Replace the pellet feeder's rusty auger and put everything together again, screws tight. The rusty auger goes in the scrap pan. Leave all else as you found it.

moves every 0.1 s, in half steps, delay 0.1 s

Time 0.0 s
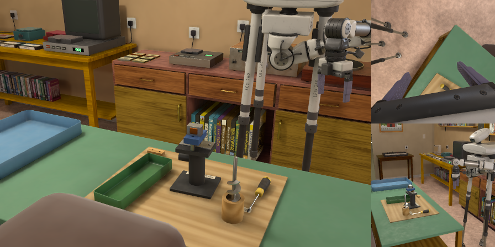C523 R628606555508600496536494407110e686561621

hold
B504498500
B515491500
B528483500
B540476501
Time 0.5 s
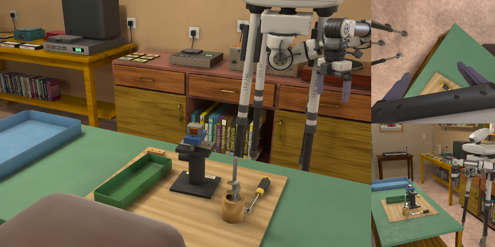C523 R625605552507600496537494407110e684561620

B546472501
B546472501
B540476500
B530482500
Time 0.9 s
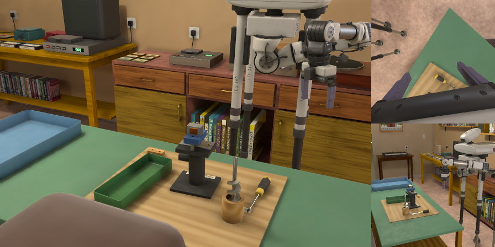C523 R607606539508600496537494407110e667561607

B516491500
hold
hold
hold
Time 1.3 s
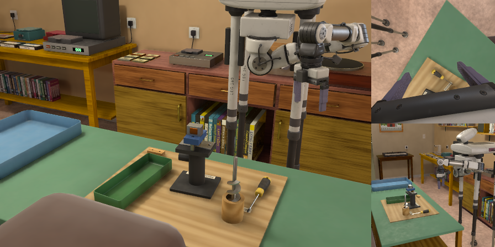C523 R602606535508600496537494407110e659561601

hold
hold
hold
R499500501500502500474
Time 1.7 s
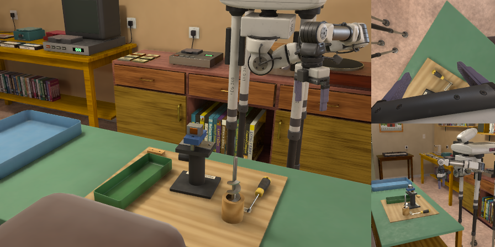C523 R602606535508600496537494407110e659561602

R490500499499508501500
R479502500497516500500
R460504499496528502500
R443504500493542502500
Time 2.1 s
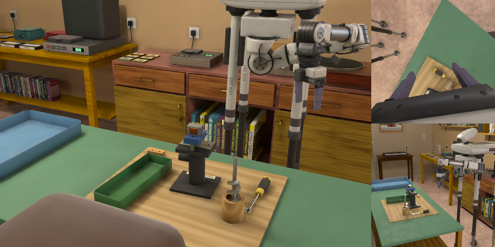C523 R599606535507600494529492405084e659562601

R432504501490550502500e490510472
R429506501489554501500e487510470
R429506501489554501500e485514465
R426506501490554499500e484514461
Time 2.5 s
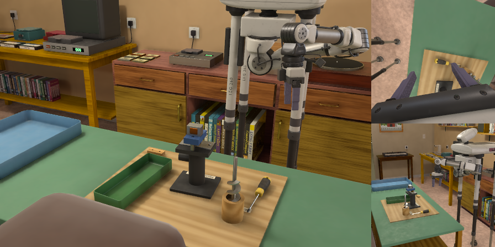C523 R584607535503599486492486401084e657564595

R426504501489554498500e479510460
R426504501487554496500e476508460
R428506500486552495500e475506462
R428506500486552495500e471504461
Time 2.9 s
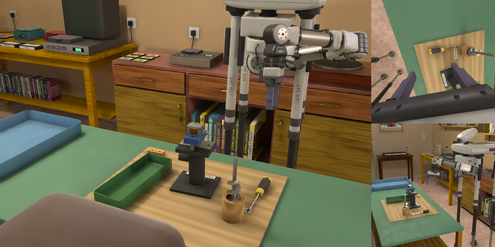C523 R569608535497597477454478414084e653567586

R428504500485552492500
R429504501484552491500
R428504503484552491500
R426504501482552490500e460494461
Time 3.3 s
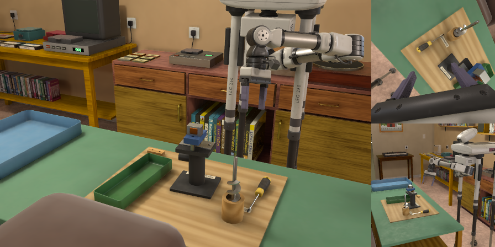C523 R553609536492594468424474440084e646567577

R428504500482550487500e458488463
R428504500482550487500e455492463
R429504501482550487500e453490466
R428504503481550486500e450486469
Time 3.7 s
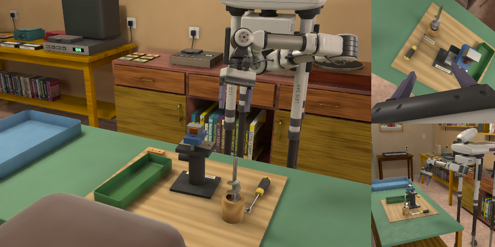C523 R538610536488591460406476476084e636566569

R428504503479548484500e444484469
R426504501479548484500e443486471
R428502500479546481500
R433504500479544481500
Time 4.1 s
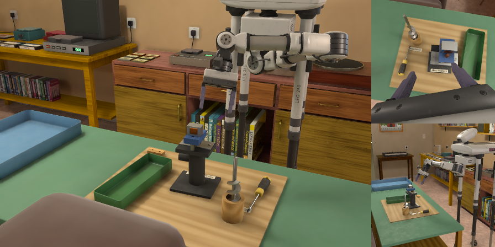C523 R522611536483586452402488514084e625562562

R448502502484534485500e458508476
R467500500488522492500e472526478
R484500499e486524485
R494500500499502499500
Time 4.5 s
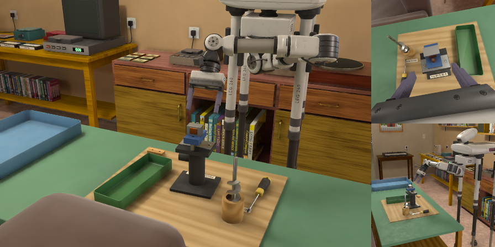C523 R512611536479582446407500536084e615563557

hold
hold
hold
hold
R498510493500500500486
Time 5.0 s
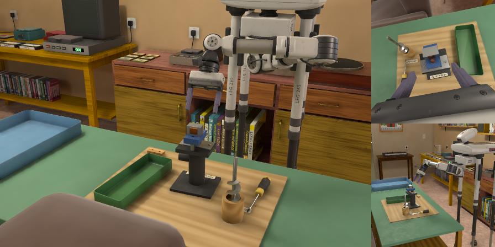C523 R512611536480582446407500536084e614564556

R495520485
R488536471
R486548461
R485554457
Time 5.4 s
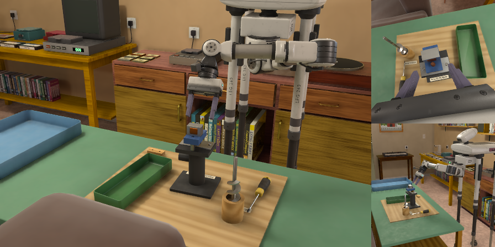C523 R510617532480582446407500536070e613567555

R485550460
R488536471
R493522483
hold
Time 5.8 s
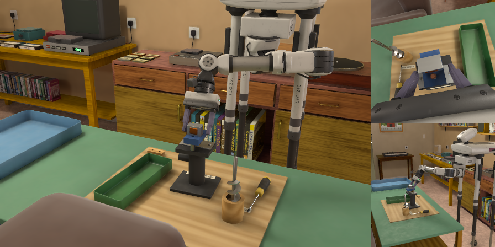C523 R508626525480582446407500536070e610573552

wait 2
R500500500500500500460
R500500500500500500460
R500500500500500500460
hold
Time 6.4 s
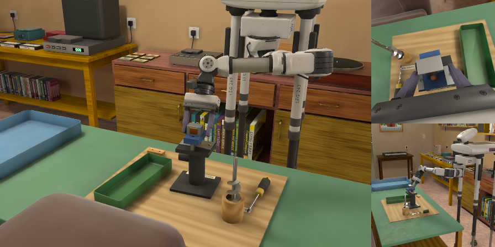C523 R508627524480582446407500536070e610574552

R500500500500500500460
R500500500500500500460
R500500500500500500490
R500500500500500500490
R500500500500500500490
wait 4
R500490500
R500478500
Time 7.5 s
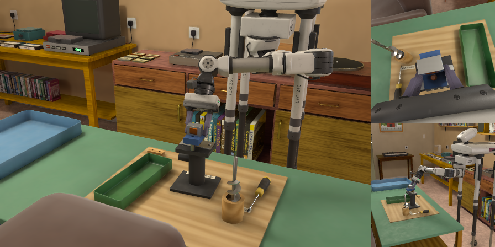C523 R508626524480582446407500536050e610574552

R500454500
R501438501499500501500e505466510
R507432501
R519432503
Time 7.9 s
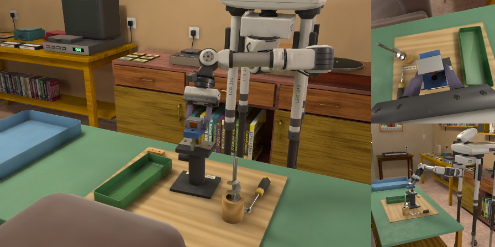C523 R508619524480582447407500536050e610570553

R550456507
R581488511
R604510512e603516549
R610524512e608524559
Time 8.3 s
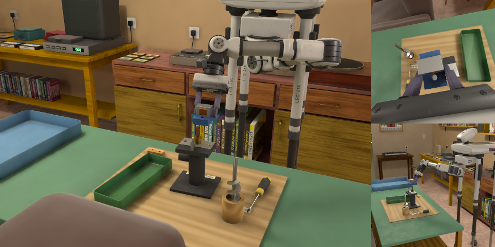C523 R517611525479582446407500536050e620567558

R600542511e595534558
R581560508e578542551
R556582507e554548535
R536600505e538556520
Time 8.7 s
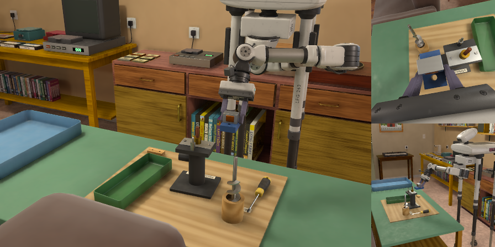C523 R538619527479582446407500536050e641574570

R523614504e519562509
R516622503
R511624502
R510620501
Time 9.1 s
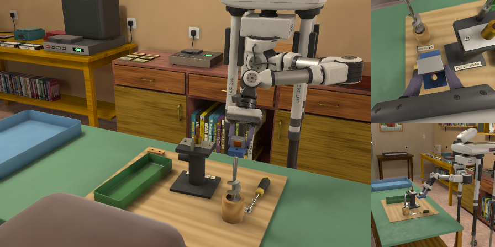C523 R544643528479582446407500536050e646588573

R509606502
R507588504
R506562502
R503540500
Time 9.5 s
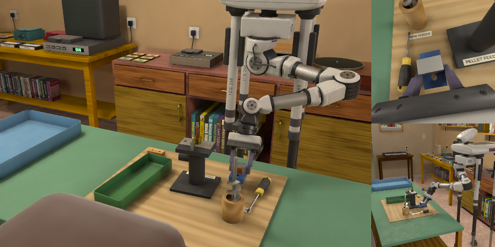C523 R546666528479582446407500536050e646601573

R501520501
R500510503
R500506500
hold
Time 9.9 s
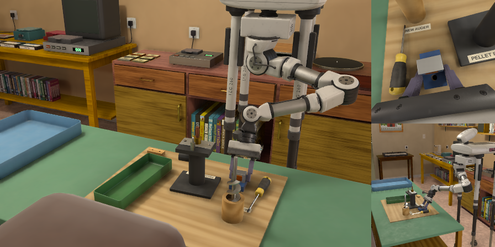C523 R546672528479582446407500536050e646605574

hold
R500504500500500500521
R500502500
hold
R501500501
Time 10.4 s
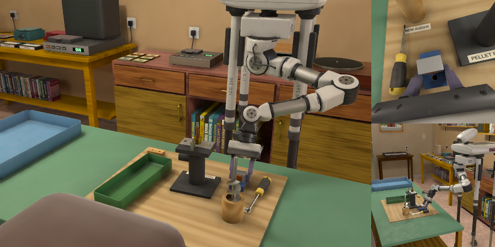C523 R546672528479582447407500536054e646604573

R502488507
R507476517
R512458529
R516444539500496503489
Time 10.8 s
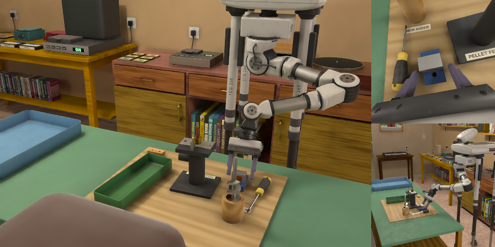C523 R547669531479582447407500536071e647603574

R518444534505488510500
R518458524508476518500
R516476509511460526500
R515490498516448533500e516560533
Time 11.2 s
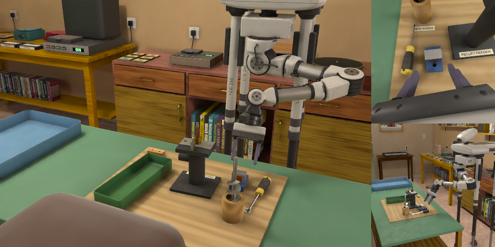C523 R551658537478582447403490524061e652599580

R515498489518442537500
R515500486519440539500
R515502486519438539500
R515502486518438537500
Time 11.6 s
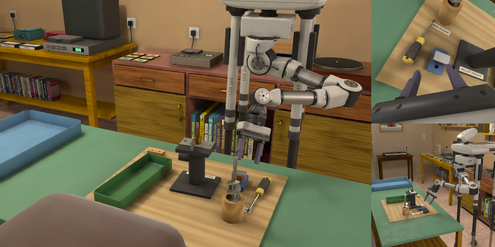C523 R554658535478583449409463479060e655613587

R515502486518438537500
R515500486519438539500
R515502486519438539500
R513502488519438536500
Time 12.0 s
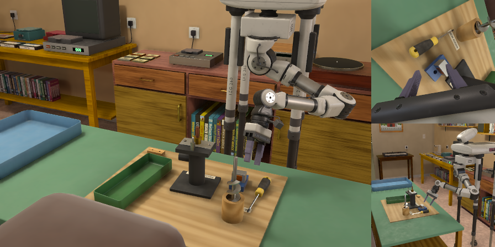C523 R558658532477584451447447434060e652630595

R516500488519436536500
R516500488519436536500
R515500486519438536500
R515502486519438536500
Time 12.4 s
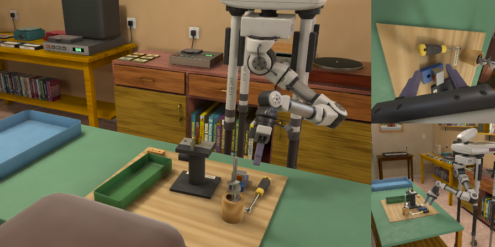C523 R561658529476585453498451413060e647642599

R515502486520436534500
R515500486520436534500
R513500488520438534500
R515502486520436534500
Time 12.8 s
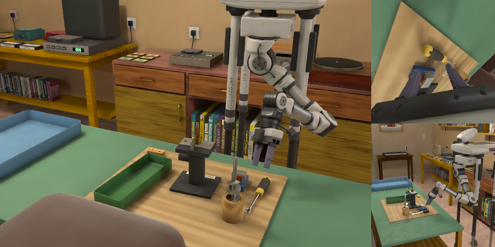C523 R564658526476586455549471418060e640652602

R515500486520436534500
R513500488520440531500
R511500491514454523500
R507500493509468516500
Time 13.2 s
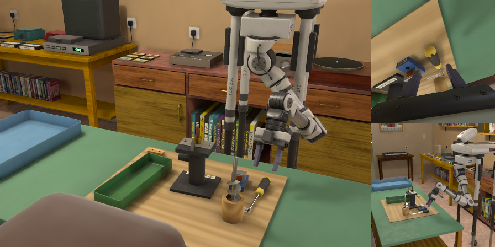C523 R567658524475587457581494442060e634658604

R504500496506484508500
hold
hold
R499500501499500499500
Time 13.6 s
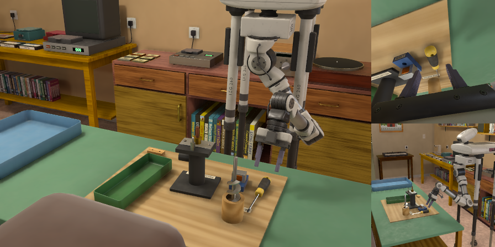C523 R568658523475587457587501450060e631660604

hold
hold
R500508497500500500496
R498520496
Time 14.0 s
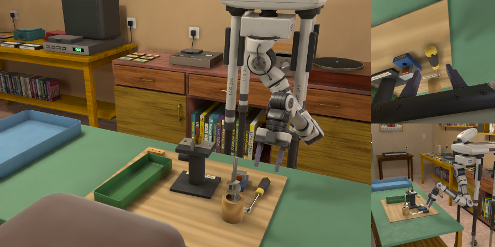C523 R567659523475587456587500450060e631660604

R497536492
R497550489
R495554488500498500496e489516525
R497548489e493512520
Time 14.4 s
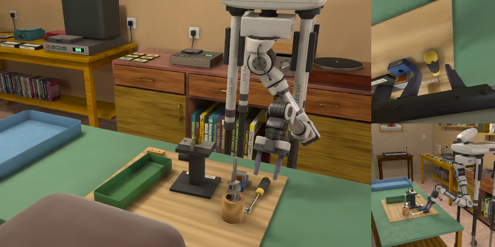C523 R567669521476587456587500451052e628664608

R498534493500500500497
R498520496
R500508497
hold
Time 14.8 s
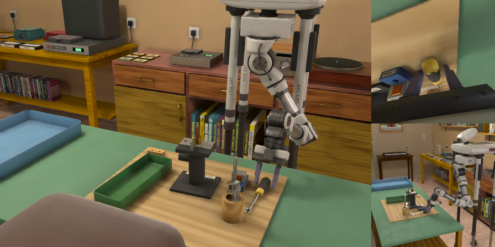C523 R566674520476587456587500451049e627665610

hold
R500500500500500500496
hold
R500500500500500500496
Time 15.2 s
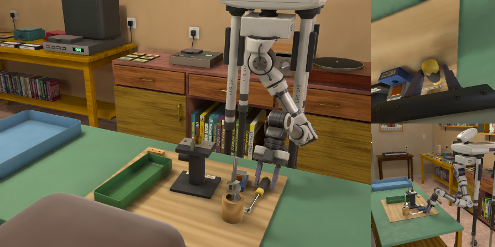C523 R566674520476587456587500451045e627665610

hold
R500500500500500500496
hold
R500500500500500500496
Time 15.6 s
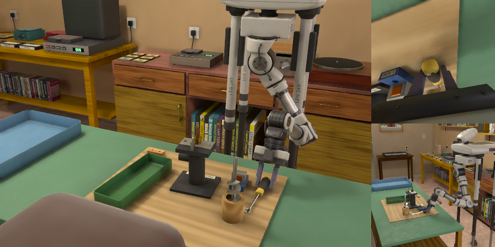C523 R566674520476587456587500451037e627665610

hold
R500500500500500500496
hold
R500500500500500500496
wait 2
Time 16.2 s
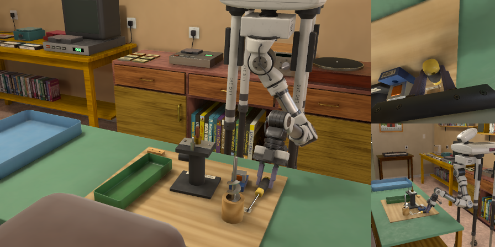C523 R566674520476587456587500451032e627665610

R502484504
R503466508
R506442511497506497500
R506420508494516492500
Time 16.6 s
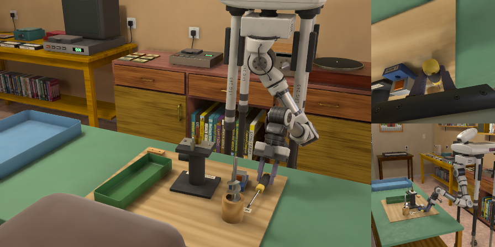C523 R567667521476587456586499450032e629663608

R500402497488534484500e544436435
R492396485483550474500e551414419
R489392479480560469500e545402417
R486390477477562466500e537398423
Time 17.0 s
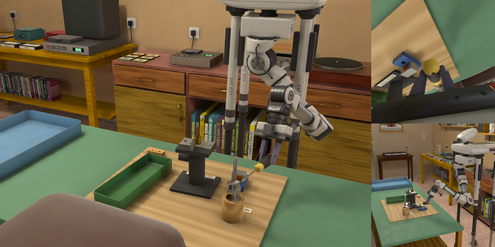C523 R566648520476586455568482429032e636652596

R487390475477564466500e528394429
R487390475477564466500e520394438
R487390475477564466500e514394445
R484390475477562463500e509396451
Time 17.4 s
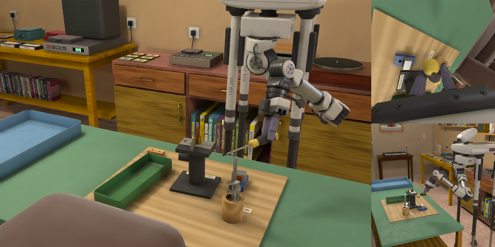C523 R564625515476585452522457413032e643629581

R480398474477562463500e495402455
R473406470477562463500e488408460
R461422468477562463500e476416460
R450436466478562462500e466422459
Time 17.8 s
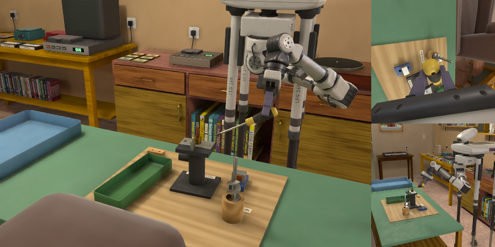C523 R559604509477583449469444424032e642607571

R435454461478562462500e457434459
R424468459476562460500e449442458
R413482457476562460500e438446458
R404492455478560459500
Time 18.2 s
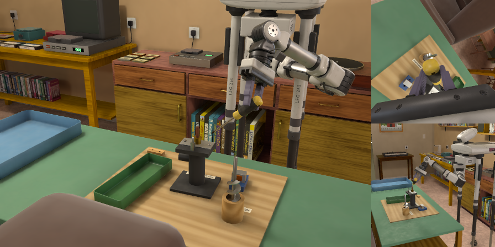C523 R544595501477581446424450457032e633592562

R398500458478560459500
R396502464478560459500
R395504479478560459500
R398506497479558460500
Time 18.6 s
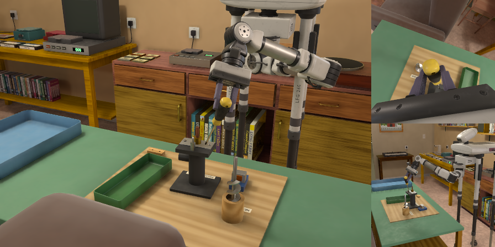C523 R522594492478579444403475503032e617583553

R416514511482548466500e445474486
R439522515487534475500
R470530516492518488500
R492536515
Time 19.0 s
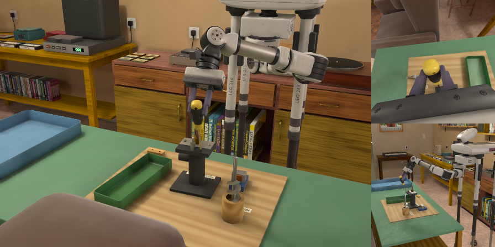C523 R506598494478578441406499534032e604578550

R503532511500502500500
R503520508
R502510504
hold
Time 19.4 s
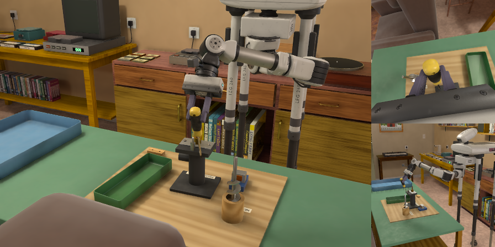C523 R506603497477578441407500536032e605581549

hold
hold
R502498504505500497500
R503498508512500495500
R507496517521500492500
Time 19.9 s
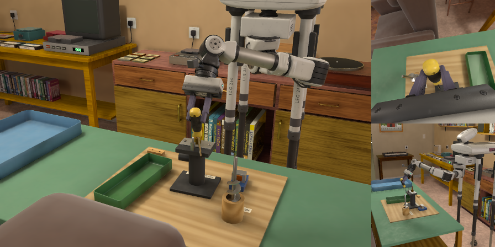C523 R506603497478579443407500536032e605580549

R510496525531500490500
R510494533539500486500
R512494535542500483500e461476495
R512494532542500483500e464474498
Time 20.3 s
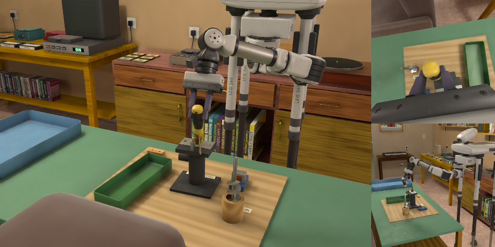C523 R508603501484589458407500536032e601578549

R512494532540500485506e463466499
R512492532540500485500e466454505
R512492529537500485500e469452507
R508492524529500488500e476472506
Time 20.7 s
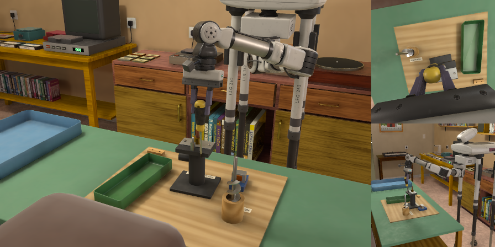C523 R511602508496599489407500536031e592568549

R507496517521500492500e480490501
R503498508512500495500
hold
hold
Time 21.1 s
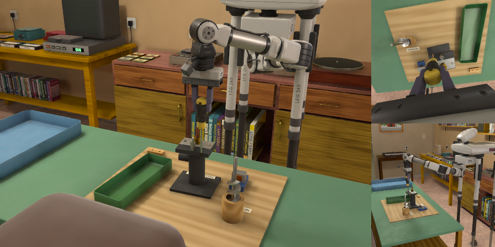C523 R512601511500600500407500536031e590567549

R502484504503500500490
R502466504503502500500
R503454508501510499500
R508452521500526500500
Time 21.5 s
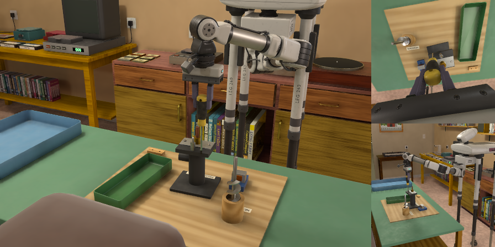C523 R512597511500600502407500536030e589566550

R520466547499558501500e533488508
R531480568499586501500e556486512
R531490568499588501500e558482517
R525494557500572500500e545490513
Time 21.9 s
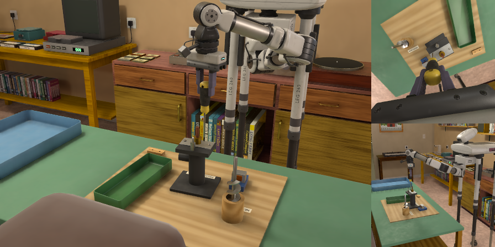C523 R516590520500600501428500569030e595563551

R513498533500542500500
hold
R500500500
hold
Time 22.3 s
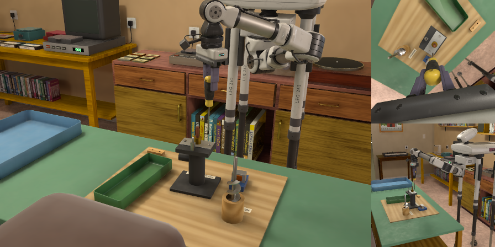C523 R519589528500600500455500589030e601561553

R501500499500500500500
R501506493
R501514487
R500522482501500499500
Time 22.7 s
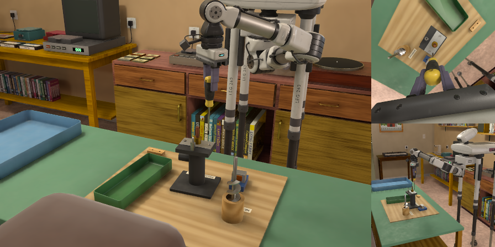C523 R519590527500600500455500589030e600562553

R500526479
R501526484500500497500
R504522493
R503514500
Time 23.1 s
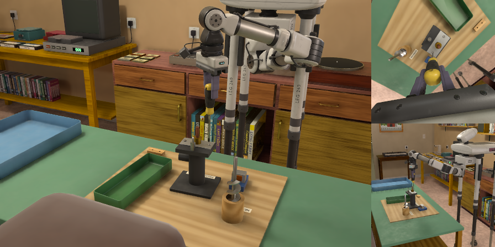C523 R519595524502600501455500589030e600565552

R503508500
R501508499500500500500
R501508499
hold
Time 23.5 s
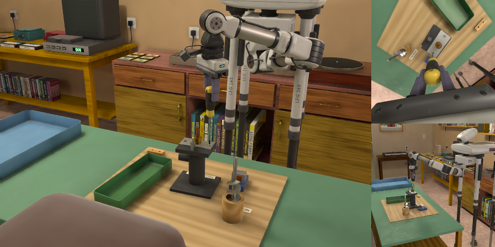C523 R520596524501600501455500589030e600566551

hold
R500508500499450499500e503486505
R497510500500402497500e505476510
R497510500501380499500e505476510
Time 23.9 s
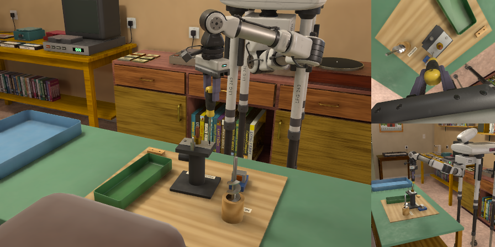C523 R520596524501600501428500569030e601563552

R497510500500378500500e505474510
R497510500500378500500e508474512
R497508500500378500500e505472512
R496508499500378500500e502470513
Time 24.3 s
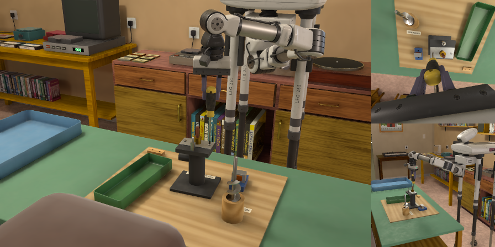C523 R519596524500600502400500499030e602559554

R497508497501378499500e503486505
R497508497500376500500e501496501
R497508497500376500500e504508498
R498508496500378500500e506506500
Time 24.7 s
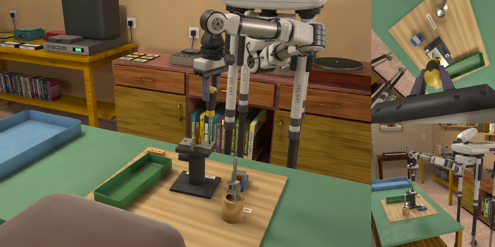C523 R519596524498600501447500415030e602555556

R498508496500378500500e500498500
R498508496500378500500e503502500
R500508497500386500500e503496503
R500508497500426500500
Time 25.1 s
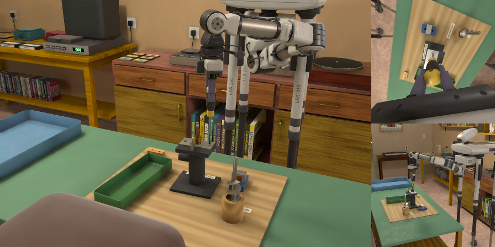C523 R518596523498600500521500402030e602555556

hold
hold
hold
R501508499500456500500e504516493
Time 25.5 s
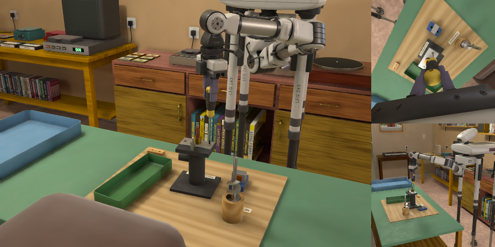C523 R518596523498600499541500409030e602554557

R501508499500412500500
R503508497500394500500e503510497
R503508497500392500500e501504499
R503508497500392500500e500496503
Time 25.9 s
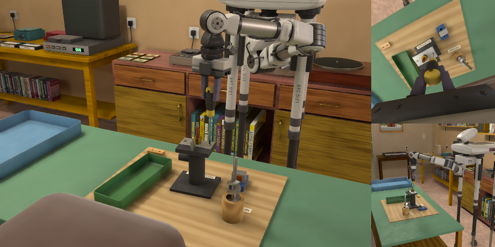C523 R519596523499600498585500448030e602555556

R501508499500392500500e500500500
R503508500499390499500
R501508499500390500500e499500499
R503508500500392500500e500506497
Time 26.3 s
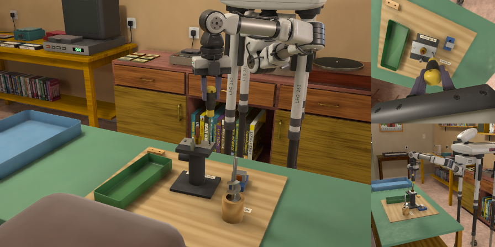C523 R519596523501600498597500524030e602554556

R503508500500392500500
R501508501500392500500e500504497
R501508501500392500500e500502497
R500508500499392499500e499490504
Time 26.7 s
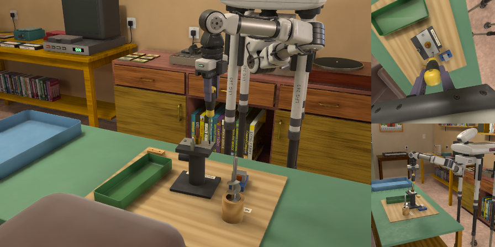C523 R520596523502600499543500590030e602554556

R500508500500398500500e499480510
R500508500500434500500
hold
hold
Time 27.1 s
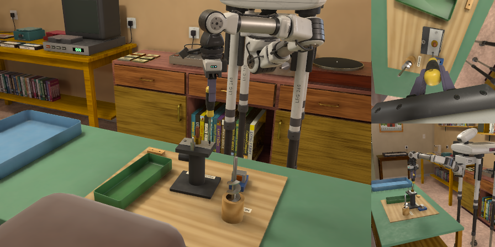C523 R520596524502600500497500600030e601551558

hold
R500496500500504500500
R500488500500518500500
R500486497500558500500
R500492497500596500500e499522489
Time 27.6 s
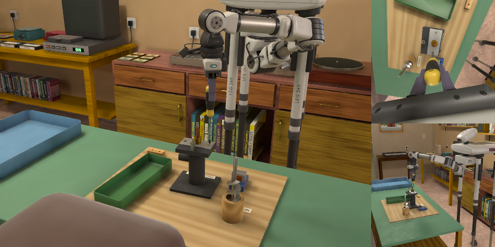C523 R520595523502600500507500600030e601552557

R500498497500614500500e501526487
R499500499500618500500
R497500500500620500500e498528487
R497502500500620500500
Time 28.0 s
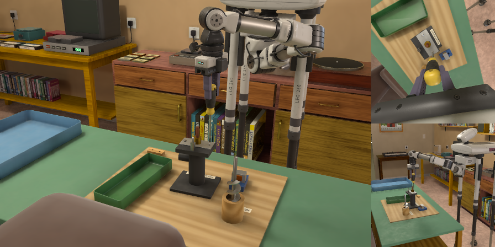C523 R520594523501600498571500570030e601557555

R497500500500620500500e499528489
R499500499500620500500
R497500500500620500500e498512496
R499502501500620500500e501498501
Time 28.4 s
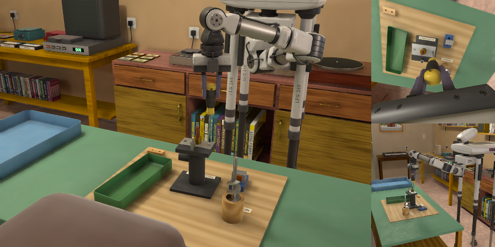C523 R519594523499600498598500479030e601563552

R499500501500620500500e499502499
R499500501500620500500e500500500
R499500501500620500500e500498500
R500500503500620500500e500506497
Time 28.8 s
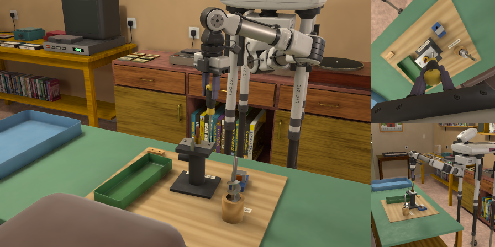C523 R519595523498600499556500417030e601563552

R500500503500620500500e497496500
R500502503500620500500e499498501
R501500501500620500500e497498500
R501498501501620501500e497496500
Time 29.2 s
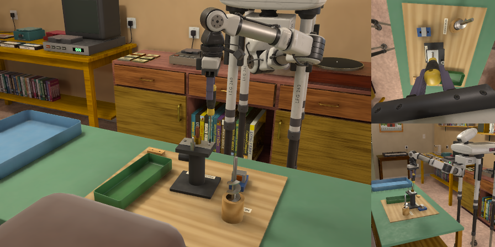C523 R519595524498600500461500408030e601563552

R501500501501618501500e497504497
R501500501500618500500e499496501
R501500501500620500500e499496501
R501498501500612500500
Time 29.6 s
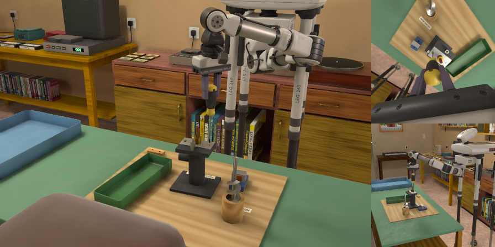C523 R519595524500600502405500470030e600563552

R501500501500572500500e498512496
R500502500500528500500
hold
hold
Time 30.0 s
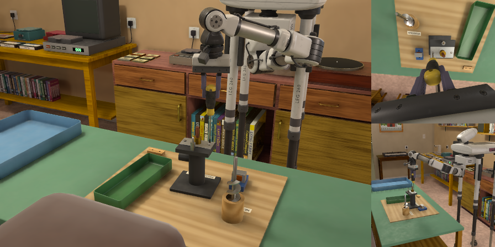C523 R519595524501600502401500513030e600564552

R500502500500498500500
R499504501500496500500
R499510501500496500500
R500514500500488500500
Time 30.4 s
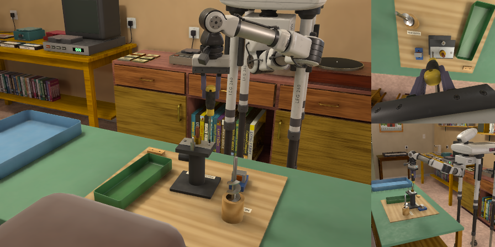C523 R519596524501600502401500512030e600564552

R500510500500448500500e507494504
R499506499500404500500e510480509
R497508497500384500500
R497508497500380500500e508474512
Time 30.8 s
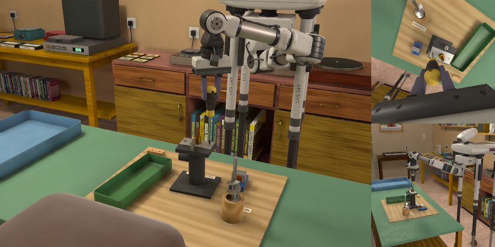C523 R519596524499600502410500456030e601562553

R497508497500378500500e506470514
R497508497500378500500e506470514
R498508496500378500500e505472512
R500508497500378500500e504492504
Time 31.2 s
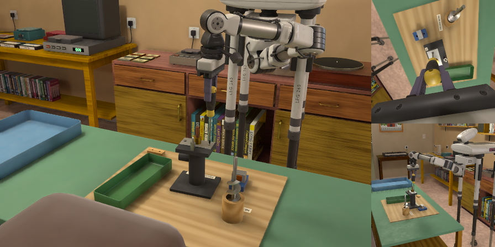C523 R518596524498600500466500406030e602557555

R500508497500378500500e501500501
R501508496500378500500e500508497
R501508496500378500500e501498501
R501508496500378500500e500504497
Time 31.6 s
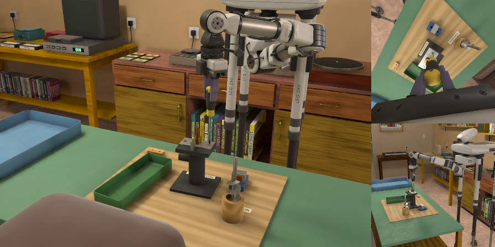C523 R519596523498600498561500420030e602555556

R503508497500378500500
R503508497500378500500e500502500
R503508497500378500500e500502500
R501508499500378500500
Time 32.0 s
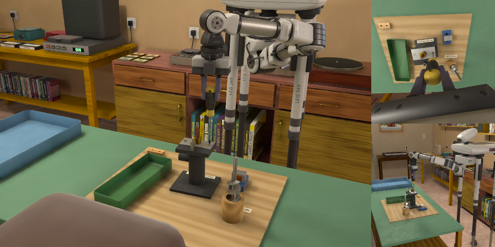C523 R519596523500600498600500496030e602555556

R503508500500378500500e500502497
R503508500500378500500
R503508500500378500500e498508496
R501508501500378500500
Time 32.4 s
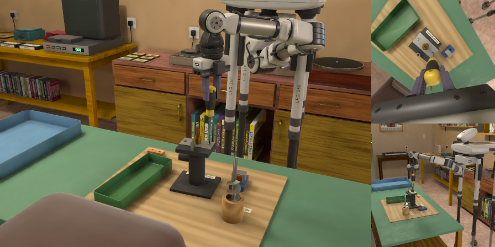C523 R520596523501600498574500567030e602554556

R501508501500378500500
R501508501500386500500
R500508500500428500500
R500508500500472500500
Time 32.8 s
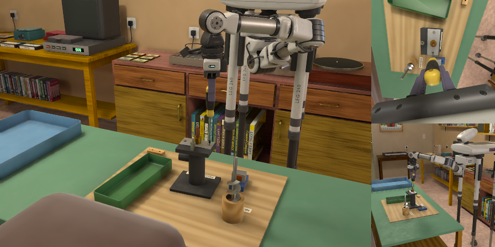C523 R520596524502600500499500600030e602551558

hold
hold
R499496499500506500500
R499488499500518500500e496494502
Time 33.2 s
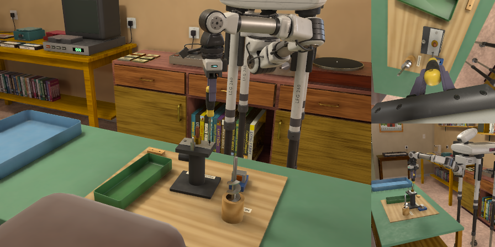C523 R520596524502600500497500600030e602551558

R500486497500556500500e497504497
R501492499500596500500e499520489
R500498497500616500500e501530484
R497500497500618500500
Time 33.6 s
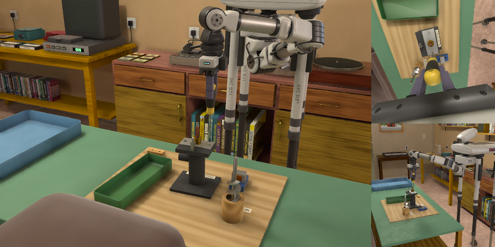C523 R520594523501600499554500584030e601554556

R499500499500620500500e499532486
R497502500500620500500
R497502500500620500500e499528489
R497500500500620500500
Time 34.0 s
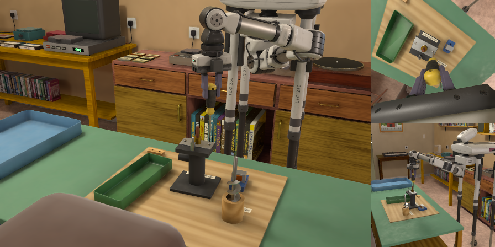C523 R519594523500600498597500523030e601560554

R497500500500620500500e497512495
R497500500500620500500e501498501
R499500501500620500500e499502499
R499500501500620500500e500500500
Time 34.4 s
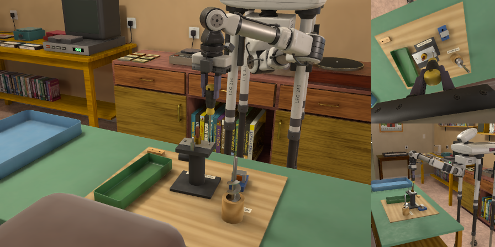C523 R519594523499600498580500439030e601563553

R499500501500618500500e500498500
R500500503500618500500e497504497
R499500504500620500500e503496503
R500502503500620500500e497498500
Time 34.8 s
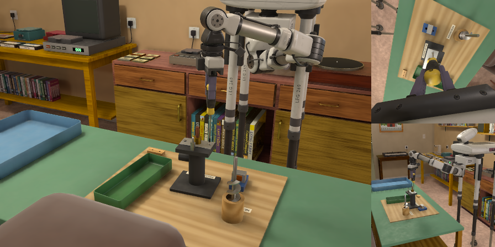C523 R518594524498600500505500400030e601563552

R500500503500620500500e500500500
R500500503501620501500e501498501
R501498501500620500500e499504499
R503498503500620500500e499496501
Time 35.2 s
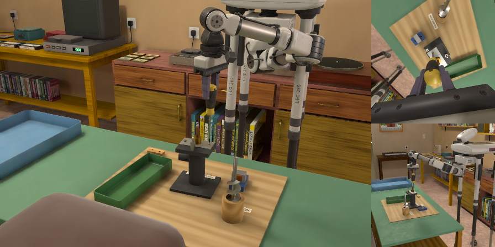C523 R519595524499600502419500441030e601563552

R501500501500620500500e499498501
R503502500501612501500e496508496
R503510500501568501500
R500516500500512500500
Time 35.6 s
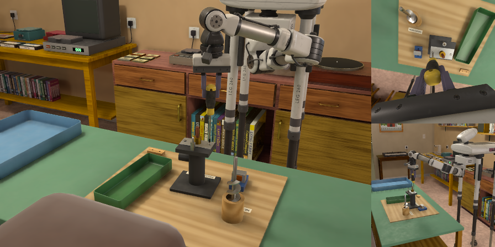C523 R519595524500600502401500510030e600564552

R499512501499450499500
R497508500500404500500e505482507
R497506497500382500500e511474512
R497508497500378500500
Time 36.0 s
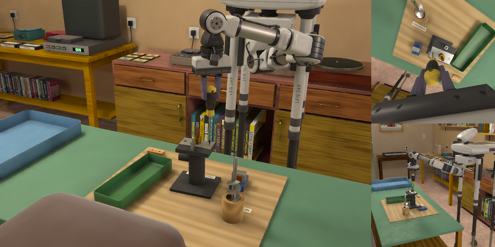C523 R519596524499600502406500466030e601563552

R497508497500378500500
R498508496500378500500
R498508496500378500500e505474512
R498508496500378500500e504470514
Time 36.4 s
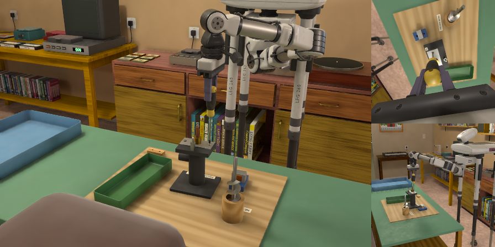C523 R519596524498600501467500406030e602559554

R500508497500378500500e502490504
R501508496500378500500
R501508496500378500500e500500500
R501508496500376500500
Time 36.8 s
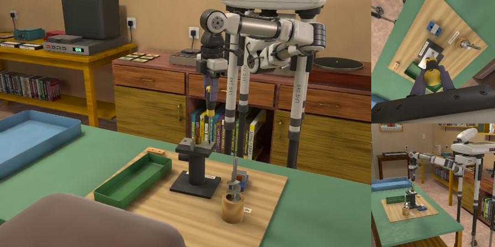C523 R519596523498600499551500414030e603555556

R503508497501376499500e498508496
R503508497500378500500e501510496
R501508499500378500500e499502499
R503508500500378500500e500500500
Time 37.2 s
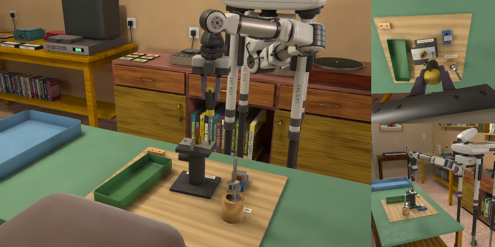C523 R519596523500600498600500496030e602555556

R503508500500378500500
R503508500500378500500
R503508500500376500500e497504497
R501508501500376500500e497508495
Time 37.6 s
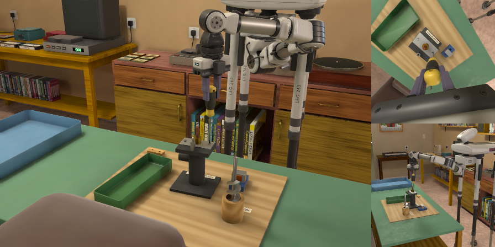C523 R520596523501600498566500575030e602553557

R501508501500378500500e502492504
R501508501500386500500e499478510
R500508500500426500500e499484507
hold
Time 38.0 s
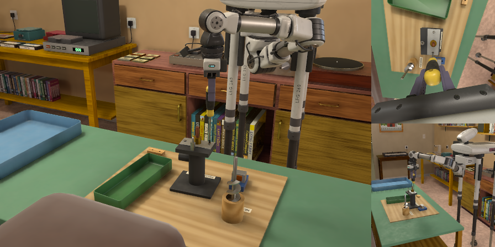C523 R520596524502600500499500600030e602550558

R499508499500494500500
hold
hold
R500496500500504500500
R500488497500518500500
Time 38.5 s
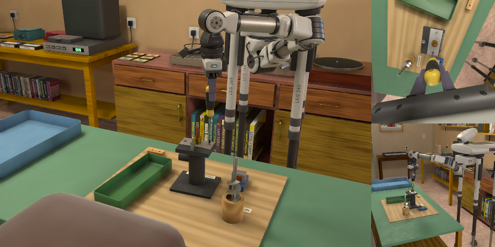C523 R520596524502600500496500600030e601550558

R500486497500556500500
R499492499500596500500e499524489
R499498499500616500500e501528487
R499500499500618500500
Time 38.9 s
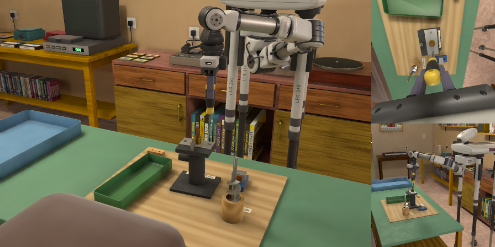C523 R520594523502600499535500594030e601553557

R499500499500618500500e499530486
R499502499501620499500
R497502500500620500500e499528489
R497502500501620501500
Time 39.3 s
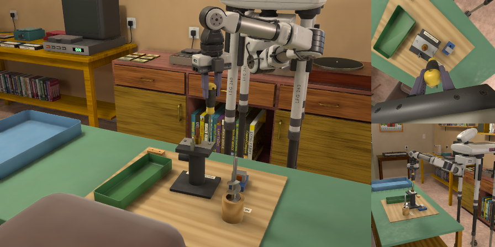C523 R519594523501600498597500523030e601561553

R499500499500620500500e497512495
R497500500500620500500e501496501
R499498501500620500500e500500500
R500500503500620500500e500500500
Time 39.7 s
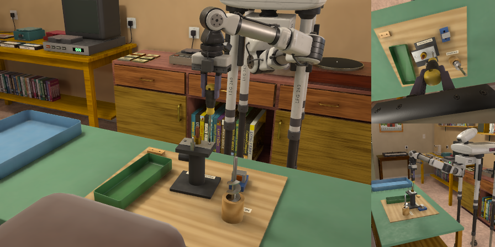C523 R519594523499600498586500449030e601563553

R499502501500620500500e501498501
R499500501500620500500e497506497
R499498504500620500500e501498501
R500500503500620500500e501498501
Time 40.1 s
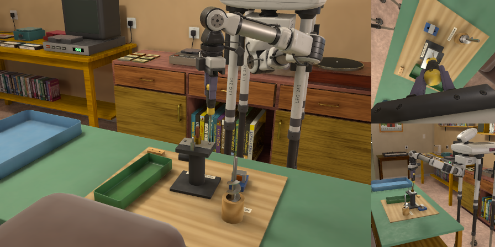C523 R518594523498600500515500401030e601563552

R500500503500620500500e501498501
R500500503501620501500e497498500
R501500501500620500500e499504499
R503500503500620500500e503496503
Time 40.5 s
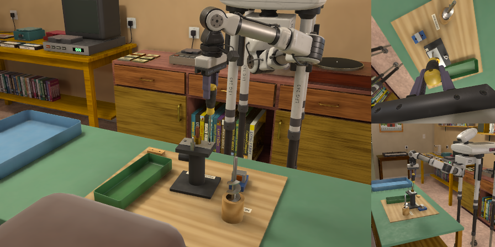C523 R519594524499600502426500433030e601563552

R503500503500620500500e501498501
R501500501500610500500e497508497
R500510500501566501500
R500516500501512501500
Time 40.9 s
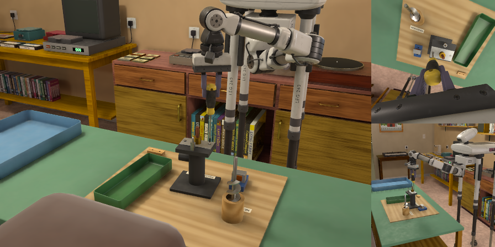C523 R519594524500600502400500501030e600563552

R500512500500452500500e506496502
R497508500500404500500e507482507
R497506497500382500500e508476509
R497506497500378500500
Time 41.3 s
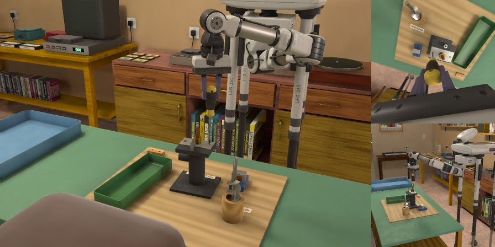C523 R519596524499600501406500466030e602561553

R497506497500378500500
R497506497500378500500
R498506496500378500500e505474512
R498506496500378500500
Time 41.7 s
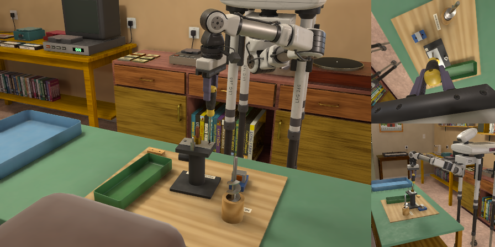C523 R518596524498600500466500406030e602557555

R501506496500376500500e503490505
R501508496500376500500
R501506496500378500500e501504499
R503506497500378500500
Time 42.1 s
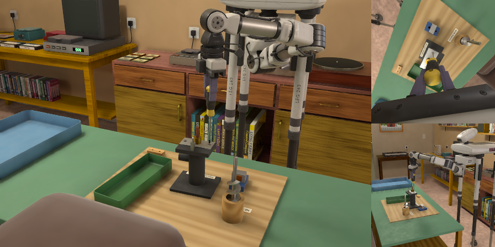C523 R519596523498600499542500409030e603555556

R503506497500378500500e500504497
R503506497500376500500
R501506499500378500500e497500500
R503506500500378500500e499504499
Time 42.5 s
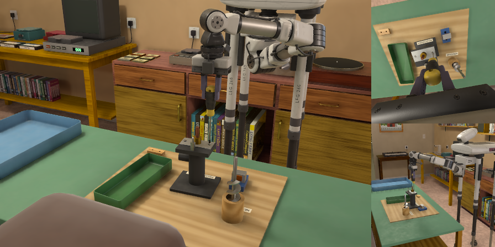C523 R519596523500600498599500485030e602554556

R503506500500378500500
R503506500500376500500
R501506501500376500500e501504499
R501506501500378500500
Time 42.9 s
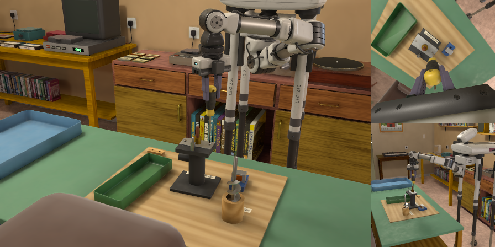C523 R520596523501600498574500567030e602553557

R500506500500378500500
R500506500500384500500
R499506501500426500500
R500508500500470500500
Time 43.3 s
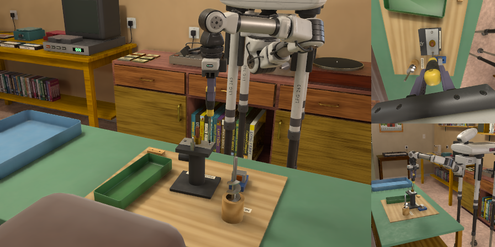C523 R520596523502600500508500600030e601551558

hold
hold
R500496500500506500500
R500488497500518500500
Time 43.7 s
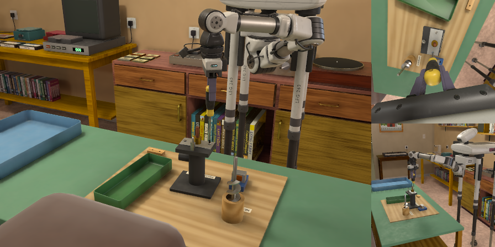C523 R520596524502600500496500600030e601550558

R500486497500556500500e498508496
R499492499500596500500e499520489
R499498499500616500500e502530486
R500502497500618500500
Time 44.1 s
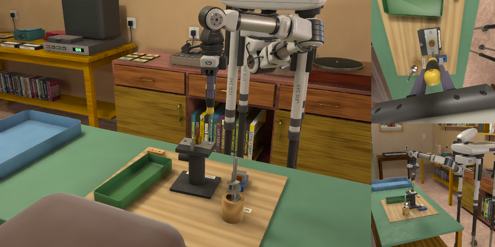C523 R520594523502600499535500594030e601552557

R499502499500618500500e499532486
R499500499500620500500
R497500500500620500500e497526489
R497500500501620499500
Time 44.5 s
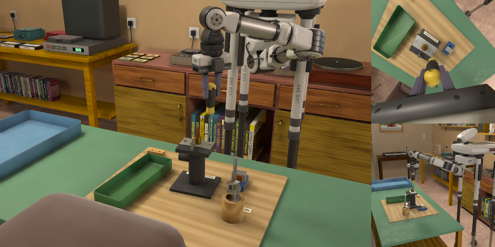C523 R519594523500600498597500523030e601561553

R497500500500620500500e497512495
R497500500501620501500e504498501
R499500501500620500500e503502500
R499500501500620500500e500500500
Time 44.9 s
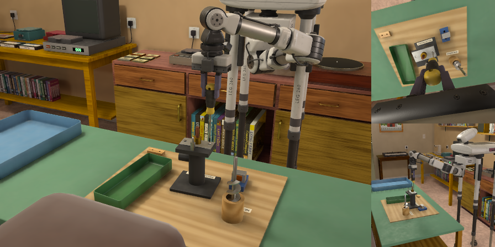C523 R519594523499600499580500440030e601563552

R497502503500620500500e501498501
R500500503500620500500e501506499
R500500503500620500500e501498501
R500500503500620500500e500502500
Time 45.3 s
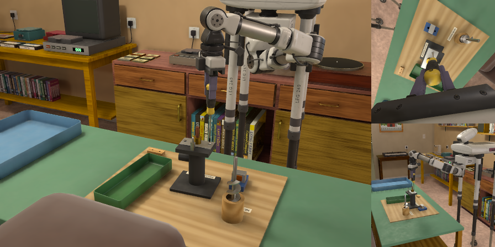C523 R518594523498600500515500401030e601563552

R500498503500620500500e501500501
R500500503501620501500e499496501
R501500501500620500500e494502498
R501500501500620500500e499496501
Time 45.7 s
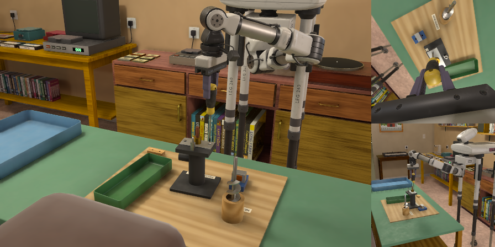C523 R519594524499600501434500425030e601563552

R501500501500620500500e499494501
R501500501501610501500
R501510501501568501500e503510497
R500518500500512500500e507494504
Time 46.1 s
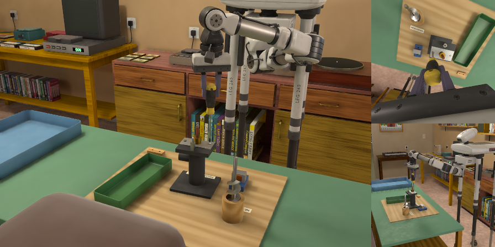C523 R519594524500600502400500508030e600564552

R500512500500450500500e509482508
R499508499500404500500e508478509
R497508497500382500500e508476512
R497508497500378500500e506474514
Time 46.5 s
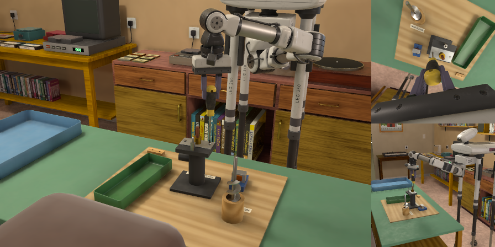C523 R519596524499600502403500476030e601560553

R497508497500378500500e505470515
R497508497500378500500e505484507
R498508496500378500500e501496501
R498508496500378500500e501498501
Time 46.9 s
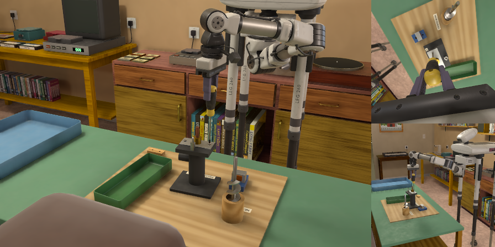C523 R518596524498600500466500406030e602555556

R501508496500376500500e503504500
R501508496500376500500e503502500
R501508496500378500500e503506497
R503508497500378500500
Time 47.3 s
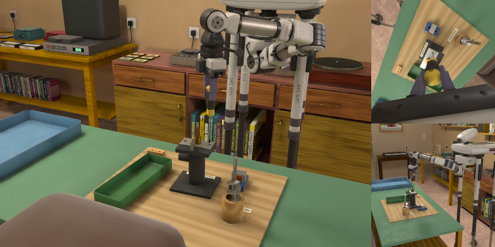C523 R518596523498600499542500409030e602555556

R503508497500378500500e501504499
R503508497500376500500
R503508497500376500500e498508496
R503508500500378500500
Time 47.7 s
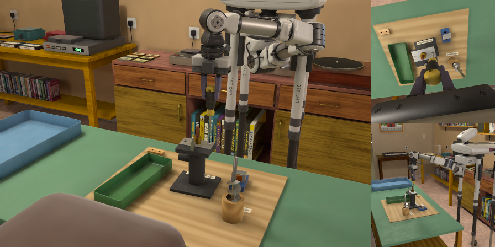C523 R519596523500600498599500485030e602554556

R503508500500378500500
R503508500500376500500e499496501
R503508500500376500500e498508496
R501508501500378500500
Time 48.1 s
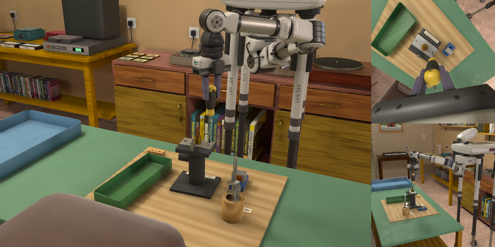C523 R520596523501600498581500559030e602553557

R501508501500378500500
R500508500500386500500
R500508500500426500500
R500508500500470500500
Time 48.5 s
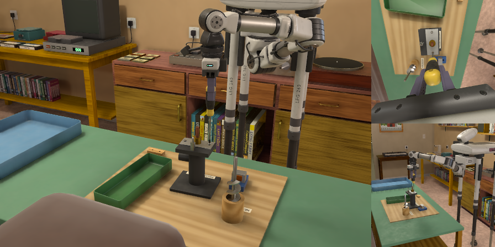C523 R520596524502600500509500600030e601551558

Re500494503
hold
hold
R499496499500504500500
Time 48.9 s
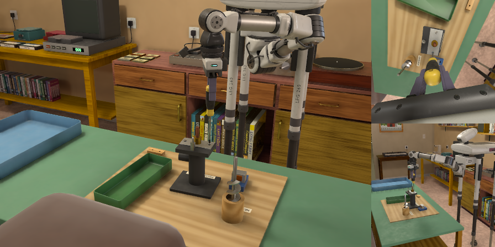C523 R520596524502600500496500600030e601549559

R499488499500518500500
R500486497500556500500
R500492497500596500500e501524487
R500500497500614500500e502528486
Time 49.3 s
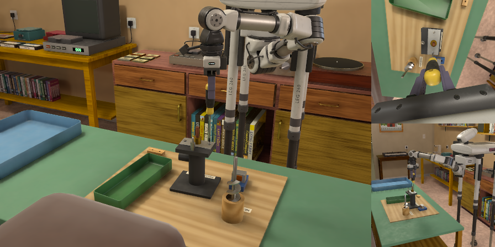C523 R520594523502600499515500599030e601550558

R499502499500618500500
R499500499500620500500e499532486
R496500499500620500500
R497500500500620500500e498528487
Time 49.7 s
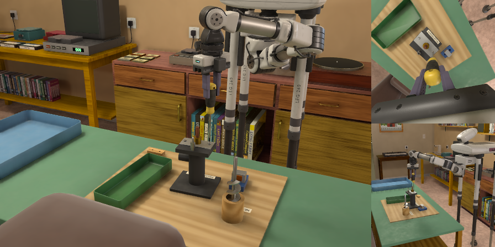C523 R520594523501600498590500544030e601559554

R497500500501620499500
R497500500500620500500e498526490
R497502500501620501500e503504500
R499500501500620500500e503496503
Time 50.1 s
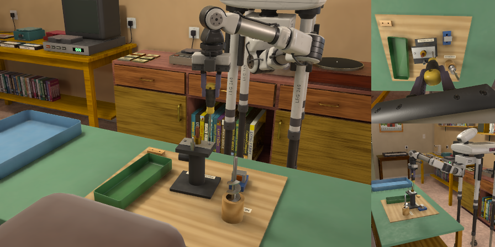C523 R519594523499600498591500459030e601563552

R500498503500620500500e500508497
R499500501500620500500e500500500
R499502501500620500500e500500500
R500500503500620500500e500500500
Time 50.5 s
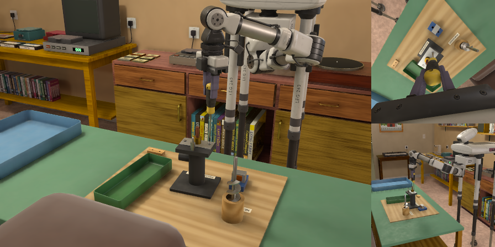C523 R518594523498600500526500403030e601563552

R500500503500620500500e503496503
R500500503500620500500e499504499
R500500503500620500500e499496501
R501500501501620501500e501498501
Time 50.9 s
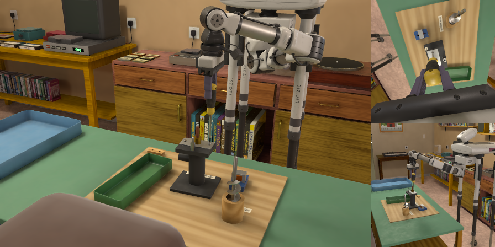C523 R519594524498600501452500413030e601563552

R503500503501620501500e500502500
R503500503500620500500e499496501
R501502501500610500500e496500499
R500508500500566500500
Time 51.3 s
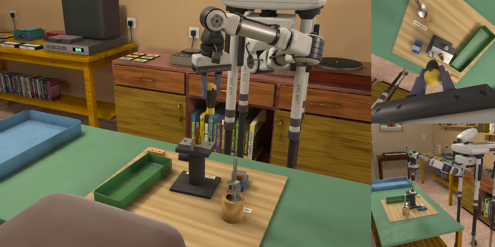C523 R519594524500600502400500492030e600563552

R500516500499512501500
R499512499500452500500e507494504
R499508499500404500500e508480509
R497508497500382500500e506474511
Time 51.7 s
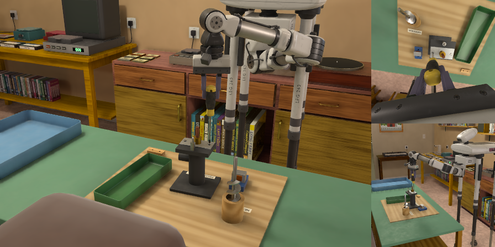C523 R519596524500600502400500496030e601563552

R497508497500378500500e508482509
R497508497500378500500e505486507
R498508496500378500500e506482508
R498508496500378500500e505474512
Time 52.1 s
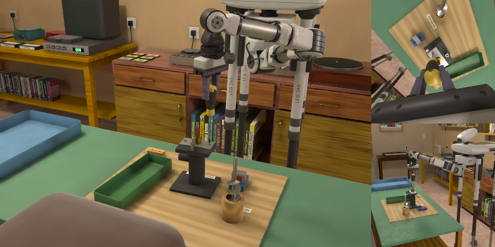C523 R519596524498600501438500422030e602558554

R500508497500376500500e502486507
R500508497500376500500e503498503
R501508496500378500500e501496501
R501508496501378499500e501502499
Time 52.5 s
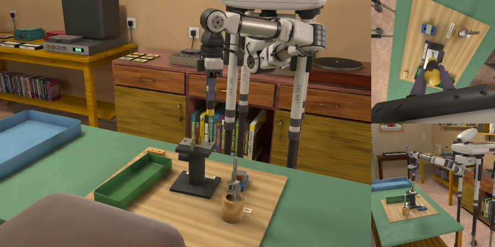C523 R518595523498600499532499405030e602554556

R503508497500378500500e501502499
R503508497500378500500e500506497
R503506497500376500500
R503506497501376501500e500506497
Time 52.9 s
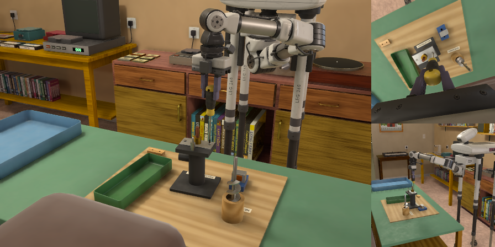C523 R519595523499600498593500464030e602554556

R503506500500378500500
R503506500500378500500e500496503
R503506500500378500500
R503506500500376500500e500504497
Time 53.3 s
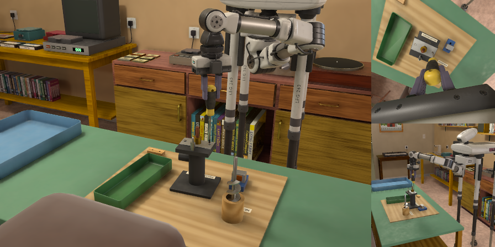C523 R519595523501600498592500539030e602554557

R501506501500376500500
R501506501500378500500
R500506503500386500500e498472514
R500506500500426500500
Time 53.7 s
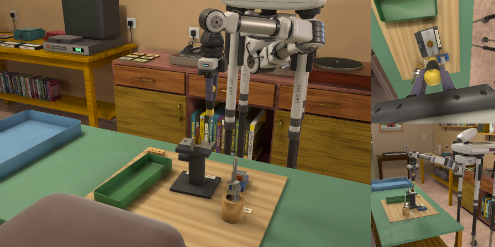C523 R520595523502600499528500596030e602552557

R500506500500470500500
hold
hold
R500496500
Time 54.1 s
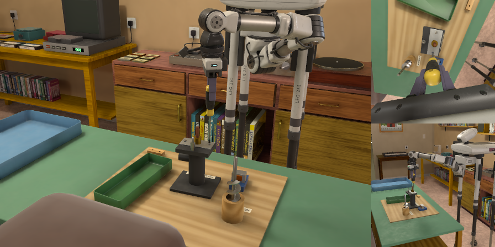C523 R520595524502600500496500600030e601549559

R499486499500504500500
R500482497500530500500
R501486496501562501500e497512492
R500490494503590500500e495520488
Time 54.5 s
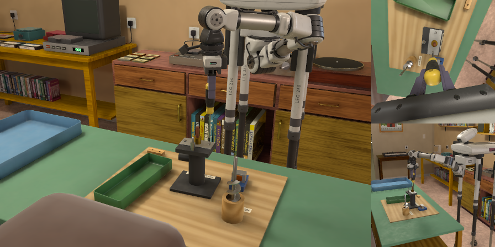C523 R520593523502600500511500599030e601550558

R495490493503610500500e492526485
R493492499501620501500e492528485
R490494505501620501500e489528485
R487496512501620501500e486528485
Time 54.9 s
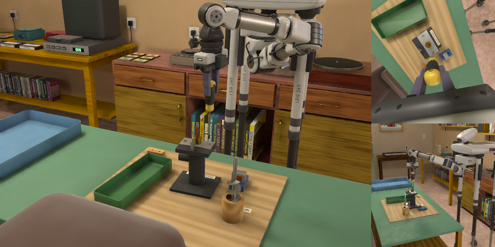C523 R519591522501600500572499569030e600554556

R484498518503622500500e485526487
R484498521501622501500e485524487
R483498522501620501500e487522488
R484498524501620501500e491500498
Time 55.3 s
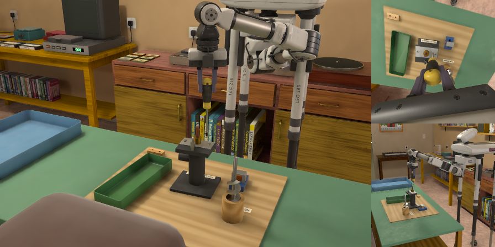C523 R516591526501600500599499488030e597560553

R485498526501620501500e490496499
R487498526501620501500e494496500
R487498526500622500500e496496502
R489498528500622500500e494504498
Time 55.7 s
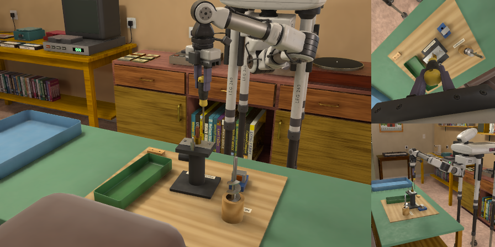C523 R513590531501600500554500416030e595561552

R492498527501620501500e497496500
R491500522503620500500e497498500
R490498518501620501500e494498500
R487498512501622501500e490500499
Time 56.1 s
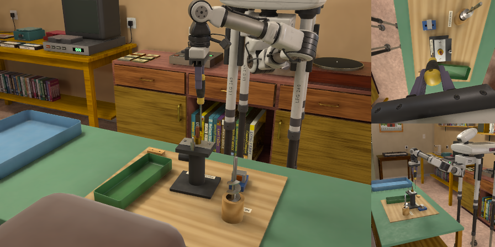C523 R510590537501600500458500409030e594560552

R488498505500622500500e488510495
R489500501500620500500e490498499
R487500496501620501500e489500498
R486500495501620501500e489496501
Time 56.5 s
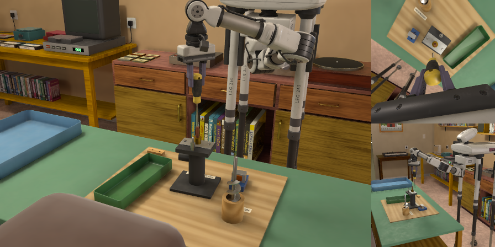C523 R508590538501600500403501475030e592560552

R486500495501622501500e487500499
R485500492500622500500e484508497
R487498491499618501500e486498498
R487500491500602503500e487498499
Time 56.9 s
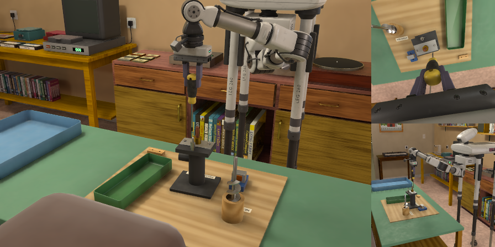C523 R505590537500600500414500550030e589561551

R488500492501580501500e487506496
R494500495500548500500
hold
hold
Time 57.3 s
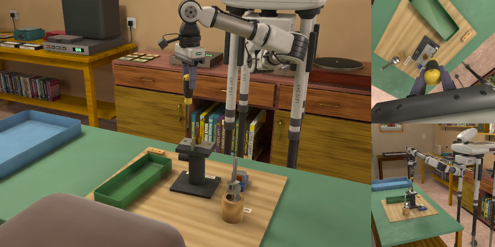C523 R503590535500600500457500590030e587562551

hold
R494506495
R489514488501500499500
R486522482501500496500
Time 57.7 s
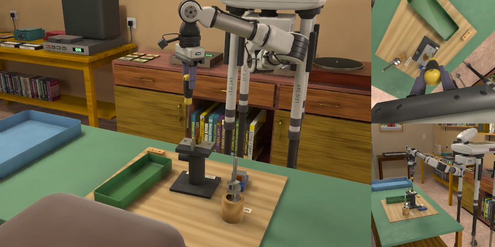C523 R502590535500600500457500590030e586562551

R485526481501500496500
R491524489
R498520496
R504514498
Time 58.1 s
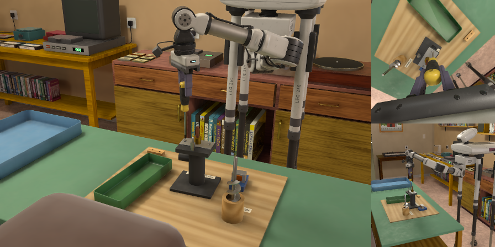C523 R500595532502600501457500590030e582565550

R503510500
hold
hold
R500510500501452499500e502488504
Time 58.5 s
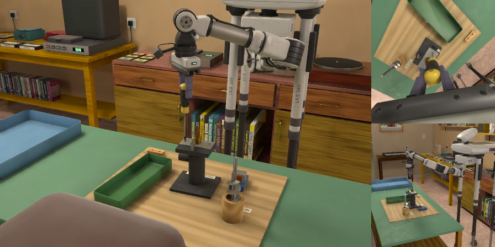C523 R500596532501600500457500590030e583566549

R499510499501402499500e505480507
R497510500501380499500e505480507
R497510500501378499500e505480507
R497510500501378499500e506478508
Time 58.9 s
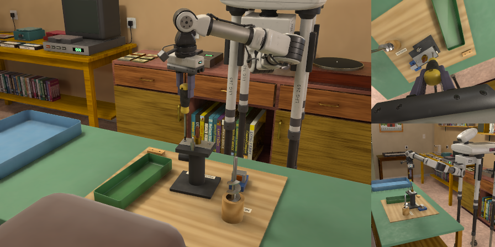C523 R500596532501600502410500544030e584561551

R497508500501378499500e508476509
R499508499501376499500e509474511
R499508499501378499500e508474512
R499508499501378499500e504496501
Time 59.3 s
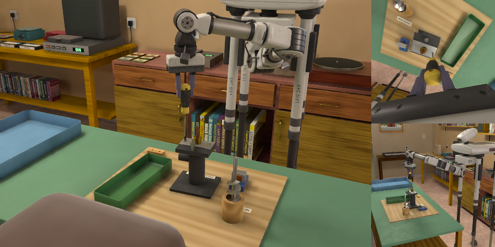C523 R499596532498600502409499458030e586555553

R499508499500378497500
R499508499501378499500e503506497
R500508497500378500500e503502500
R500508497501378499500e503508497
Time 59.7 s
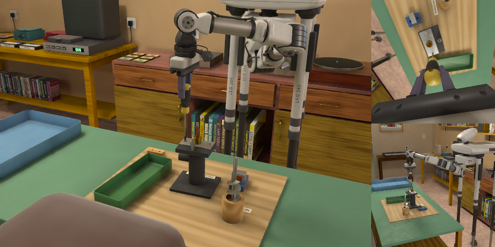C523 R499596531497600500474500403030e587555553

R500508497501378499500e503502500
R501508499501378499500e500500500
R501508499500378500500e501504499
R501508499501376499500
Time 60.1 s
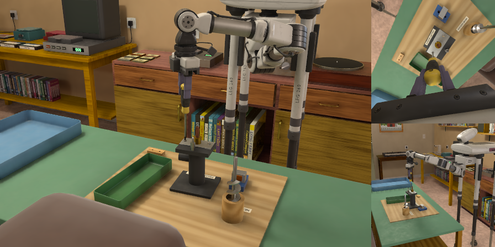C523 R499596531497600498549500413030e587555553

R503508497501376499500e497504497
R503508500500378500500
R503508500500378500500e496502499
R503508500501378499500e497502500
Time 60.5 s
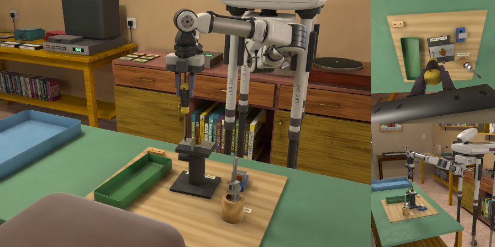C523 R499596531499600497600501494030e586554554

R501508499501378499500
R503508500501378499500e496502499
R501508501500378500500e499502499
R501508501500378500500e498488506
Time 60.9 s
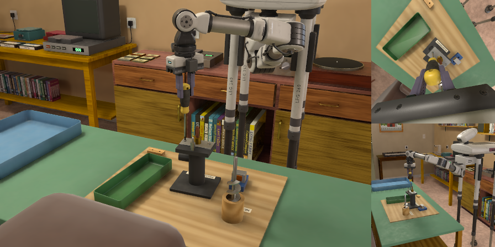C523 R500596531501600498575500566030e585554554

R501508501501386499500e498476511
R500508500501426499500e499484507
R500508500e499496501
hold
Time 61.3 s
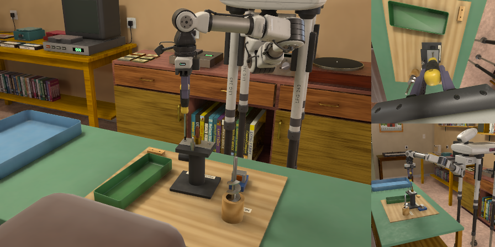C523 R500596531502600500511500599030e585551555

hold
R500496500500504500500
R500488500500518500500
R500486500500558500500
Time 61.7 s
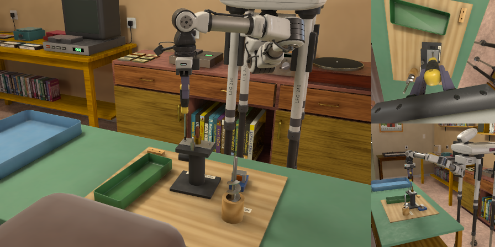C523 R500596531502600500511500599030e585551556

R500492500500596500500e498520490
R499500499500614500500e499524489
R499502499500618500500
R499500499500620500500e501528487
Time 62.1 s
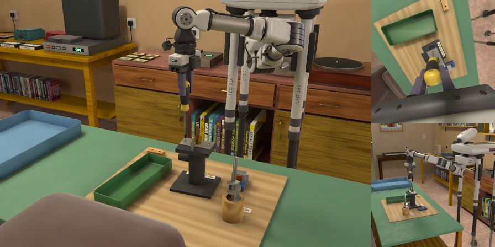C523 R500595531502600498564500577030e585554554

R499500499500620500500
R497500500500620500500e498524490
R497500500500620500500
R497500500500620500500e497524492
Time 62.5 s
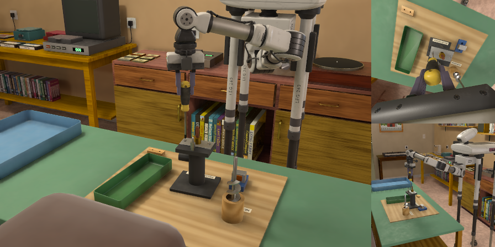C523 R499595531500600498600500500030e585560551

R497500500500620500500e498520493
R499500501500620500500e504498501
R500500503500620500500e504496501
R500500503500620500500
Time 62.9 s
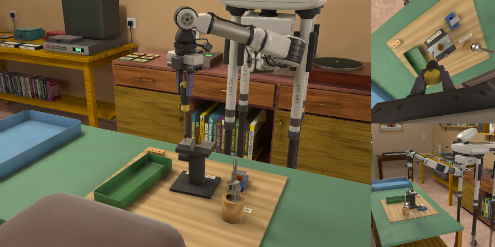C523 R499595531498600498564500423030e584563550

R499500501501620501500e500500500
R499502501501620501500e500494503
R501498501500618500500e497504500
R500500503500620500500e499496501
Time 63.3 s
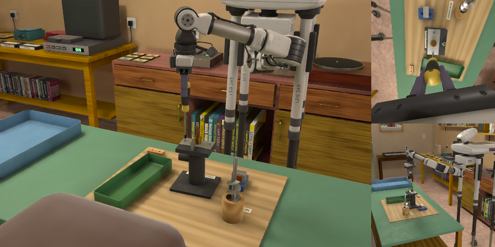C523 R499595531497600501470500404030e584564550

R501500501500620500500e499494501
R503500503499620501500e497496500
R501500501500620503500e499496501
R501500501500620500500e497500500
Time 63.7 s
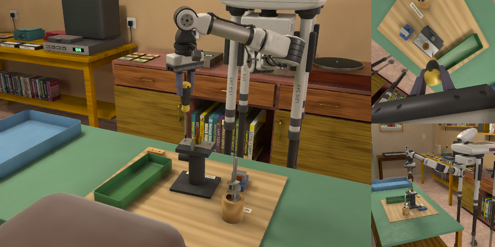C523 R499595532499600502408500462030e584563550

R503500500500612500500e496502499
R500500500500572500500
hold
R500500500500504500500
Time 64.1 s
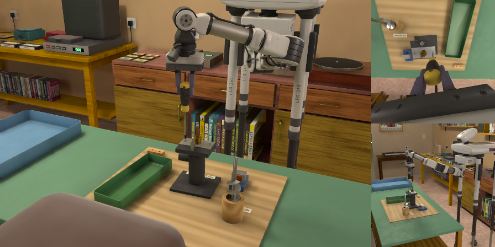C523 R499595532501600502403500523030e583564550

hold
hold
R501508501500496500500e504498501
R501516501500484500500e507498501
R500514500500446500500e509494502
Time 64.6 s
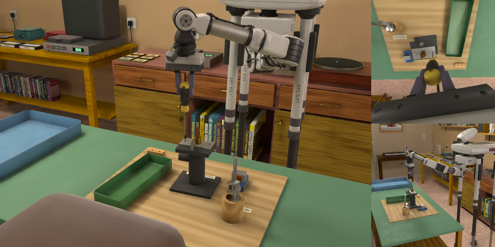C523 R499596532500600502403500523030e584564550

R499508499501406499500e506484505
R499508499501384499500e507482507
R499508499501378499500e508476509
R499508499501378499500e506474511
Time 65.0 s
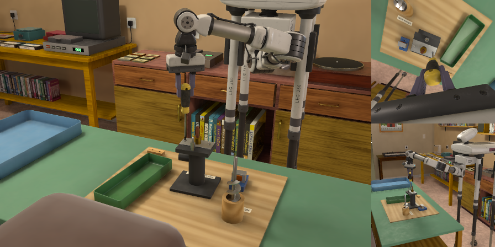C523 R499596532498600502410499457030e586559552

R497508497501378499500e505472512
R497508497501378499500e502484507
R500508497501378499500e500498500
R500508497501378499500
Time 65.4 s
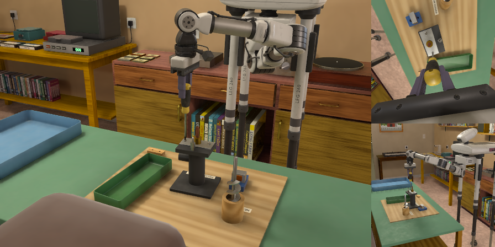C523 R499596532497600501465500406030e586555553

R500508497501378499500e500504497
R501508499501378499500e500498500
R501508499501378499500e497506497
R503508497501378499500
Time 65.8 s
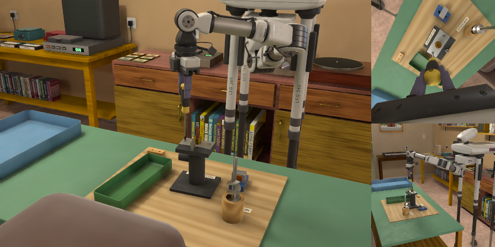C523 R499596531497600498560500420030e587555554

R503508497501378499500e496504499
R501508499501378499500e499504499
R503508500501378499500e496494502
R503508500501378499500e496502499
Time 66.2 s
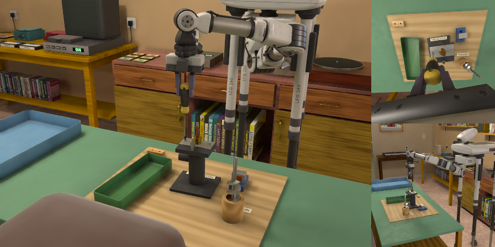C523 R499596531499600497600500495030e586554554

R503508500501378499500
R501508501501378499500e497500500
R501508501501380499500e497504497
R501508501501380499500e496496502
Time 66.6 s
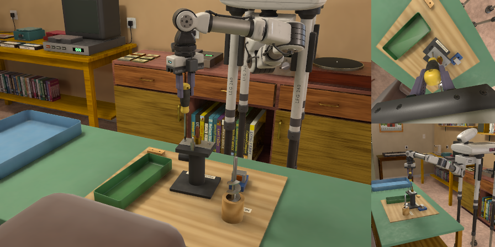C523 R500596531501600498567501574030e585554554

R501508501501386499500e499486507
R500508503501426499500e499488507
hold
R500508500501494499500
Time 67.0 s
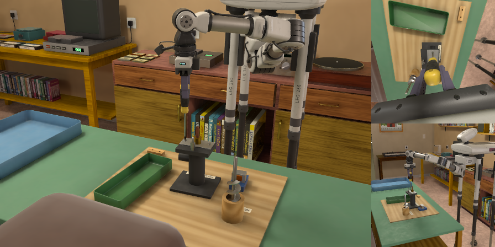C523 R500596531502600499509501600030e585551555

hold
hold
R500496500501506499500
R500488500501518499500
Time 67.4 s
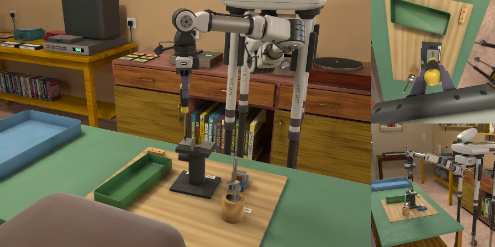C523 R500596531502600499508501600030e585551555

R499486499500558500500
R499492499500596500500e499520489
R500500497500616500500e501524487
R499502499500620500500
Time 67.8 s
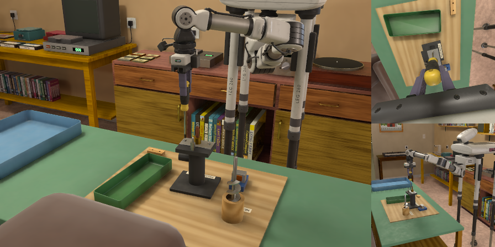C523 R500594531502600498555500583030e585555553

R499500499501620501500e499528489
R499500499500618500500
R499500499500618500500e500524492
R497500500500620500500
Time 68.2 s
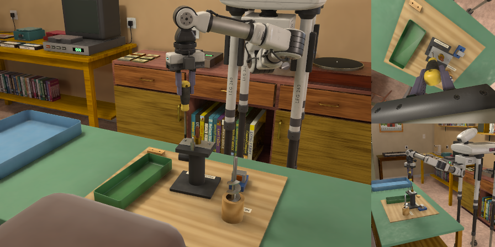C523 R499594531500600497598500522030e585560551

R497500500500620500500e497522492
R499500501500620500500e498510496
R499500501500620500500e504496501
R497500503500620500500e503504500
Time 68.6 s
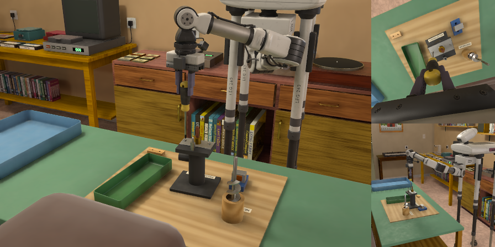C523 R499594531498600498572500430030e585563550

R500500503500620500500e500502500
R500500503500620500500e501496501
R501500501500620500500e499502499
R500500503500620500500e497498500
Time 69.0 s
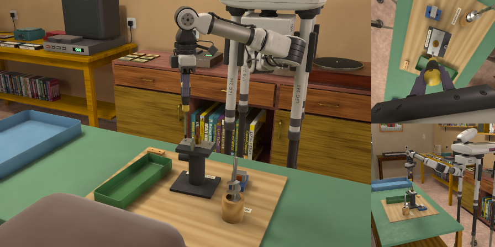C523 R499594531498600500492500400030e584564550

R500502503501620501500e499496501
R501500501501620501500
R503500500500620500500e497498500
R501500501500620500500e497490503
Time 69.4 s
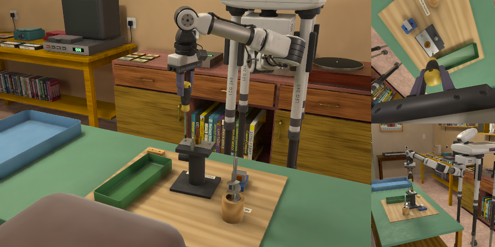C523 R499595532498600502425500434030e584564550

R501498501500620500500e496496502
R501502501501610501500e500492503
R500510500500566500500
R500514500499512501500
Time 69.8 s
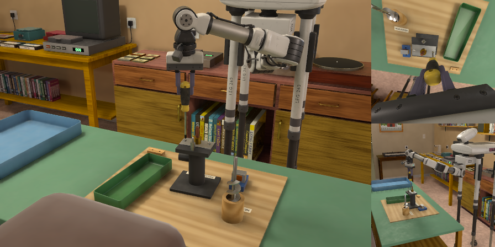C523 R499595532501600503402500519030e584562550

R500512500500452500500e507494504
R499508499501406499500e510480509
R499508499501382499500e507484507
R499508499501378499500
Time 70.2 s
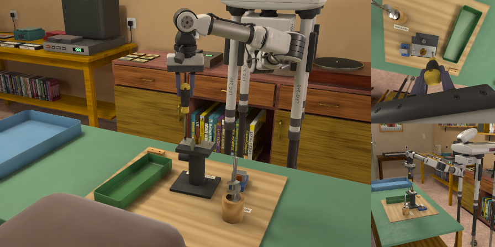C523 R499596532499600502401500489030e585560551

R499508499501378499500
R499508499501378499500e505478510
R500508497501378499500e503474511
R500508497501376499500e503494503
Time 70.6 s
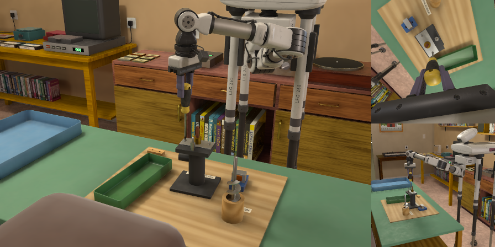C523 R499596532497600501445499416030e586557553

R500508497501376499500e501496501
R500508497501378499500e500504497
R503508497501378499500e499502499
R503508497501378499500e499504499
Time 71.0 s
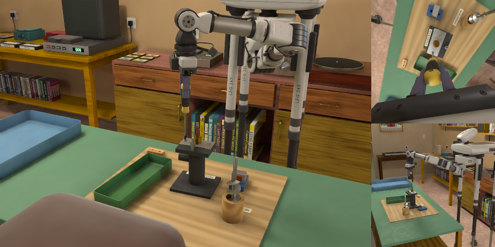C523 R499596531497600499530500405030e587555553

R503508497501378499500e499502499
R501508499501378499500e497498500
R503508500501376499500e496504499
R503508500501376499500e496498502
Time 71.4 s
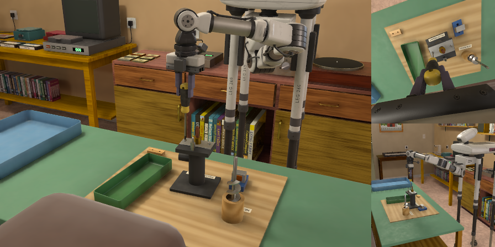C523 R499596531499600497593500462030e586554554

R503508500501378499500e496494502
R503508500501378499500e497504497
R501508501501378499500e496508496
R501508501501378499500e497496503
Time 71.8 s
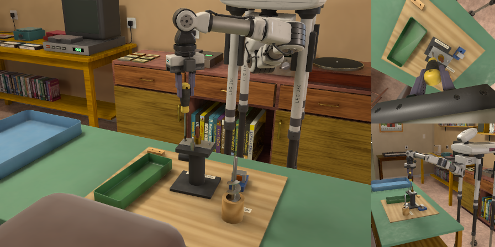C523 R500596531501600497582501557030e585554554

R501508501500378500500e499482510
R501508501500384500500e501478511
R500508500501426499500e499486507
R500508500501470499500
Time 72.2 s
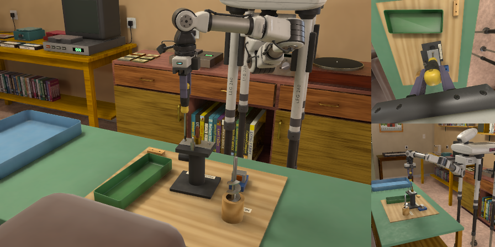C523 R500596531502600499514501599030e585550556

hold
hold
R500496500500506500500
R500488500500518500500
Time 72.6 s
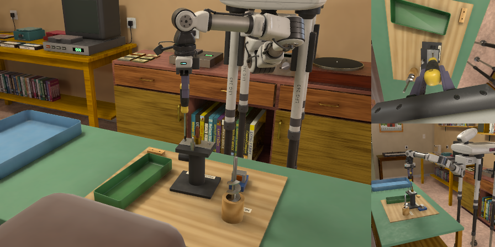C523 R500596531502600499508501600030e585550556

R500486497501556499500
R500492497503596500500e497520489
R499500499501616501500e501524487
R499502499499620501500
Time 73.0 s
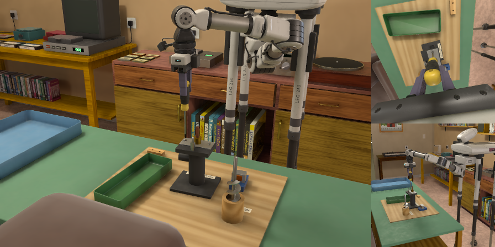C523 R500594531502600499546500589030e584552555

R499500499500620500500e501530487
R499500499500618500500
R497500500500618500500e498524490
R497500500500620500500
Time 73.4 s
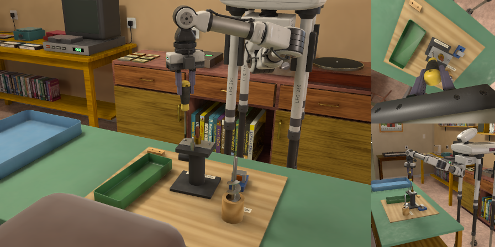C523 R499594531500600498598500522030e585558552

R499500501500620500500e497524492
R499500501500620500500
R499500501500620500500e501504499
R499500501500620500500e501494501
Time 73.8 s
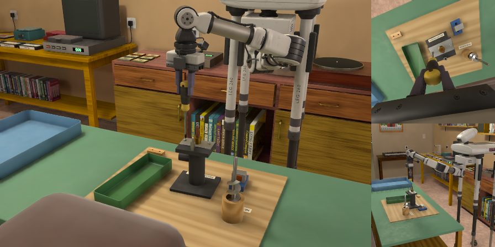C523 R499594531498600498579500439030e584564550

R499500501500620500500e499504499
R499500501501620501500e500502500
R500500503500620500500e501496501
R501500501500620500500e500502500
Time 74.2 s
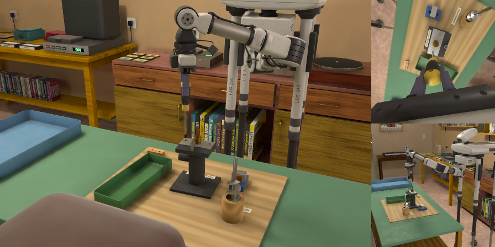C523 R499594531497600501492500400030e584563550

R500500503500620500500e500494503
R501500501500620500500e499496501
R503500503500620500500e496502499
R501500501501620501500e499496501
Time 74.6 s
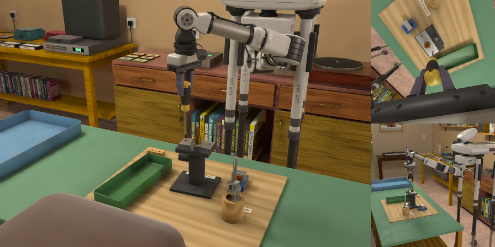C523 R499594532499600502425500434030e584563550

R500500500501620501500e499498501
R503502500499612501500
R501510501500568500500e500510497
R500516500500512500500e507488504
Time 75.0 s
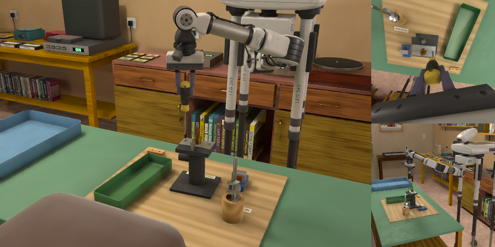C523 R499595532500600502401500513030e583564550

R500512500500450500500e512470511
R499510499500404500500e509470511
R499508499501382499500e507484507
R497508497501378499500e504488504
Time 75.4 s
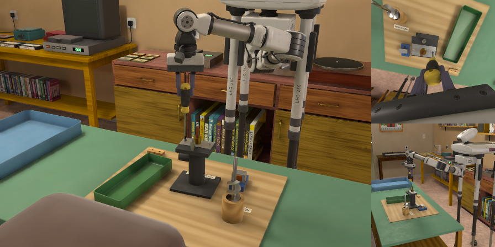C523 R499596532499600502401499488030e585560551

R499508499501378499500e506482508
R499508499501378499500e503474511
R500508497501378499500e502490504
R500508497501378499500e500498500
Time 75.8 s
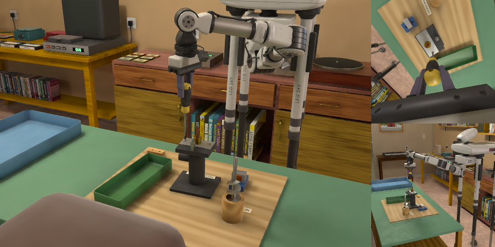C523 R499596532497600501455499411030e586555553

R500508497501378499500e498508496
R500508497501376499500e501504499
R503508497501376499500e499502499
R503508497501378499500e499504499
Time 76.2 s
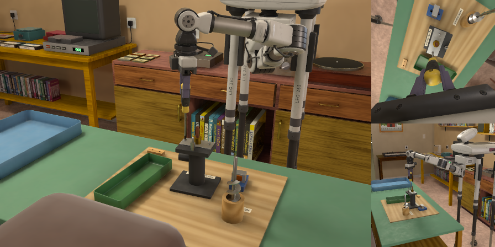C523 R499596531497600499541500409030e587555553

R503508497501378499500e499498501
R501508499501378499500e497504497
R503508500501378499500
R503508500501378499500
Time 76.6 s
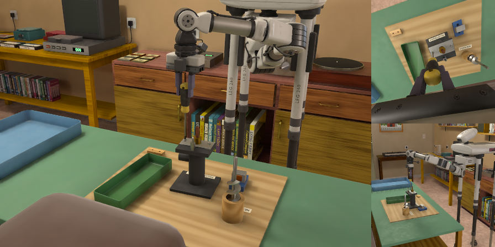C523 R499596531499600497596500473030e586554554

R503508500501378499500e497494503
R503508500501378499500e496510496
R501508501501378499500
R501508501501378499500
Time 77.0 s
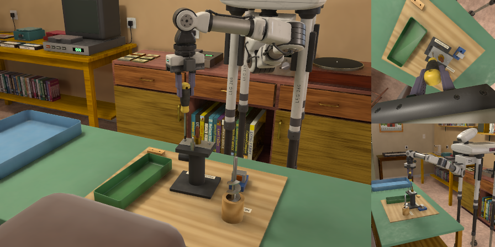C523 R500596531501600497588501548030e585554554

R500508503500378500500
R501508501500384500500e500498500
R501508501500426500500e500506497
R500508500501470499500
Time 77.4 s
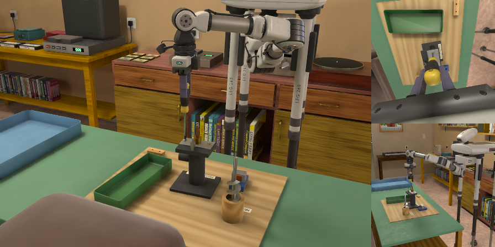C523 R500596531502600499521501598030e585552555

hold
hold
R501496499501506501500
R501488499501518501500
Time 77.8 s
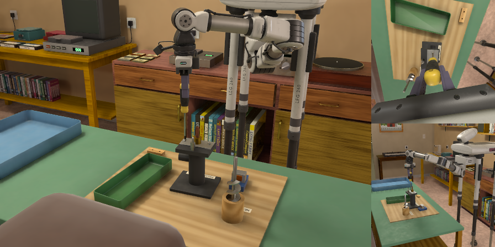C523 R500596531503600499508501600030e585552555

R500486497500556500500
R499492499500596500500e495518490
R499500499500616500500e498524487
R499502499500620500500
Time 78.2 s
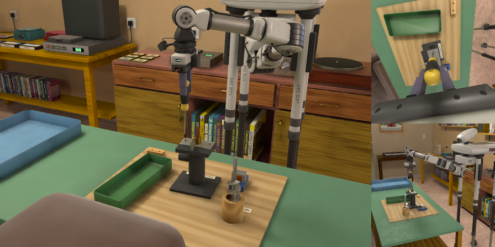C523 R500594531502600498555500583030e585556553

R499500499500620500500e497526489
R497500500500618500500
R497500500500618500500e497522492
R499500499500620500500
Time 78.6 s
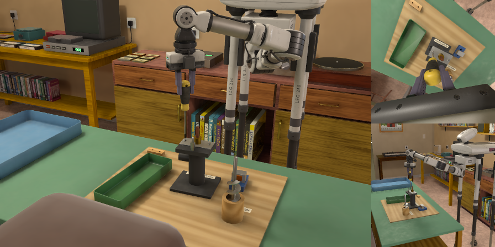C523 R499594531500600497599500511030e584561551

R497500500500620500500e498518493
R499502501500620500500e503498500
R497500503500620500500e501496501
R500498503500620500500e500510497
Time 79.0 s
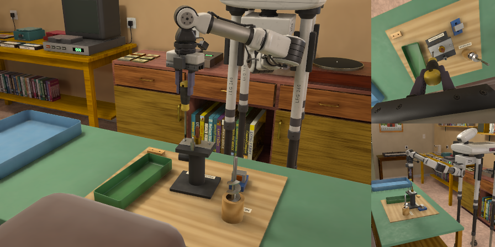C523 R499594531498600498579500439030e584563550

R499500501500620500500e501498501
R499500501500620500500e501498501
R500500503500620500500e499506499
R500500503501620501500e499496501
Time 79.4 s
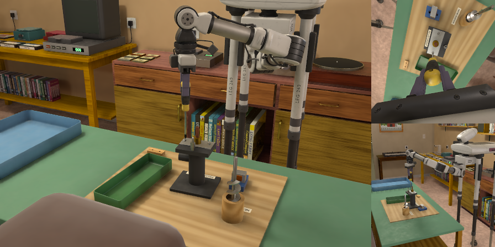C523 R499594531497600500503500400030e584563550

R501500501500620500500e499498501
R503500503500620500500e499494501
R501500501500620500500e499494501
R501500501500620500500e496504499
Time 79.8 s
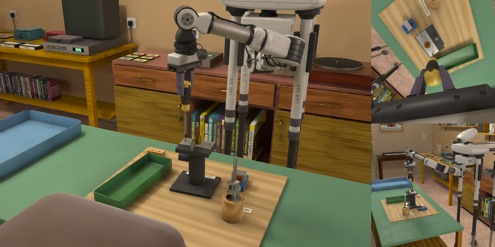C523 R499594532499600502425500434030e584563550

R501500501500620500500e496496502
R501502499501612501500e500494503
R501508499501568501500
R500516500500512500500
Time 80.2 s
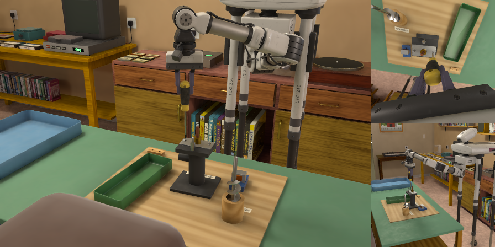C523 R499595532501600503402500520030e583563550

R500512500500450500500e509494502
R500508500500404500500e510482506
R499508499499382499500e509478508
R499508499500378497500e504488504
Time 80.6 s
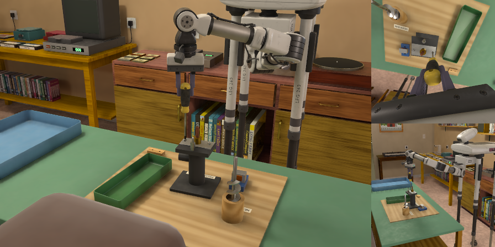C523 R499596532499600503401499488030e585561551

R497508497501378499500e504490504
R500508497501378499500e506482508
R500508497501378499500e506474511
R500508497500378497500e505478510
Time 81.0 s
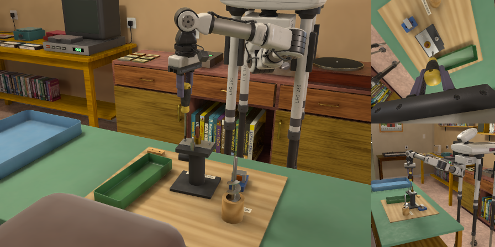C523 R499596532497600501455500411030e586556553

R500508497500376497500e499496501
R500508497501376499500e500502500
R503508497501378499500e500506497
R503508497501378499500
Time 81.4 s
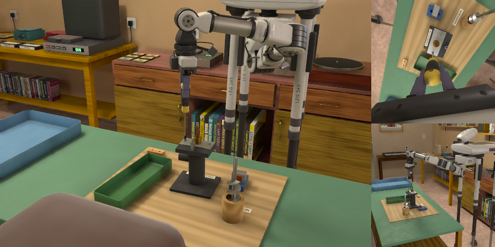C523 R499596531497600499530500405030e586555554

R503508497501378499500e497506497
R503508500501376499500
R503508500501376499500e497498500
R503508500501378499500e496502499
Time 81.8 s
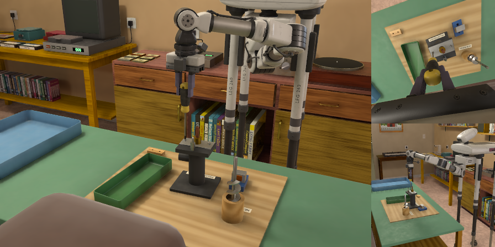C523 R499596531499600497596500474030e586554554

R503508500501378499500e496496502
R503508500501378499500e497494503
R501508501501378499500e497506497
R501508501501378499500e496508496
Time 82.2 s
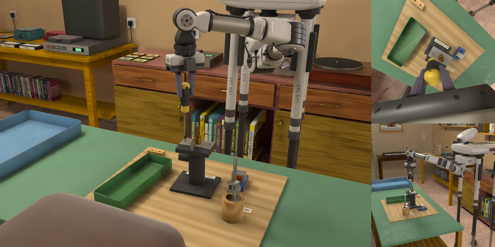C523 R500596531501600497582501557030e585554554

R501508501500378500500e497494503
R500508503500384500500e500482508
R501508501500426500500e500486506
R500508500500470500500e500494503
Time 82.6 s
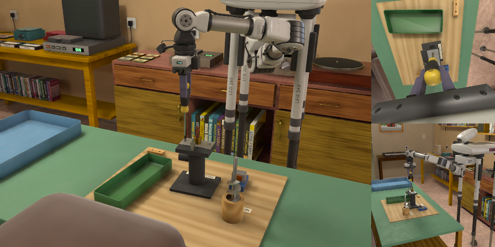C523 R500596531502600499514501599030e585551555

hold
hold
R499496499501506499500
R499488499500518500500
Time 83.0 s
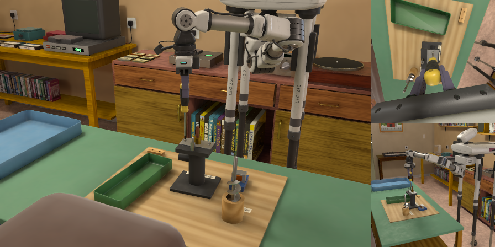C523 R500596531502600499508501600030e585551555

R501486499501556501500
R501492499501596501500e501520490
R500500497500616500500e499524489
R499502499500620500500
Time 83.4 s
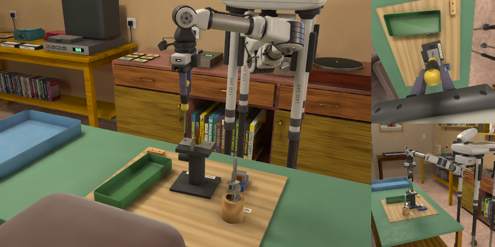C523 R500594531502600499555500583030e585554554

R497500500500618500500e498528487
R499500499500618500500
R497500500500620500500e498524490
R497500500500620500500
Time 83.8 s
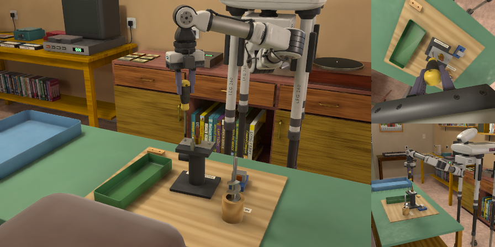C523 R499594531500600497598500522030e584559552

R497500500500620500500e498522493
R499500501500620500500e501514496
R499500501500620500500e504496501
R499500501500620500500e503500500
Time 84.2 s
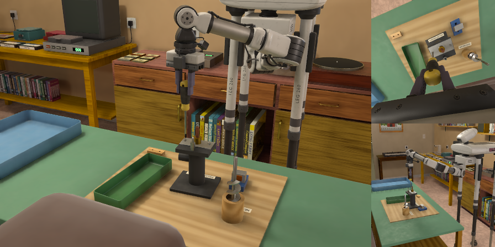C523 R499594531498600498572500430030e584563550

R499500501500620500500e497508497
R499500501500620500500e499496501
R500500503500620500500e501498501
R502500504501620501500e501496501
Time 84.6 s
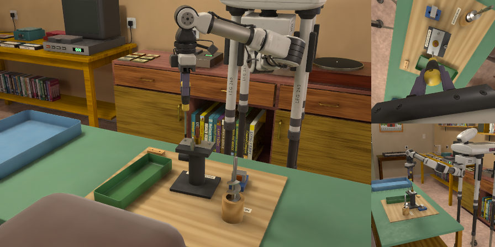C523 R499594531498600500503500400030e584563550

R500500503501620501500e499496501
R501500501500620500500
R501500501500620500500e499498501
R501500501500620500500e500492503
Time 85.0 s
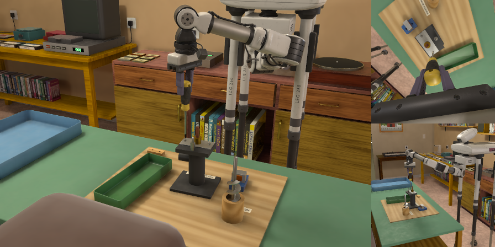C523 R499594532499600502425500434030e584564550

R503498500499620501500e497498500
R501502501501612501500e500494503
R501510499500566500500
R500516500500512500500
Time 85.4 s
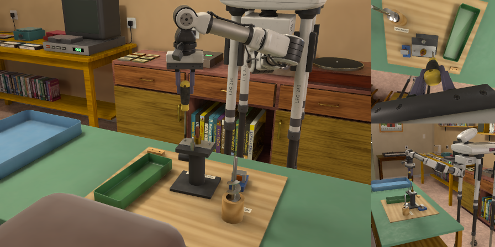C523 R499594532501600503402500520030e583562550

R499514501500450500500e510492504
R499508499500404500500e509478508
R499508499500384500500e509484505
R499508499501378499500
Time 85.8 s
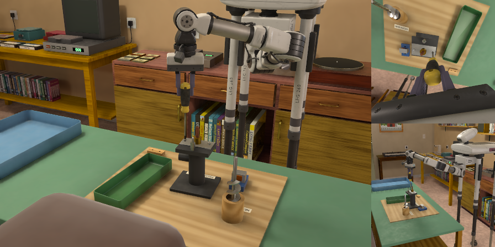C523 R499596532499600502403500478030e585559552

R497508497501378499500
R498508496501378499500e506478511
R500508497501378499500
R500508497501376499500e504494504
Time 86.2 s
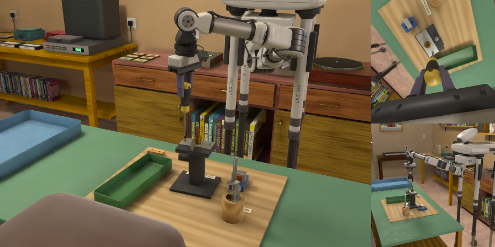C523 R499596532497600502445500416030e586556553

R500508497500376497500
R500508497501378499500e500504497
R501508499501378499500e501500499
R503508497501378499500e498508496
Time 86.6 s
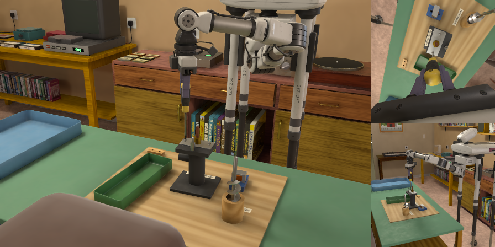C523 R499596531497600499540500409030e586554554

R503508497501378499500e499504499
R501508499501376499500e497496503
R503506500501376499500e497500500
R503506500501378499500
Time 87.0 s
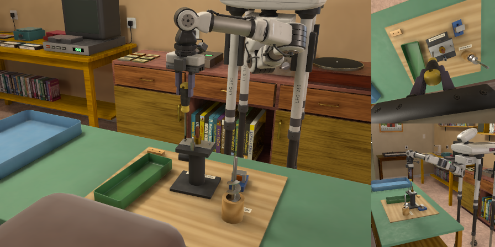C523 R499596531499600497593500463030e586554554

R503506500501378499500
R501506501500378500500e497504497
R501506501500378500500
R501506501501378499500
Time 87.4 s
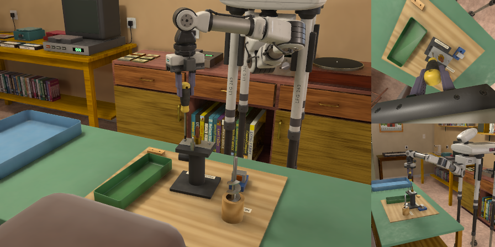C523 R500596531501600497588501548030e586553554

R501506501501378499500
R500506503500386500500
R501506501500426500500
R500506500500470500500
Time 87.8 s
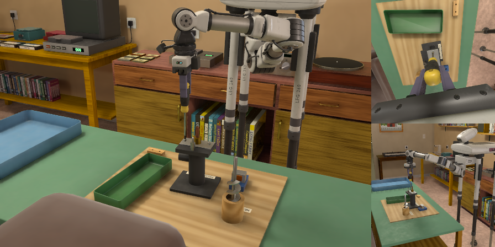C523 R500596531502600499521501598030e585551555

hold
hold
R500496500500498500507
R501484501500500500500
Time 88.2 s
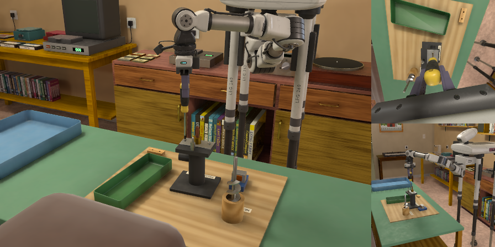C523 R500596531502600499508501600030e585550556

R506472514499508501500
R519470533496518502500e526496504
R537478560492534503500e557506502
R555490576488550505500
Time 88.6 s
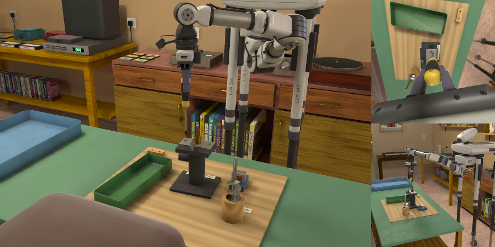C523 R503590536501600497517503598030e591549557

R572494564485558505500
R586496533485558502500
R596500494483558501500
R604504464482558500500e609546525
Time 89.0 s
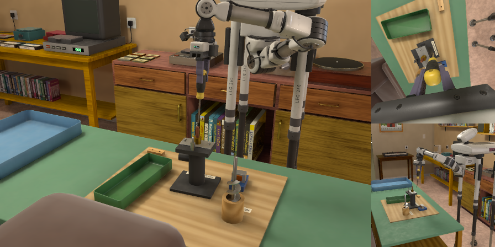C523 R516589547495599487551514585030e607552559

R603510450481558497500e607540536
R595520448480556495500e597546538
R580538446478556494500e584562532
R567556442477556493500e571574526
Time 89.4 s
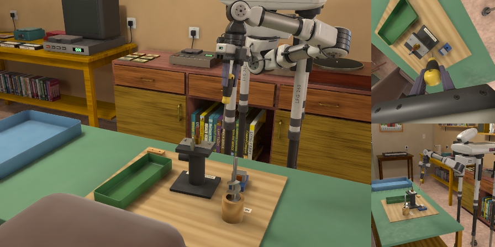C523 R537591538488596476581523554030e629561566

R550574440475556492500e558578522
R540586440474554490500e549582523
R533594439475554489500e539594519
R529598437474554487500
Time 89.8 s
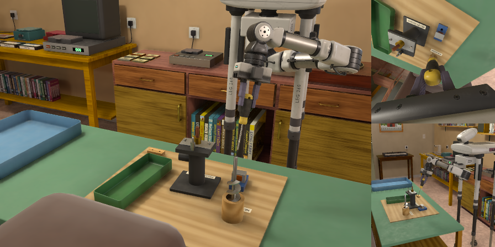C523 R549606525482592465596524513030e643578571

R527600436472552486500
R528600439471550485500
R526594443472546486500e525558533
R524584452475538486500e522542530
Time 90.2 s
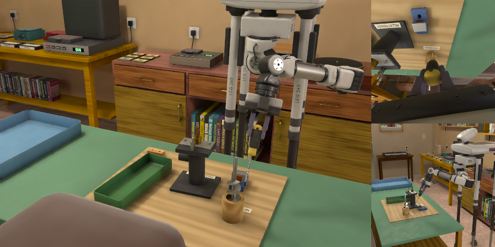C523 R555627512476586456595512472030e649597576

R516564466482526490500
R509546484491514495500
R507536501
R509530514501502499500
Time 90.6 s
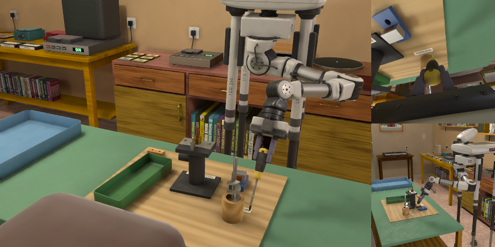C523 R558642504472582450588501452030e652605581

R514534526505500497500
R520542534510500495507
R521550540510500495500e514512526
R522556541508498497500e516514530
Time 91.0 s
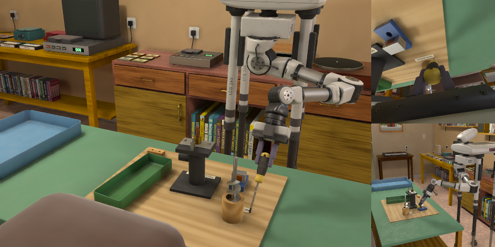C523 R561647509472582451587500451031e655608585

R522562541508498497500e515520532
R521568537507500495500e513522530
R517568532507500495500
R514564523507500495500
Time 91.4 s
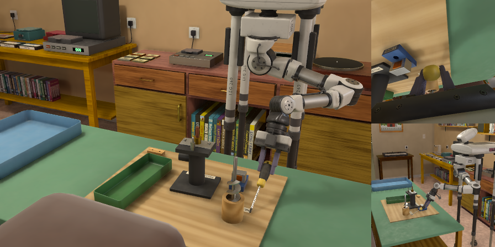C523 R566662518474585454587500451031e658614594

R509554516
R505544510505500497500
R502528504
R501516501
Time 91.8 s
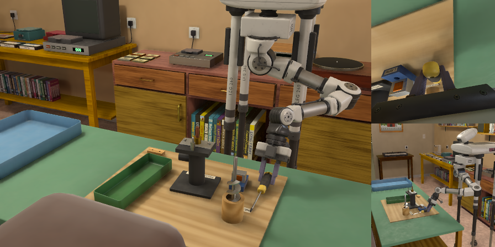C523 R568672521475586456587500451031e658618596

hold
R500506500
hold
hold
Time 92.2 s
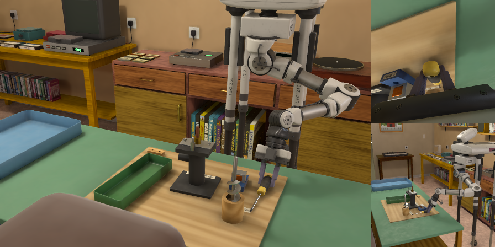C523 R568674521475586456587500451031e658619597

R500502500503500500523
hold
hold
hold
hold
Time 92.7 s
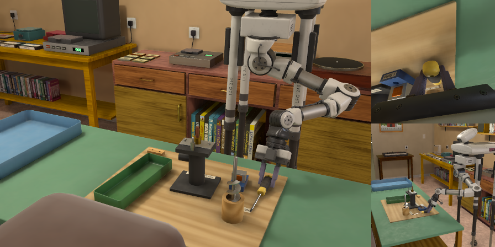C523 R568674521475586456587500451038e658619597

hold
hold
hold
R500496500
R500484500
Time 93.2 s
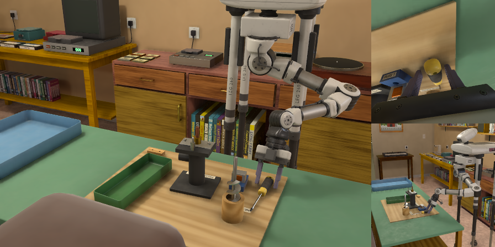C523 R568674521475587457587500451054e658619596

R499468501
R497446503499502499500e505468491
R495428503497508495500e506450484
R484430509492524488500e503444479
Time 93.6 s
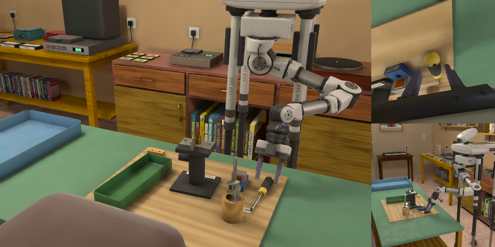C523 R568667521476587456587500451054e659616596

R474442517487540478500e500438473
R464454522484552473500e495436469
R460460524481560470500e487434467
R459462525481562467500
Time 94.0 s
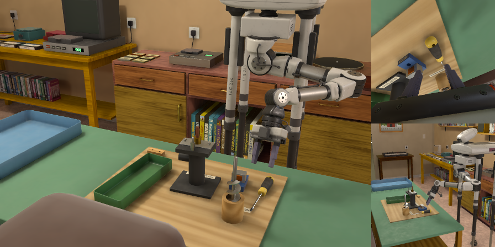C523 R563654525476586455570483431054e659603590

R459462525480562466500
R459462525481560467500
R459464525481560467500
R459464525482560466500e467428468
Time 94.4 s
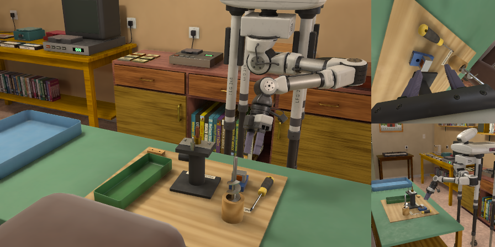C523 R554646530477585453526459412054e654589583

R459462525482560466500e464424471
R459462525482560466500e463428475
R457464524481562464500e459432477
R456466520481562464500e453436477
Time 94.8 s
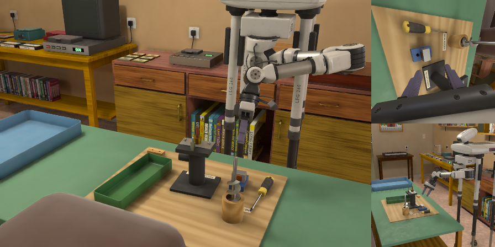C523 R544637536478585452469447421054e645570575

R454466515482560466500e455462473
R452466508482560466500e456482469
R451468504482560463500e455496463
R449470500482560463500e453496463
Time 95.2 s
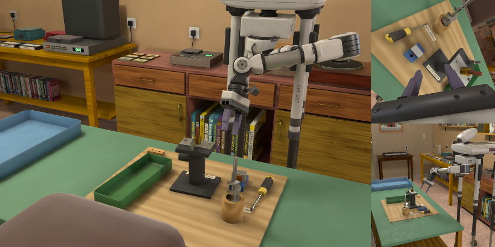C523 R534630539478584450426452453054e635564569

R448472499482560463500e448502462
R446472495482558463500e447500463
R446474495482558463500e443488471
R446472492482558463500e446498471
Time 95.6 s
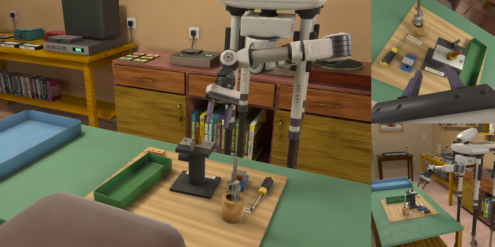C523 R524624539479583448405470490054e626564563

R449472494484556464500e448496475
R461480495487544472500e458494484
R474488496492528482500e474502487
R487494496495514490500e487508491
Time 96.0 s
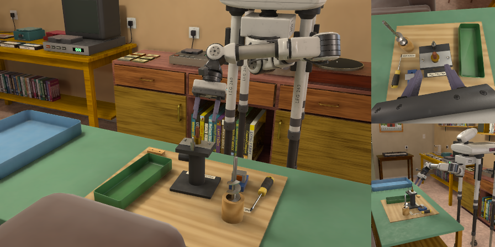C523 R514619537480582447405497532054e615562557

R496498499
hold
hold
hold
R498508496500500500490
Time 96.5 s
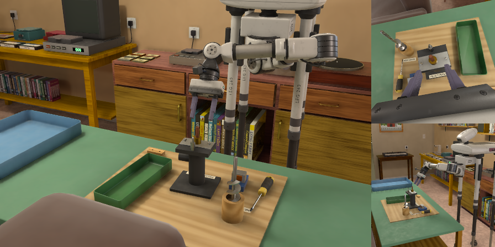C523 R512618537480582446407500536054e614563557

R495518488
R492534476
R488548468
R488552468
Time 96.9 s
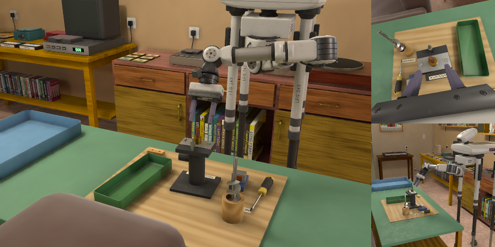C523 R511622534480582446407500536051e613565555

R488546471
R492532479
R494520486
hold
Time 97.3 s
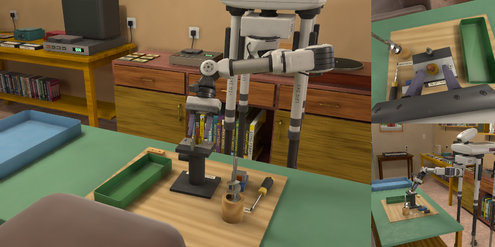C523 R509632528480582446407500536044e610572553

hold
hold
R501500499501500501460
R500500500501500501460
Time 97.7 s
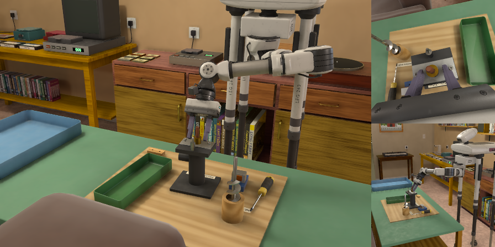C523 R509633528480582447407500536044e610572553

R500500500500500500460
R500500500500500500460
R500500500500500500472
hold
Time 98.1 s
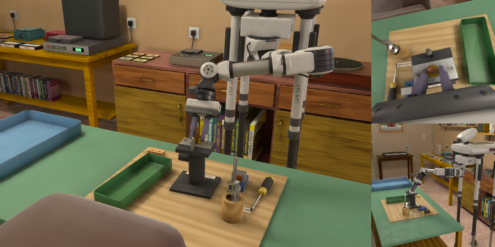C523 R509633528479582447407500536026e611572553

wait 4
R500494500
R500490500
R500486500
R500486500
hold
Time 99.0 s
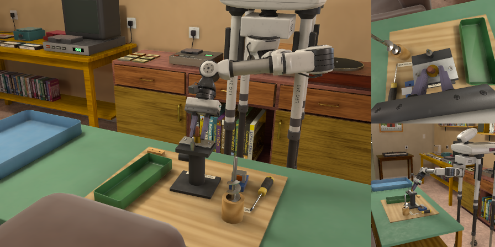C523 R509631528479582447407500536026e611571553

R500496500
Re501494501
hold
hold
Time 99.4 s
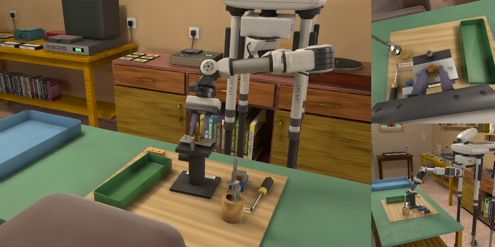C523 R509630528479582447407500536026e611570553

R500490500
R500478500
R500458500
R501444501
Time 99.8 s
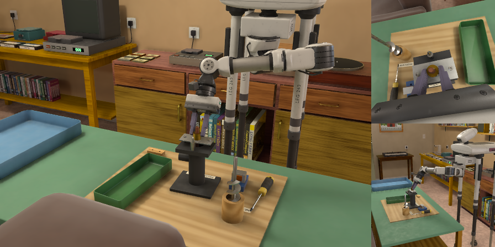C523 R509627528480582447407500536026e611568554

R500434500e505466512
R500432503e502464513
R499442510
R500458524500502500500e500500500
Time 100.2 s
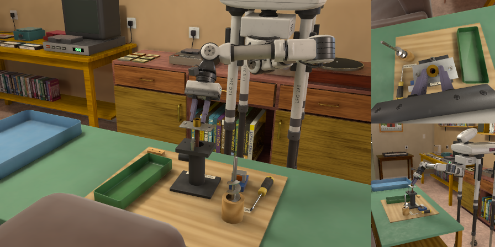C523 R509614528480582447407500536026e611562556

R497488551e495522490
R494518575500502500500
R492538590497502500500
R488550594500504500500
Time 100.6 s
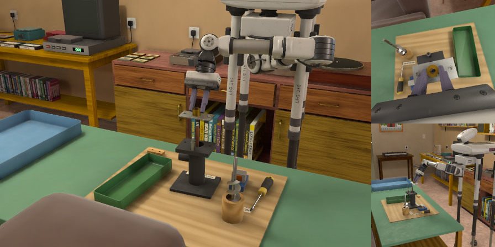C523 R508612538479582447407500537026e610565555

R480558592500504500500
R471562587
R461566580500502500500
R453570574500504500500
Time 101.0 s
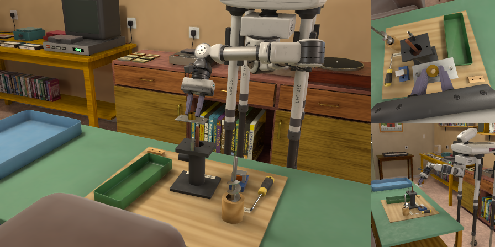C523 R504624557478582447408500539026e599567551

R450574571500504500500
R449574570503504500500e389524495
R449574570e388518502
R449572570500504500500e383530511
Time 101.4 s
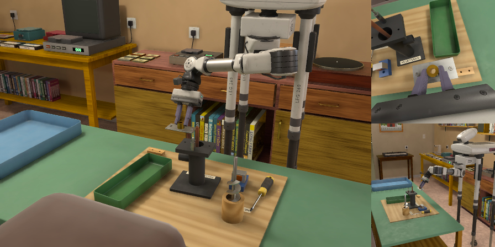C523 R494640573476582448409500541026e577572548

R449572570e389542514
R450568565500504500500
R460552550
R475534534
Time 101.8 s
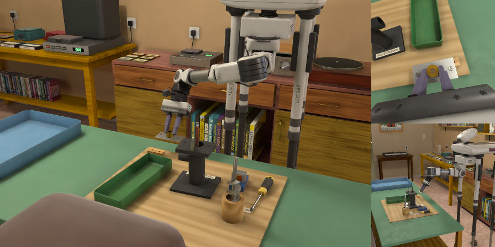C523 R483655587475582448410500543026e553580551

R490516518
R498504506
hold
hold
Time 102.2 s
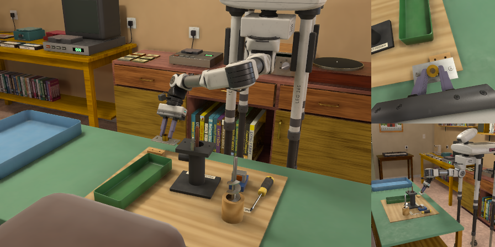C523 R480660592475582449410500544026e546584553

hold
hold
R493502496
R482504490
R469510481500502500500
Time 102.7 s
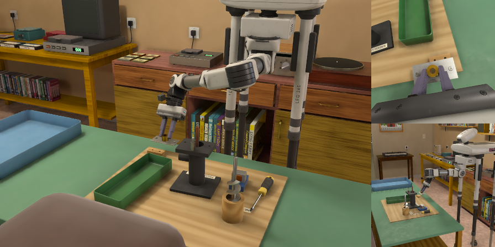C523 R479661591475582449410500544026e546584553

R460514475
R462516477
R472518483
R487520491
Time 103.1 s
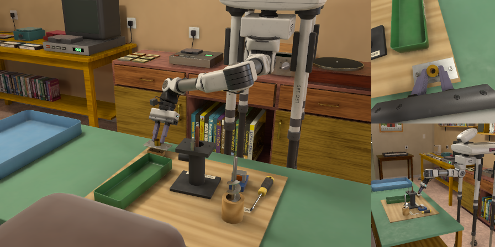C523 R471664586475582449410500544026e545586553

R496522496
R500518500
R500510500
R501504501
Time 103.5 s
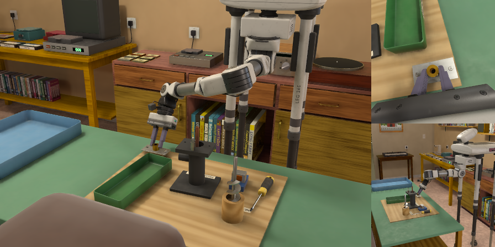C523 R470668586475582449410500544026e544589554

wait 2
R500502500500500500515
R500500500
hold
R500496500
R500480500
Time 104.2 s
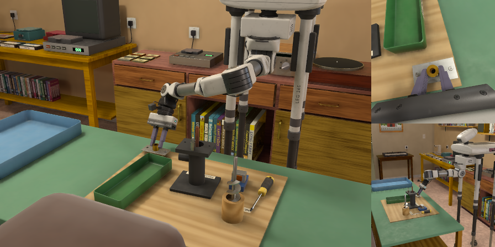C523 R470668586474582449410500544030e544589554

R501460499
R511436488e526454491
R524420473500502500500e550440486
R540418450500504500500
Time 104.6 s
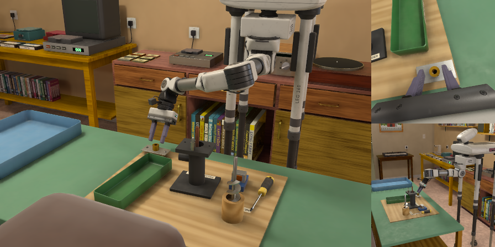C523 R472658584474582449411500545041e550581552

R554424430501506499500
R562428421501506499500
R565430421500506500500
R566430420500506500500
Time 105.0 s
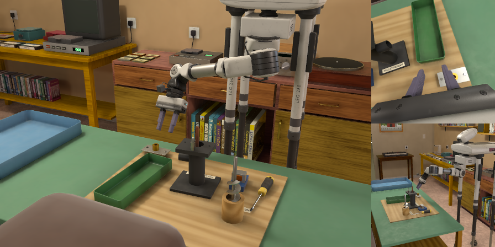C523 R483641569472582450413500548041e575570548

R565430418500506500500e631458515
R565430418500504500500
R563430420499506499500
R565436418499506499500
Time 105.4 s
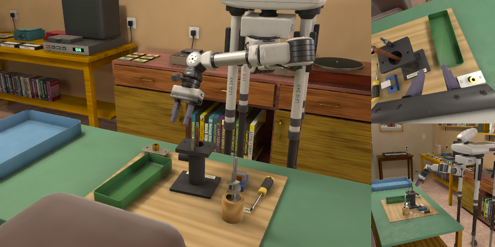C523 R495628554470582452414499552041e596564551

R565446418500506500500
R558470426e583506531
R548494441499504501500e559512523
R528504466
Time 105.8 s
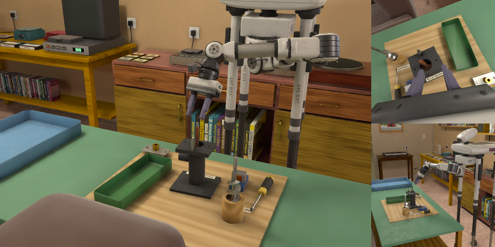C523 R510617536468582453417500555041e620564559

R509502487500500500500
R500500497
hold
R500502500500500500495
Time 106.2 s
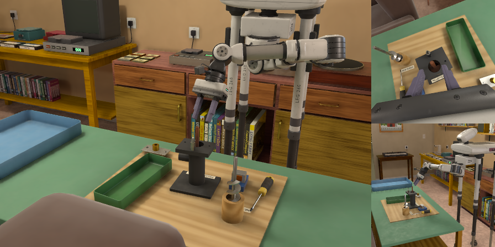C523 R512618533468582453417500556041e622565560

R495512493
R489526485
R482542476
R480550471
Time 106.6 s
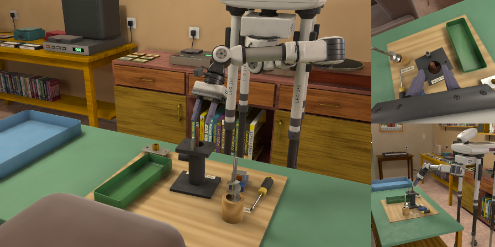C523 R511621531468582453417500556041e619568557

R484542475
R491526486
R495510493
hold
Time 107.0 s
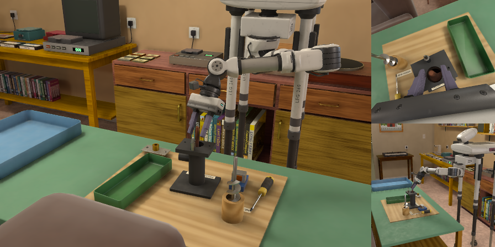C523 R508629526468582453417500556036e617571555

hold
R500500500499500499495
hold
R500500500500500500495
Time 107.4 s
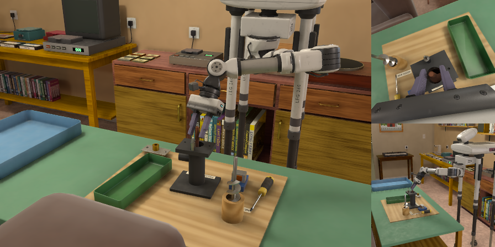C523 R507629526468582452417500556031e617571555

hold
R500500500500500500495
hold
R500500500500500500495
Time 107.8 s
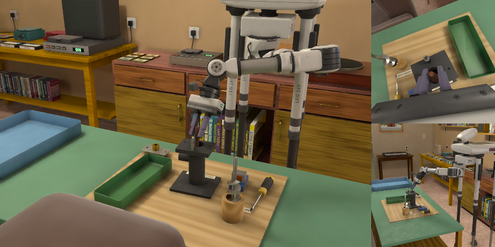C523 R507629526468582452417500556021e616571555

hold
R500500500500500500495
hold
R499500501500500500497
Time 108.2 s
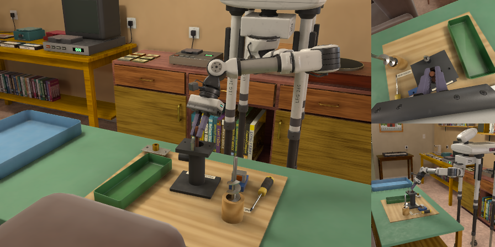C523 R508629526468582452417500556012e616571555

hold
hold
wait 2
R500484500
R500464500
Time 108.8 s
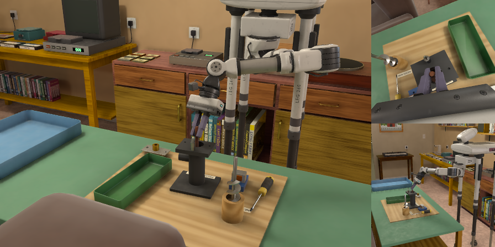C523 R508629526468582452417501556011e616571555

R499434501e505464512
R500410503e504454517
R500392503e505454518
R500386503e502476510
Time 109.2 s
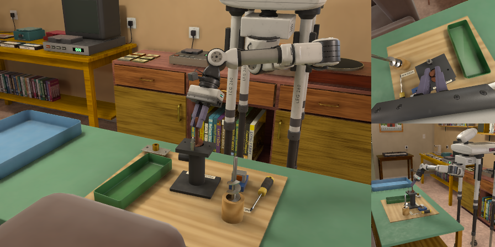C523 R507618526469582452417501556011e616565557

R500388503e499492501
R500392503e495484503
R499394504e486488498
R493402505501500501500e475494492
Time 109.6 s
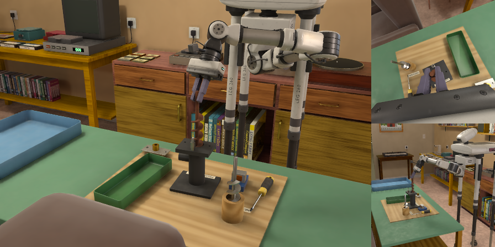C523 R507596526469582453417501556011e616560558

R475434504504500498500
R453470504508498497500e438498480
R429504514511498494500e412514470
R410532519514498494500e398516470
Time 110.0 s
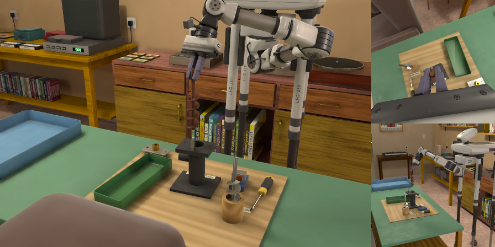C523 R501581528470585456417499555011e601560554

R403552521515496492500e394512478
R408566519518496492500e399516485
R417580518519496490500e409526488
R427590516519496490500e417536491
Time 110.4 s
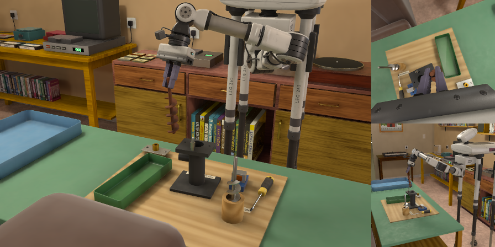C523 R481593532477591467415498553011e580564550

R436600515518498492500e427546491
R441604515516498491500e432550495
R451596513515498492500e440548498
R461584511514498494500e452544500
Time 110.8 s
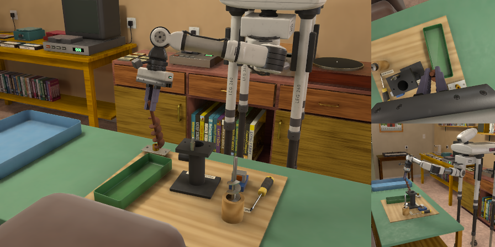C523 R467615535484596479414497551011e565574549

R478564504508498497500e469536499
R490548502503498497500e487524499
R496538496e496518499
R494536492e496520499
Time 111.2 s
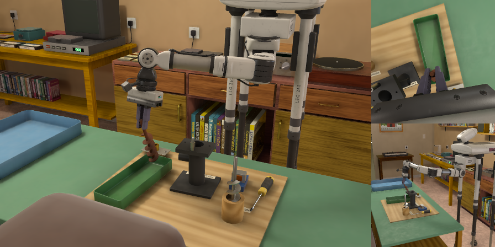C523 R463628536487598483413497550011e560580549

R486534477e486522501
R478534464e475520504
R475536459501500501500e476520506
R473538458e472522507
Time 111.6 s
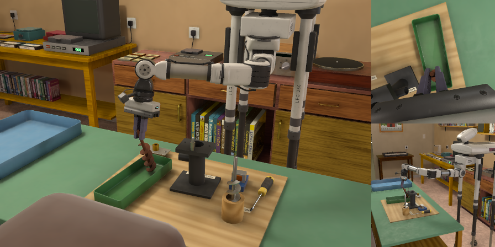C523 R459636530487598483413497550011e556584549

R473548458e471524509
R474554460
R478554464499500501500
R480554469
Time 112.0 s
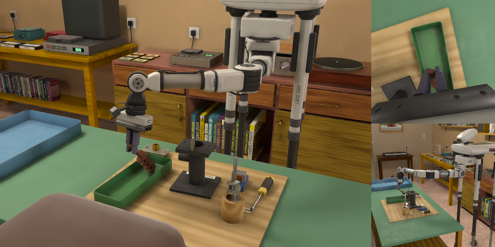C523 R454644523487598484413497550011e550588551

R483560471497500503500
R483566477
R485566478499500501500
R485564478e471528514
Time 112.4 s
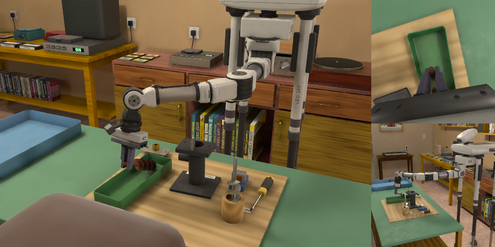C523 R450657516487598485413496550011e543597554

R488558481e477524514
R489548488497500503500e484526509
R493538493e492520506
R496530496
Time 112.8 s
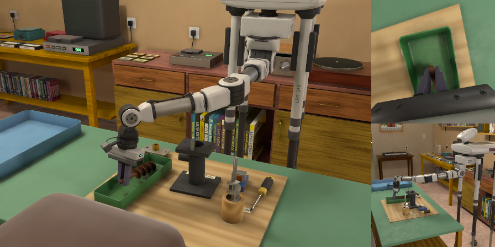C523 R448668513486598485413495550011e539601556

R500520497
R500514500
hold
R499502499
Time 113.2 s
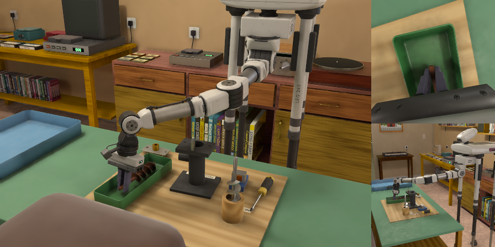C523 R448673513486598485413495550011e538604557

hold
R499500499499500501497
R499502499499500501509
hold
R500500500
hold
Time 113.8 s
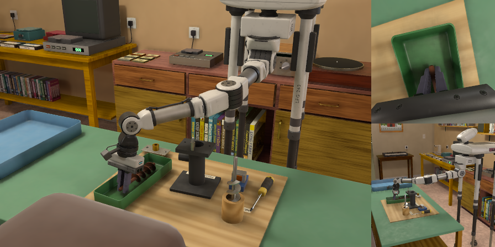C523 R447673513486598485413495550011e538604557

hold
hold
hold
hold
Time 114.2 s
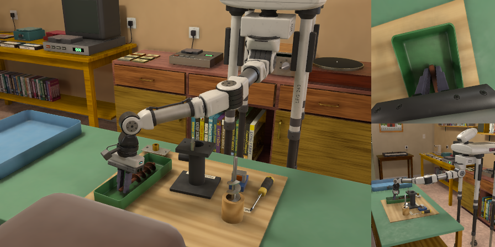C523 R447673513486598485413495550020e539604557

hold
hold
R500498500
R500486500
R501468501
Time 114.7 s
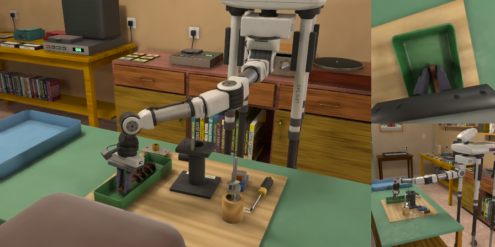C523 R447673513485598484413495550020e539604557

R503442503
R509420502500500500520
R520410502497500500500e536450481
R537414501494498500500e548446473
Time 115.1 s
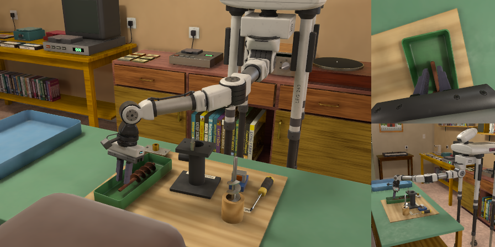C523 R448662513485598484413495550020e541599555

R562422496494496500500
R582428492492494500500
R599436489487492502500
R605440487487492502500e616458481
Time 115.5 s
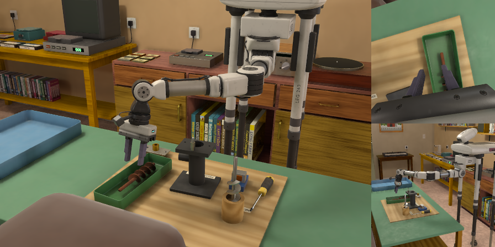C523 R463643512485596477412497547040e563587547

R610440485487492502500
R610440488486490504500
R610442485486490504500
R609448480489492503500e607470512
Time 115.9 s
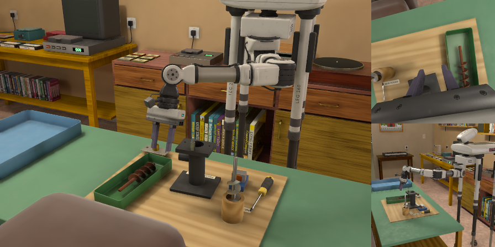C523 R483631510484593468409499542040e581581546

R609458471489492503500e606472519
R608466463486492504500
R608478454486492504500
R607490446486492504500e591502530
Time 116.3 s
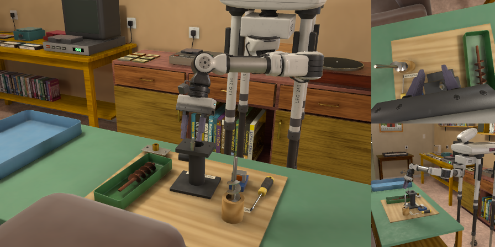C523 R506622504483589458407500537040e604575550

R606498439488492505500e584508532
R601500437488492505500e574514531
R578502452489494503500e557512526
R552502469493496502500e535508518
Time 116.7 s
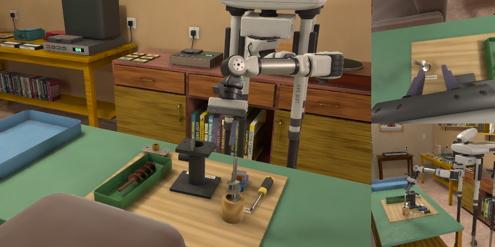C523 R531620490483583447405500531040e625578558

R525500484
R508500494
hold
hold
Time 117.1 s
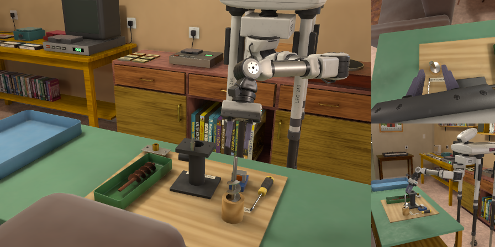C523 R535621487483582445404500529040e627578559

R497512492500500500495
R496526483
R493542472
R494550465499500501495
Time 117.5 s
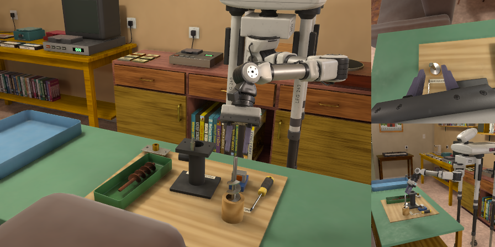C523 R535624485483582446404500530035e626580558

R493542472
R496526483
R498510493
R500502497
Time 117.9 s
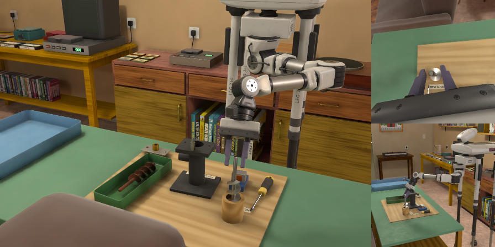C523 R534632480483582445404500530034e623586556

hold
R500500500500500500495
hold
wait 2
R500500500500500500495
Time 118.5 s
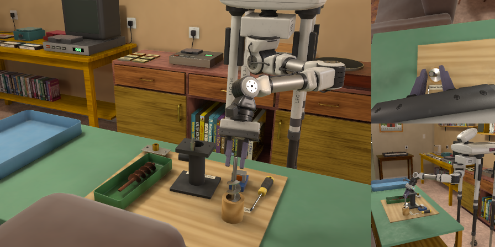C523 R533632479483582445404500530029e623586556

hold
R500500500500500500495
hold
R500500500500500500495
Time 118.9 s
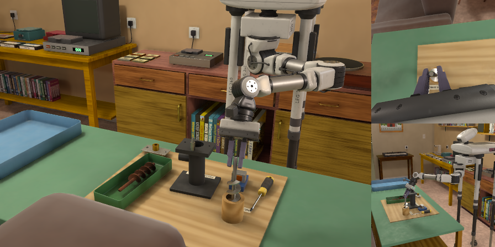C523 R533632479483582445404500530019e623586556

hold
R500500500500500500496
hold
R500500500500500500497
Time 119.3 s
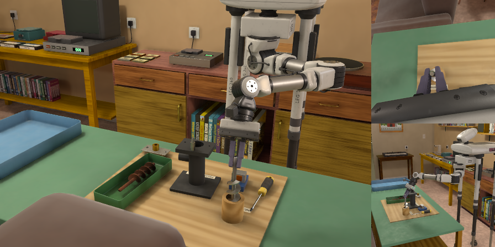C523 R534632479483582445404500529011e623586556

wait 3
R500484500
R500466500
R500440500e496466502
R499418501e495454503
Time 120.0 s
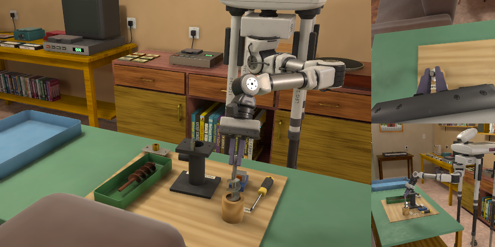C523 R534629479483582445404500530011e623584556

R499404501e492452503
R500402503e495454506
R498406511500502500500e492454506
R494412522500504500500e495456509
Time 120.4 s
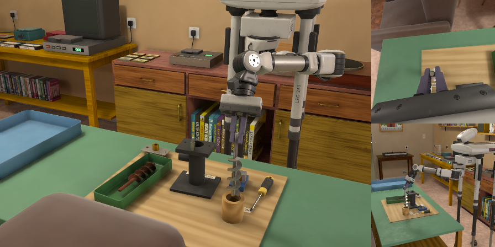C523 R534611480483582445404500529011e622575557

R490424542497506500500
R488436562497508500500
R485448580500512500500
R481456590500514500500e520474520
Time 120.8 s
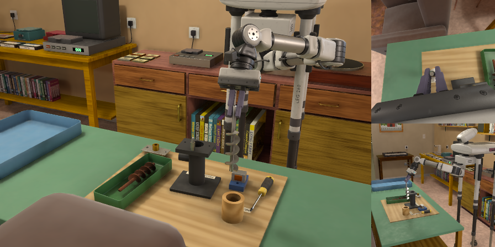C523 R532594488481582446406500534011e622567559

R474464595500514500500e515474519
R467470594500514500500e508478512
R455478586500516500500e492480503
R445486577500516500500
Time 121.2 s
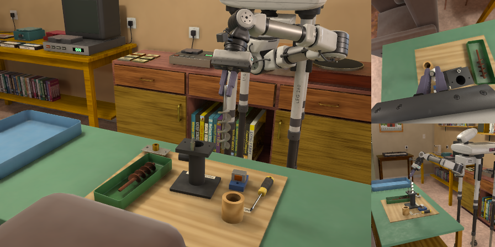C523 R526586508475582448410500543011e625561563

R433496569500516500500
R428502559500514500500
R440514543500510500500e462492485
R461522529500508500500e477498490
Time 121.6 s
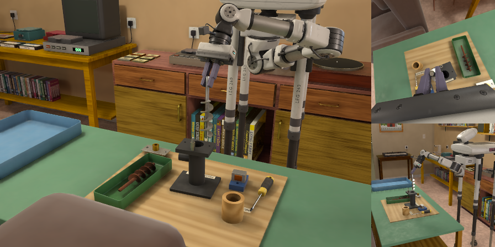C523 R513585522470582451415500553011e618559560

R481522515e490504494
R495518506e498508496
R500512500e501506499
Re503502500
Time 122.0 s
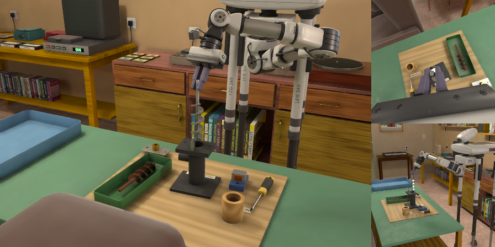C523 R508590527468582452417500556011e615560558

hold
hold
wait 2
R500504500
R500510500
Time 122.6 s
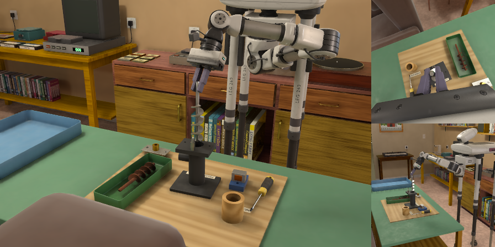C523 R508590526468582453417500556011e615560558

R500518500
R500522500
R501520501
R500512503
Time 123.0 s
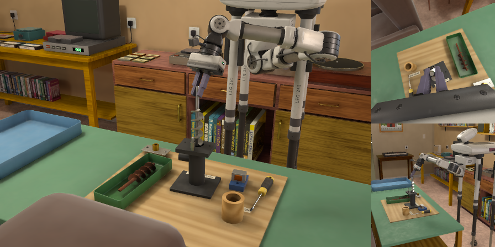C523 R508595526468582452417500556011e616562558

R500504500
R500500500
hold
hold
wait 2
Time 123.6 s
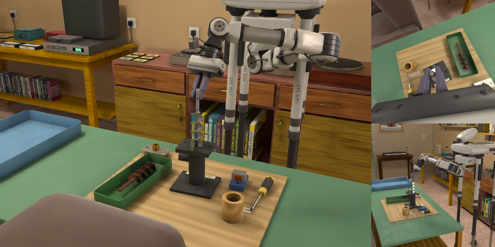C523 R508596526468582453417500556011e616563558

hold
R501496501
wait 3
R499510501
R499524501
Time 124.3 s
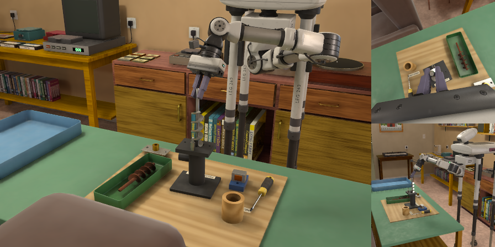C523 R508596526468582453417500556011e616562558

R500548500e505516497
R501566501e507524495
R501578501e507532493
R501582501e505536491
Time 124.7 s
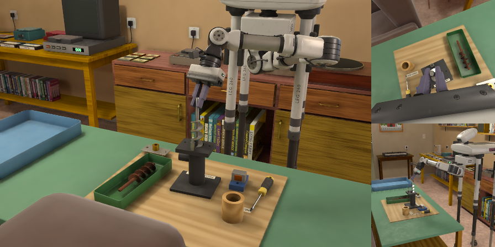C523 R508605526468582452417500556011e617566557

R500580503e501538490
R500574503e500534492
R500558500
R501542501
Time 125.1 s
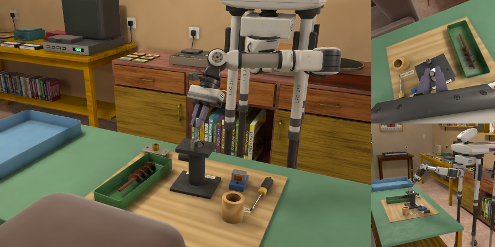C523 R507623526468582452417500556011e617574555

R500524503
R500512503
hold
R500506500
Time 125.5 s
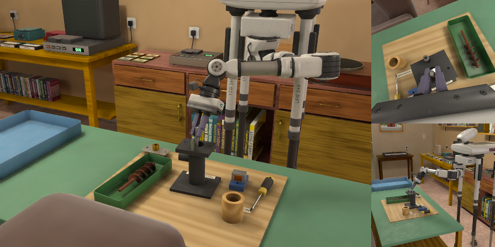C523 R508629527468582452417500556011e617577554

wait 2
R500504500500500500517
R500500500
hold
R500498500
R505490507
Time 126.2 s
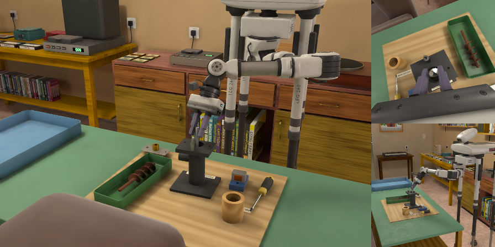C523 R507629527468582452417500556028e617577554

R509480514
R516462525
R515450537500500500519
R495458557500498500500
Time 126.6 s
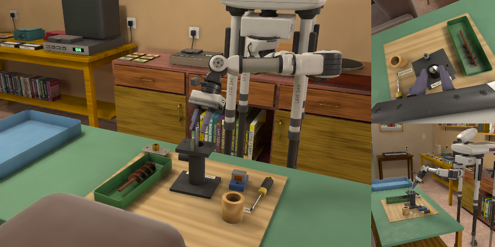C523 R509624529468582452417500556028e619575555

R468478576500496500500e454466488
R448512585501494499500e425474476
R443542585501494499500
R441562584500494500500
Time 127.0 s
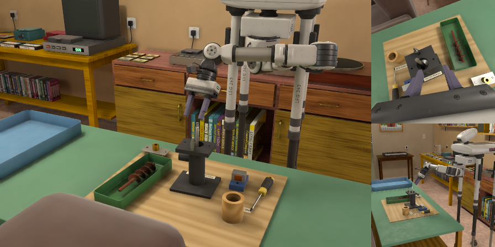C523 R504620544469582452416500554047e611569554

R440566586500496500500
R440568586500496500500
R440568586500494500500
R441566584500494500500
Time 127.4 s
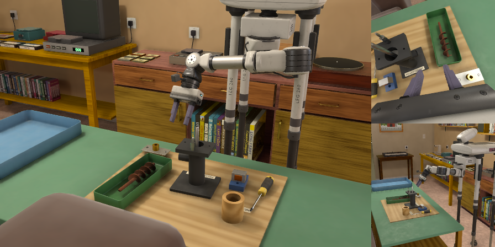C523 R492633562471582450414500551047e587572548

R441566584500494500500
R441566584500494500500
R444562581500496500500
R457548563500498500500
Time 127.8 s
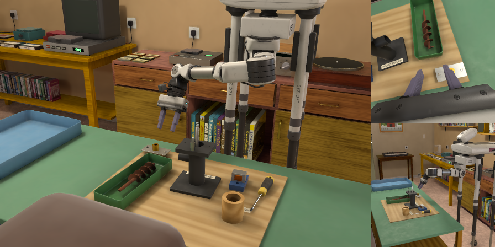C523 R478650583474582449411500546047e552583551

R471532541500498500500
R488516519
hold
R500500500
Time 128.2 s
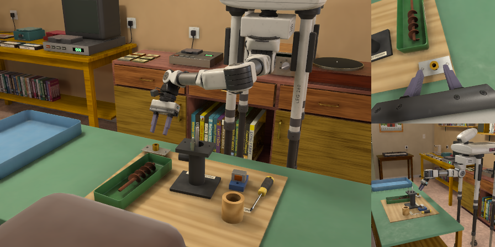C523 R472655590475582448411501545047e545587553

Re499492501
hold
hold
hold
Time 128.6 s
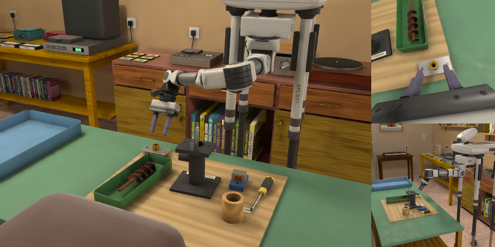C523 R472655590474582448411500545047e544586553

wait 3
R500500497
hold
R500500500
hold
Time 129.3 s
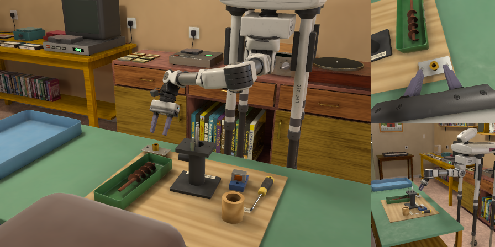C523 R472655590474582449411500545047e545586553

R499508499501500501496
R495520493
R492538485
R490554481
R490552481
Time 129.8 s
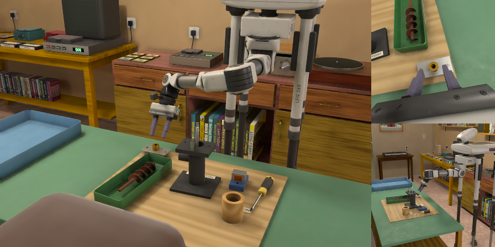C523 R471661588474582449411500545043e545590553

R494536486
R497518495
R499506499
R500502500
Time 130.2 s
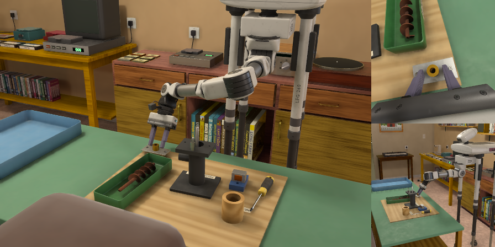C523 R470668586474582449411500545043e545593553

R500500500500500500460
R500500500500500500460
R500500500500500500460
hold
R500500500500500500460
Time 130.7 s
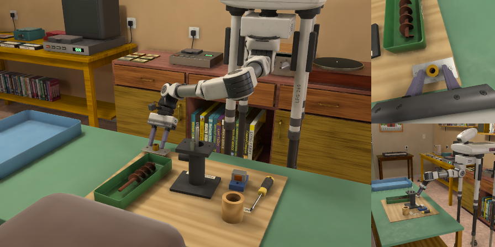C523 R470668586474582449411500545035e545593553

R500500500500500500472
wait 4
R500490500
R500480500
R501462499
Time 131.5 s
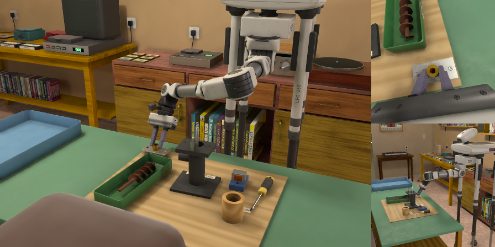C523 R470668586474582449411500545026e545593553

R504448496
R517440481e529458491
R532440464499498501500
R544440451499496501500
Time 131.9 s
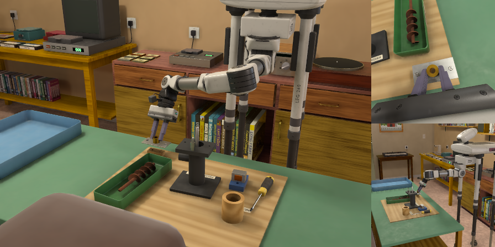C523 R472656583474582449411500545026e552584551

R552440442
R555440439500496500500
R555440439500496500500
R555442439500496500500
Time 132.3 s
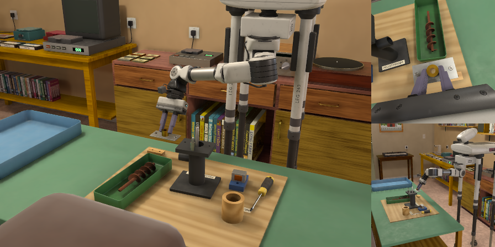C523 R482645572475582448410499543026e566578548

R555442439500496500500e592462505
R556440437500496500500e591462512
R555440439500496500500
R555440439500496500500
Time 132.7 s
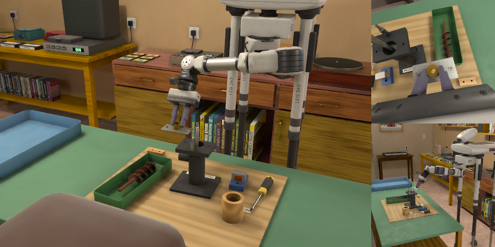C523 R494633559476582448408499540026e587571548

R553442437500496500500
R553442437499496499500
R552444442499496499500
R540456455
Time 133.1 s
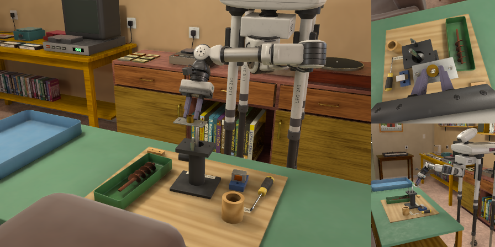C523 R506619544478582447407500537026e609566554

R525472472e532490515
R510486485499498501500e515494508
Re504494504
hold
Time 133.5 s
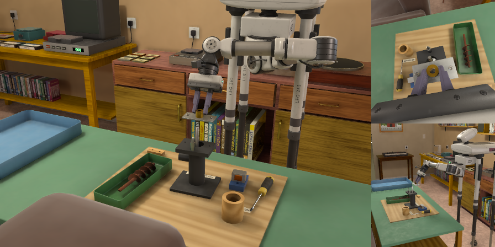C523 R511614539479582447407499536026e613565556

hold
R500500494
R498500485
R493500469
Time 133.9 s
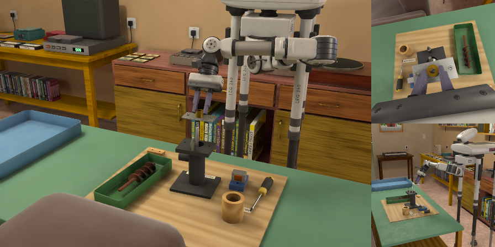C523 R511614538479582446407499536026e613565556

R491502459
R489506458
R491508465
R496512480
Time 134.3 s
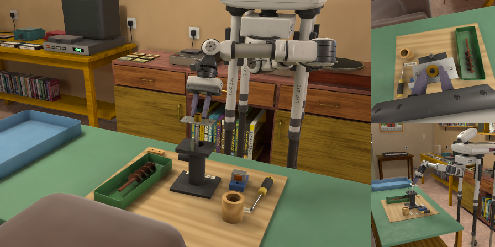C523 R509615530479582447407499536026e612567554

R500516494
R501520499
R500524500
R501532501
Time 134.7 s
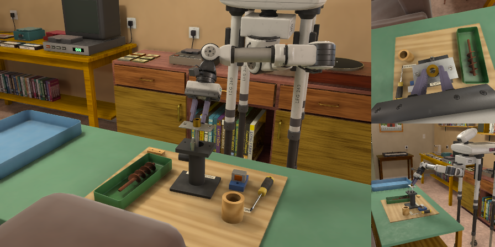C523 R509618528479582446407499536026e612569554

R503538500
R501538499e503512497
R501536499
R500526500
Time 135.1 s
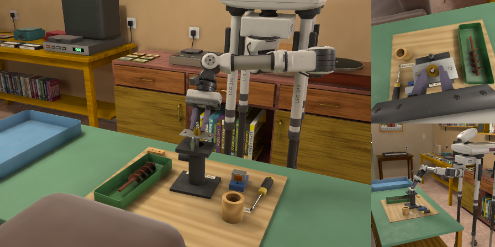C523 R509627528479582446407499536026e612573553

R500516500
hold
R500502500
hold
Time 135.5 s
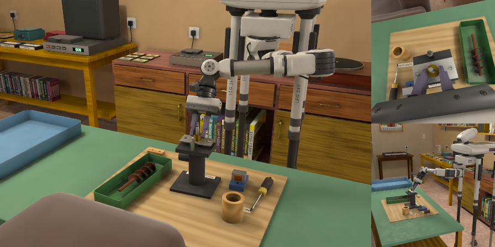C523 R509630528479582446407499536026e612574552

hold
R500500503
R500502503500498500500
R500504503
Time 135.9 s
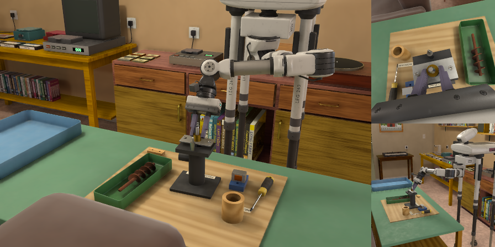C523 R509630528479582446407499536026e612574552

R500508500
R500510500
R500510500
R500508500
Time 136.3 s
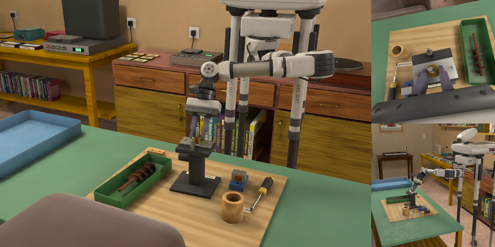C523 R509632528479582446406499535026e611575552

hold
R500504500
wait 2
R500504500501500501517
R500502500
hold
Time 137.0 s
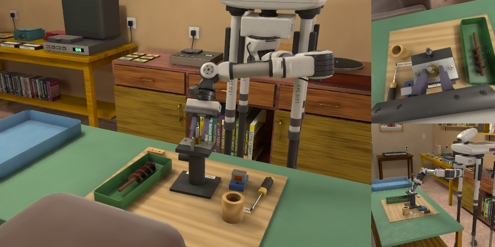C523 R509633528479582446406500535027e611576552

R501500501
R505494510
R510486522
R517478542499500501500
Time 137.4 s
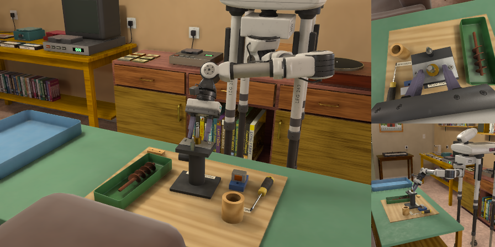C523 R509633529479582447406499535043e612576552

R526472555502496504517
R534480552506482511500
R539494540510470519500
R545512527513456528500
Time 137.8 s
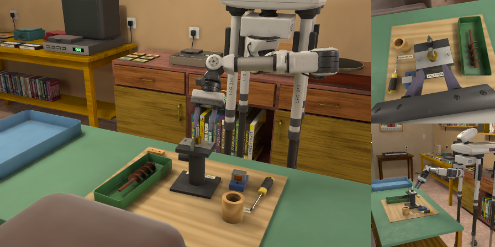C523 R515628538479582447405495530043e616574554

R550522516516446536500e556542521
R553526510518440540500e555554525
R554526508519438539500
R551528506519440539500
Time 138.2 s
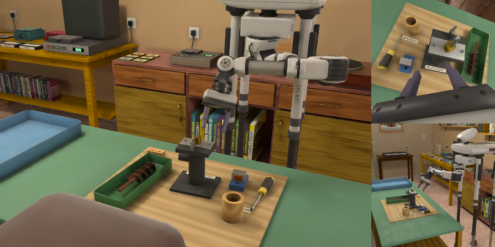C523 R525631543478582448405469492060e628583559

R550530501518440537500
R549528496519438536500
R549528493521438537500
R549528487519440536500
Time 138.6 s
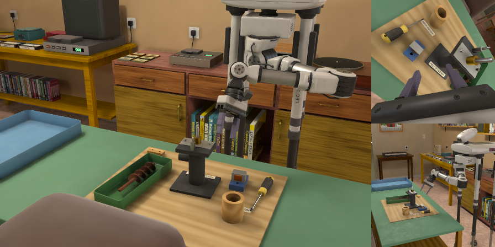C523 R537638543477584450435449443060e642602569

R547528483519440536500
R545528476519438536500e533564553
R544528475519438536500
R544528475520438534500
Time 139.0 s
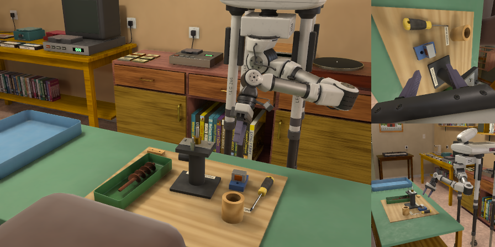C523 R546643539477584452476447419060e647613578

R545528476520438534500
R547528475519438533500
R545528473519438533500
R545528473519438533500
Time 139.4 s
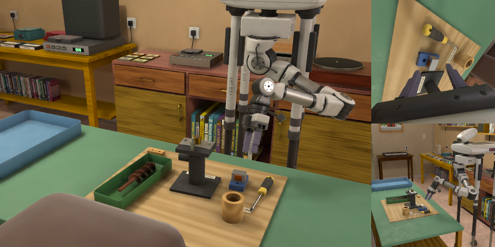C523 R557650533476586454534463414060e650631593

R544528475519438533500
R544528475519438533500e490552545
R543528476519442530500
R533522481516454525500
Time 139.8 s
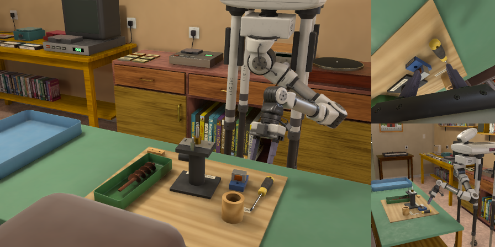C523 R565655528476586455572485432060e649640600

R522514487509470516500
R511506494505486507500
hold
R500500500500500500500
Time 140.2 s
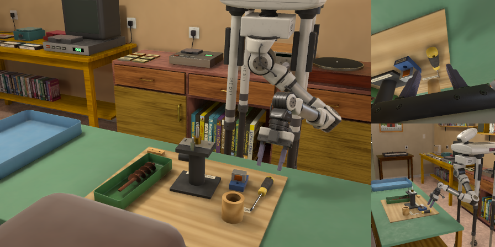C523 R570659525475587457587500451060e647646605

hold
R499500499500500500496
R498506496
R500518494
R498536490500502500496
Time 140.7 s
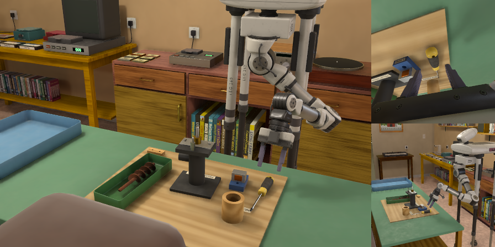C523 R570660525475587457587500451056e647646605

R496548486
R495552485500502500496
R496548486
R498536490e498506506
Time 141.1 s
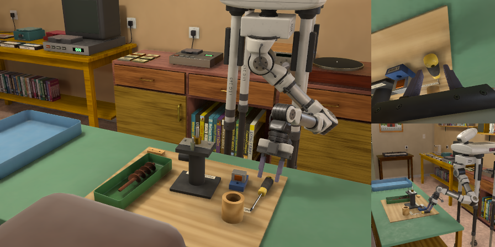C523 R569671522475587457586500450048e644650607

R500520494
R500508497
hold
hold
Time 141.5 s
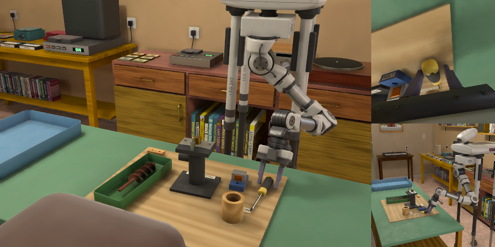C523 R569674521475587457586500450048e644650608

R500500500500500500496
hold
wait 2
R500500500500500500496
hold
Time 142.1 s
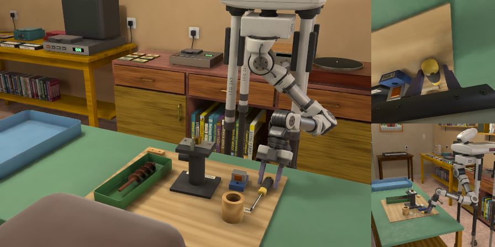C523 R569674521475587457586500450044e644650608

R500500500500500500496
hold
R500500500500500500496
hold
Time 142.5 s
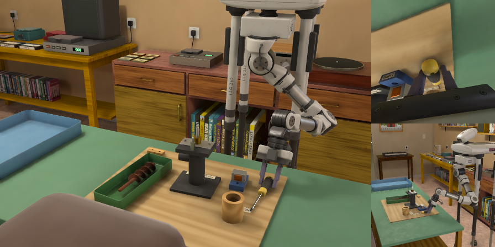C523 R569674521475587457586500450036e644650608

R500500500500500500496
hold
R500500500500500500496
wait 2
R502484504
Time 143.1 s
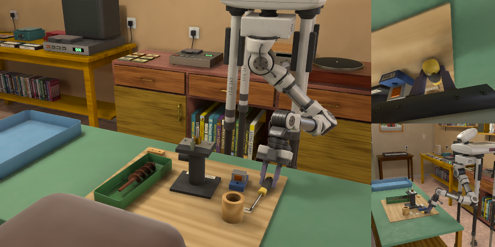C523 R569674521475587457586500450032e644650608

R505466510499500499500
R506442511497506497500
R506420508494516492500
R499402499488534484500
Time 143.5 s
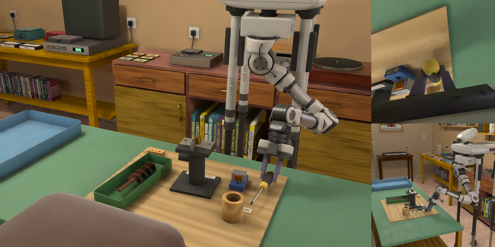C523 R570667522475586456586499449032e646648606

R489394485483550474500e530410433
R486390477480560469500
R486388474477562466500
R486388474475564467500
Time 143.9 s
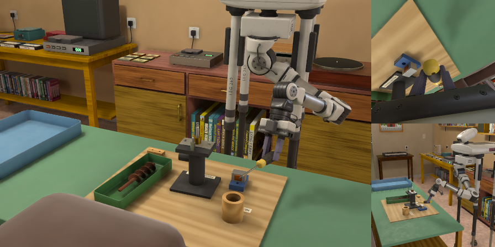C523 R569645520476586455562479425032e651631594

R486388474477564466500e504400450
R486390474475562465500e497396455
R483390474475562465500e491400459
R477398474477562463500e485410463
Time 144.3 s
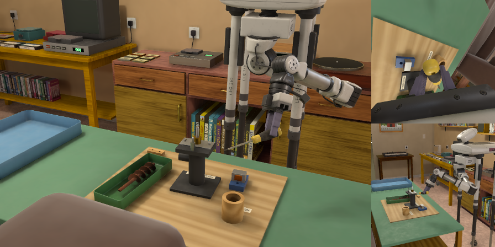C523 R565618514476584451508452413032e652604580

R470408471477562463500e475416462
R457424467478562462500
R444438464478562462500
R431456460476562460500
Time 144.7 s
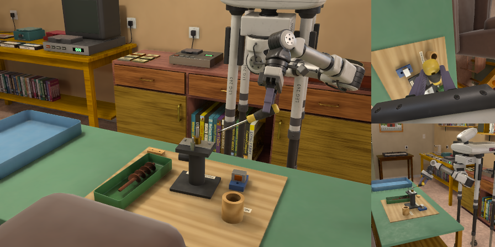C523 R557600507477583449455444430032e644587571

R420468458475562462500
R408484456476562460500e432456453
R401494455478560459500e424458453
R395498455478560459500e417462455
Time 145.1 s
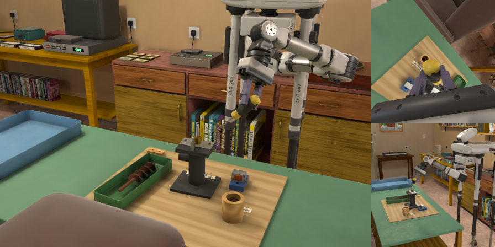C523 R542594500477581446420453463032e634580563

R394500462478560459500e416468460
R393504479478560459500e417472467
R396508496478556459500e419472474
R414516509482546466500e437484481
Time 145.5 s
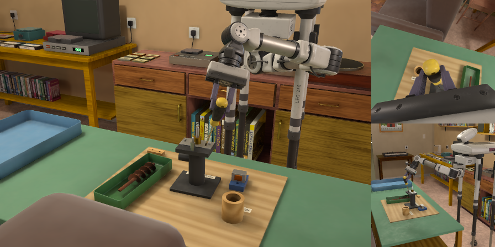C523 R517595492477579443403483515032e611571553

R439522515487534475500e457492488
R468532517492520488500e484504494
R492536515
R502530510
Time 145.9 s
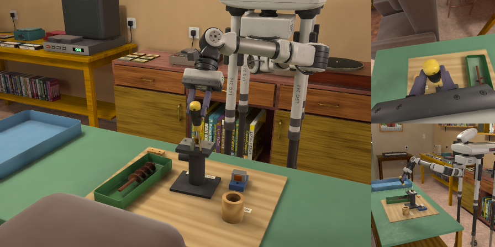C523 R506599495478577441407500535032e605570551

R503520505
R502508504501500499500
hold
R500500500
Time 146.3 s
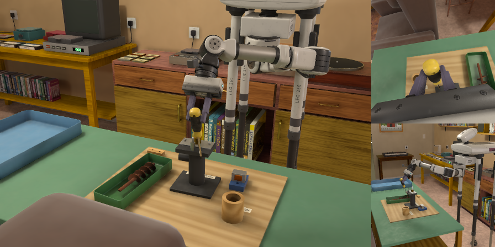C523 R506604496477578441407500536032e607572551

hold
R500500500
R502498504504500498500
R505498510511500497500
R507496517521500492500
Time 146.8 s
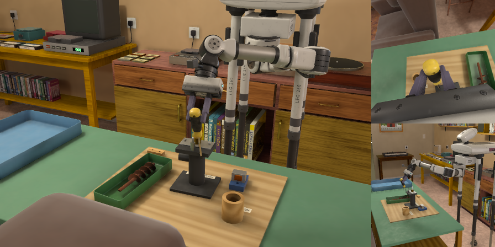C523 R506604497478579442407500536032e606572551

R508496524532500488500
R510496533539500486500
R512494535543500485500
R510492533542500483500e460482497
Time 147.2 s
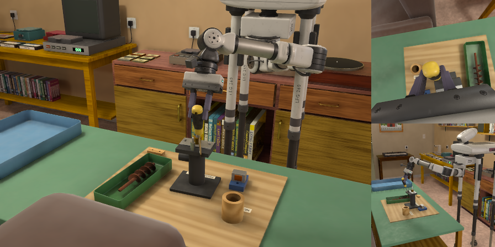C523 R508603502485591462407500536031e600570550

R512494532540500485506
R512494532539500484500
R512494529537500485500
R508496524529500488500e469490499
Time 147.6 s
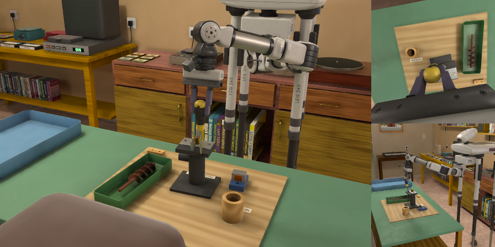C523 R511601508496599489407500536031e592568549

R507496517522500493500e482486502
hold
R502498504505500497500
R500500503504500498506
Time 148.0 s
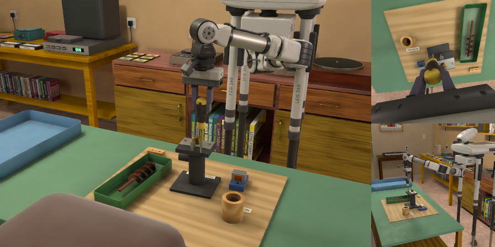C523 R512601511500600500407500536030e590566550

hold
R501498501504500498490
R503484503
R502466504
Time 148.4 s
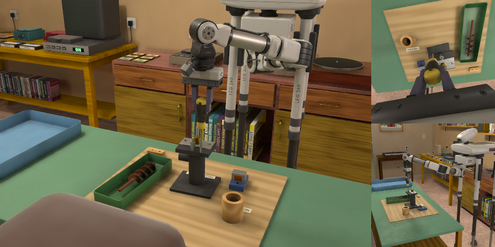C523 R512601511500600501407500536030e590566550

R502452504501494499500
R499450504501480499500
R500464506499446499500e498468511
R502484510499412499500e509472511
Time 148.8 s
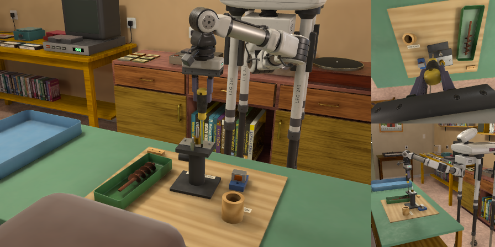C523 R512592512501600502405500530030e587563551

R505494512499392499500e515478510
R504498514499384499500e513480509
R502498513499382499500e512478511
R502498513500382497500e511476512
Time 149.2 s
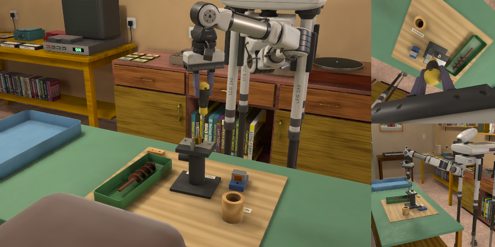C523 R513590514500600501409501459030e590557553

R504498514500384497500e508474512
R505498512499384499500e512474513
R505498512499382499500e512492505
R506498511500382500500
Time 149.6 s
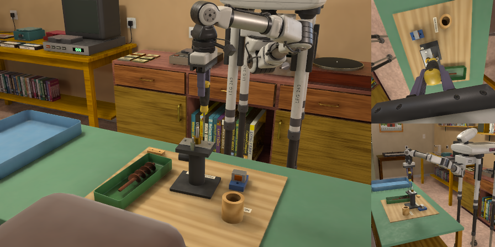C523 R513590517500600501482501402030e593552556

R505498510501382499500e510502501
R505498512500382497500e507496504
R505498512500382497500e510504501
R508498512499382499500e513500504
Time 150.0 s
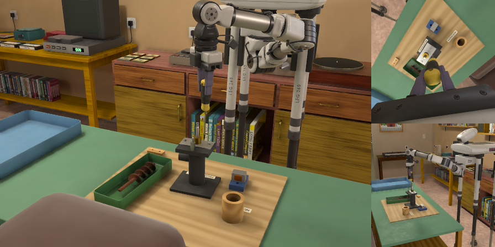C523 R514589520500600501563500422030e595552556

R508498512500382500500e514498505
R508496515500382500500e513496504
R508496515500382500500e513506498
R509498514500382497500e511500502
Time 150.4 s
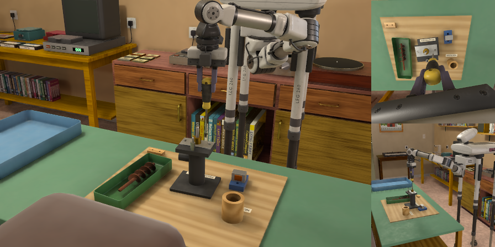C523 R516589522500600500599500487030e597551557

R508500515501384499500e510502501
R507498517500384500500e512496505
R507498517500382500500e513500504
R508498515500384500500e514498505
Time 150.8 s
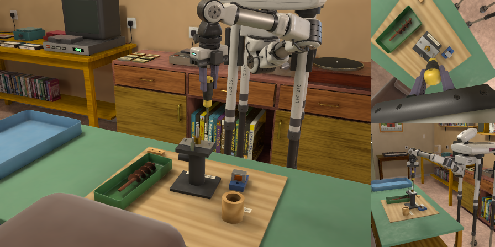C523 R517589525500600500575500566030e600551557

R505498512500400500500
R503498511500422500500
R502498507500454500500
hold
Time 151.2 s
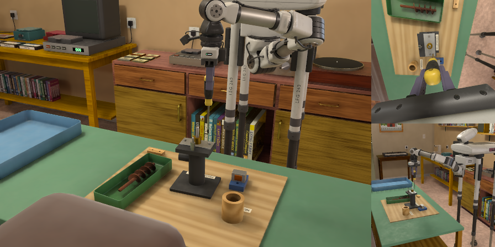C523 R519588528499600500512500599030e602549559

hold
hold
R501504496
R501508490
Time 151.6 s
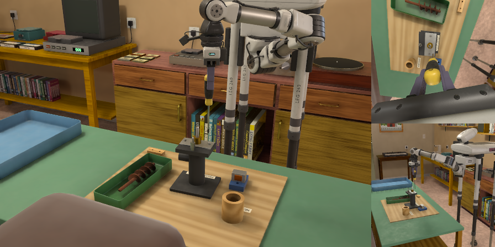C523 R519588528499600500505500600030e602549559

R502516483
R502522480
R503522481
R503520484
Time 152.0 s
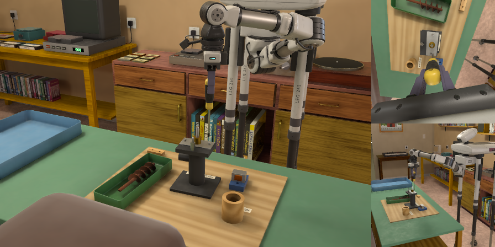C523 R519592525499600500505500600030e602552558

R504518493
R504516498
R503510500
R501506499499500499500
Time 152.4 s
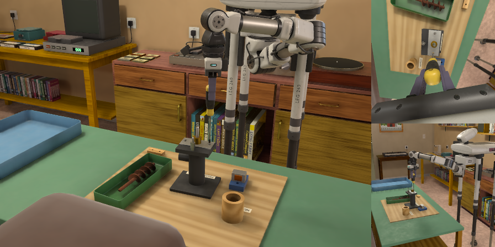C523 R520595523499600500505500600030e603553557

hold
hold
hold
R500510497499548499500e501510496
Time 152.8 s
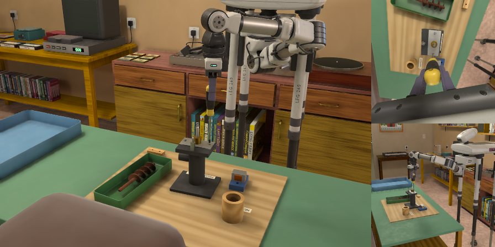C523 R520595523499600500505500600030e603553557

R500510497499598499500e499524489
R498512496499620499500e498534485
R498512496500622500500e496538483
R498512496500622500500e495534485
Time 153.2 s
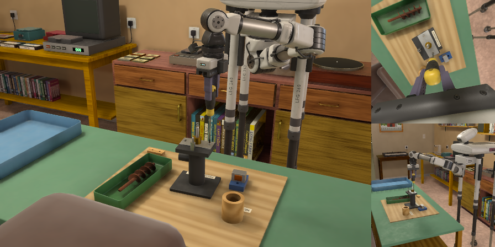C523 R520595523499600500574500568030e602559554

R498512496500622500500e494532486
R497512497500622500500e495532488
R497512497500622500500e497514495
R499512499500622500500e499502499
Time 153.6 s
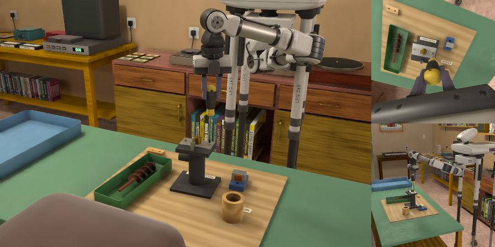C523 R519595523500600500600500497030e601563552

R497512500500622500500e498510496
R497512500500622500500e499502499
R497512500500622500500e500500500
R499512501500622500500e498512496
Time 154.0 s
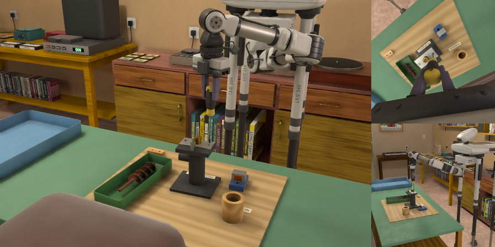C523 R519595523500600500552500415030e600563552

R499512501500624500500e503502500
R500512500500624500500e504500501
R501512501500622500500e501504499
R501512501501622499500e504500501
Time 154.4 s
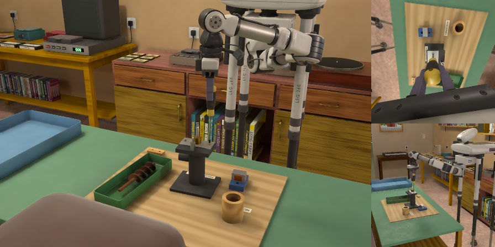C523 R519596524500600500477500403030e600563552

R503512500501622499500e504506498
R503512500500622500500e506506500
R503512500500622500500e507502501
R504512498500622500500e504508498
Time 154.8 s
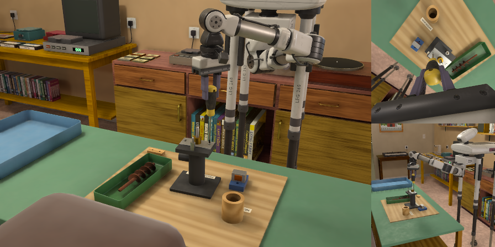C523 R519596524500600499410500456030e601563552

R504512498501624499500e506506500
R503512497501624499500e504502501
R503512497501622499500e503510497
R503512497500622500500e500524492
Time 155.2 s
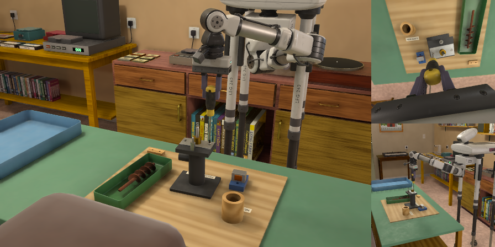C523 R519596524499600499410500543030e602563553

R503512497500614500500e498528490
R503512497500572500500
R501512496500528497500
hold
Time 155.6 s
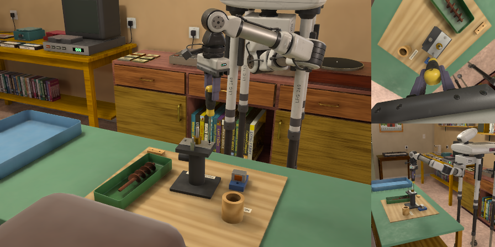C523 R520596524499600499453500588030e602567551

hold
R501500499499494499500
R500488500499482499500
R500486500499444499500e499478507
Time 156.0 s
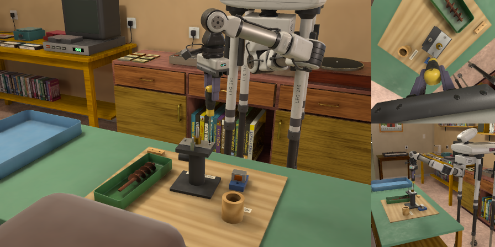C523 R520595524500600500449500586030e601566551

R499490501499404499500e502470510
R499498501500384500500e502472510
R497500500500380500500e503472511
R497500500500380500500
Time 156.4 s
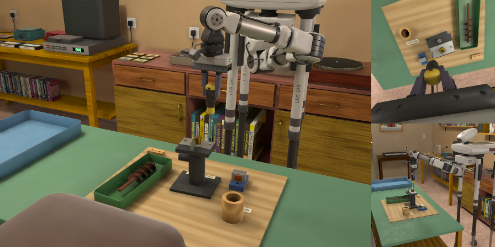C523 R519594524500600499403500526030e601560553

R499500501500382500500e502470513
R497500500500382500500
R499500499499380499500e499464516
R499500499500380500500e498484506
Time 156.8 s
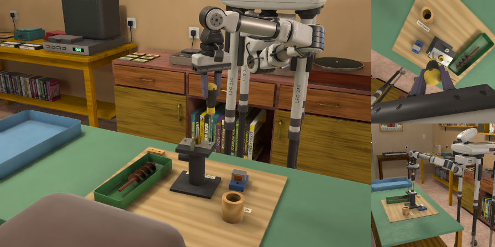C523 R519594524501600500418500443030e601554556

R499500499500380500500
R499500499500380500500e497500500
R499500499499380499500e497500500
R500500497500380500500
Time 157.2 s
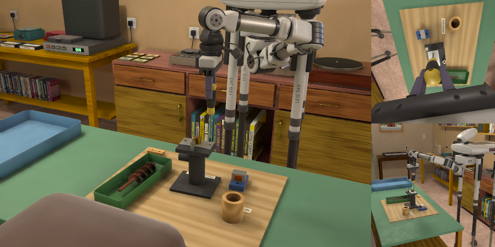C523 R519594524500600500492500400030e601553556

R500500497500380500500e499502499
R501500499500380500500
R501500499500380500500e500506497
R501500499501380499500
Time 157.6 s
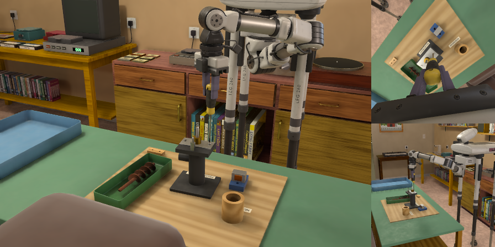C523 R519594523500600500572500430030e601553557

R501500499501380499500e500504497
R503500500499380499500
R503500500499380499500e504506498
R503500500500380500500
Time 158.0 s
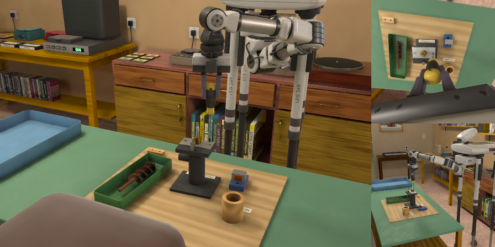C523 R519594523500600500600500500030e601553557

R501502501500388500500e504500501
R501500501500430500500
R500498500500474500500
hold
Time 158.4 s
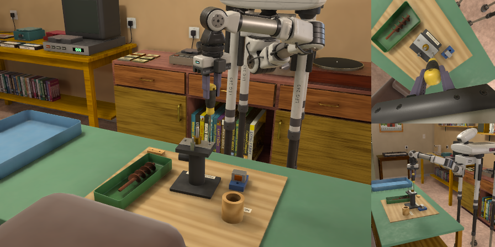C523 R519594523500600500580500559030e602553557

R500500500
R500500500500500500500
hold
R500504500
R500514500500506500500
R499516499500534500500
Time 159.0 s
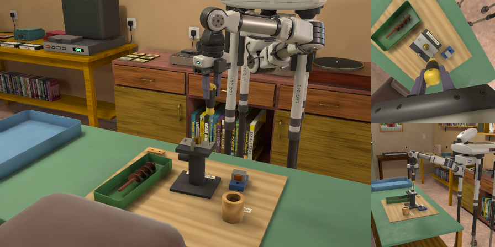C523 R519595523500600501580500560030e602553557

R499510499500576500500
R499508499500608500500e499532486
R499508499501620501500e498530487
R497508500500622500500e495530488
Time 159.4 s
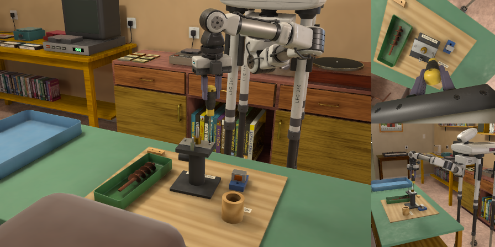C523 R519596523500600500599500517030e602558554

R497508500500622500500e495532488
R497508500500622500500e495524490
R500508500500622500500e501506499
R500508500500622500500e503504500
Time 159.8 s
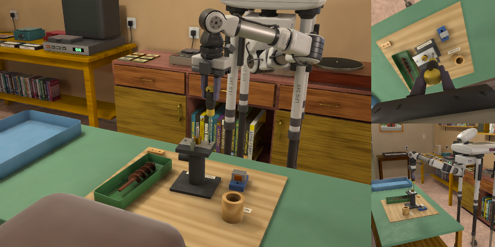C523 R519596523500600500575500434030e600563552

R500508500500622500500e501504499
R499508501501622499500e501498501
R500508503500622500500e501504499
R501508501500622500500e503504500
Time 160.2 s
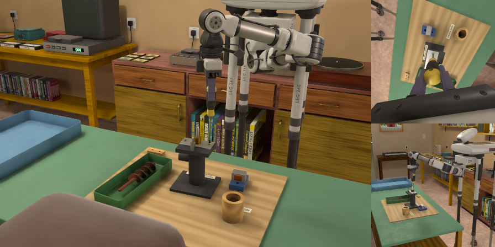C523 R519596524500600500497500400030e600563552

R503508500501622499500e504500501
R503508500500620500500e504508498
R503508500500622500500e503502500
R503508500500622500500e504500501
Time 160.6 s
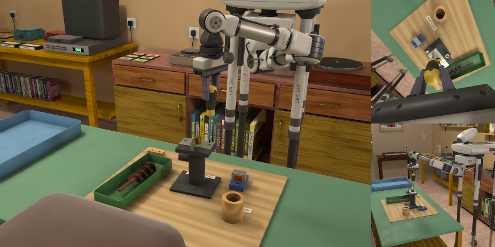C523 R519596524500600500415500447030e601563552

R503508500500622500500e504506498
R503508500500622500500e506498502
R503508497500622500500e504502501
R503508497500622500500e501516496
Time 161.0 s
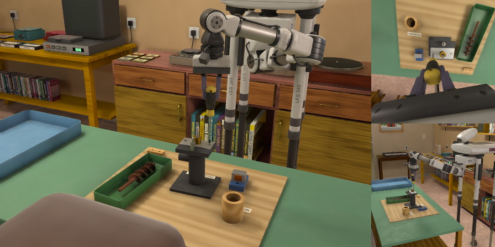C523 R519596524500600499405500533030e602563553

R503508497500622500500e498526490
R501508499500594500500e497522492
R501508499500548500500
hold
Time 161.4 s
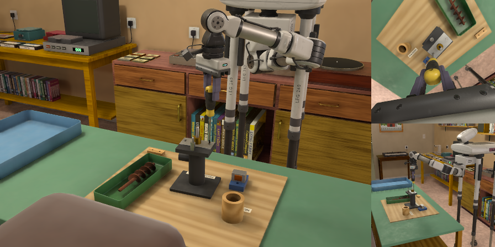C523 R520596524499600500452500588030e601567551

hold
hold
R499498499500494497500
R499488499500482497500
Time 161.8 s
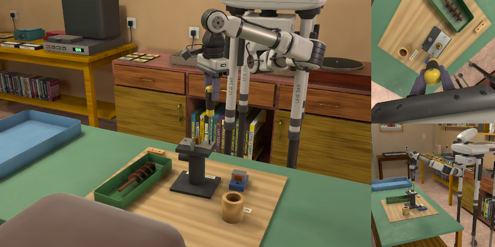C523 R520596524499600500454500589030e601567551

R500486500499444499500e500480506
R500492503499404501500e503474508
R499498501499384501500e506472511
R499502501500382500500
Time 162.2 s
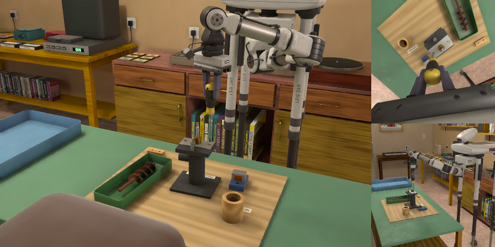C523 R520594524500600499417500556030e601562553

R499500501500382500500e501470511
R497500500500380500500
R497498500500380500500e498466514
R497500500500380500500
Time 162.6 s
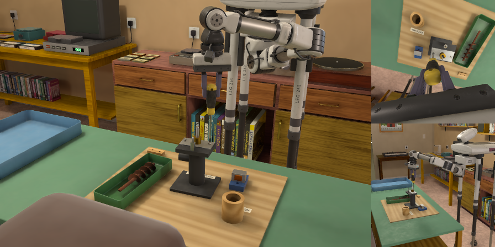C523 R519594524500600499402500483030e602558555

R499500499500380500500
R499500499500380500500e496492502
R500500497500380500500e496506496
R500500497500380500500
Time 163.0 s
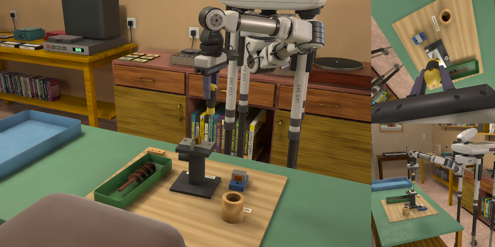C523 R519594524500600500451500413030e601553557

R500500497501380499500e497500500
R500498497501380499500e497502497
R500500497499380499500
R501502499499380499500e501502499
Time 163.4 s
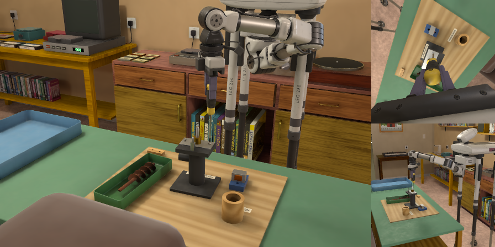C523 R519594523500600501535500407030e601554556

R501500501500380500500
R500500500500380500500e503508497
R501500499500380500500
R503500500500380500500e503504500
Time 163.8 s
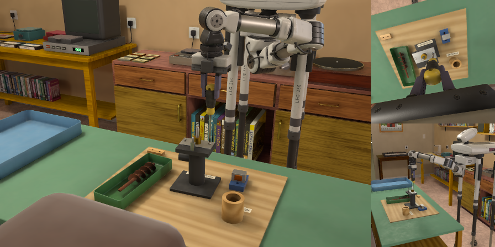C523 R519594523500600500595500468030e601554556

R504500501500380500500
R503502500500390500500e503508497
R500508500500434500500
R500516500500488500500e501522490
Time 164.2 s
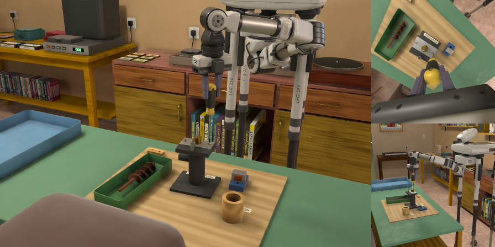C523 R519595523500600500587500550030e602554556

R500514500500548500500e499526489
R499510499500594500500e499526489
R497508497500618500500e498522490
R499508499500622500500e494522489
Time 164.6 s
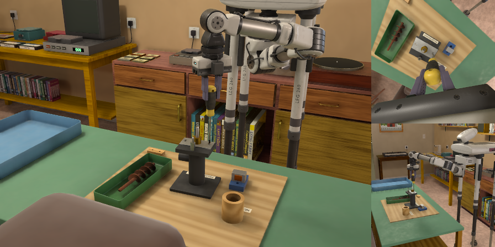C523 R519596523500600500599500517030e602559554

R499508499500622500500e498526490
R497508500500622500500e494528489
R497508500500624500500e495516493
R499508501500624500500e500500500
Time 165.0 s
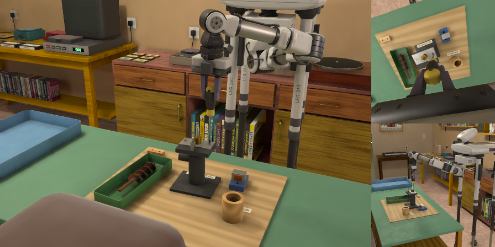C523 R519596523500600500576500435030e600563552

R500508500500622500500e500506497
R500508500500622500500e501504499
R500508500501622499500e501498501
R501508501500622500500e504508498
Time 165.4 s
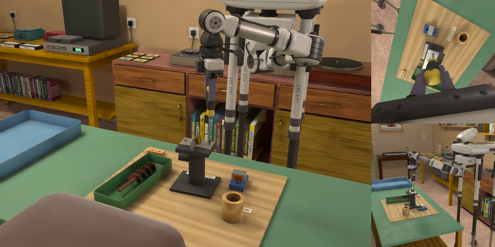C523 R519596524500600500509500400030e600563552

R501508501500622500500e503502500
R503508500500624500500e504500501
R503508500500624500500e503510497
R503508500500622500500e504500501
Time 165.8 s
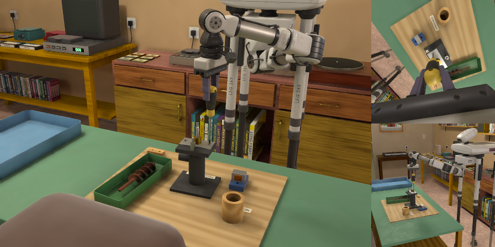C523 R519596524500600500428500430030e601563552

R503508500500622500500e504498501
R503508500500622500500e506504500
R503508497500622500500e504498501
R503508497501622499500e501506499
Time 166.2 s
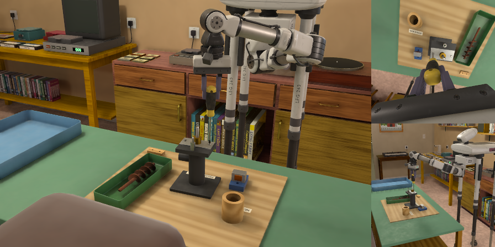C523 R519596524500600499401500511030e602563552

R503508497500622500500e498520493
R501508499500616500500e495526490
R501508499500574500500e498520493
R500508497500530500500e500508497
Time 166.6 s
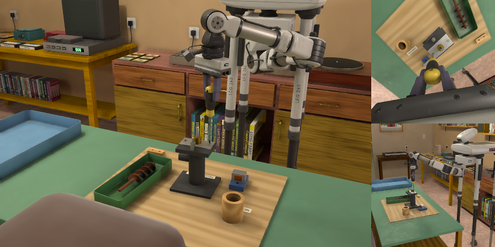C523 R520596524499600499443500582030e602566552

hold
hold
R500498500500494500500
R500488500500482500500
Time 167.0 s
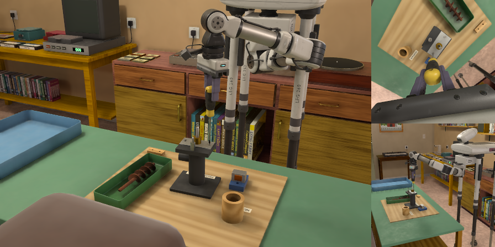C523 R520596524499600500454500589030e601566551

R500486500500444500500
R499492501499404499500e502472510
R499498501499384499500e502466513
R499500501500382500500e502468513
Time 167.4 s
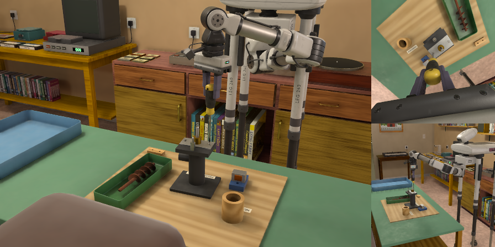C523 R520594524500600499423500564030e601563552

R499500501500382500500
R497500500500380500500e499468513
R497500500500380500500
R499500499500380500500e498468514
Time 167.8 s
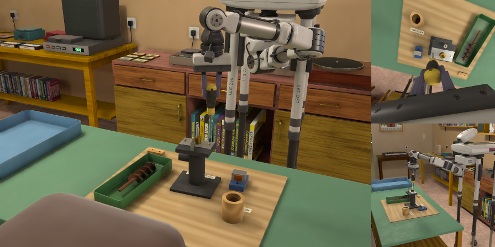C523 R519594524500600499401500483030e602557555

R499500499500380500500e496488504
R499500499500380500500
R497500497500380500500e497508495
R500500497499380499500
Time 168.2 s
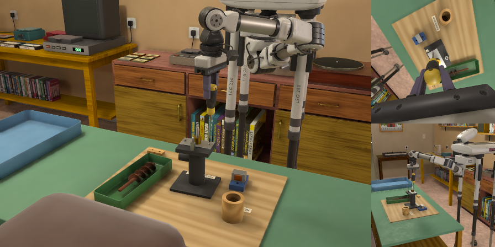C523 R519595524500600500460500408030e601554556

R500500497500380500500e497504497
R501500499500380500500
R500500497500380500500e496498499
R501500499501380499500e499500499
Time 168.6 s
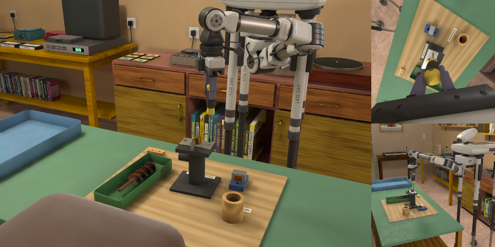C523 R519595523500600500545500411030e601553556

R500500500500380500500
R501500499500380500500e503502500
R503500500500380500500
R503502500500380500500e503508497
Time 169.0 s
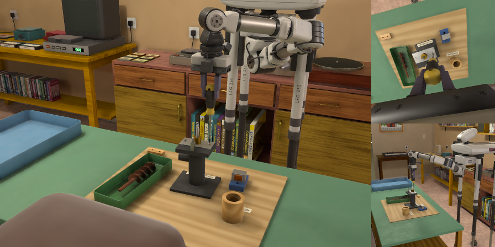C523 R519595523500600500598500478030e601553557

R503500500499380499500
R501502501500390500500e503508497
R501508501500432500500
R500516500500488500500
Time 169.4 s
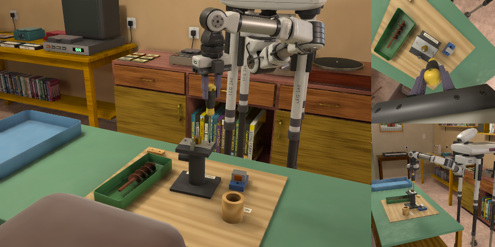C523 R519595523500600500583500556030e602555556

R499512499500550500500
R499508499500596500500
R497508497501616501500e497524489
R499508499501622501500e497518492
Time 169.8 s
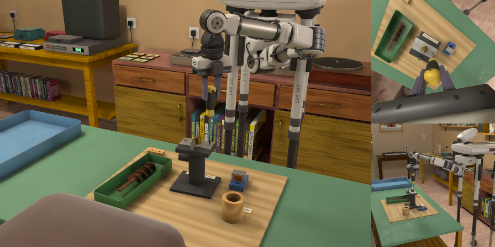C523 R519596523500600500596500527030e602558554

R497508500500622500500e494524489
R497508500500622500500e495530488
R497508500500624500500e495524490
R499508501500624500500e501504499
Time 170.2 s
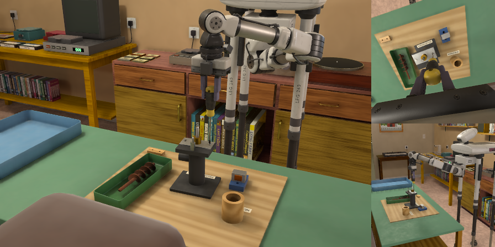C523 R519596523500600500583500444030e601562553

R499508501500622500500e500500500
R500508500500622500500e501506499
R501508501501622499500e501500501
R501508501500622500500e501504499
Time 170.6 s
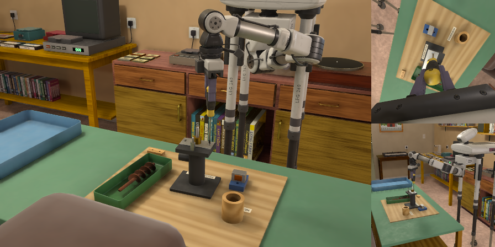C523 R519596524500600500509500400030e600563552

R501508501500624500500e506504500
R503508500501624499500e504500501
R503508500501622499500e501508499
R503508500500622500500e506506500
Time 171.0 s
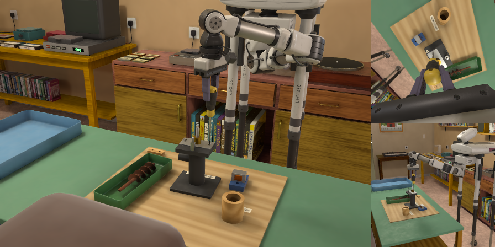C523 R519596524500600500421500439030e601564552

R503508500500622500500e504498501
R503508500500622500500e504506498
R503508497500624500500e506498502
R503508497500624500500e504500501
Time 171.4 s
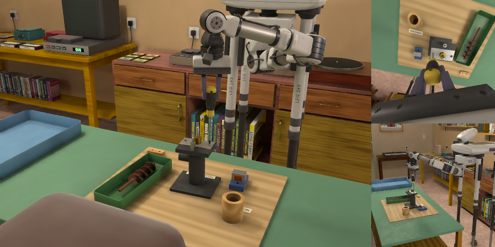C523 R519596524500600499401500510030e602564552

R503508497500622500500e501514496
R503508497500614500500e495524490
R500508497500574500500
hold
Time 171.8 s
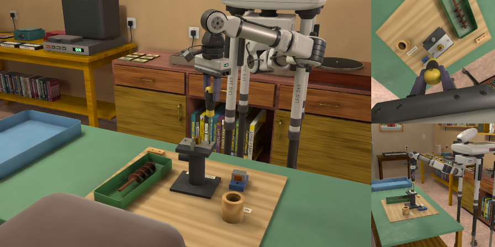C523 R520596524499600500443500582030e602565552

hold
R501508499500502500500
hold
hold
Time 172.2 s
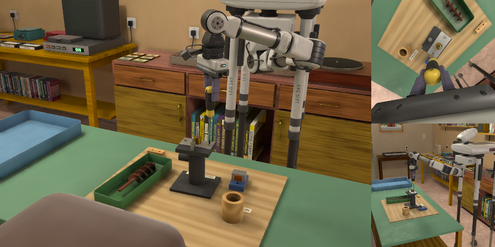C523 R520596524499600499454500589030e602566551

R499498499501496499500
R499488499501482499500
R499486501499444499500e499476507
R500492503499404499500e503470511
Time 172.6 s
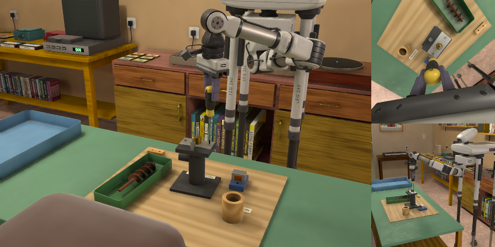C523 R520595524500600500445500583030e601564552

R499498501500384500500e503470511
R497500500500380500500
R497500500500382500500e502470513
R499500501499382499500
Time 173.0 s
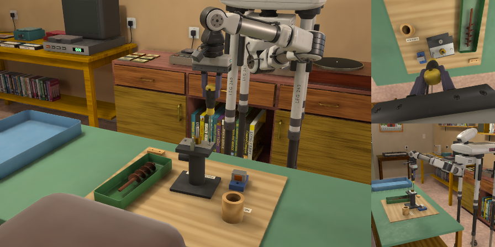C523 R519594524500600500403500526030e602560554

R497500500499380499500e499466516
R497500500500380500500
R499500499500380500500e497492503
R500500497500380500500
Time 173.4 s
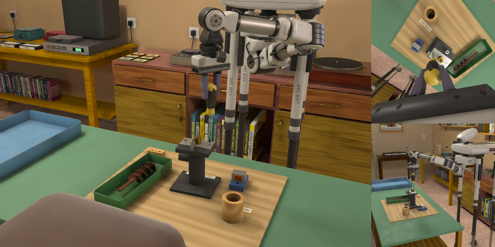C523 R519595524501600500418500443030e601553557

R498500496500380500500e498506496
R500498497499380499500
R499500499500380500500e497504497
R500500500500380500500
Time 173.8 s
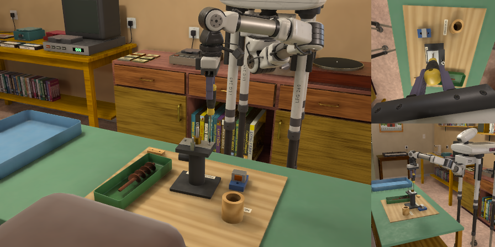C523 R519595523501600500503500400030e601553556

R501500499500380500500e500504497
R503500497499380499500
R501502499500380500500e500500500
R501500499500380500500e500502500
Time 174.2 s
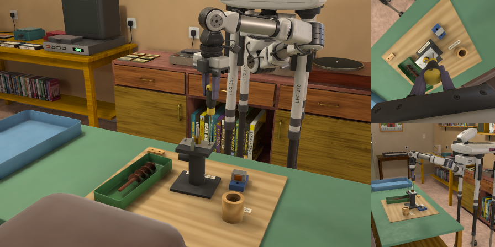C523 R519595523501600500579500439030e601553556

R501500499500380500500e501506499
R503500500500380500500e501502499
R501500501500380500500
R501500501500388500500e504504498
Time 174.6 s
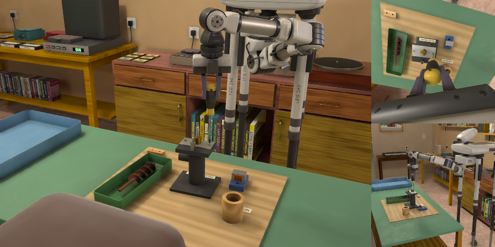C523 R519595523500600500598500522030e602553557

R501508501500432500500
R500518500500488500500
R499514499500550500500
R499508499500596500500
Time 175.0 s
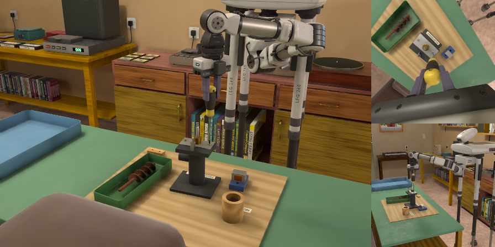C523 R519596523499600500582500557030e602555556

R499508499500618500500e498524490
R499508499500622500500e497514495
R499508499500622500500e497520492
R497508500501622499500e494528489
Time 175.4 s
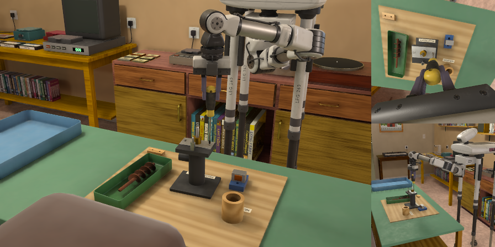C523 R519596523500600500596500473030e601561553

R497508500501622499500e494528489
R499508501500624500500e500508497
R501508501501624501500e503502500
R501508501500622500500e503510497
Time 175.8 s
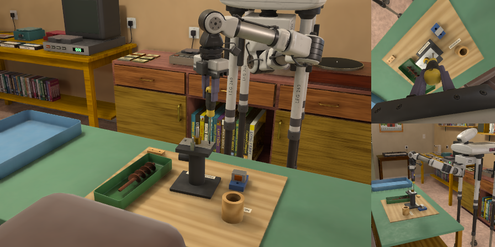C523 R519596523500600500540500408030e601563552

R500508500501622499500e500500500
R500508500501622499500e500498500
R501508501500622500500e500508497
R501508501500624500500e506500502
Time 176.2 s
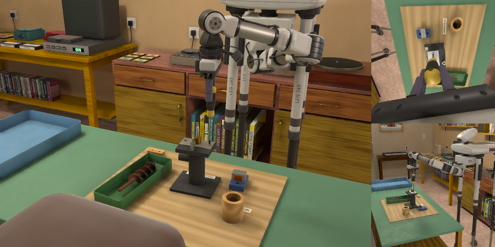C523 R519596524500600500465500406030e600563552

R503508500500624500500e504502501
R503508500500622500500e504506498
R503508500500622500500e507500501
R503508500500622500500e506504500
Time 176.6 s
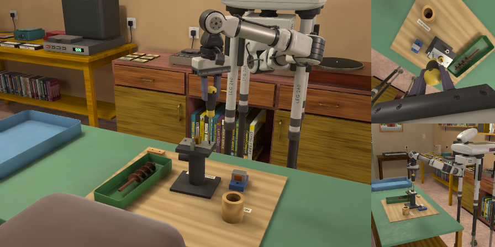C523 R519596524500600500405500467030e601564552

R504508498500622500500e504498501
R503508497500622500500e504500501
R503508497500622500500e503512497
R500508497500616500500e497522492
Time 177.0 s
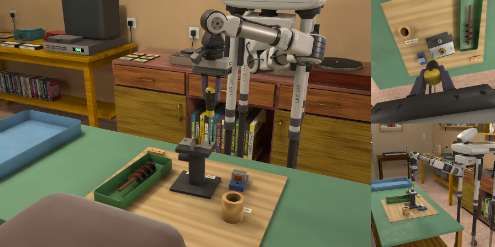C523 R520596524499600499415500552030e602563553

R500508497500574500500
R500508497500530500500
hold
hold
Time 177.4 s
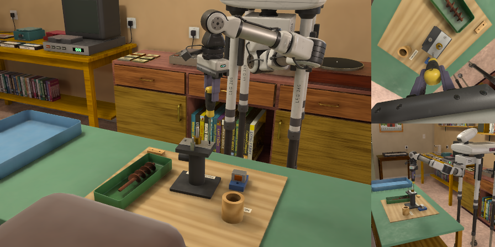C523 R520596524499600500454500589030e602566552

R500498500500494500500
R500488500500482500500
R500486500499448499500e499480507
R499492501499412499500e499472510
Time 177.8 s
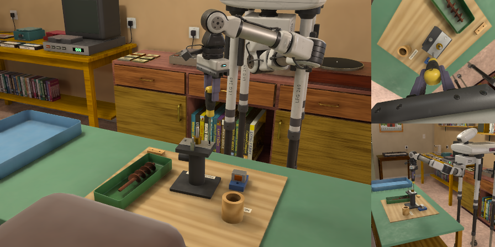C523 R520595524499600500445500584030e601564552

R499498501500392500500e502472510
R499500501500388500500
R497500500500390500500e501472511
R497500500500390500500
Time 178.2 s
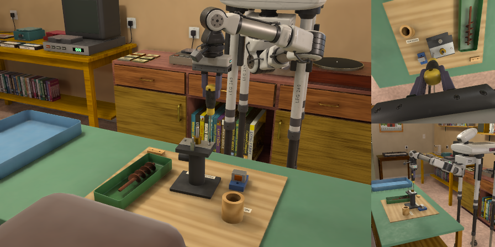C523 R519595524500600499405500531030e602560554

R497500500500388500500e496468513
R497500500500388500500
R499500499500390500500e499490504
R499500499500390500500
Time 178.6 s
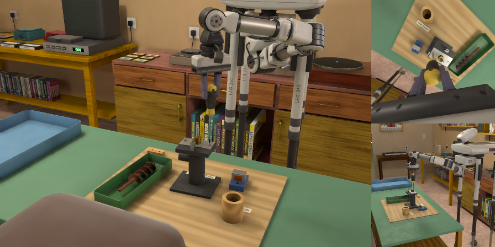C523 R519595524500600500412500452030e602554556

R499500499500388500500e497500500
R499500499499388499500
R500500497500390500500e497498500
R500500497500390500500e501508496
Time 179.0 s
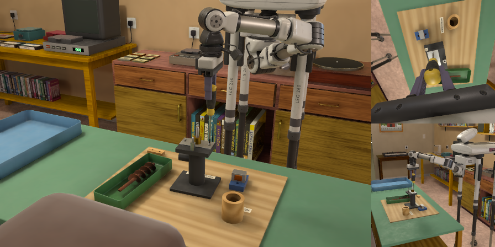C523 R519595524500600500475500403030e601553557

R501502499500388500500
R501500499501396499500e498506496
R501498499501434499500
R500500500500476500500
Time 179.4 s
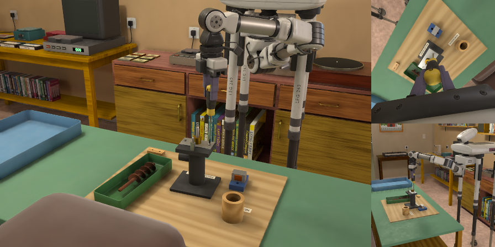C523 R519595523500600501556500417030e601554556

R500502500500496500500
hold
hold
R499502501500502500500
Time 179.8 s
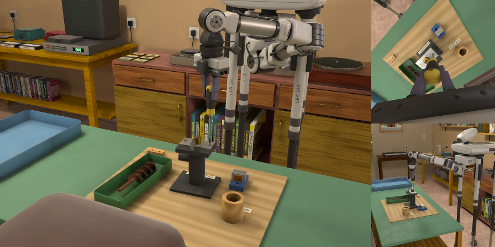C523 R519595523500600501560500420030e601554556

R499504501500504500500
R499510501500504500500
R500514500500506500500
R500510500500518500500
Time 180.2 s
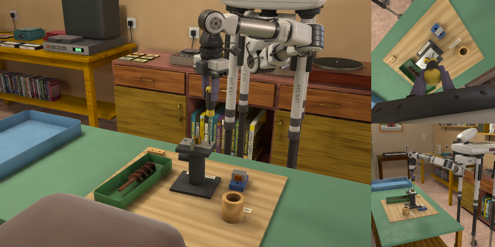C523 R519596523500600500558500418030e601555555

R500508500500536500500
R500508500500564500500
R500508500500590500500e499528489
R500508500500602500500e501528490
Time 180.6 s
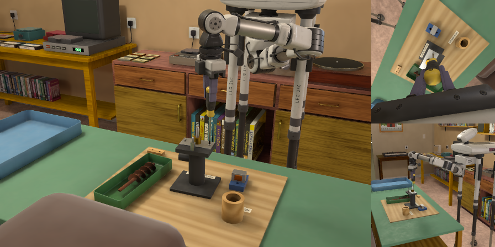C523 R518596524501600500518500402030e601559554

R500508500500604500500e498526490
R500508500500606500500e502528491
R503508500501606501500e501520493
R503508500500604500500e504500501
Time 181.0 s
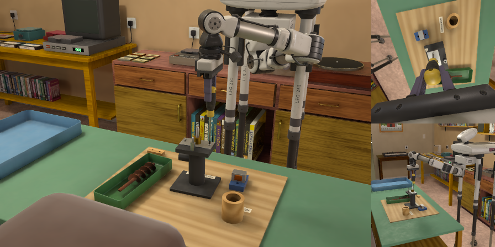C523 R519596524501600500453500412030e600563552

R503508500500606500500e504500501
R503508500500606500500e501512496
R501508499500600500500e504498501
R501508499500566500500e506488505
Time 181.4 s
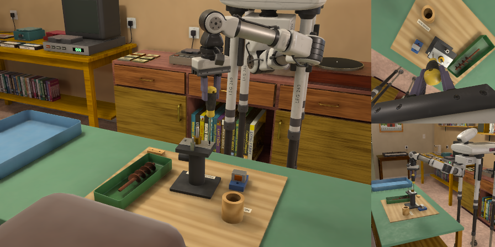C523 R519596524500600500403500474030e601563552

Re504492504
R500508500500510500500
hold
hold
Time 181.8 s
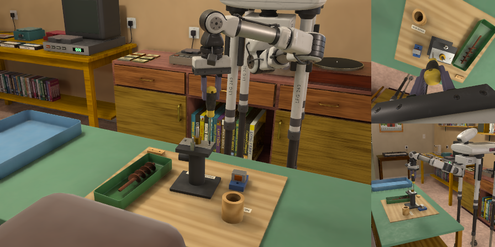C523 R519596524500600499401500484030e602562553

R501510499500536500500
R501510499500562500500e502518494
R501510499501550499500
hold
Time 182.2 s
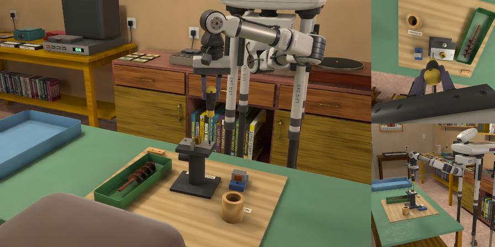C523 R519596524500600499400500508030e602563552

hold
hold
R500498500500498500500
R500486500500488500500
R499482499500466500500
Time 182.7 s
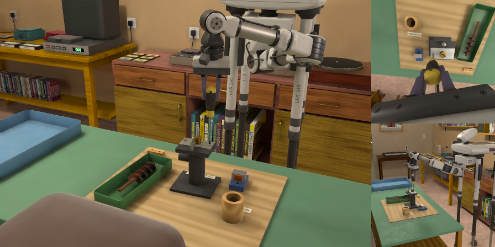C523 R519596524500600499400500509030e601563553

R497482500500440500500e496476507
R496486502500416500500e498468511
R496488504500398500500e498464514
R492490512500390500500e497464516
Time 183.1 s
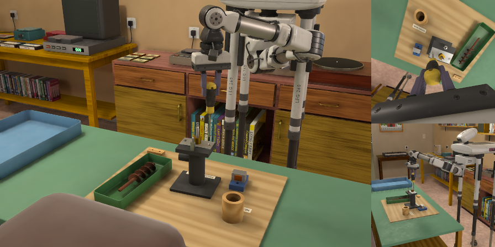C523 R518593524500600500408500462030e601557555

R487490521500388500500e495462517
R483492525500386500500e492478509
R485494526500386500500e493490502
R486494525500388500500e491504495
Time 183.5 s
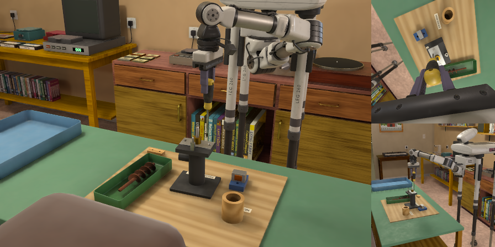C523 R516591528500600499456499410030e600552557

R487494523500388500500e492496500
R486494522500388500500e490498499
R486494519500386500500e490492502
R484496512500386500500e487502496
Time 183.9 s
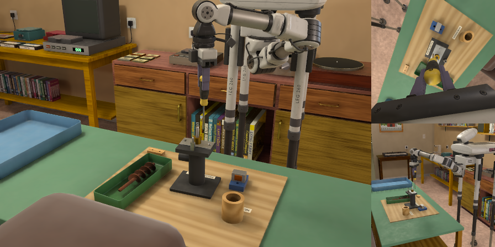C523 R513590533500600499536499407030e598552557

R483496507500388500500e484496499
R481496497500388500500e481504494
R480498490500386500500e479498497
R477500487500386500500e474500496
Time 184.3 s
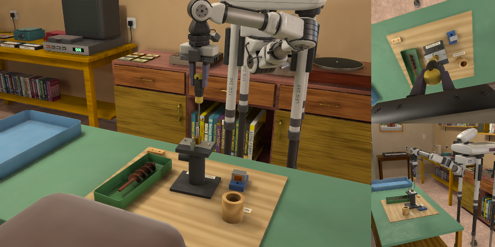C523 R510589534500600500593500464030e595551556

R476500484500388500500e474500496
R476500484500388500500e473498497
R478500483500388500500e474504496
R476500484497386500500
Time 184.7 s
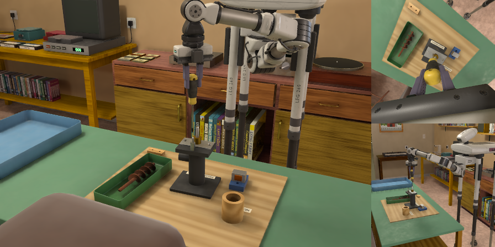C523 R505589531500600500590500544030e589551555

R475500486499390499500
R480498490500406500500
R484498491499426501500
R493500493499458501500e493486507
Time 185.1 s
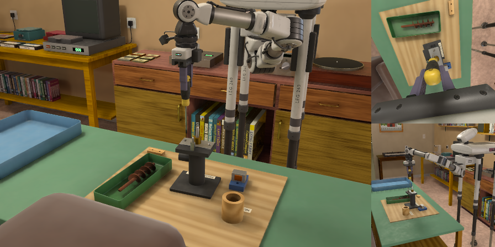C523 R499589528500600500527500596030e583549556

R497500497500486500500
R499500501500498500500
hold
hold
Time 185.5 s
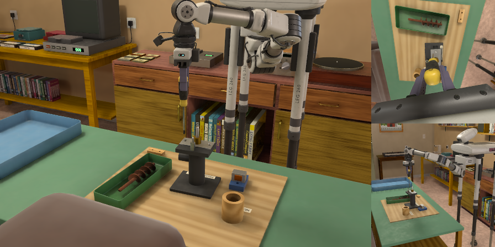C523 R499589528500600500515500599030e583548557

R503506505
R503512511
R502520515
R504526517
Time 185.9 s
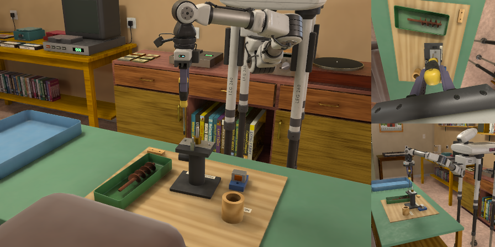C523 R499591529500600500515500599030e584549557

R505526510
R506518502
R503512500
R503510500
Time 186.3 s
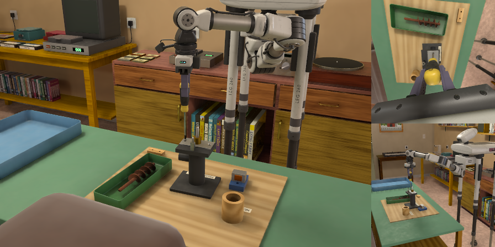C523 R500595531500600500515500599030e586550556

R501508499
hold
hold
R500508497501548499500
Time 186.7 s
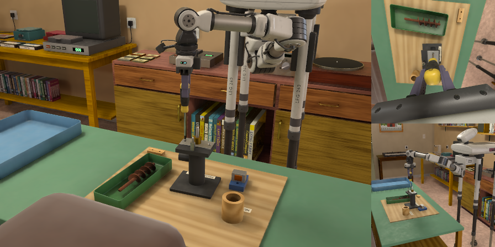C523 R500595531499600500515500599030e587550556

R500508497500598500500e496526486
R500508497500620500500e495530485
R499508499500622500500e495532485
R499508499501622499500e492532485
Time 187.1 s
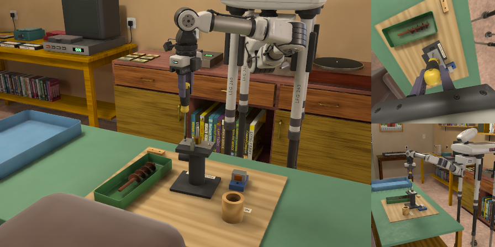C523 R500595531499600500565501576030e586554554

R499508499501622499500e491530486
R499508499501624499500e494530489
R499508499501624499500e491530489
R499508499501622499500e492528491
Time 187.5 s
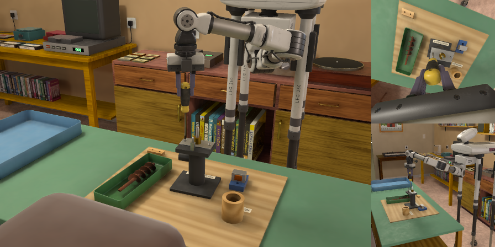C523 R499595531499600500599501486030e584562551

R500508500501622499500e494524492
R500508500500622500500e499502499
R499508501500624500500e497498500
R499508501500624497500e494510498
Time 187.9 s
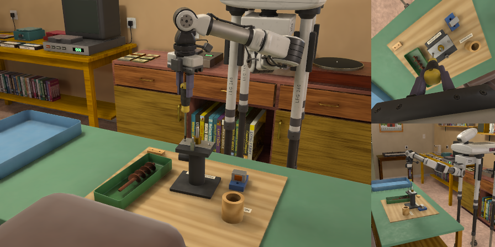C523 R499596531499600500561501421030e584563550

R499508501500622497500e499498501
R501508501501622499500e501496501
R503508500500622500500e503510497
R503508500500622500500e501502499
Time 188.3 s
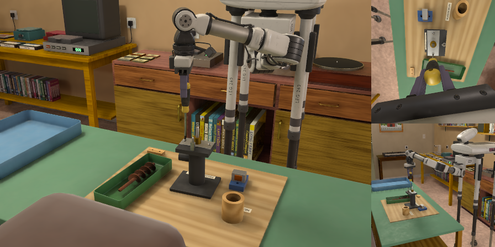C523 R499596531500600500477500403030e584563550

R501508499501622499500e501496501
R503508500499624499500e500506497
R503508500499624499500e501504499
R501508499500622500500e504496501
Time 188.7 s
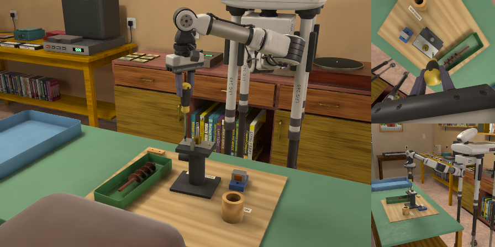C523 R499596532500600500410500456030e584564550

R501508499501622499500e501506499
R501508499500622500500e501506499
R503508497500622500500e504498501
R503508497500622500500e500506497
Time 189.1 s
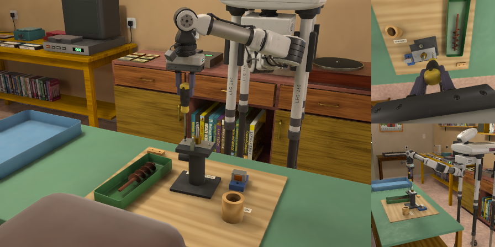C523 R500596532499600500414500552030e585563550

R501508499500616500500e500516494
R500508497500574500500
R500508497500528500500
hold
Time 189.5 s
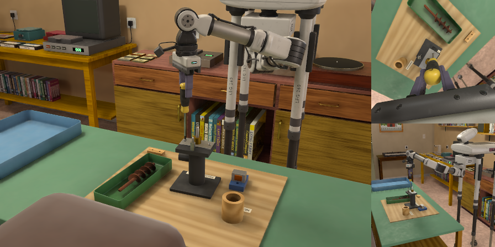C523 R500596531499600500462500592030e585565550

hold
R500498500499496499500
R500488500499482499500
R499486501501444499500e499480507
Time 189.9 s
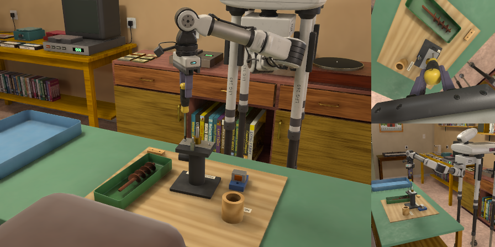C523 R500596531499600500463500593030e585565549

R499490501500404500500e500474508
R497498500499384499500e502474510
R497500500499380499500
R497500500500380500500e502474510
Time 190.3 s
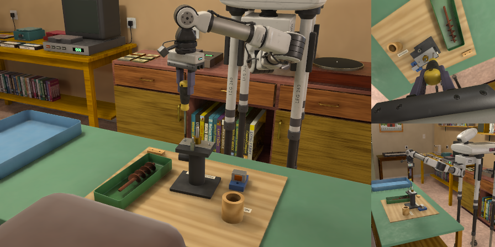C523 R500594532500600499417500556030e584561551

R499500501500382500500
R500500500500382500500e502470513
R499500499500380500500
R499500499500380500500e499488504
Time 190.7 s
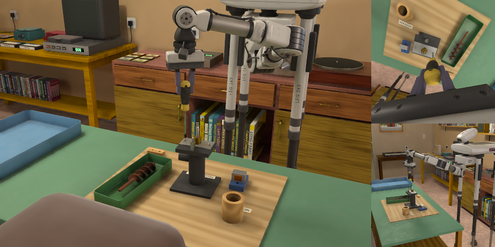C523 R499594532500600500404500472030e585555553

R499500499499380499500
R499500499499380499500e499498501
R499500499500380500500e499504499
R499500499500380500500
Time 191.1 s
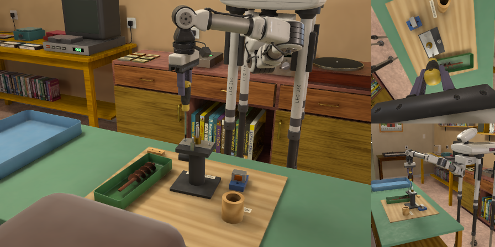C523 R499594531501600499460500408030e584553554

R501500499500380500500e497504497
R501500499500380500500
R501500499500380500500e501506499
R501500499500380500500
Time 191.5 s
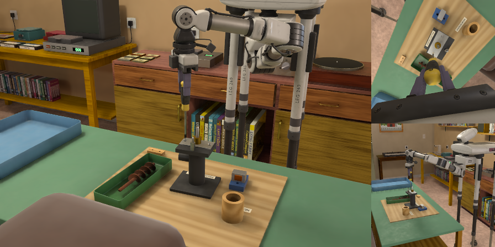C523 R499594531500600500545500411030e585554554

R501500499500380500500e501502499
R503500500500380500500
R503500500500380500500e503498500
R503500500500380500500e503506497
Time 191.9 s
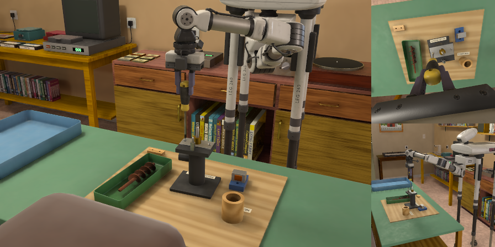C523 R499594531500600500598500478030e585553554

R500500500500388500500
R500500500500430500500
R501498501500474500500
hold
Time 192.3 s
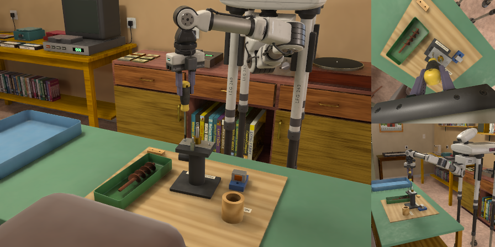C523 R499594531500600500586500551030e586553554

R500500500
R499500499500500500500
R497502500
R499504501500504500500
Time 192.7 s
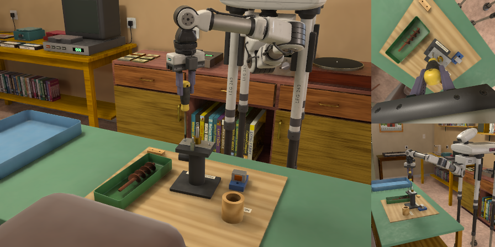C523 R500594531500600500586500551030e586553554

R500510500500506500500
R500514500500512500500
R499510499500550500500e498514493
R499508499500594500500e494524489
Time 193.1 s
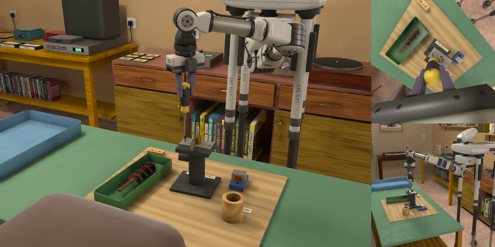C523 R499596531500600500588500547030e586554554

R499508499501616499500e495530488
R499508499501622501500e495530488
R499508499501622501500e495530488
R499508501500622500500e494530489
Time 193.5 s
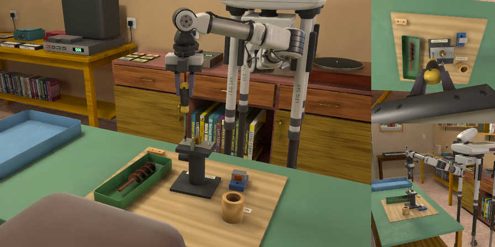C523 R499596531500600500596500473030e584559552

R499508501500622500500e492526491
R500508500501622499500e494524492
R500508500501622499500e500502500
R500508500500622500500e503500500
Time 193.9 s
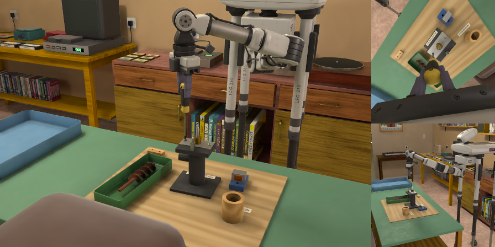C523 R499596531500600500530500405030e583563550

R501508501500620500500e498510496
R501508501500620500500e503498500
R503508500501622499500e504496501
R503508500501622499500e503512497
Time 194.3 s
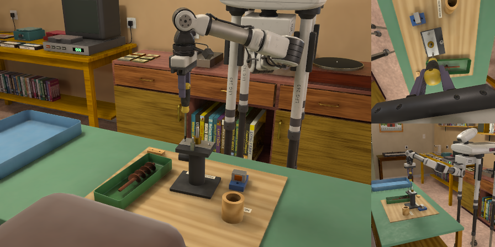C523 R499596532500600500446500416030e584563550

R501508499500622500500e503502500
R501508499500622500500e504496501
R501508499500622500500e503508497
R501508499500622500500e504504498
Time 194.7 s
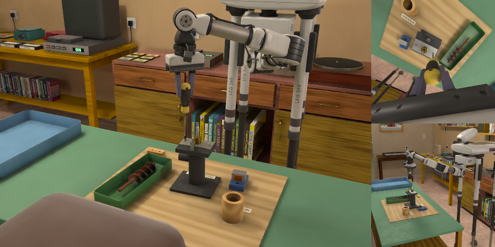C523 R499596532500600500402500478030e584563550

R501508499500622500500e507500501
R503508497500620500500e504508498
R503508497500620500500e500518494
R501508496500614500500e498522493
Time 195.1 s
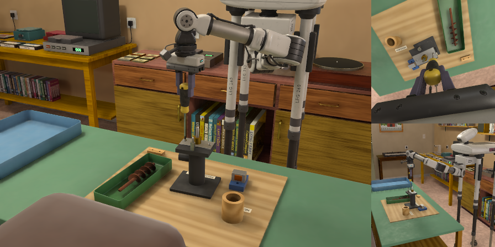C523 R499596532500600499421500561030e584564550

R501508499500574500500e500518494
Re500508497
hold
hold
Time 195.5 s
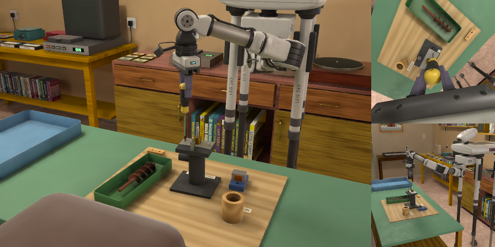C523 R500596532499600499464501593030e584566549

R500498497501496499500
R499488499501482499500
R500486500500442500500e500482506
R500492503497404500500e505478507
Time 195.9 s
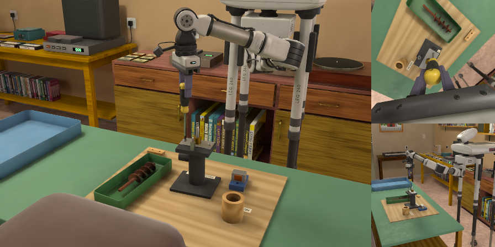C523 R500595531500600500459500591030e583566549

R499498501500386500500e506476508
R497500500500382500500
R497500500500380500500e502474510
R499500501500380500500
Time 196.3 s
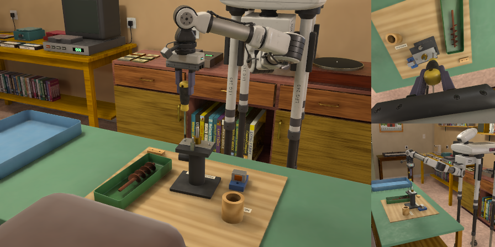C523 R499594532500600500407500537030e584561551

R500498500500380500500e502470513
R499500499499380499500
R499500499499380499500e499468513
R499500499500380500500e498484506
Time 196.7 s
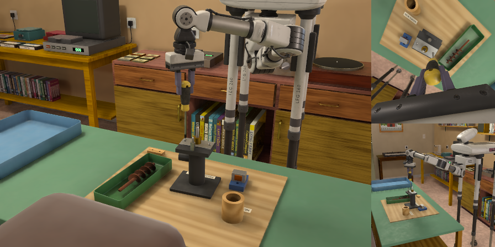C523 R499594532500600499412500452030e585556553

R500500497500380500500
R499502499500380500500e499500501
R499500499500380500500e497506497
R499500499500380500500
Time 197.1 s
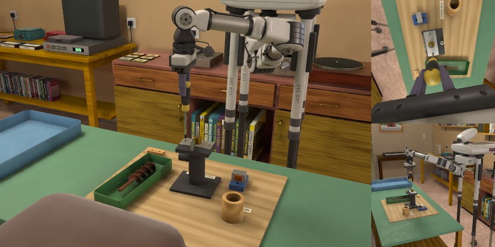C523 R499594531501600500481500402030e584553554

R501500499500380500500e500504497
R501498499500380500500
R501500499500380500500e500504497
R501500499499380499500
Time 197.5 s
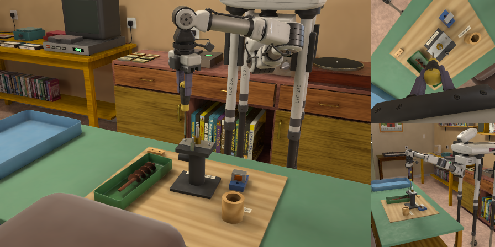C523 R499594531500600500564500423030e584554554

R501500499500380500500e503500500
R503500500500380500500e504504498
R503500500500380500500
R501502501500390500500e503506497
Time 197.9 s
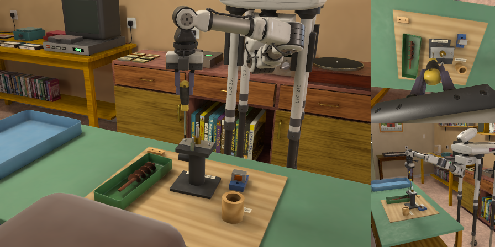C523 R499594531500600500600500500030e585554554

R501508501500434500500
R500516500500488500500
R499514499500548500500
R499510499500594500500
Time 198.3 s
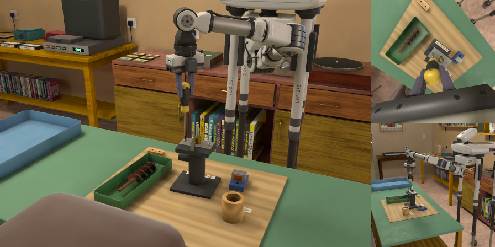C523 R499596531500600500588500547030e585555553

R499508499501618501500e497522492
R499508499503622500500e496510496
R497508500500622500500e495518493
R499508501500622500500e494526489
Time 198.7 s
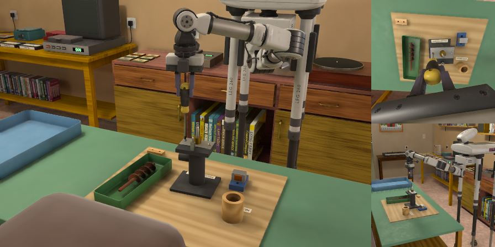C523 R499596531500600500596500473030e585559552

R500508500501622499500e495528490
R500508500501624499500e494526492
R499508501500624500500e499504499
R500508500500622500500e500498500
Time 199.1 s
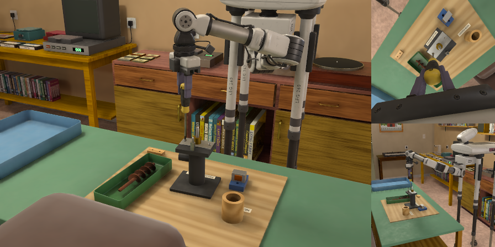C523 R499596531500600500530500405030e583563550

R500508500500622500500e500508497
R500508500500622500500e501504499
R501508501500622500500e504496501
R501508501500622500500e503508497
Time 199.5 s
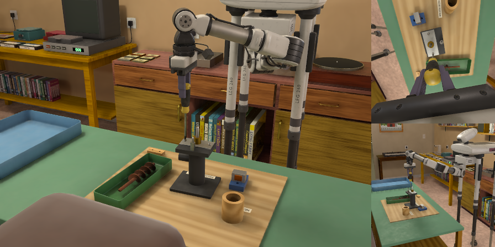C523 R499596532500600500455500411030e583564550

R503508500500624500500e500506497
R501508499501624499500e501496501
R501508499500622500500e503502500
R503508500500622500500e503508497
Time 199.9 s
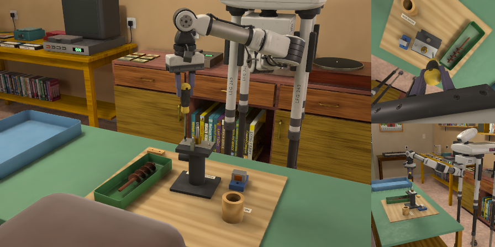C523 R499596532500600500401500489030e584563550

R501508499500622500500e507498501
R503508497500622500500e504502498
R503508497500622500500e500516494
R501508496500614500500e498524493
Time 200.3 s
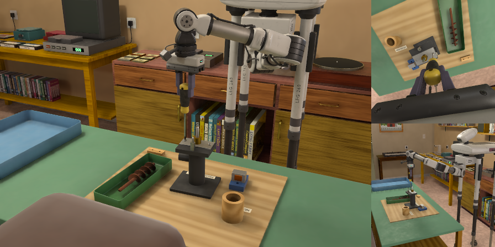C523 R500596532500600499421500561030e585563550

R500508497500574500500e497518495
R499508499500530500500e500508497
hold
hold
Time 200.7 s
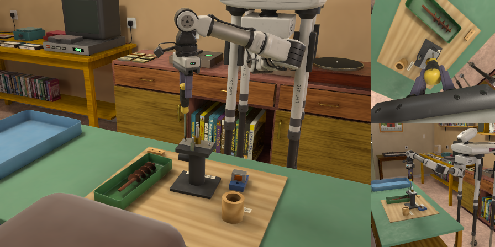C523 R500596531499600500464500593030e584566549

R500496500500496500500
R500488500500482500500
R500486500500444500500e500484506
R499492501500404500500e500476508
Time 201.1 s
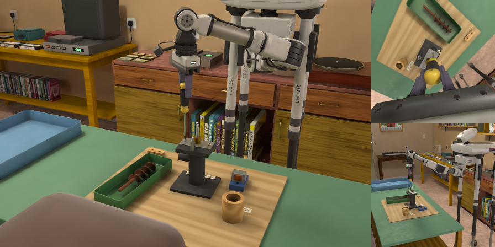C523 R500595531500600500459500591030e584566549

R499498501500384500500e503476508
R497500500500380500500e503474508
R499500501500380500500
R497500500500380500500e501472511
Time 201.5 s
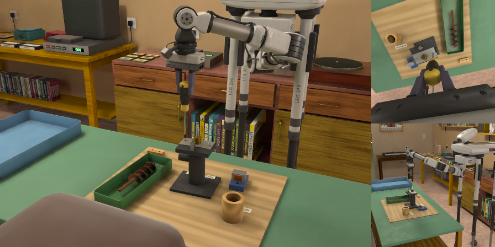C523 R499594532500600500407500536030e584561551

R499500499500382500500
R499500499499380499500e499470513
R499500499499380499500
R499500499500380500500e499490504
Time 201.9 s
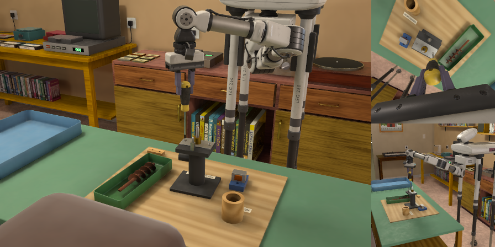C523 R499594532500600499412500452030e585555553

R500500497500380500500
R500500497500380500500e500500500
R500498500500380500500
R500500500500380500500e500500500
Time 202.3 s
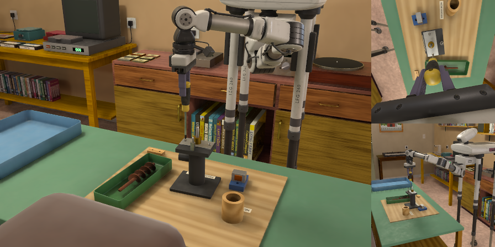C523 R499594531500600500481500402030e584553554

R500500497500380500500e498508496
R500502497500380500500
R501500499500380500500e501504499
R503500500500380500500
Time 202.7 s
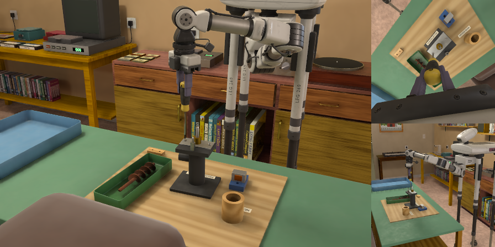C523 R499595531500600500564500423030e584554554

R501500501500380500500e501504499
R503500500500380500500
R500500500500382500500e500500500
R501500501500390500500e501504499
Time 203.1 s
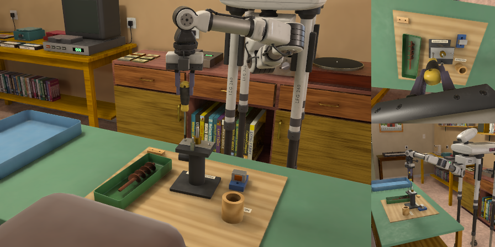C523 R499595531500600500600500500030e585554554

R500508500500432500500
R501516499500486500500
R500514500500550500500
R497510500500596500500e495526488
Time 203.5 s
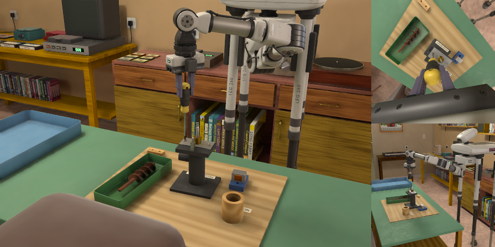C523 R499596531500600500588500547030e585555554

R497508500500618500500e494524489
R499508499503622500500e495518493
R499508499503622500500e495518493
R499508499503622500500e495524490
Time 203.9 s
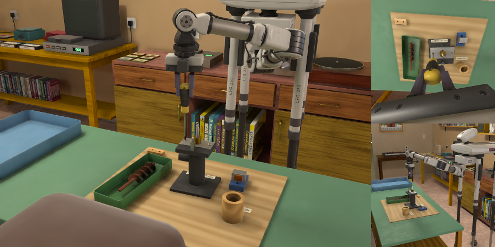C523 R499596531500600500593500462030e584560551

R499508501500622500500e494528489
R499508501500622500500e495528490
R499508501500622500500e498514496
R500508500500622500500e501496501
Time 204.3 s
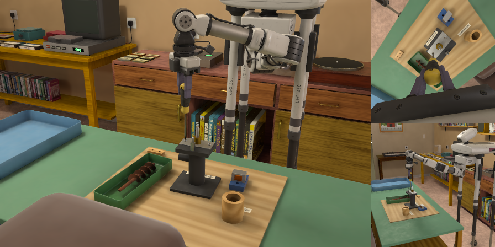C523 R499596531500600500530500405030e583564550

R501508501500622500500e501504499
R501508501500622500500e503510497
R501508501500624500500e503498500
R501508499501624499500e503500500
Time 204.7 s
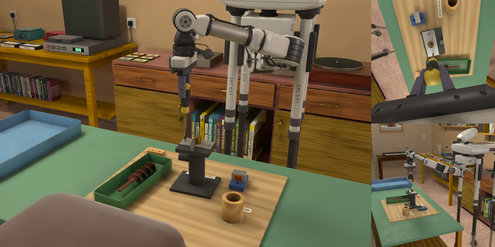C523 R499596532500600500455500411030e583564550

R501508499500622500500e498510496
R501508499500622500500e504498501
R503508500500622500500e503500500
R503508500500622500500e501512496
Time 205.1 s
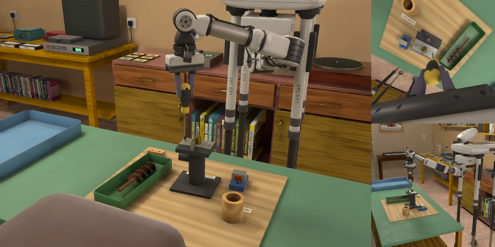C523 R499596532500600500402500478030e584563550

R501508499500622500500e503500500
R503508497500622500500e507498501
R503508497500624500500e505512497
R501508496500616500500e498522493
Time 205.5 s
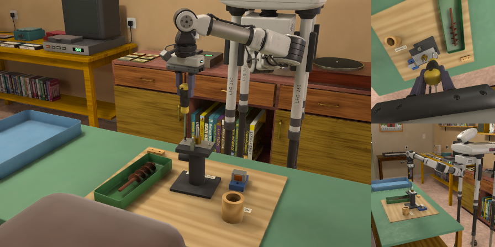C523 R500596532500600499428500569030e585564550

R500508497501574499500e494516495
hold
R500508500500506500500
hold
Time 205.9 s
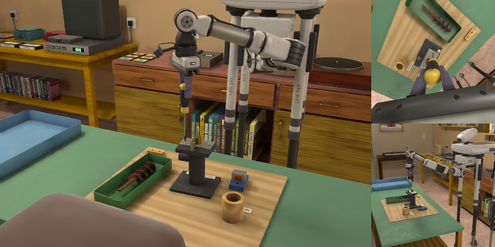C523 R500596532500600499464500593030e584566549

R499506499
R499496499500496500500
R500488500500482500500
R500486500500444500500e500482506
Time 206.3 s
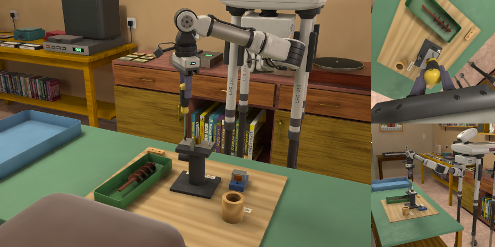C523 R500596531500600500463500593030e584566549

R499492501500404500500e503476508
R499498501500384500500e503474508
R499500501500380500500
R499500501500380500500e502474510
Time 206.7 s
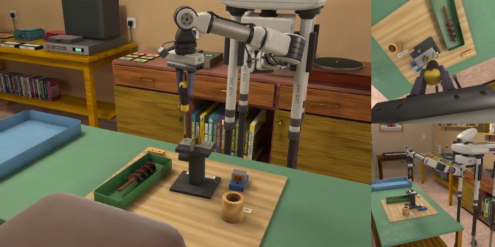C523 R499594532500600500417500556030e584562551

R499500499499380499500
R499500499499380499500e502470513
R497500500500380500500
R499500499500380500500e501474511
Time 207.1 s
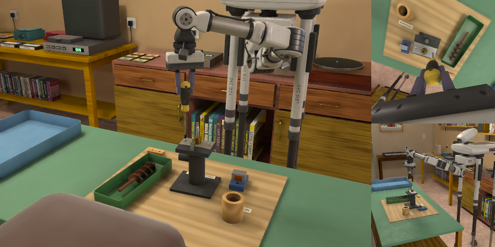C523 R499595532500600499408500461030e585555553

R499500499500380500500e499492504
R500500497500380500500
R499500499500382500500e497506497
R500500497500380500500
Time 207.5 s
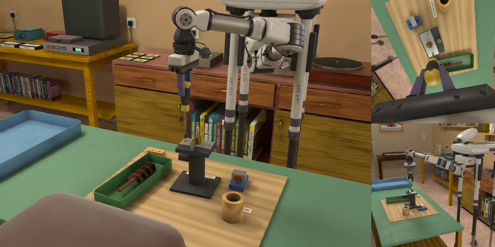C523 R499595531500600500471500404030e585554554

R499500499500380500500e499502499
R501500499501380499500
R501500499501380499500e500498500
R501500499499380499500e500506497
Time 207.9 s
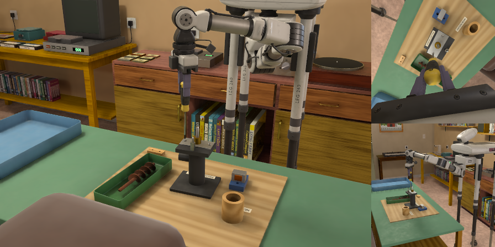C523 R499595531500600500545500411030e584554554

R501500499499380499500
R501500501500380500500e501504499
R503500500500380500500
R503500500500380500500e504504498
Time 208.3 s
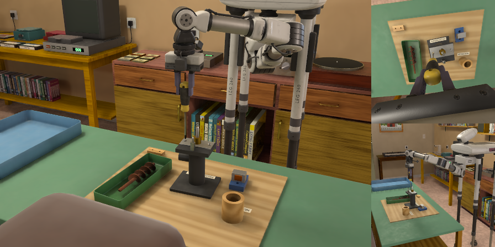C523 R499595531500600500598500478030e585554554

R501502501500390500500
R500510500500434500500
R500516500500488500500
R500512500500550500500
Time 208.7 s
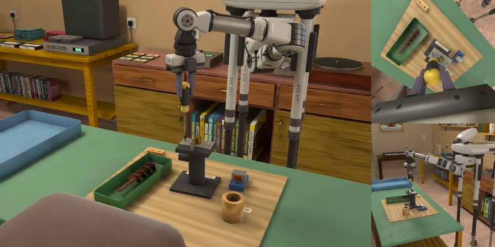C523 R499596531500600500588500548030e585554554

R499508499500596500500
R497508497501616499500e494528489
R499508499503620500500e495516493
R499508501501622501500e498516493
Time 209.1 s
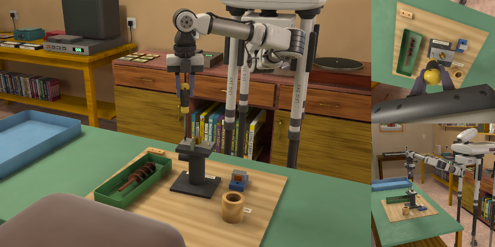C523 R499596531500600500599500484030e584559552

R499508501500624500500e497524492
R499508501500622500500e494530489
R500508500501622499500e495528490
R500508500501622499500e495520493
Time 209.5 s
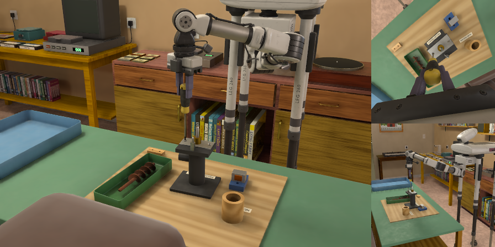C523 R499596531500600500550500414030e583563550

R500508500501622499500e501500501
R500508500500622500500e503500500
R501508501500622500500e501512496
R501508501500624500500e504498501
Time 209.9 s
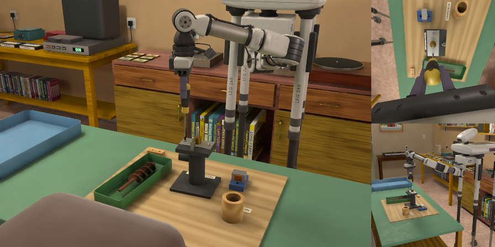C523 R499596532500600500466500406030e583564550

R501508499500624500500e504496501
R501508499500622500500e498510496
R501508499500622500500e503500500
R503508500500622500500e504496501
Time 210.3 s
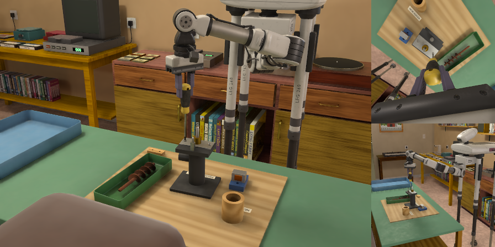C523 R499596532500600500410500457030e584564550

R503508500500622500500e503510497
R501508499500624500500e504504498
R503508497501624499500e504498501
R503508497500622500500e503508497
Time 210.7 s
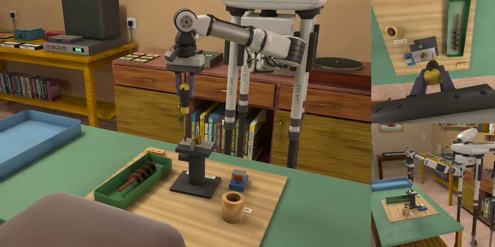C523 R499596532500600499410500543030e584564550

R501508496500614500500e500520494
R500508497501574499500
hold
R500508500500506500500
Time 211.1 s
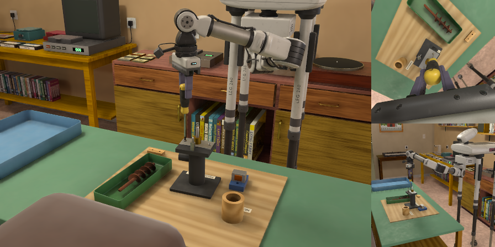C523 R500596531500600500462500593030e584566549

hold
R501506499
R499498499500496500500
R499488499500482500500
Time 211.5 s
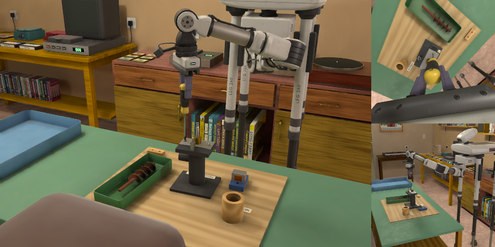C523 R500596532499600499464500593030e584566549

R499486501500446500500e498480506
R500492503500412500500e502476507
R500498500500394500500e502476507
R499500499500390500500
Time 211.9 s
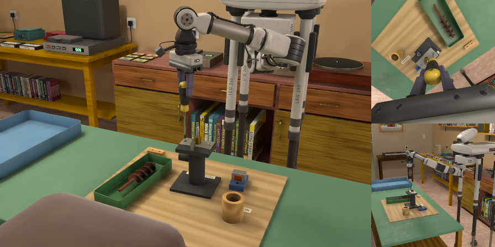C523 R499595532500600500433500574030e584563550

R497500500500388500500e500476508
R499500501499388499500
R500500500499388499500e501472511
R499502499500390500500
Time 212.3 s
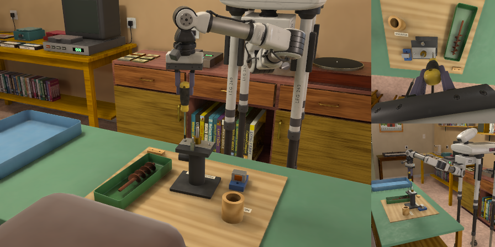C523 R499595532500600499400500502030e585558552

R499500499500390500500e499472513
R499500499500388500500e499490504
R499498499500388500500
R499500499500388500500
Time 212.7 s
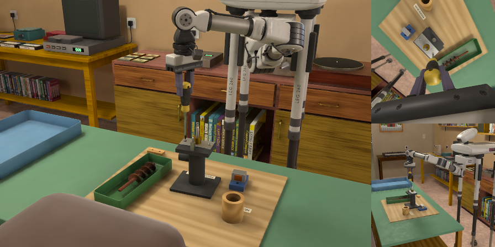C523 R499595531500600500438500422030e585554554

R500500500499390499500e499502499
R500500500500390500500
R500502497500388500500e500502500
R501500496500396500500e500502500
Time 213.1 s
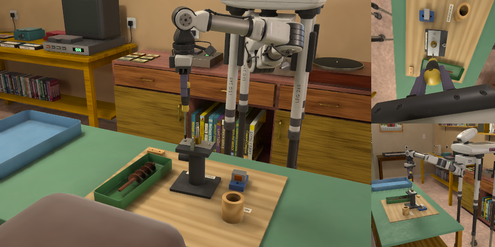C523 R499595531500600500503500400030e585554554

R500500500500434500500
hold
R500500500500496500500
hold
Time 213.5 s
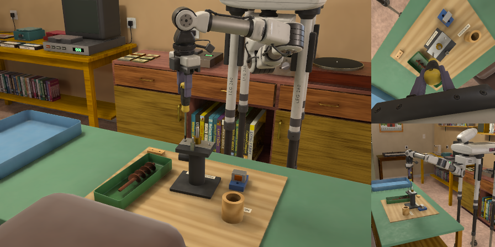C523 R499595531500600500551500414030e585554554

R500500500
R500508500500504500500
R499516501500510500500
R499514501500520500500
R500508500500536500500
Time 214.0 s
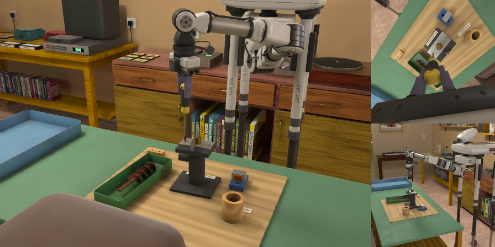C523 R499596531500600500547500412030e585555553

R500508500501572499500e501518493
R500508500501604499500e498524490
R500508500500618500500e499528489
R501508501500622500500e499530489
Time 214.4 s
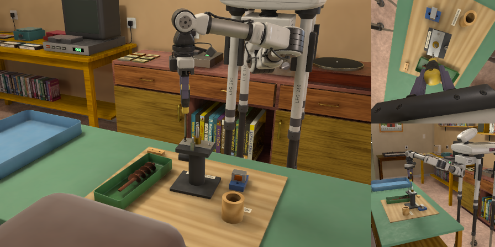C523 R499596531500600500491500400030e584559551

R503508500500622500500e498526490
R501508499501622499500e500528492
R501508499501622499500e498522493
R503508500500624500500e504504498
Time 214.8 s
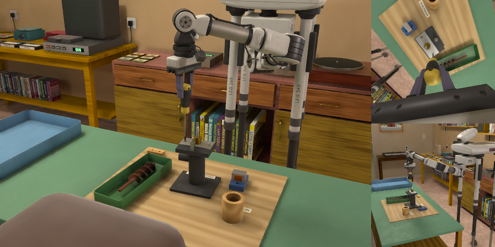C523 R499596532500600500424500435030e584563550

R503508500500624500500e506502500
R501508499500618500500e503512497
R501508499500578500500e501514496
R501508499500534500500
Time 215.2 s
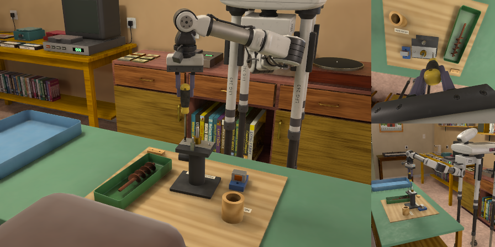C523 R499596532500600500401500513030e584564550

R500508500
hold
R499506499499506499507
R499496499499500499500
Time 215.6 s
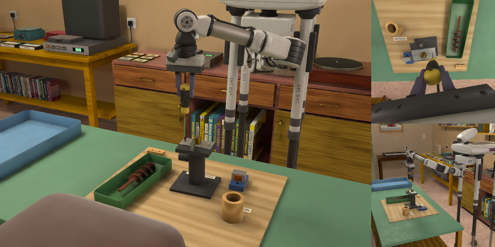C523 R499596532500600500403500525030e584565550

R500484503500490500500
R508472515497482500500
R519470533495472503500
R536478559491450508500e560468516
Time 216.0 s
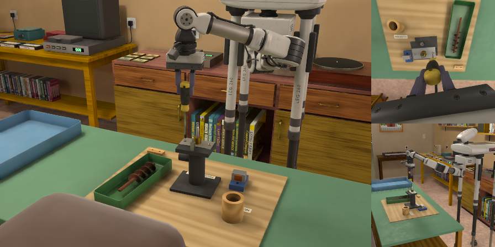C523 R500594533500600499402500518030e584563550

R555488576488428511500
R575494564488418513500
R586496533491416516500e607480536
R596498494494416519500e616488544
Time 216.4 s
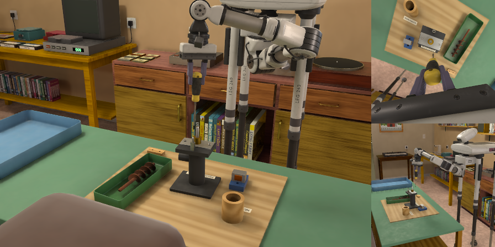C523 R513590547494599488407490466030e607556557

R604502467493418520500e618498551
R602510452493418523500e612510554
R595520445496418526500e602522554
R582536444496420529500e588532549
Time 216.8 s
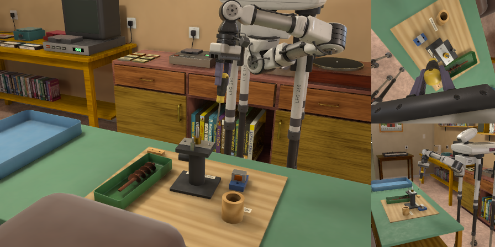C523 R532591541489597479439476424030e625557565

R569552444497422530500e575538542
R553570440498422533500e560544535
R540584437499422534500
R535594437499424537500
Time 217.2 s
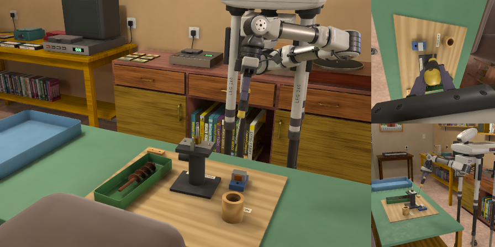C523 R547602529482593468497467406030e642565574

R530598436499424540500
R530598436502426542500e531580514
R529598437504428544500e525582514
R528592442505436542500
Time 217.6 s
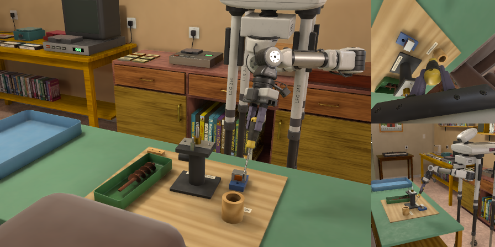C523 R553622515477587458556476420030e649580577

R523584451505446537500
R515564468504464525500
R509546484502480513500
R507534501
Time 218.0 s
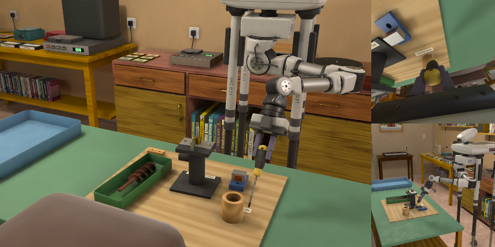C523 R558639505472582451585498448030e652598580

R509530514500498500500
R514530526503500500500e515506522
R519540536508500497500e517502523
R522548541510500495507e516508525
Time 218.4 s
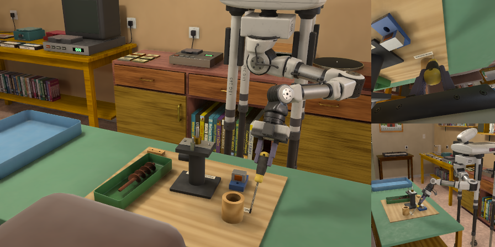C523 R560645507471581449587500451031e655602584

R524556543510500495500e514522529
R522562541508500494500e513526528
R521566537507500495500e511522526
R516568530507500495500
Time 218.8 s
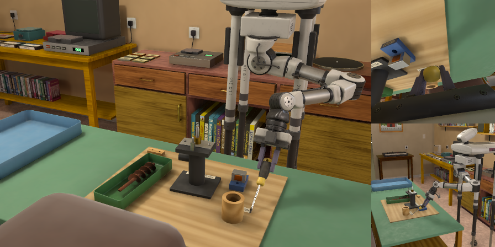C523 R565656516474584453587500451031e658607590

R514566523508500497500
R509556516
R506542508504500498500
R502526504
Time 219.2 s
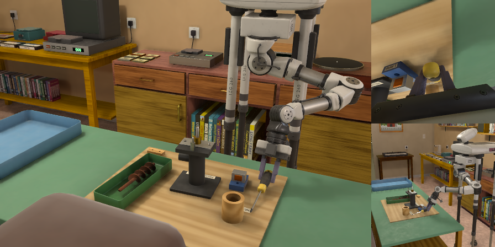C523 R568670521475586456587500451031e659613595

R501516501503500497500
hold
hold
R500504500
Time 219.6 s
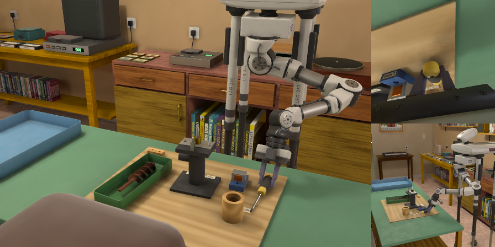C523 R568673521475586456587500451031e659614595

hold
R500502500501500499519
hold
R500498500
hold
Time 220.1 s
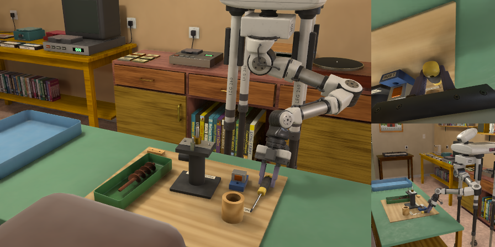C523 R568674521476586456587500451030e659615595

R500498500
R500486500
R500470500
R499450501499504499500
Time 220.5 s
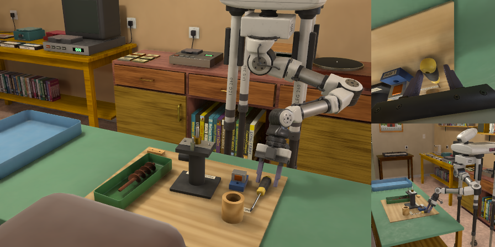C523 R568671521476587456587500451050e659614595

R497438503497510497527e505456494
R493444505492524488500e505446488
R489462506487540478500e502440483
R485476511484552473500
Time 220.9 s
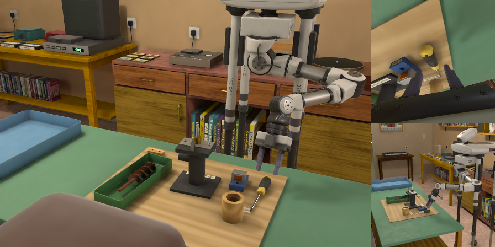C523 R567660522476586456577489437065e660602592

R484484512481560470500
R484486512481562467500
R485488514480562466500e492440485
R484486512480560466500e491436484
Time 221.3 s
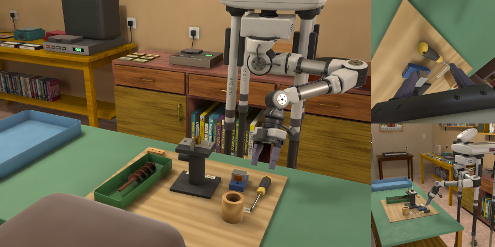C523 R564656524476586454544467416077e659594590

R484486512481560467500e485438484
R484488512482560466500e481440483
R484488512482562466500e481440486
R484488512481562464500e478440486
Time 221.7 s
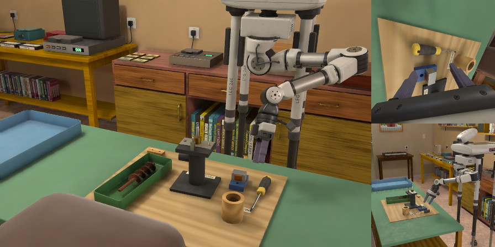C523 R560654527477585452494450414077e656580586

R484492512481560464500e476442484
R484496512481560464500e469444483
R484498512482560466500e479466487
R485502514484560464500e485488487
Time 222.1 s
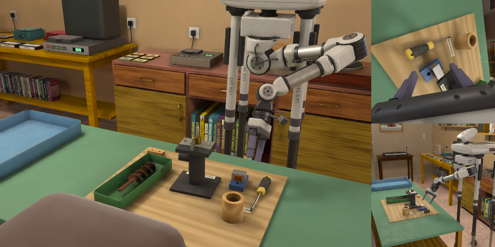C523 R557652530478584450439448440077e650566582

R485506514482560463500e488502484
R484510512482560463500e486502482
R484514512482558463500e486506480
R485514511482558463500e488502481
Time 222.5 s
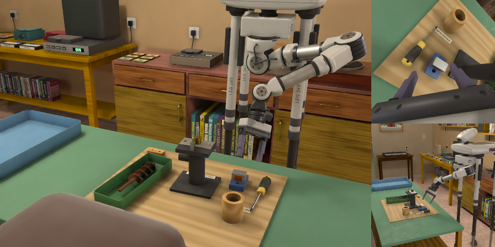C523 R554654533478583449411461474077e647567580

R485514511482560463500e478490480
R487514512482558463500e480498480
R487514512484554464500e479498479
R489512509487542472500e485504484
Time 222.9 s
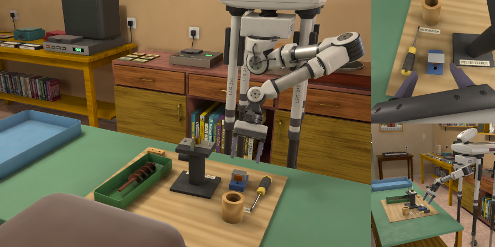C523 R551657535479582447403487519077e643566575

R492506506492528482500e497514492
R497502503497514489500e503514497
hold
R499500499500500500500
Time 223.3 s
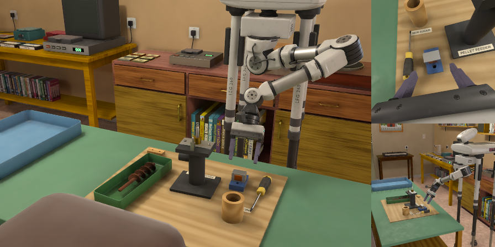C523 R549658536479582447407501537077e642568573

hold
R501502499500500500494
R498508496
R495518490
R492534482
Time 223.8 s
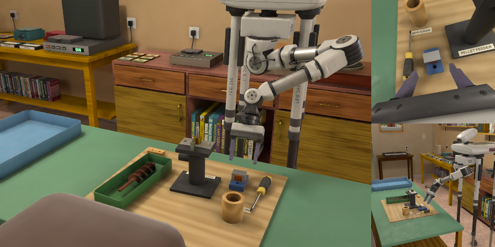C523 R549659536479582447407501537071e641569572

R490546475
R488550471500500503500
R489546474
R493534481
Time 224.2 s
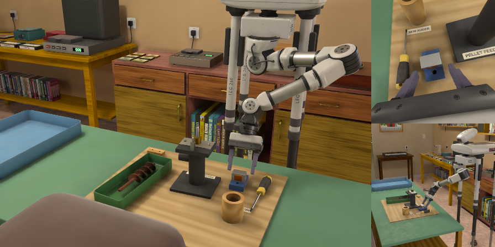C523 R547669530479582447407500537071e639579567

R497520489
R498508496
hold
hold
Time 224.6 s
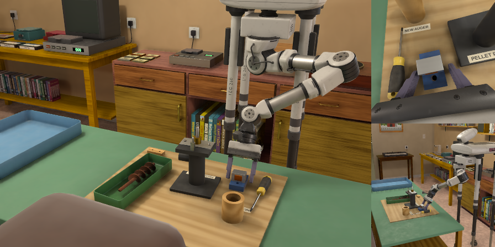C523 R546673528478582447407500537071e638581566

R500500500500500500460
R500500500500500500460
R500500500500500500460
hold
R500500500500500500460
R500500500500500500490
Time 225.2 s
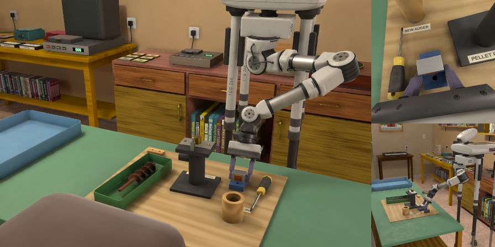C523 R546673528479582447407500537050e638581566

R500500500500500500490
R500500500500500500490
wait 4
R500488500
R500474500
R497450497
R496428496
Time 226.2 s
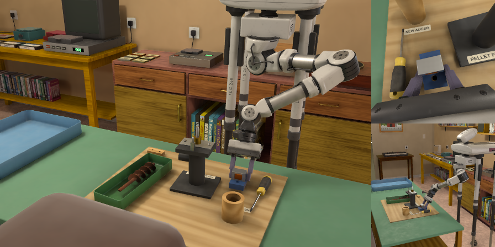C523 R546669528479582447407500537050e638577567

R490410491
R482402484e499456516
R475398480e508484512
R475394477e505488510
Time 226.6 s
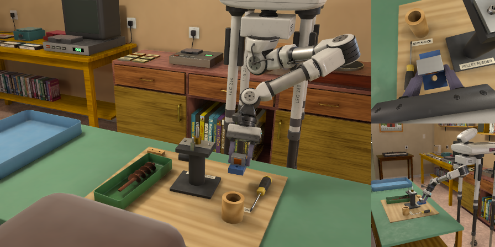C523 R544653526479582447407500537050e638567570

R476392476e500490506
R475392477e494490500
R472398478e486484495
R466404481e479498484
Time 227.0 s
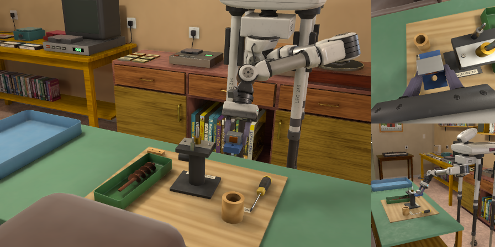C523 R539631521479582447407500537050e638564571

R458422490e469500475
R447440496e456488471
R432460507e441488464
R420478515e431514452
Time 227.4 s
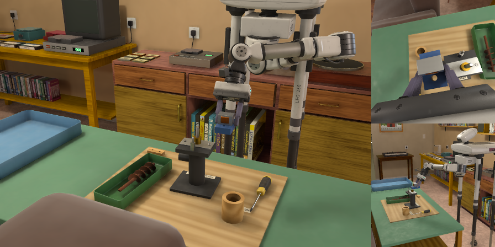C523 R530614519479582447407500537050e631563566

R413494519
R418504520
R439510518
R465516512
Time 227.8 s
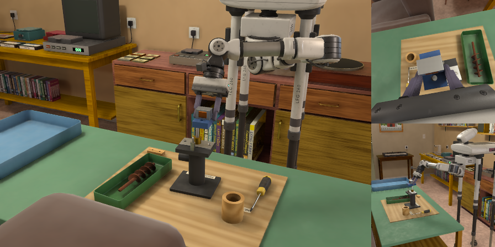C523 R510612523479582447407500537050e612564556

R488518505
R496512502
R500504500
R501500501
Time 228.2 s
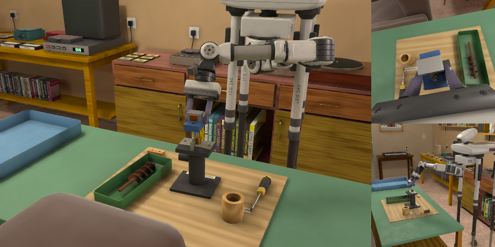C523 R507616524479582447407500537050e611565555

hold
hold
R500500500
R500506500
R501514501
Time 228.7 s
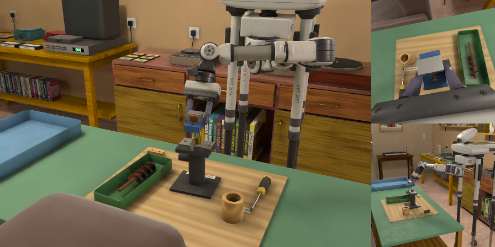C523 R508616524479582447407500537050e611566554

R501520501
R500522500
R499522501
R499520501
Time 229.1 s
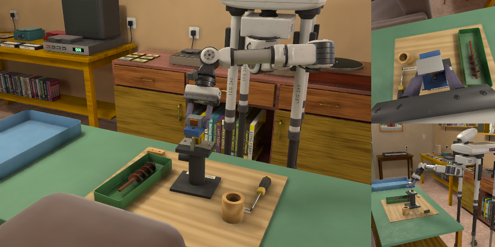C523 R508621524479582446407500537050e611568554

R500516500
hold
hold
hold
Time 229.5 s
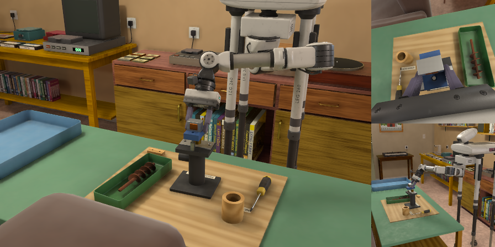C523 R508623524479582447407500537050e611569553

R500504500
R500510500
R500516500
R500522500
R500520500e499504499
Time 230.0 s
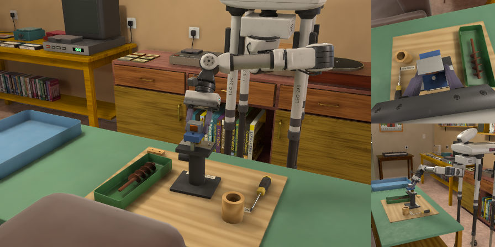C523 R508625524479582447407500537050e611570553

R500514500e500498500
hold
R501510499
hold
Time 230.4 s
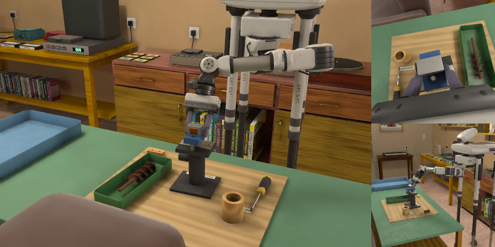C523 R508627524478582446407499537050e610570553

hold
R501506499500500500522
R501502499
R500500500
R500498500
R503488508
R508472518
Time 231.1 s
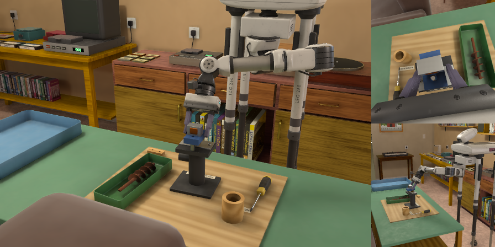C523 R508627524478582446407499537067e611570553

R515448535
R520426550
R523416558
R522418557e516486512
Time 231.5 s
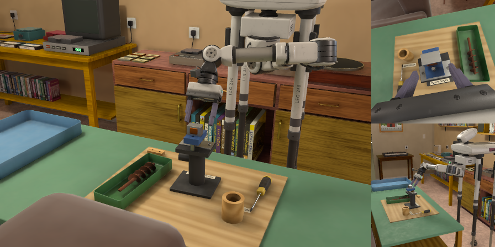C523 R511614533478581446407499537072e615563557

R518436546e510500504
R513458530
R505478515
R502492504
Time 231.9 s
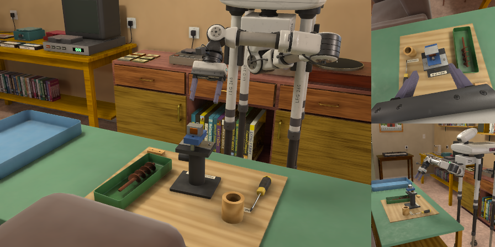C523 R514603541478581446407499537072e616562558

hold
hold
R500500500
hold
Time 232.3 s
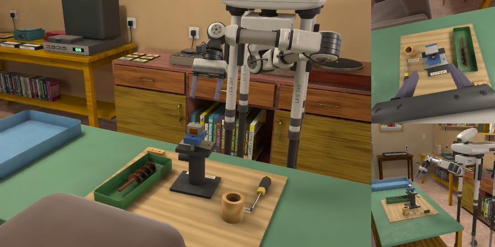C523 R515602541478582446407499537072e616562558

hold
hold
hold
hold
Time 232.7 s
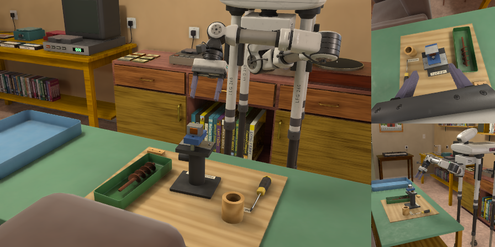C523 R515602541478582446407499537072e616562558

hold
hold
hold
hold
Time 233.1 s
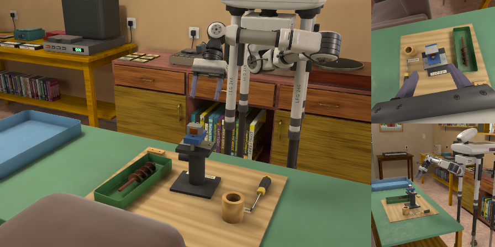C523 R515602541478582446407499537072e616562558

done
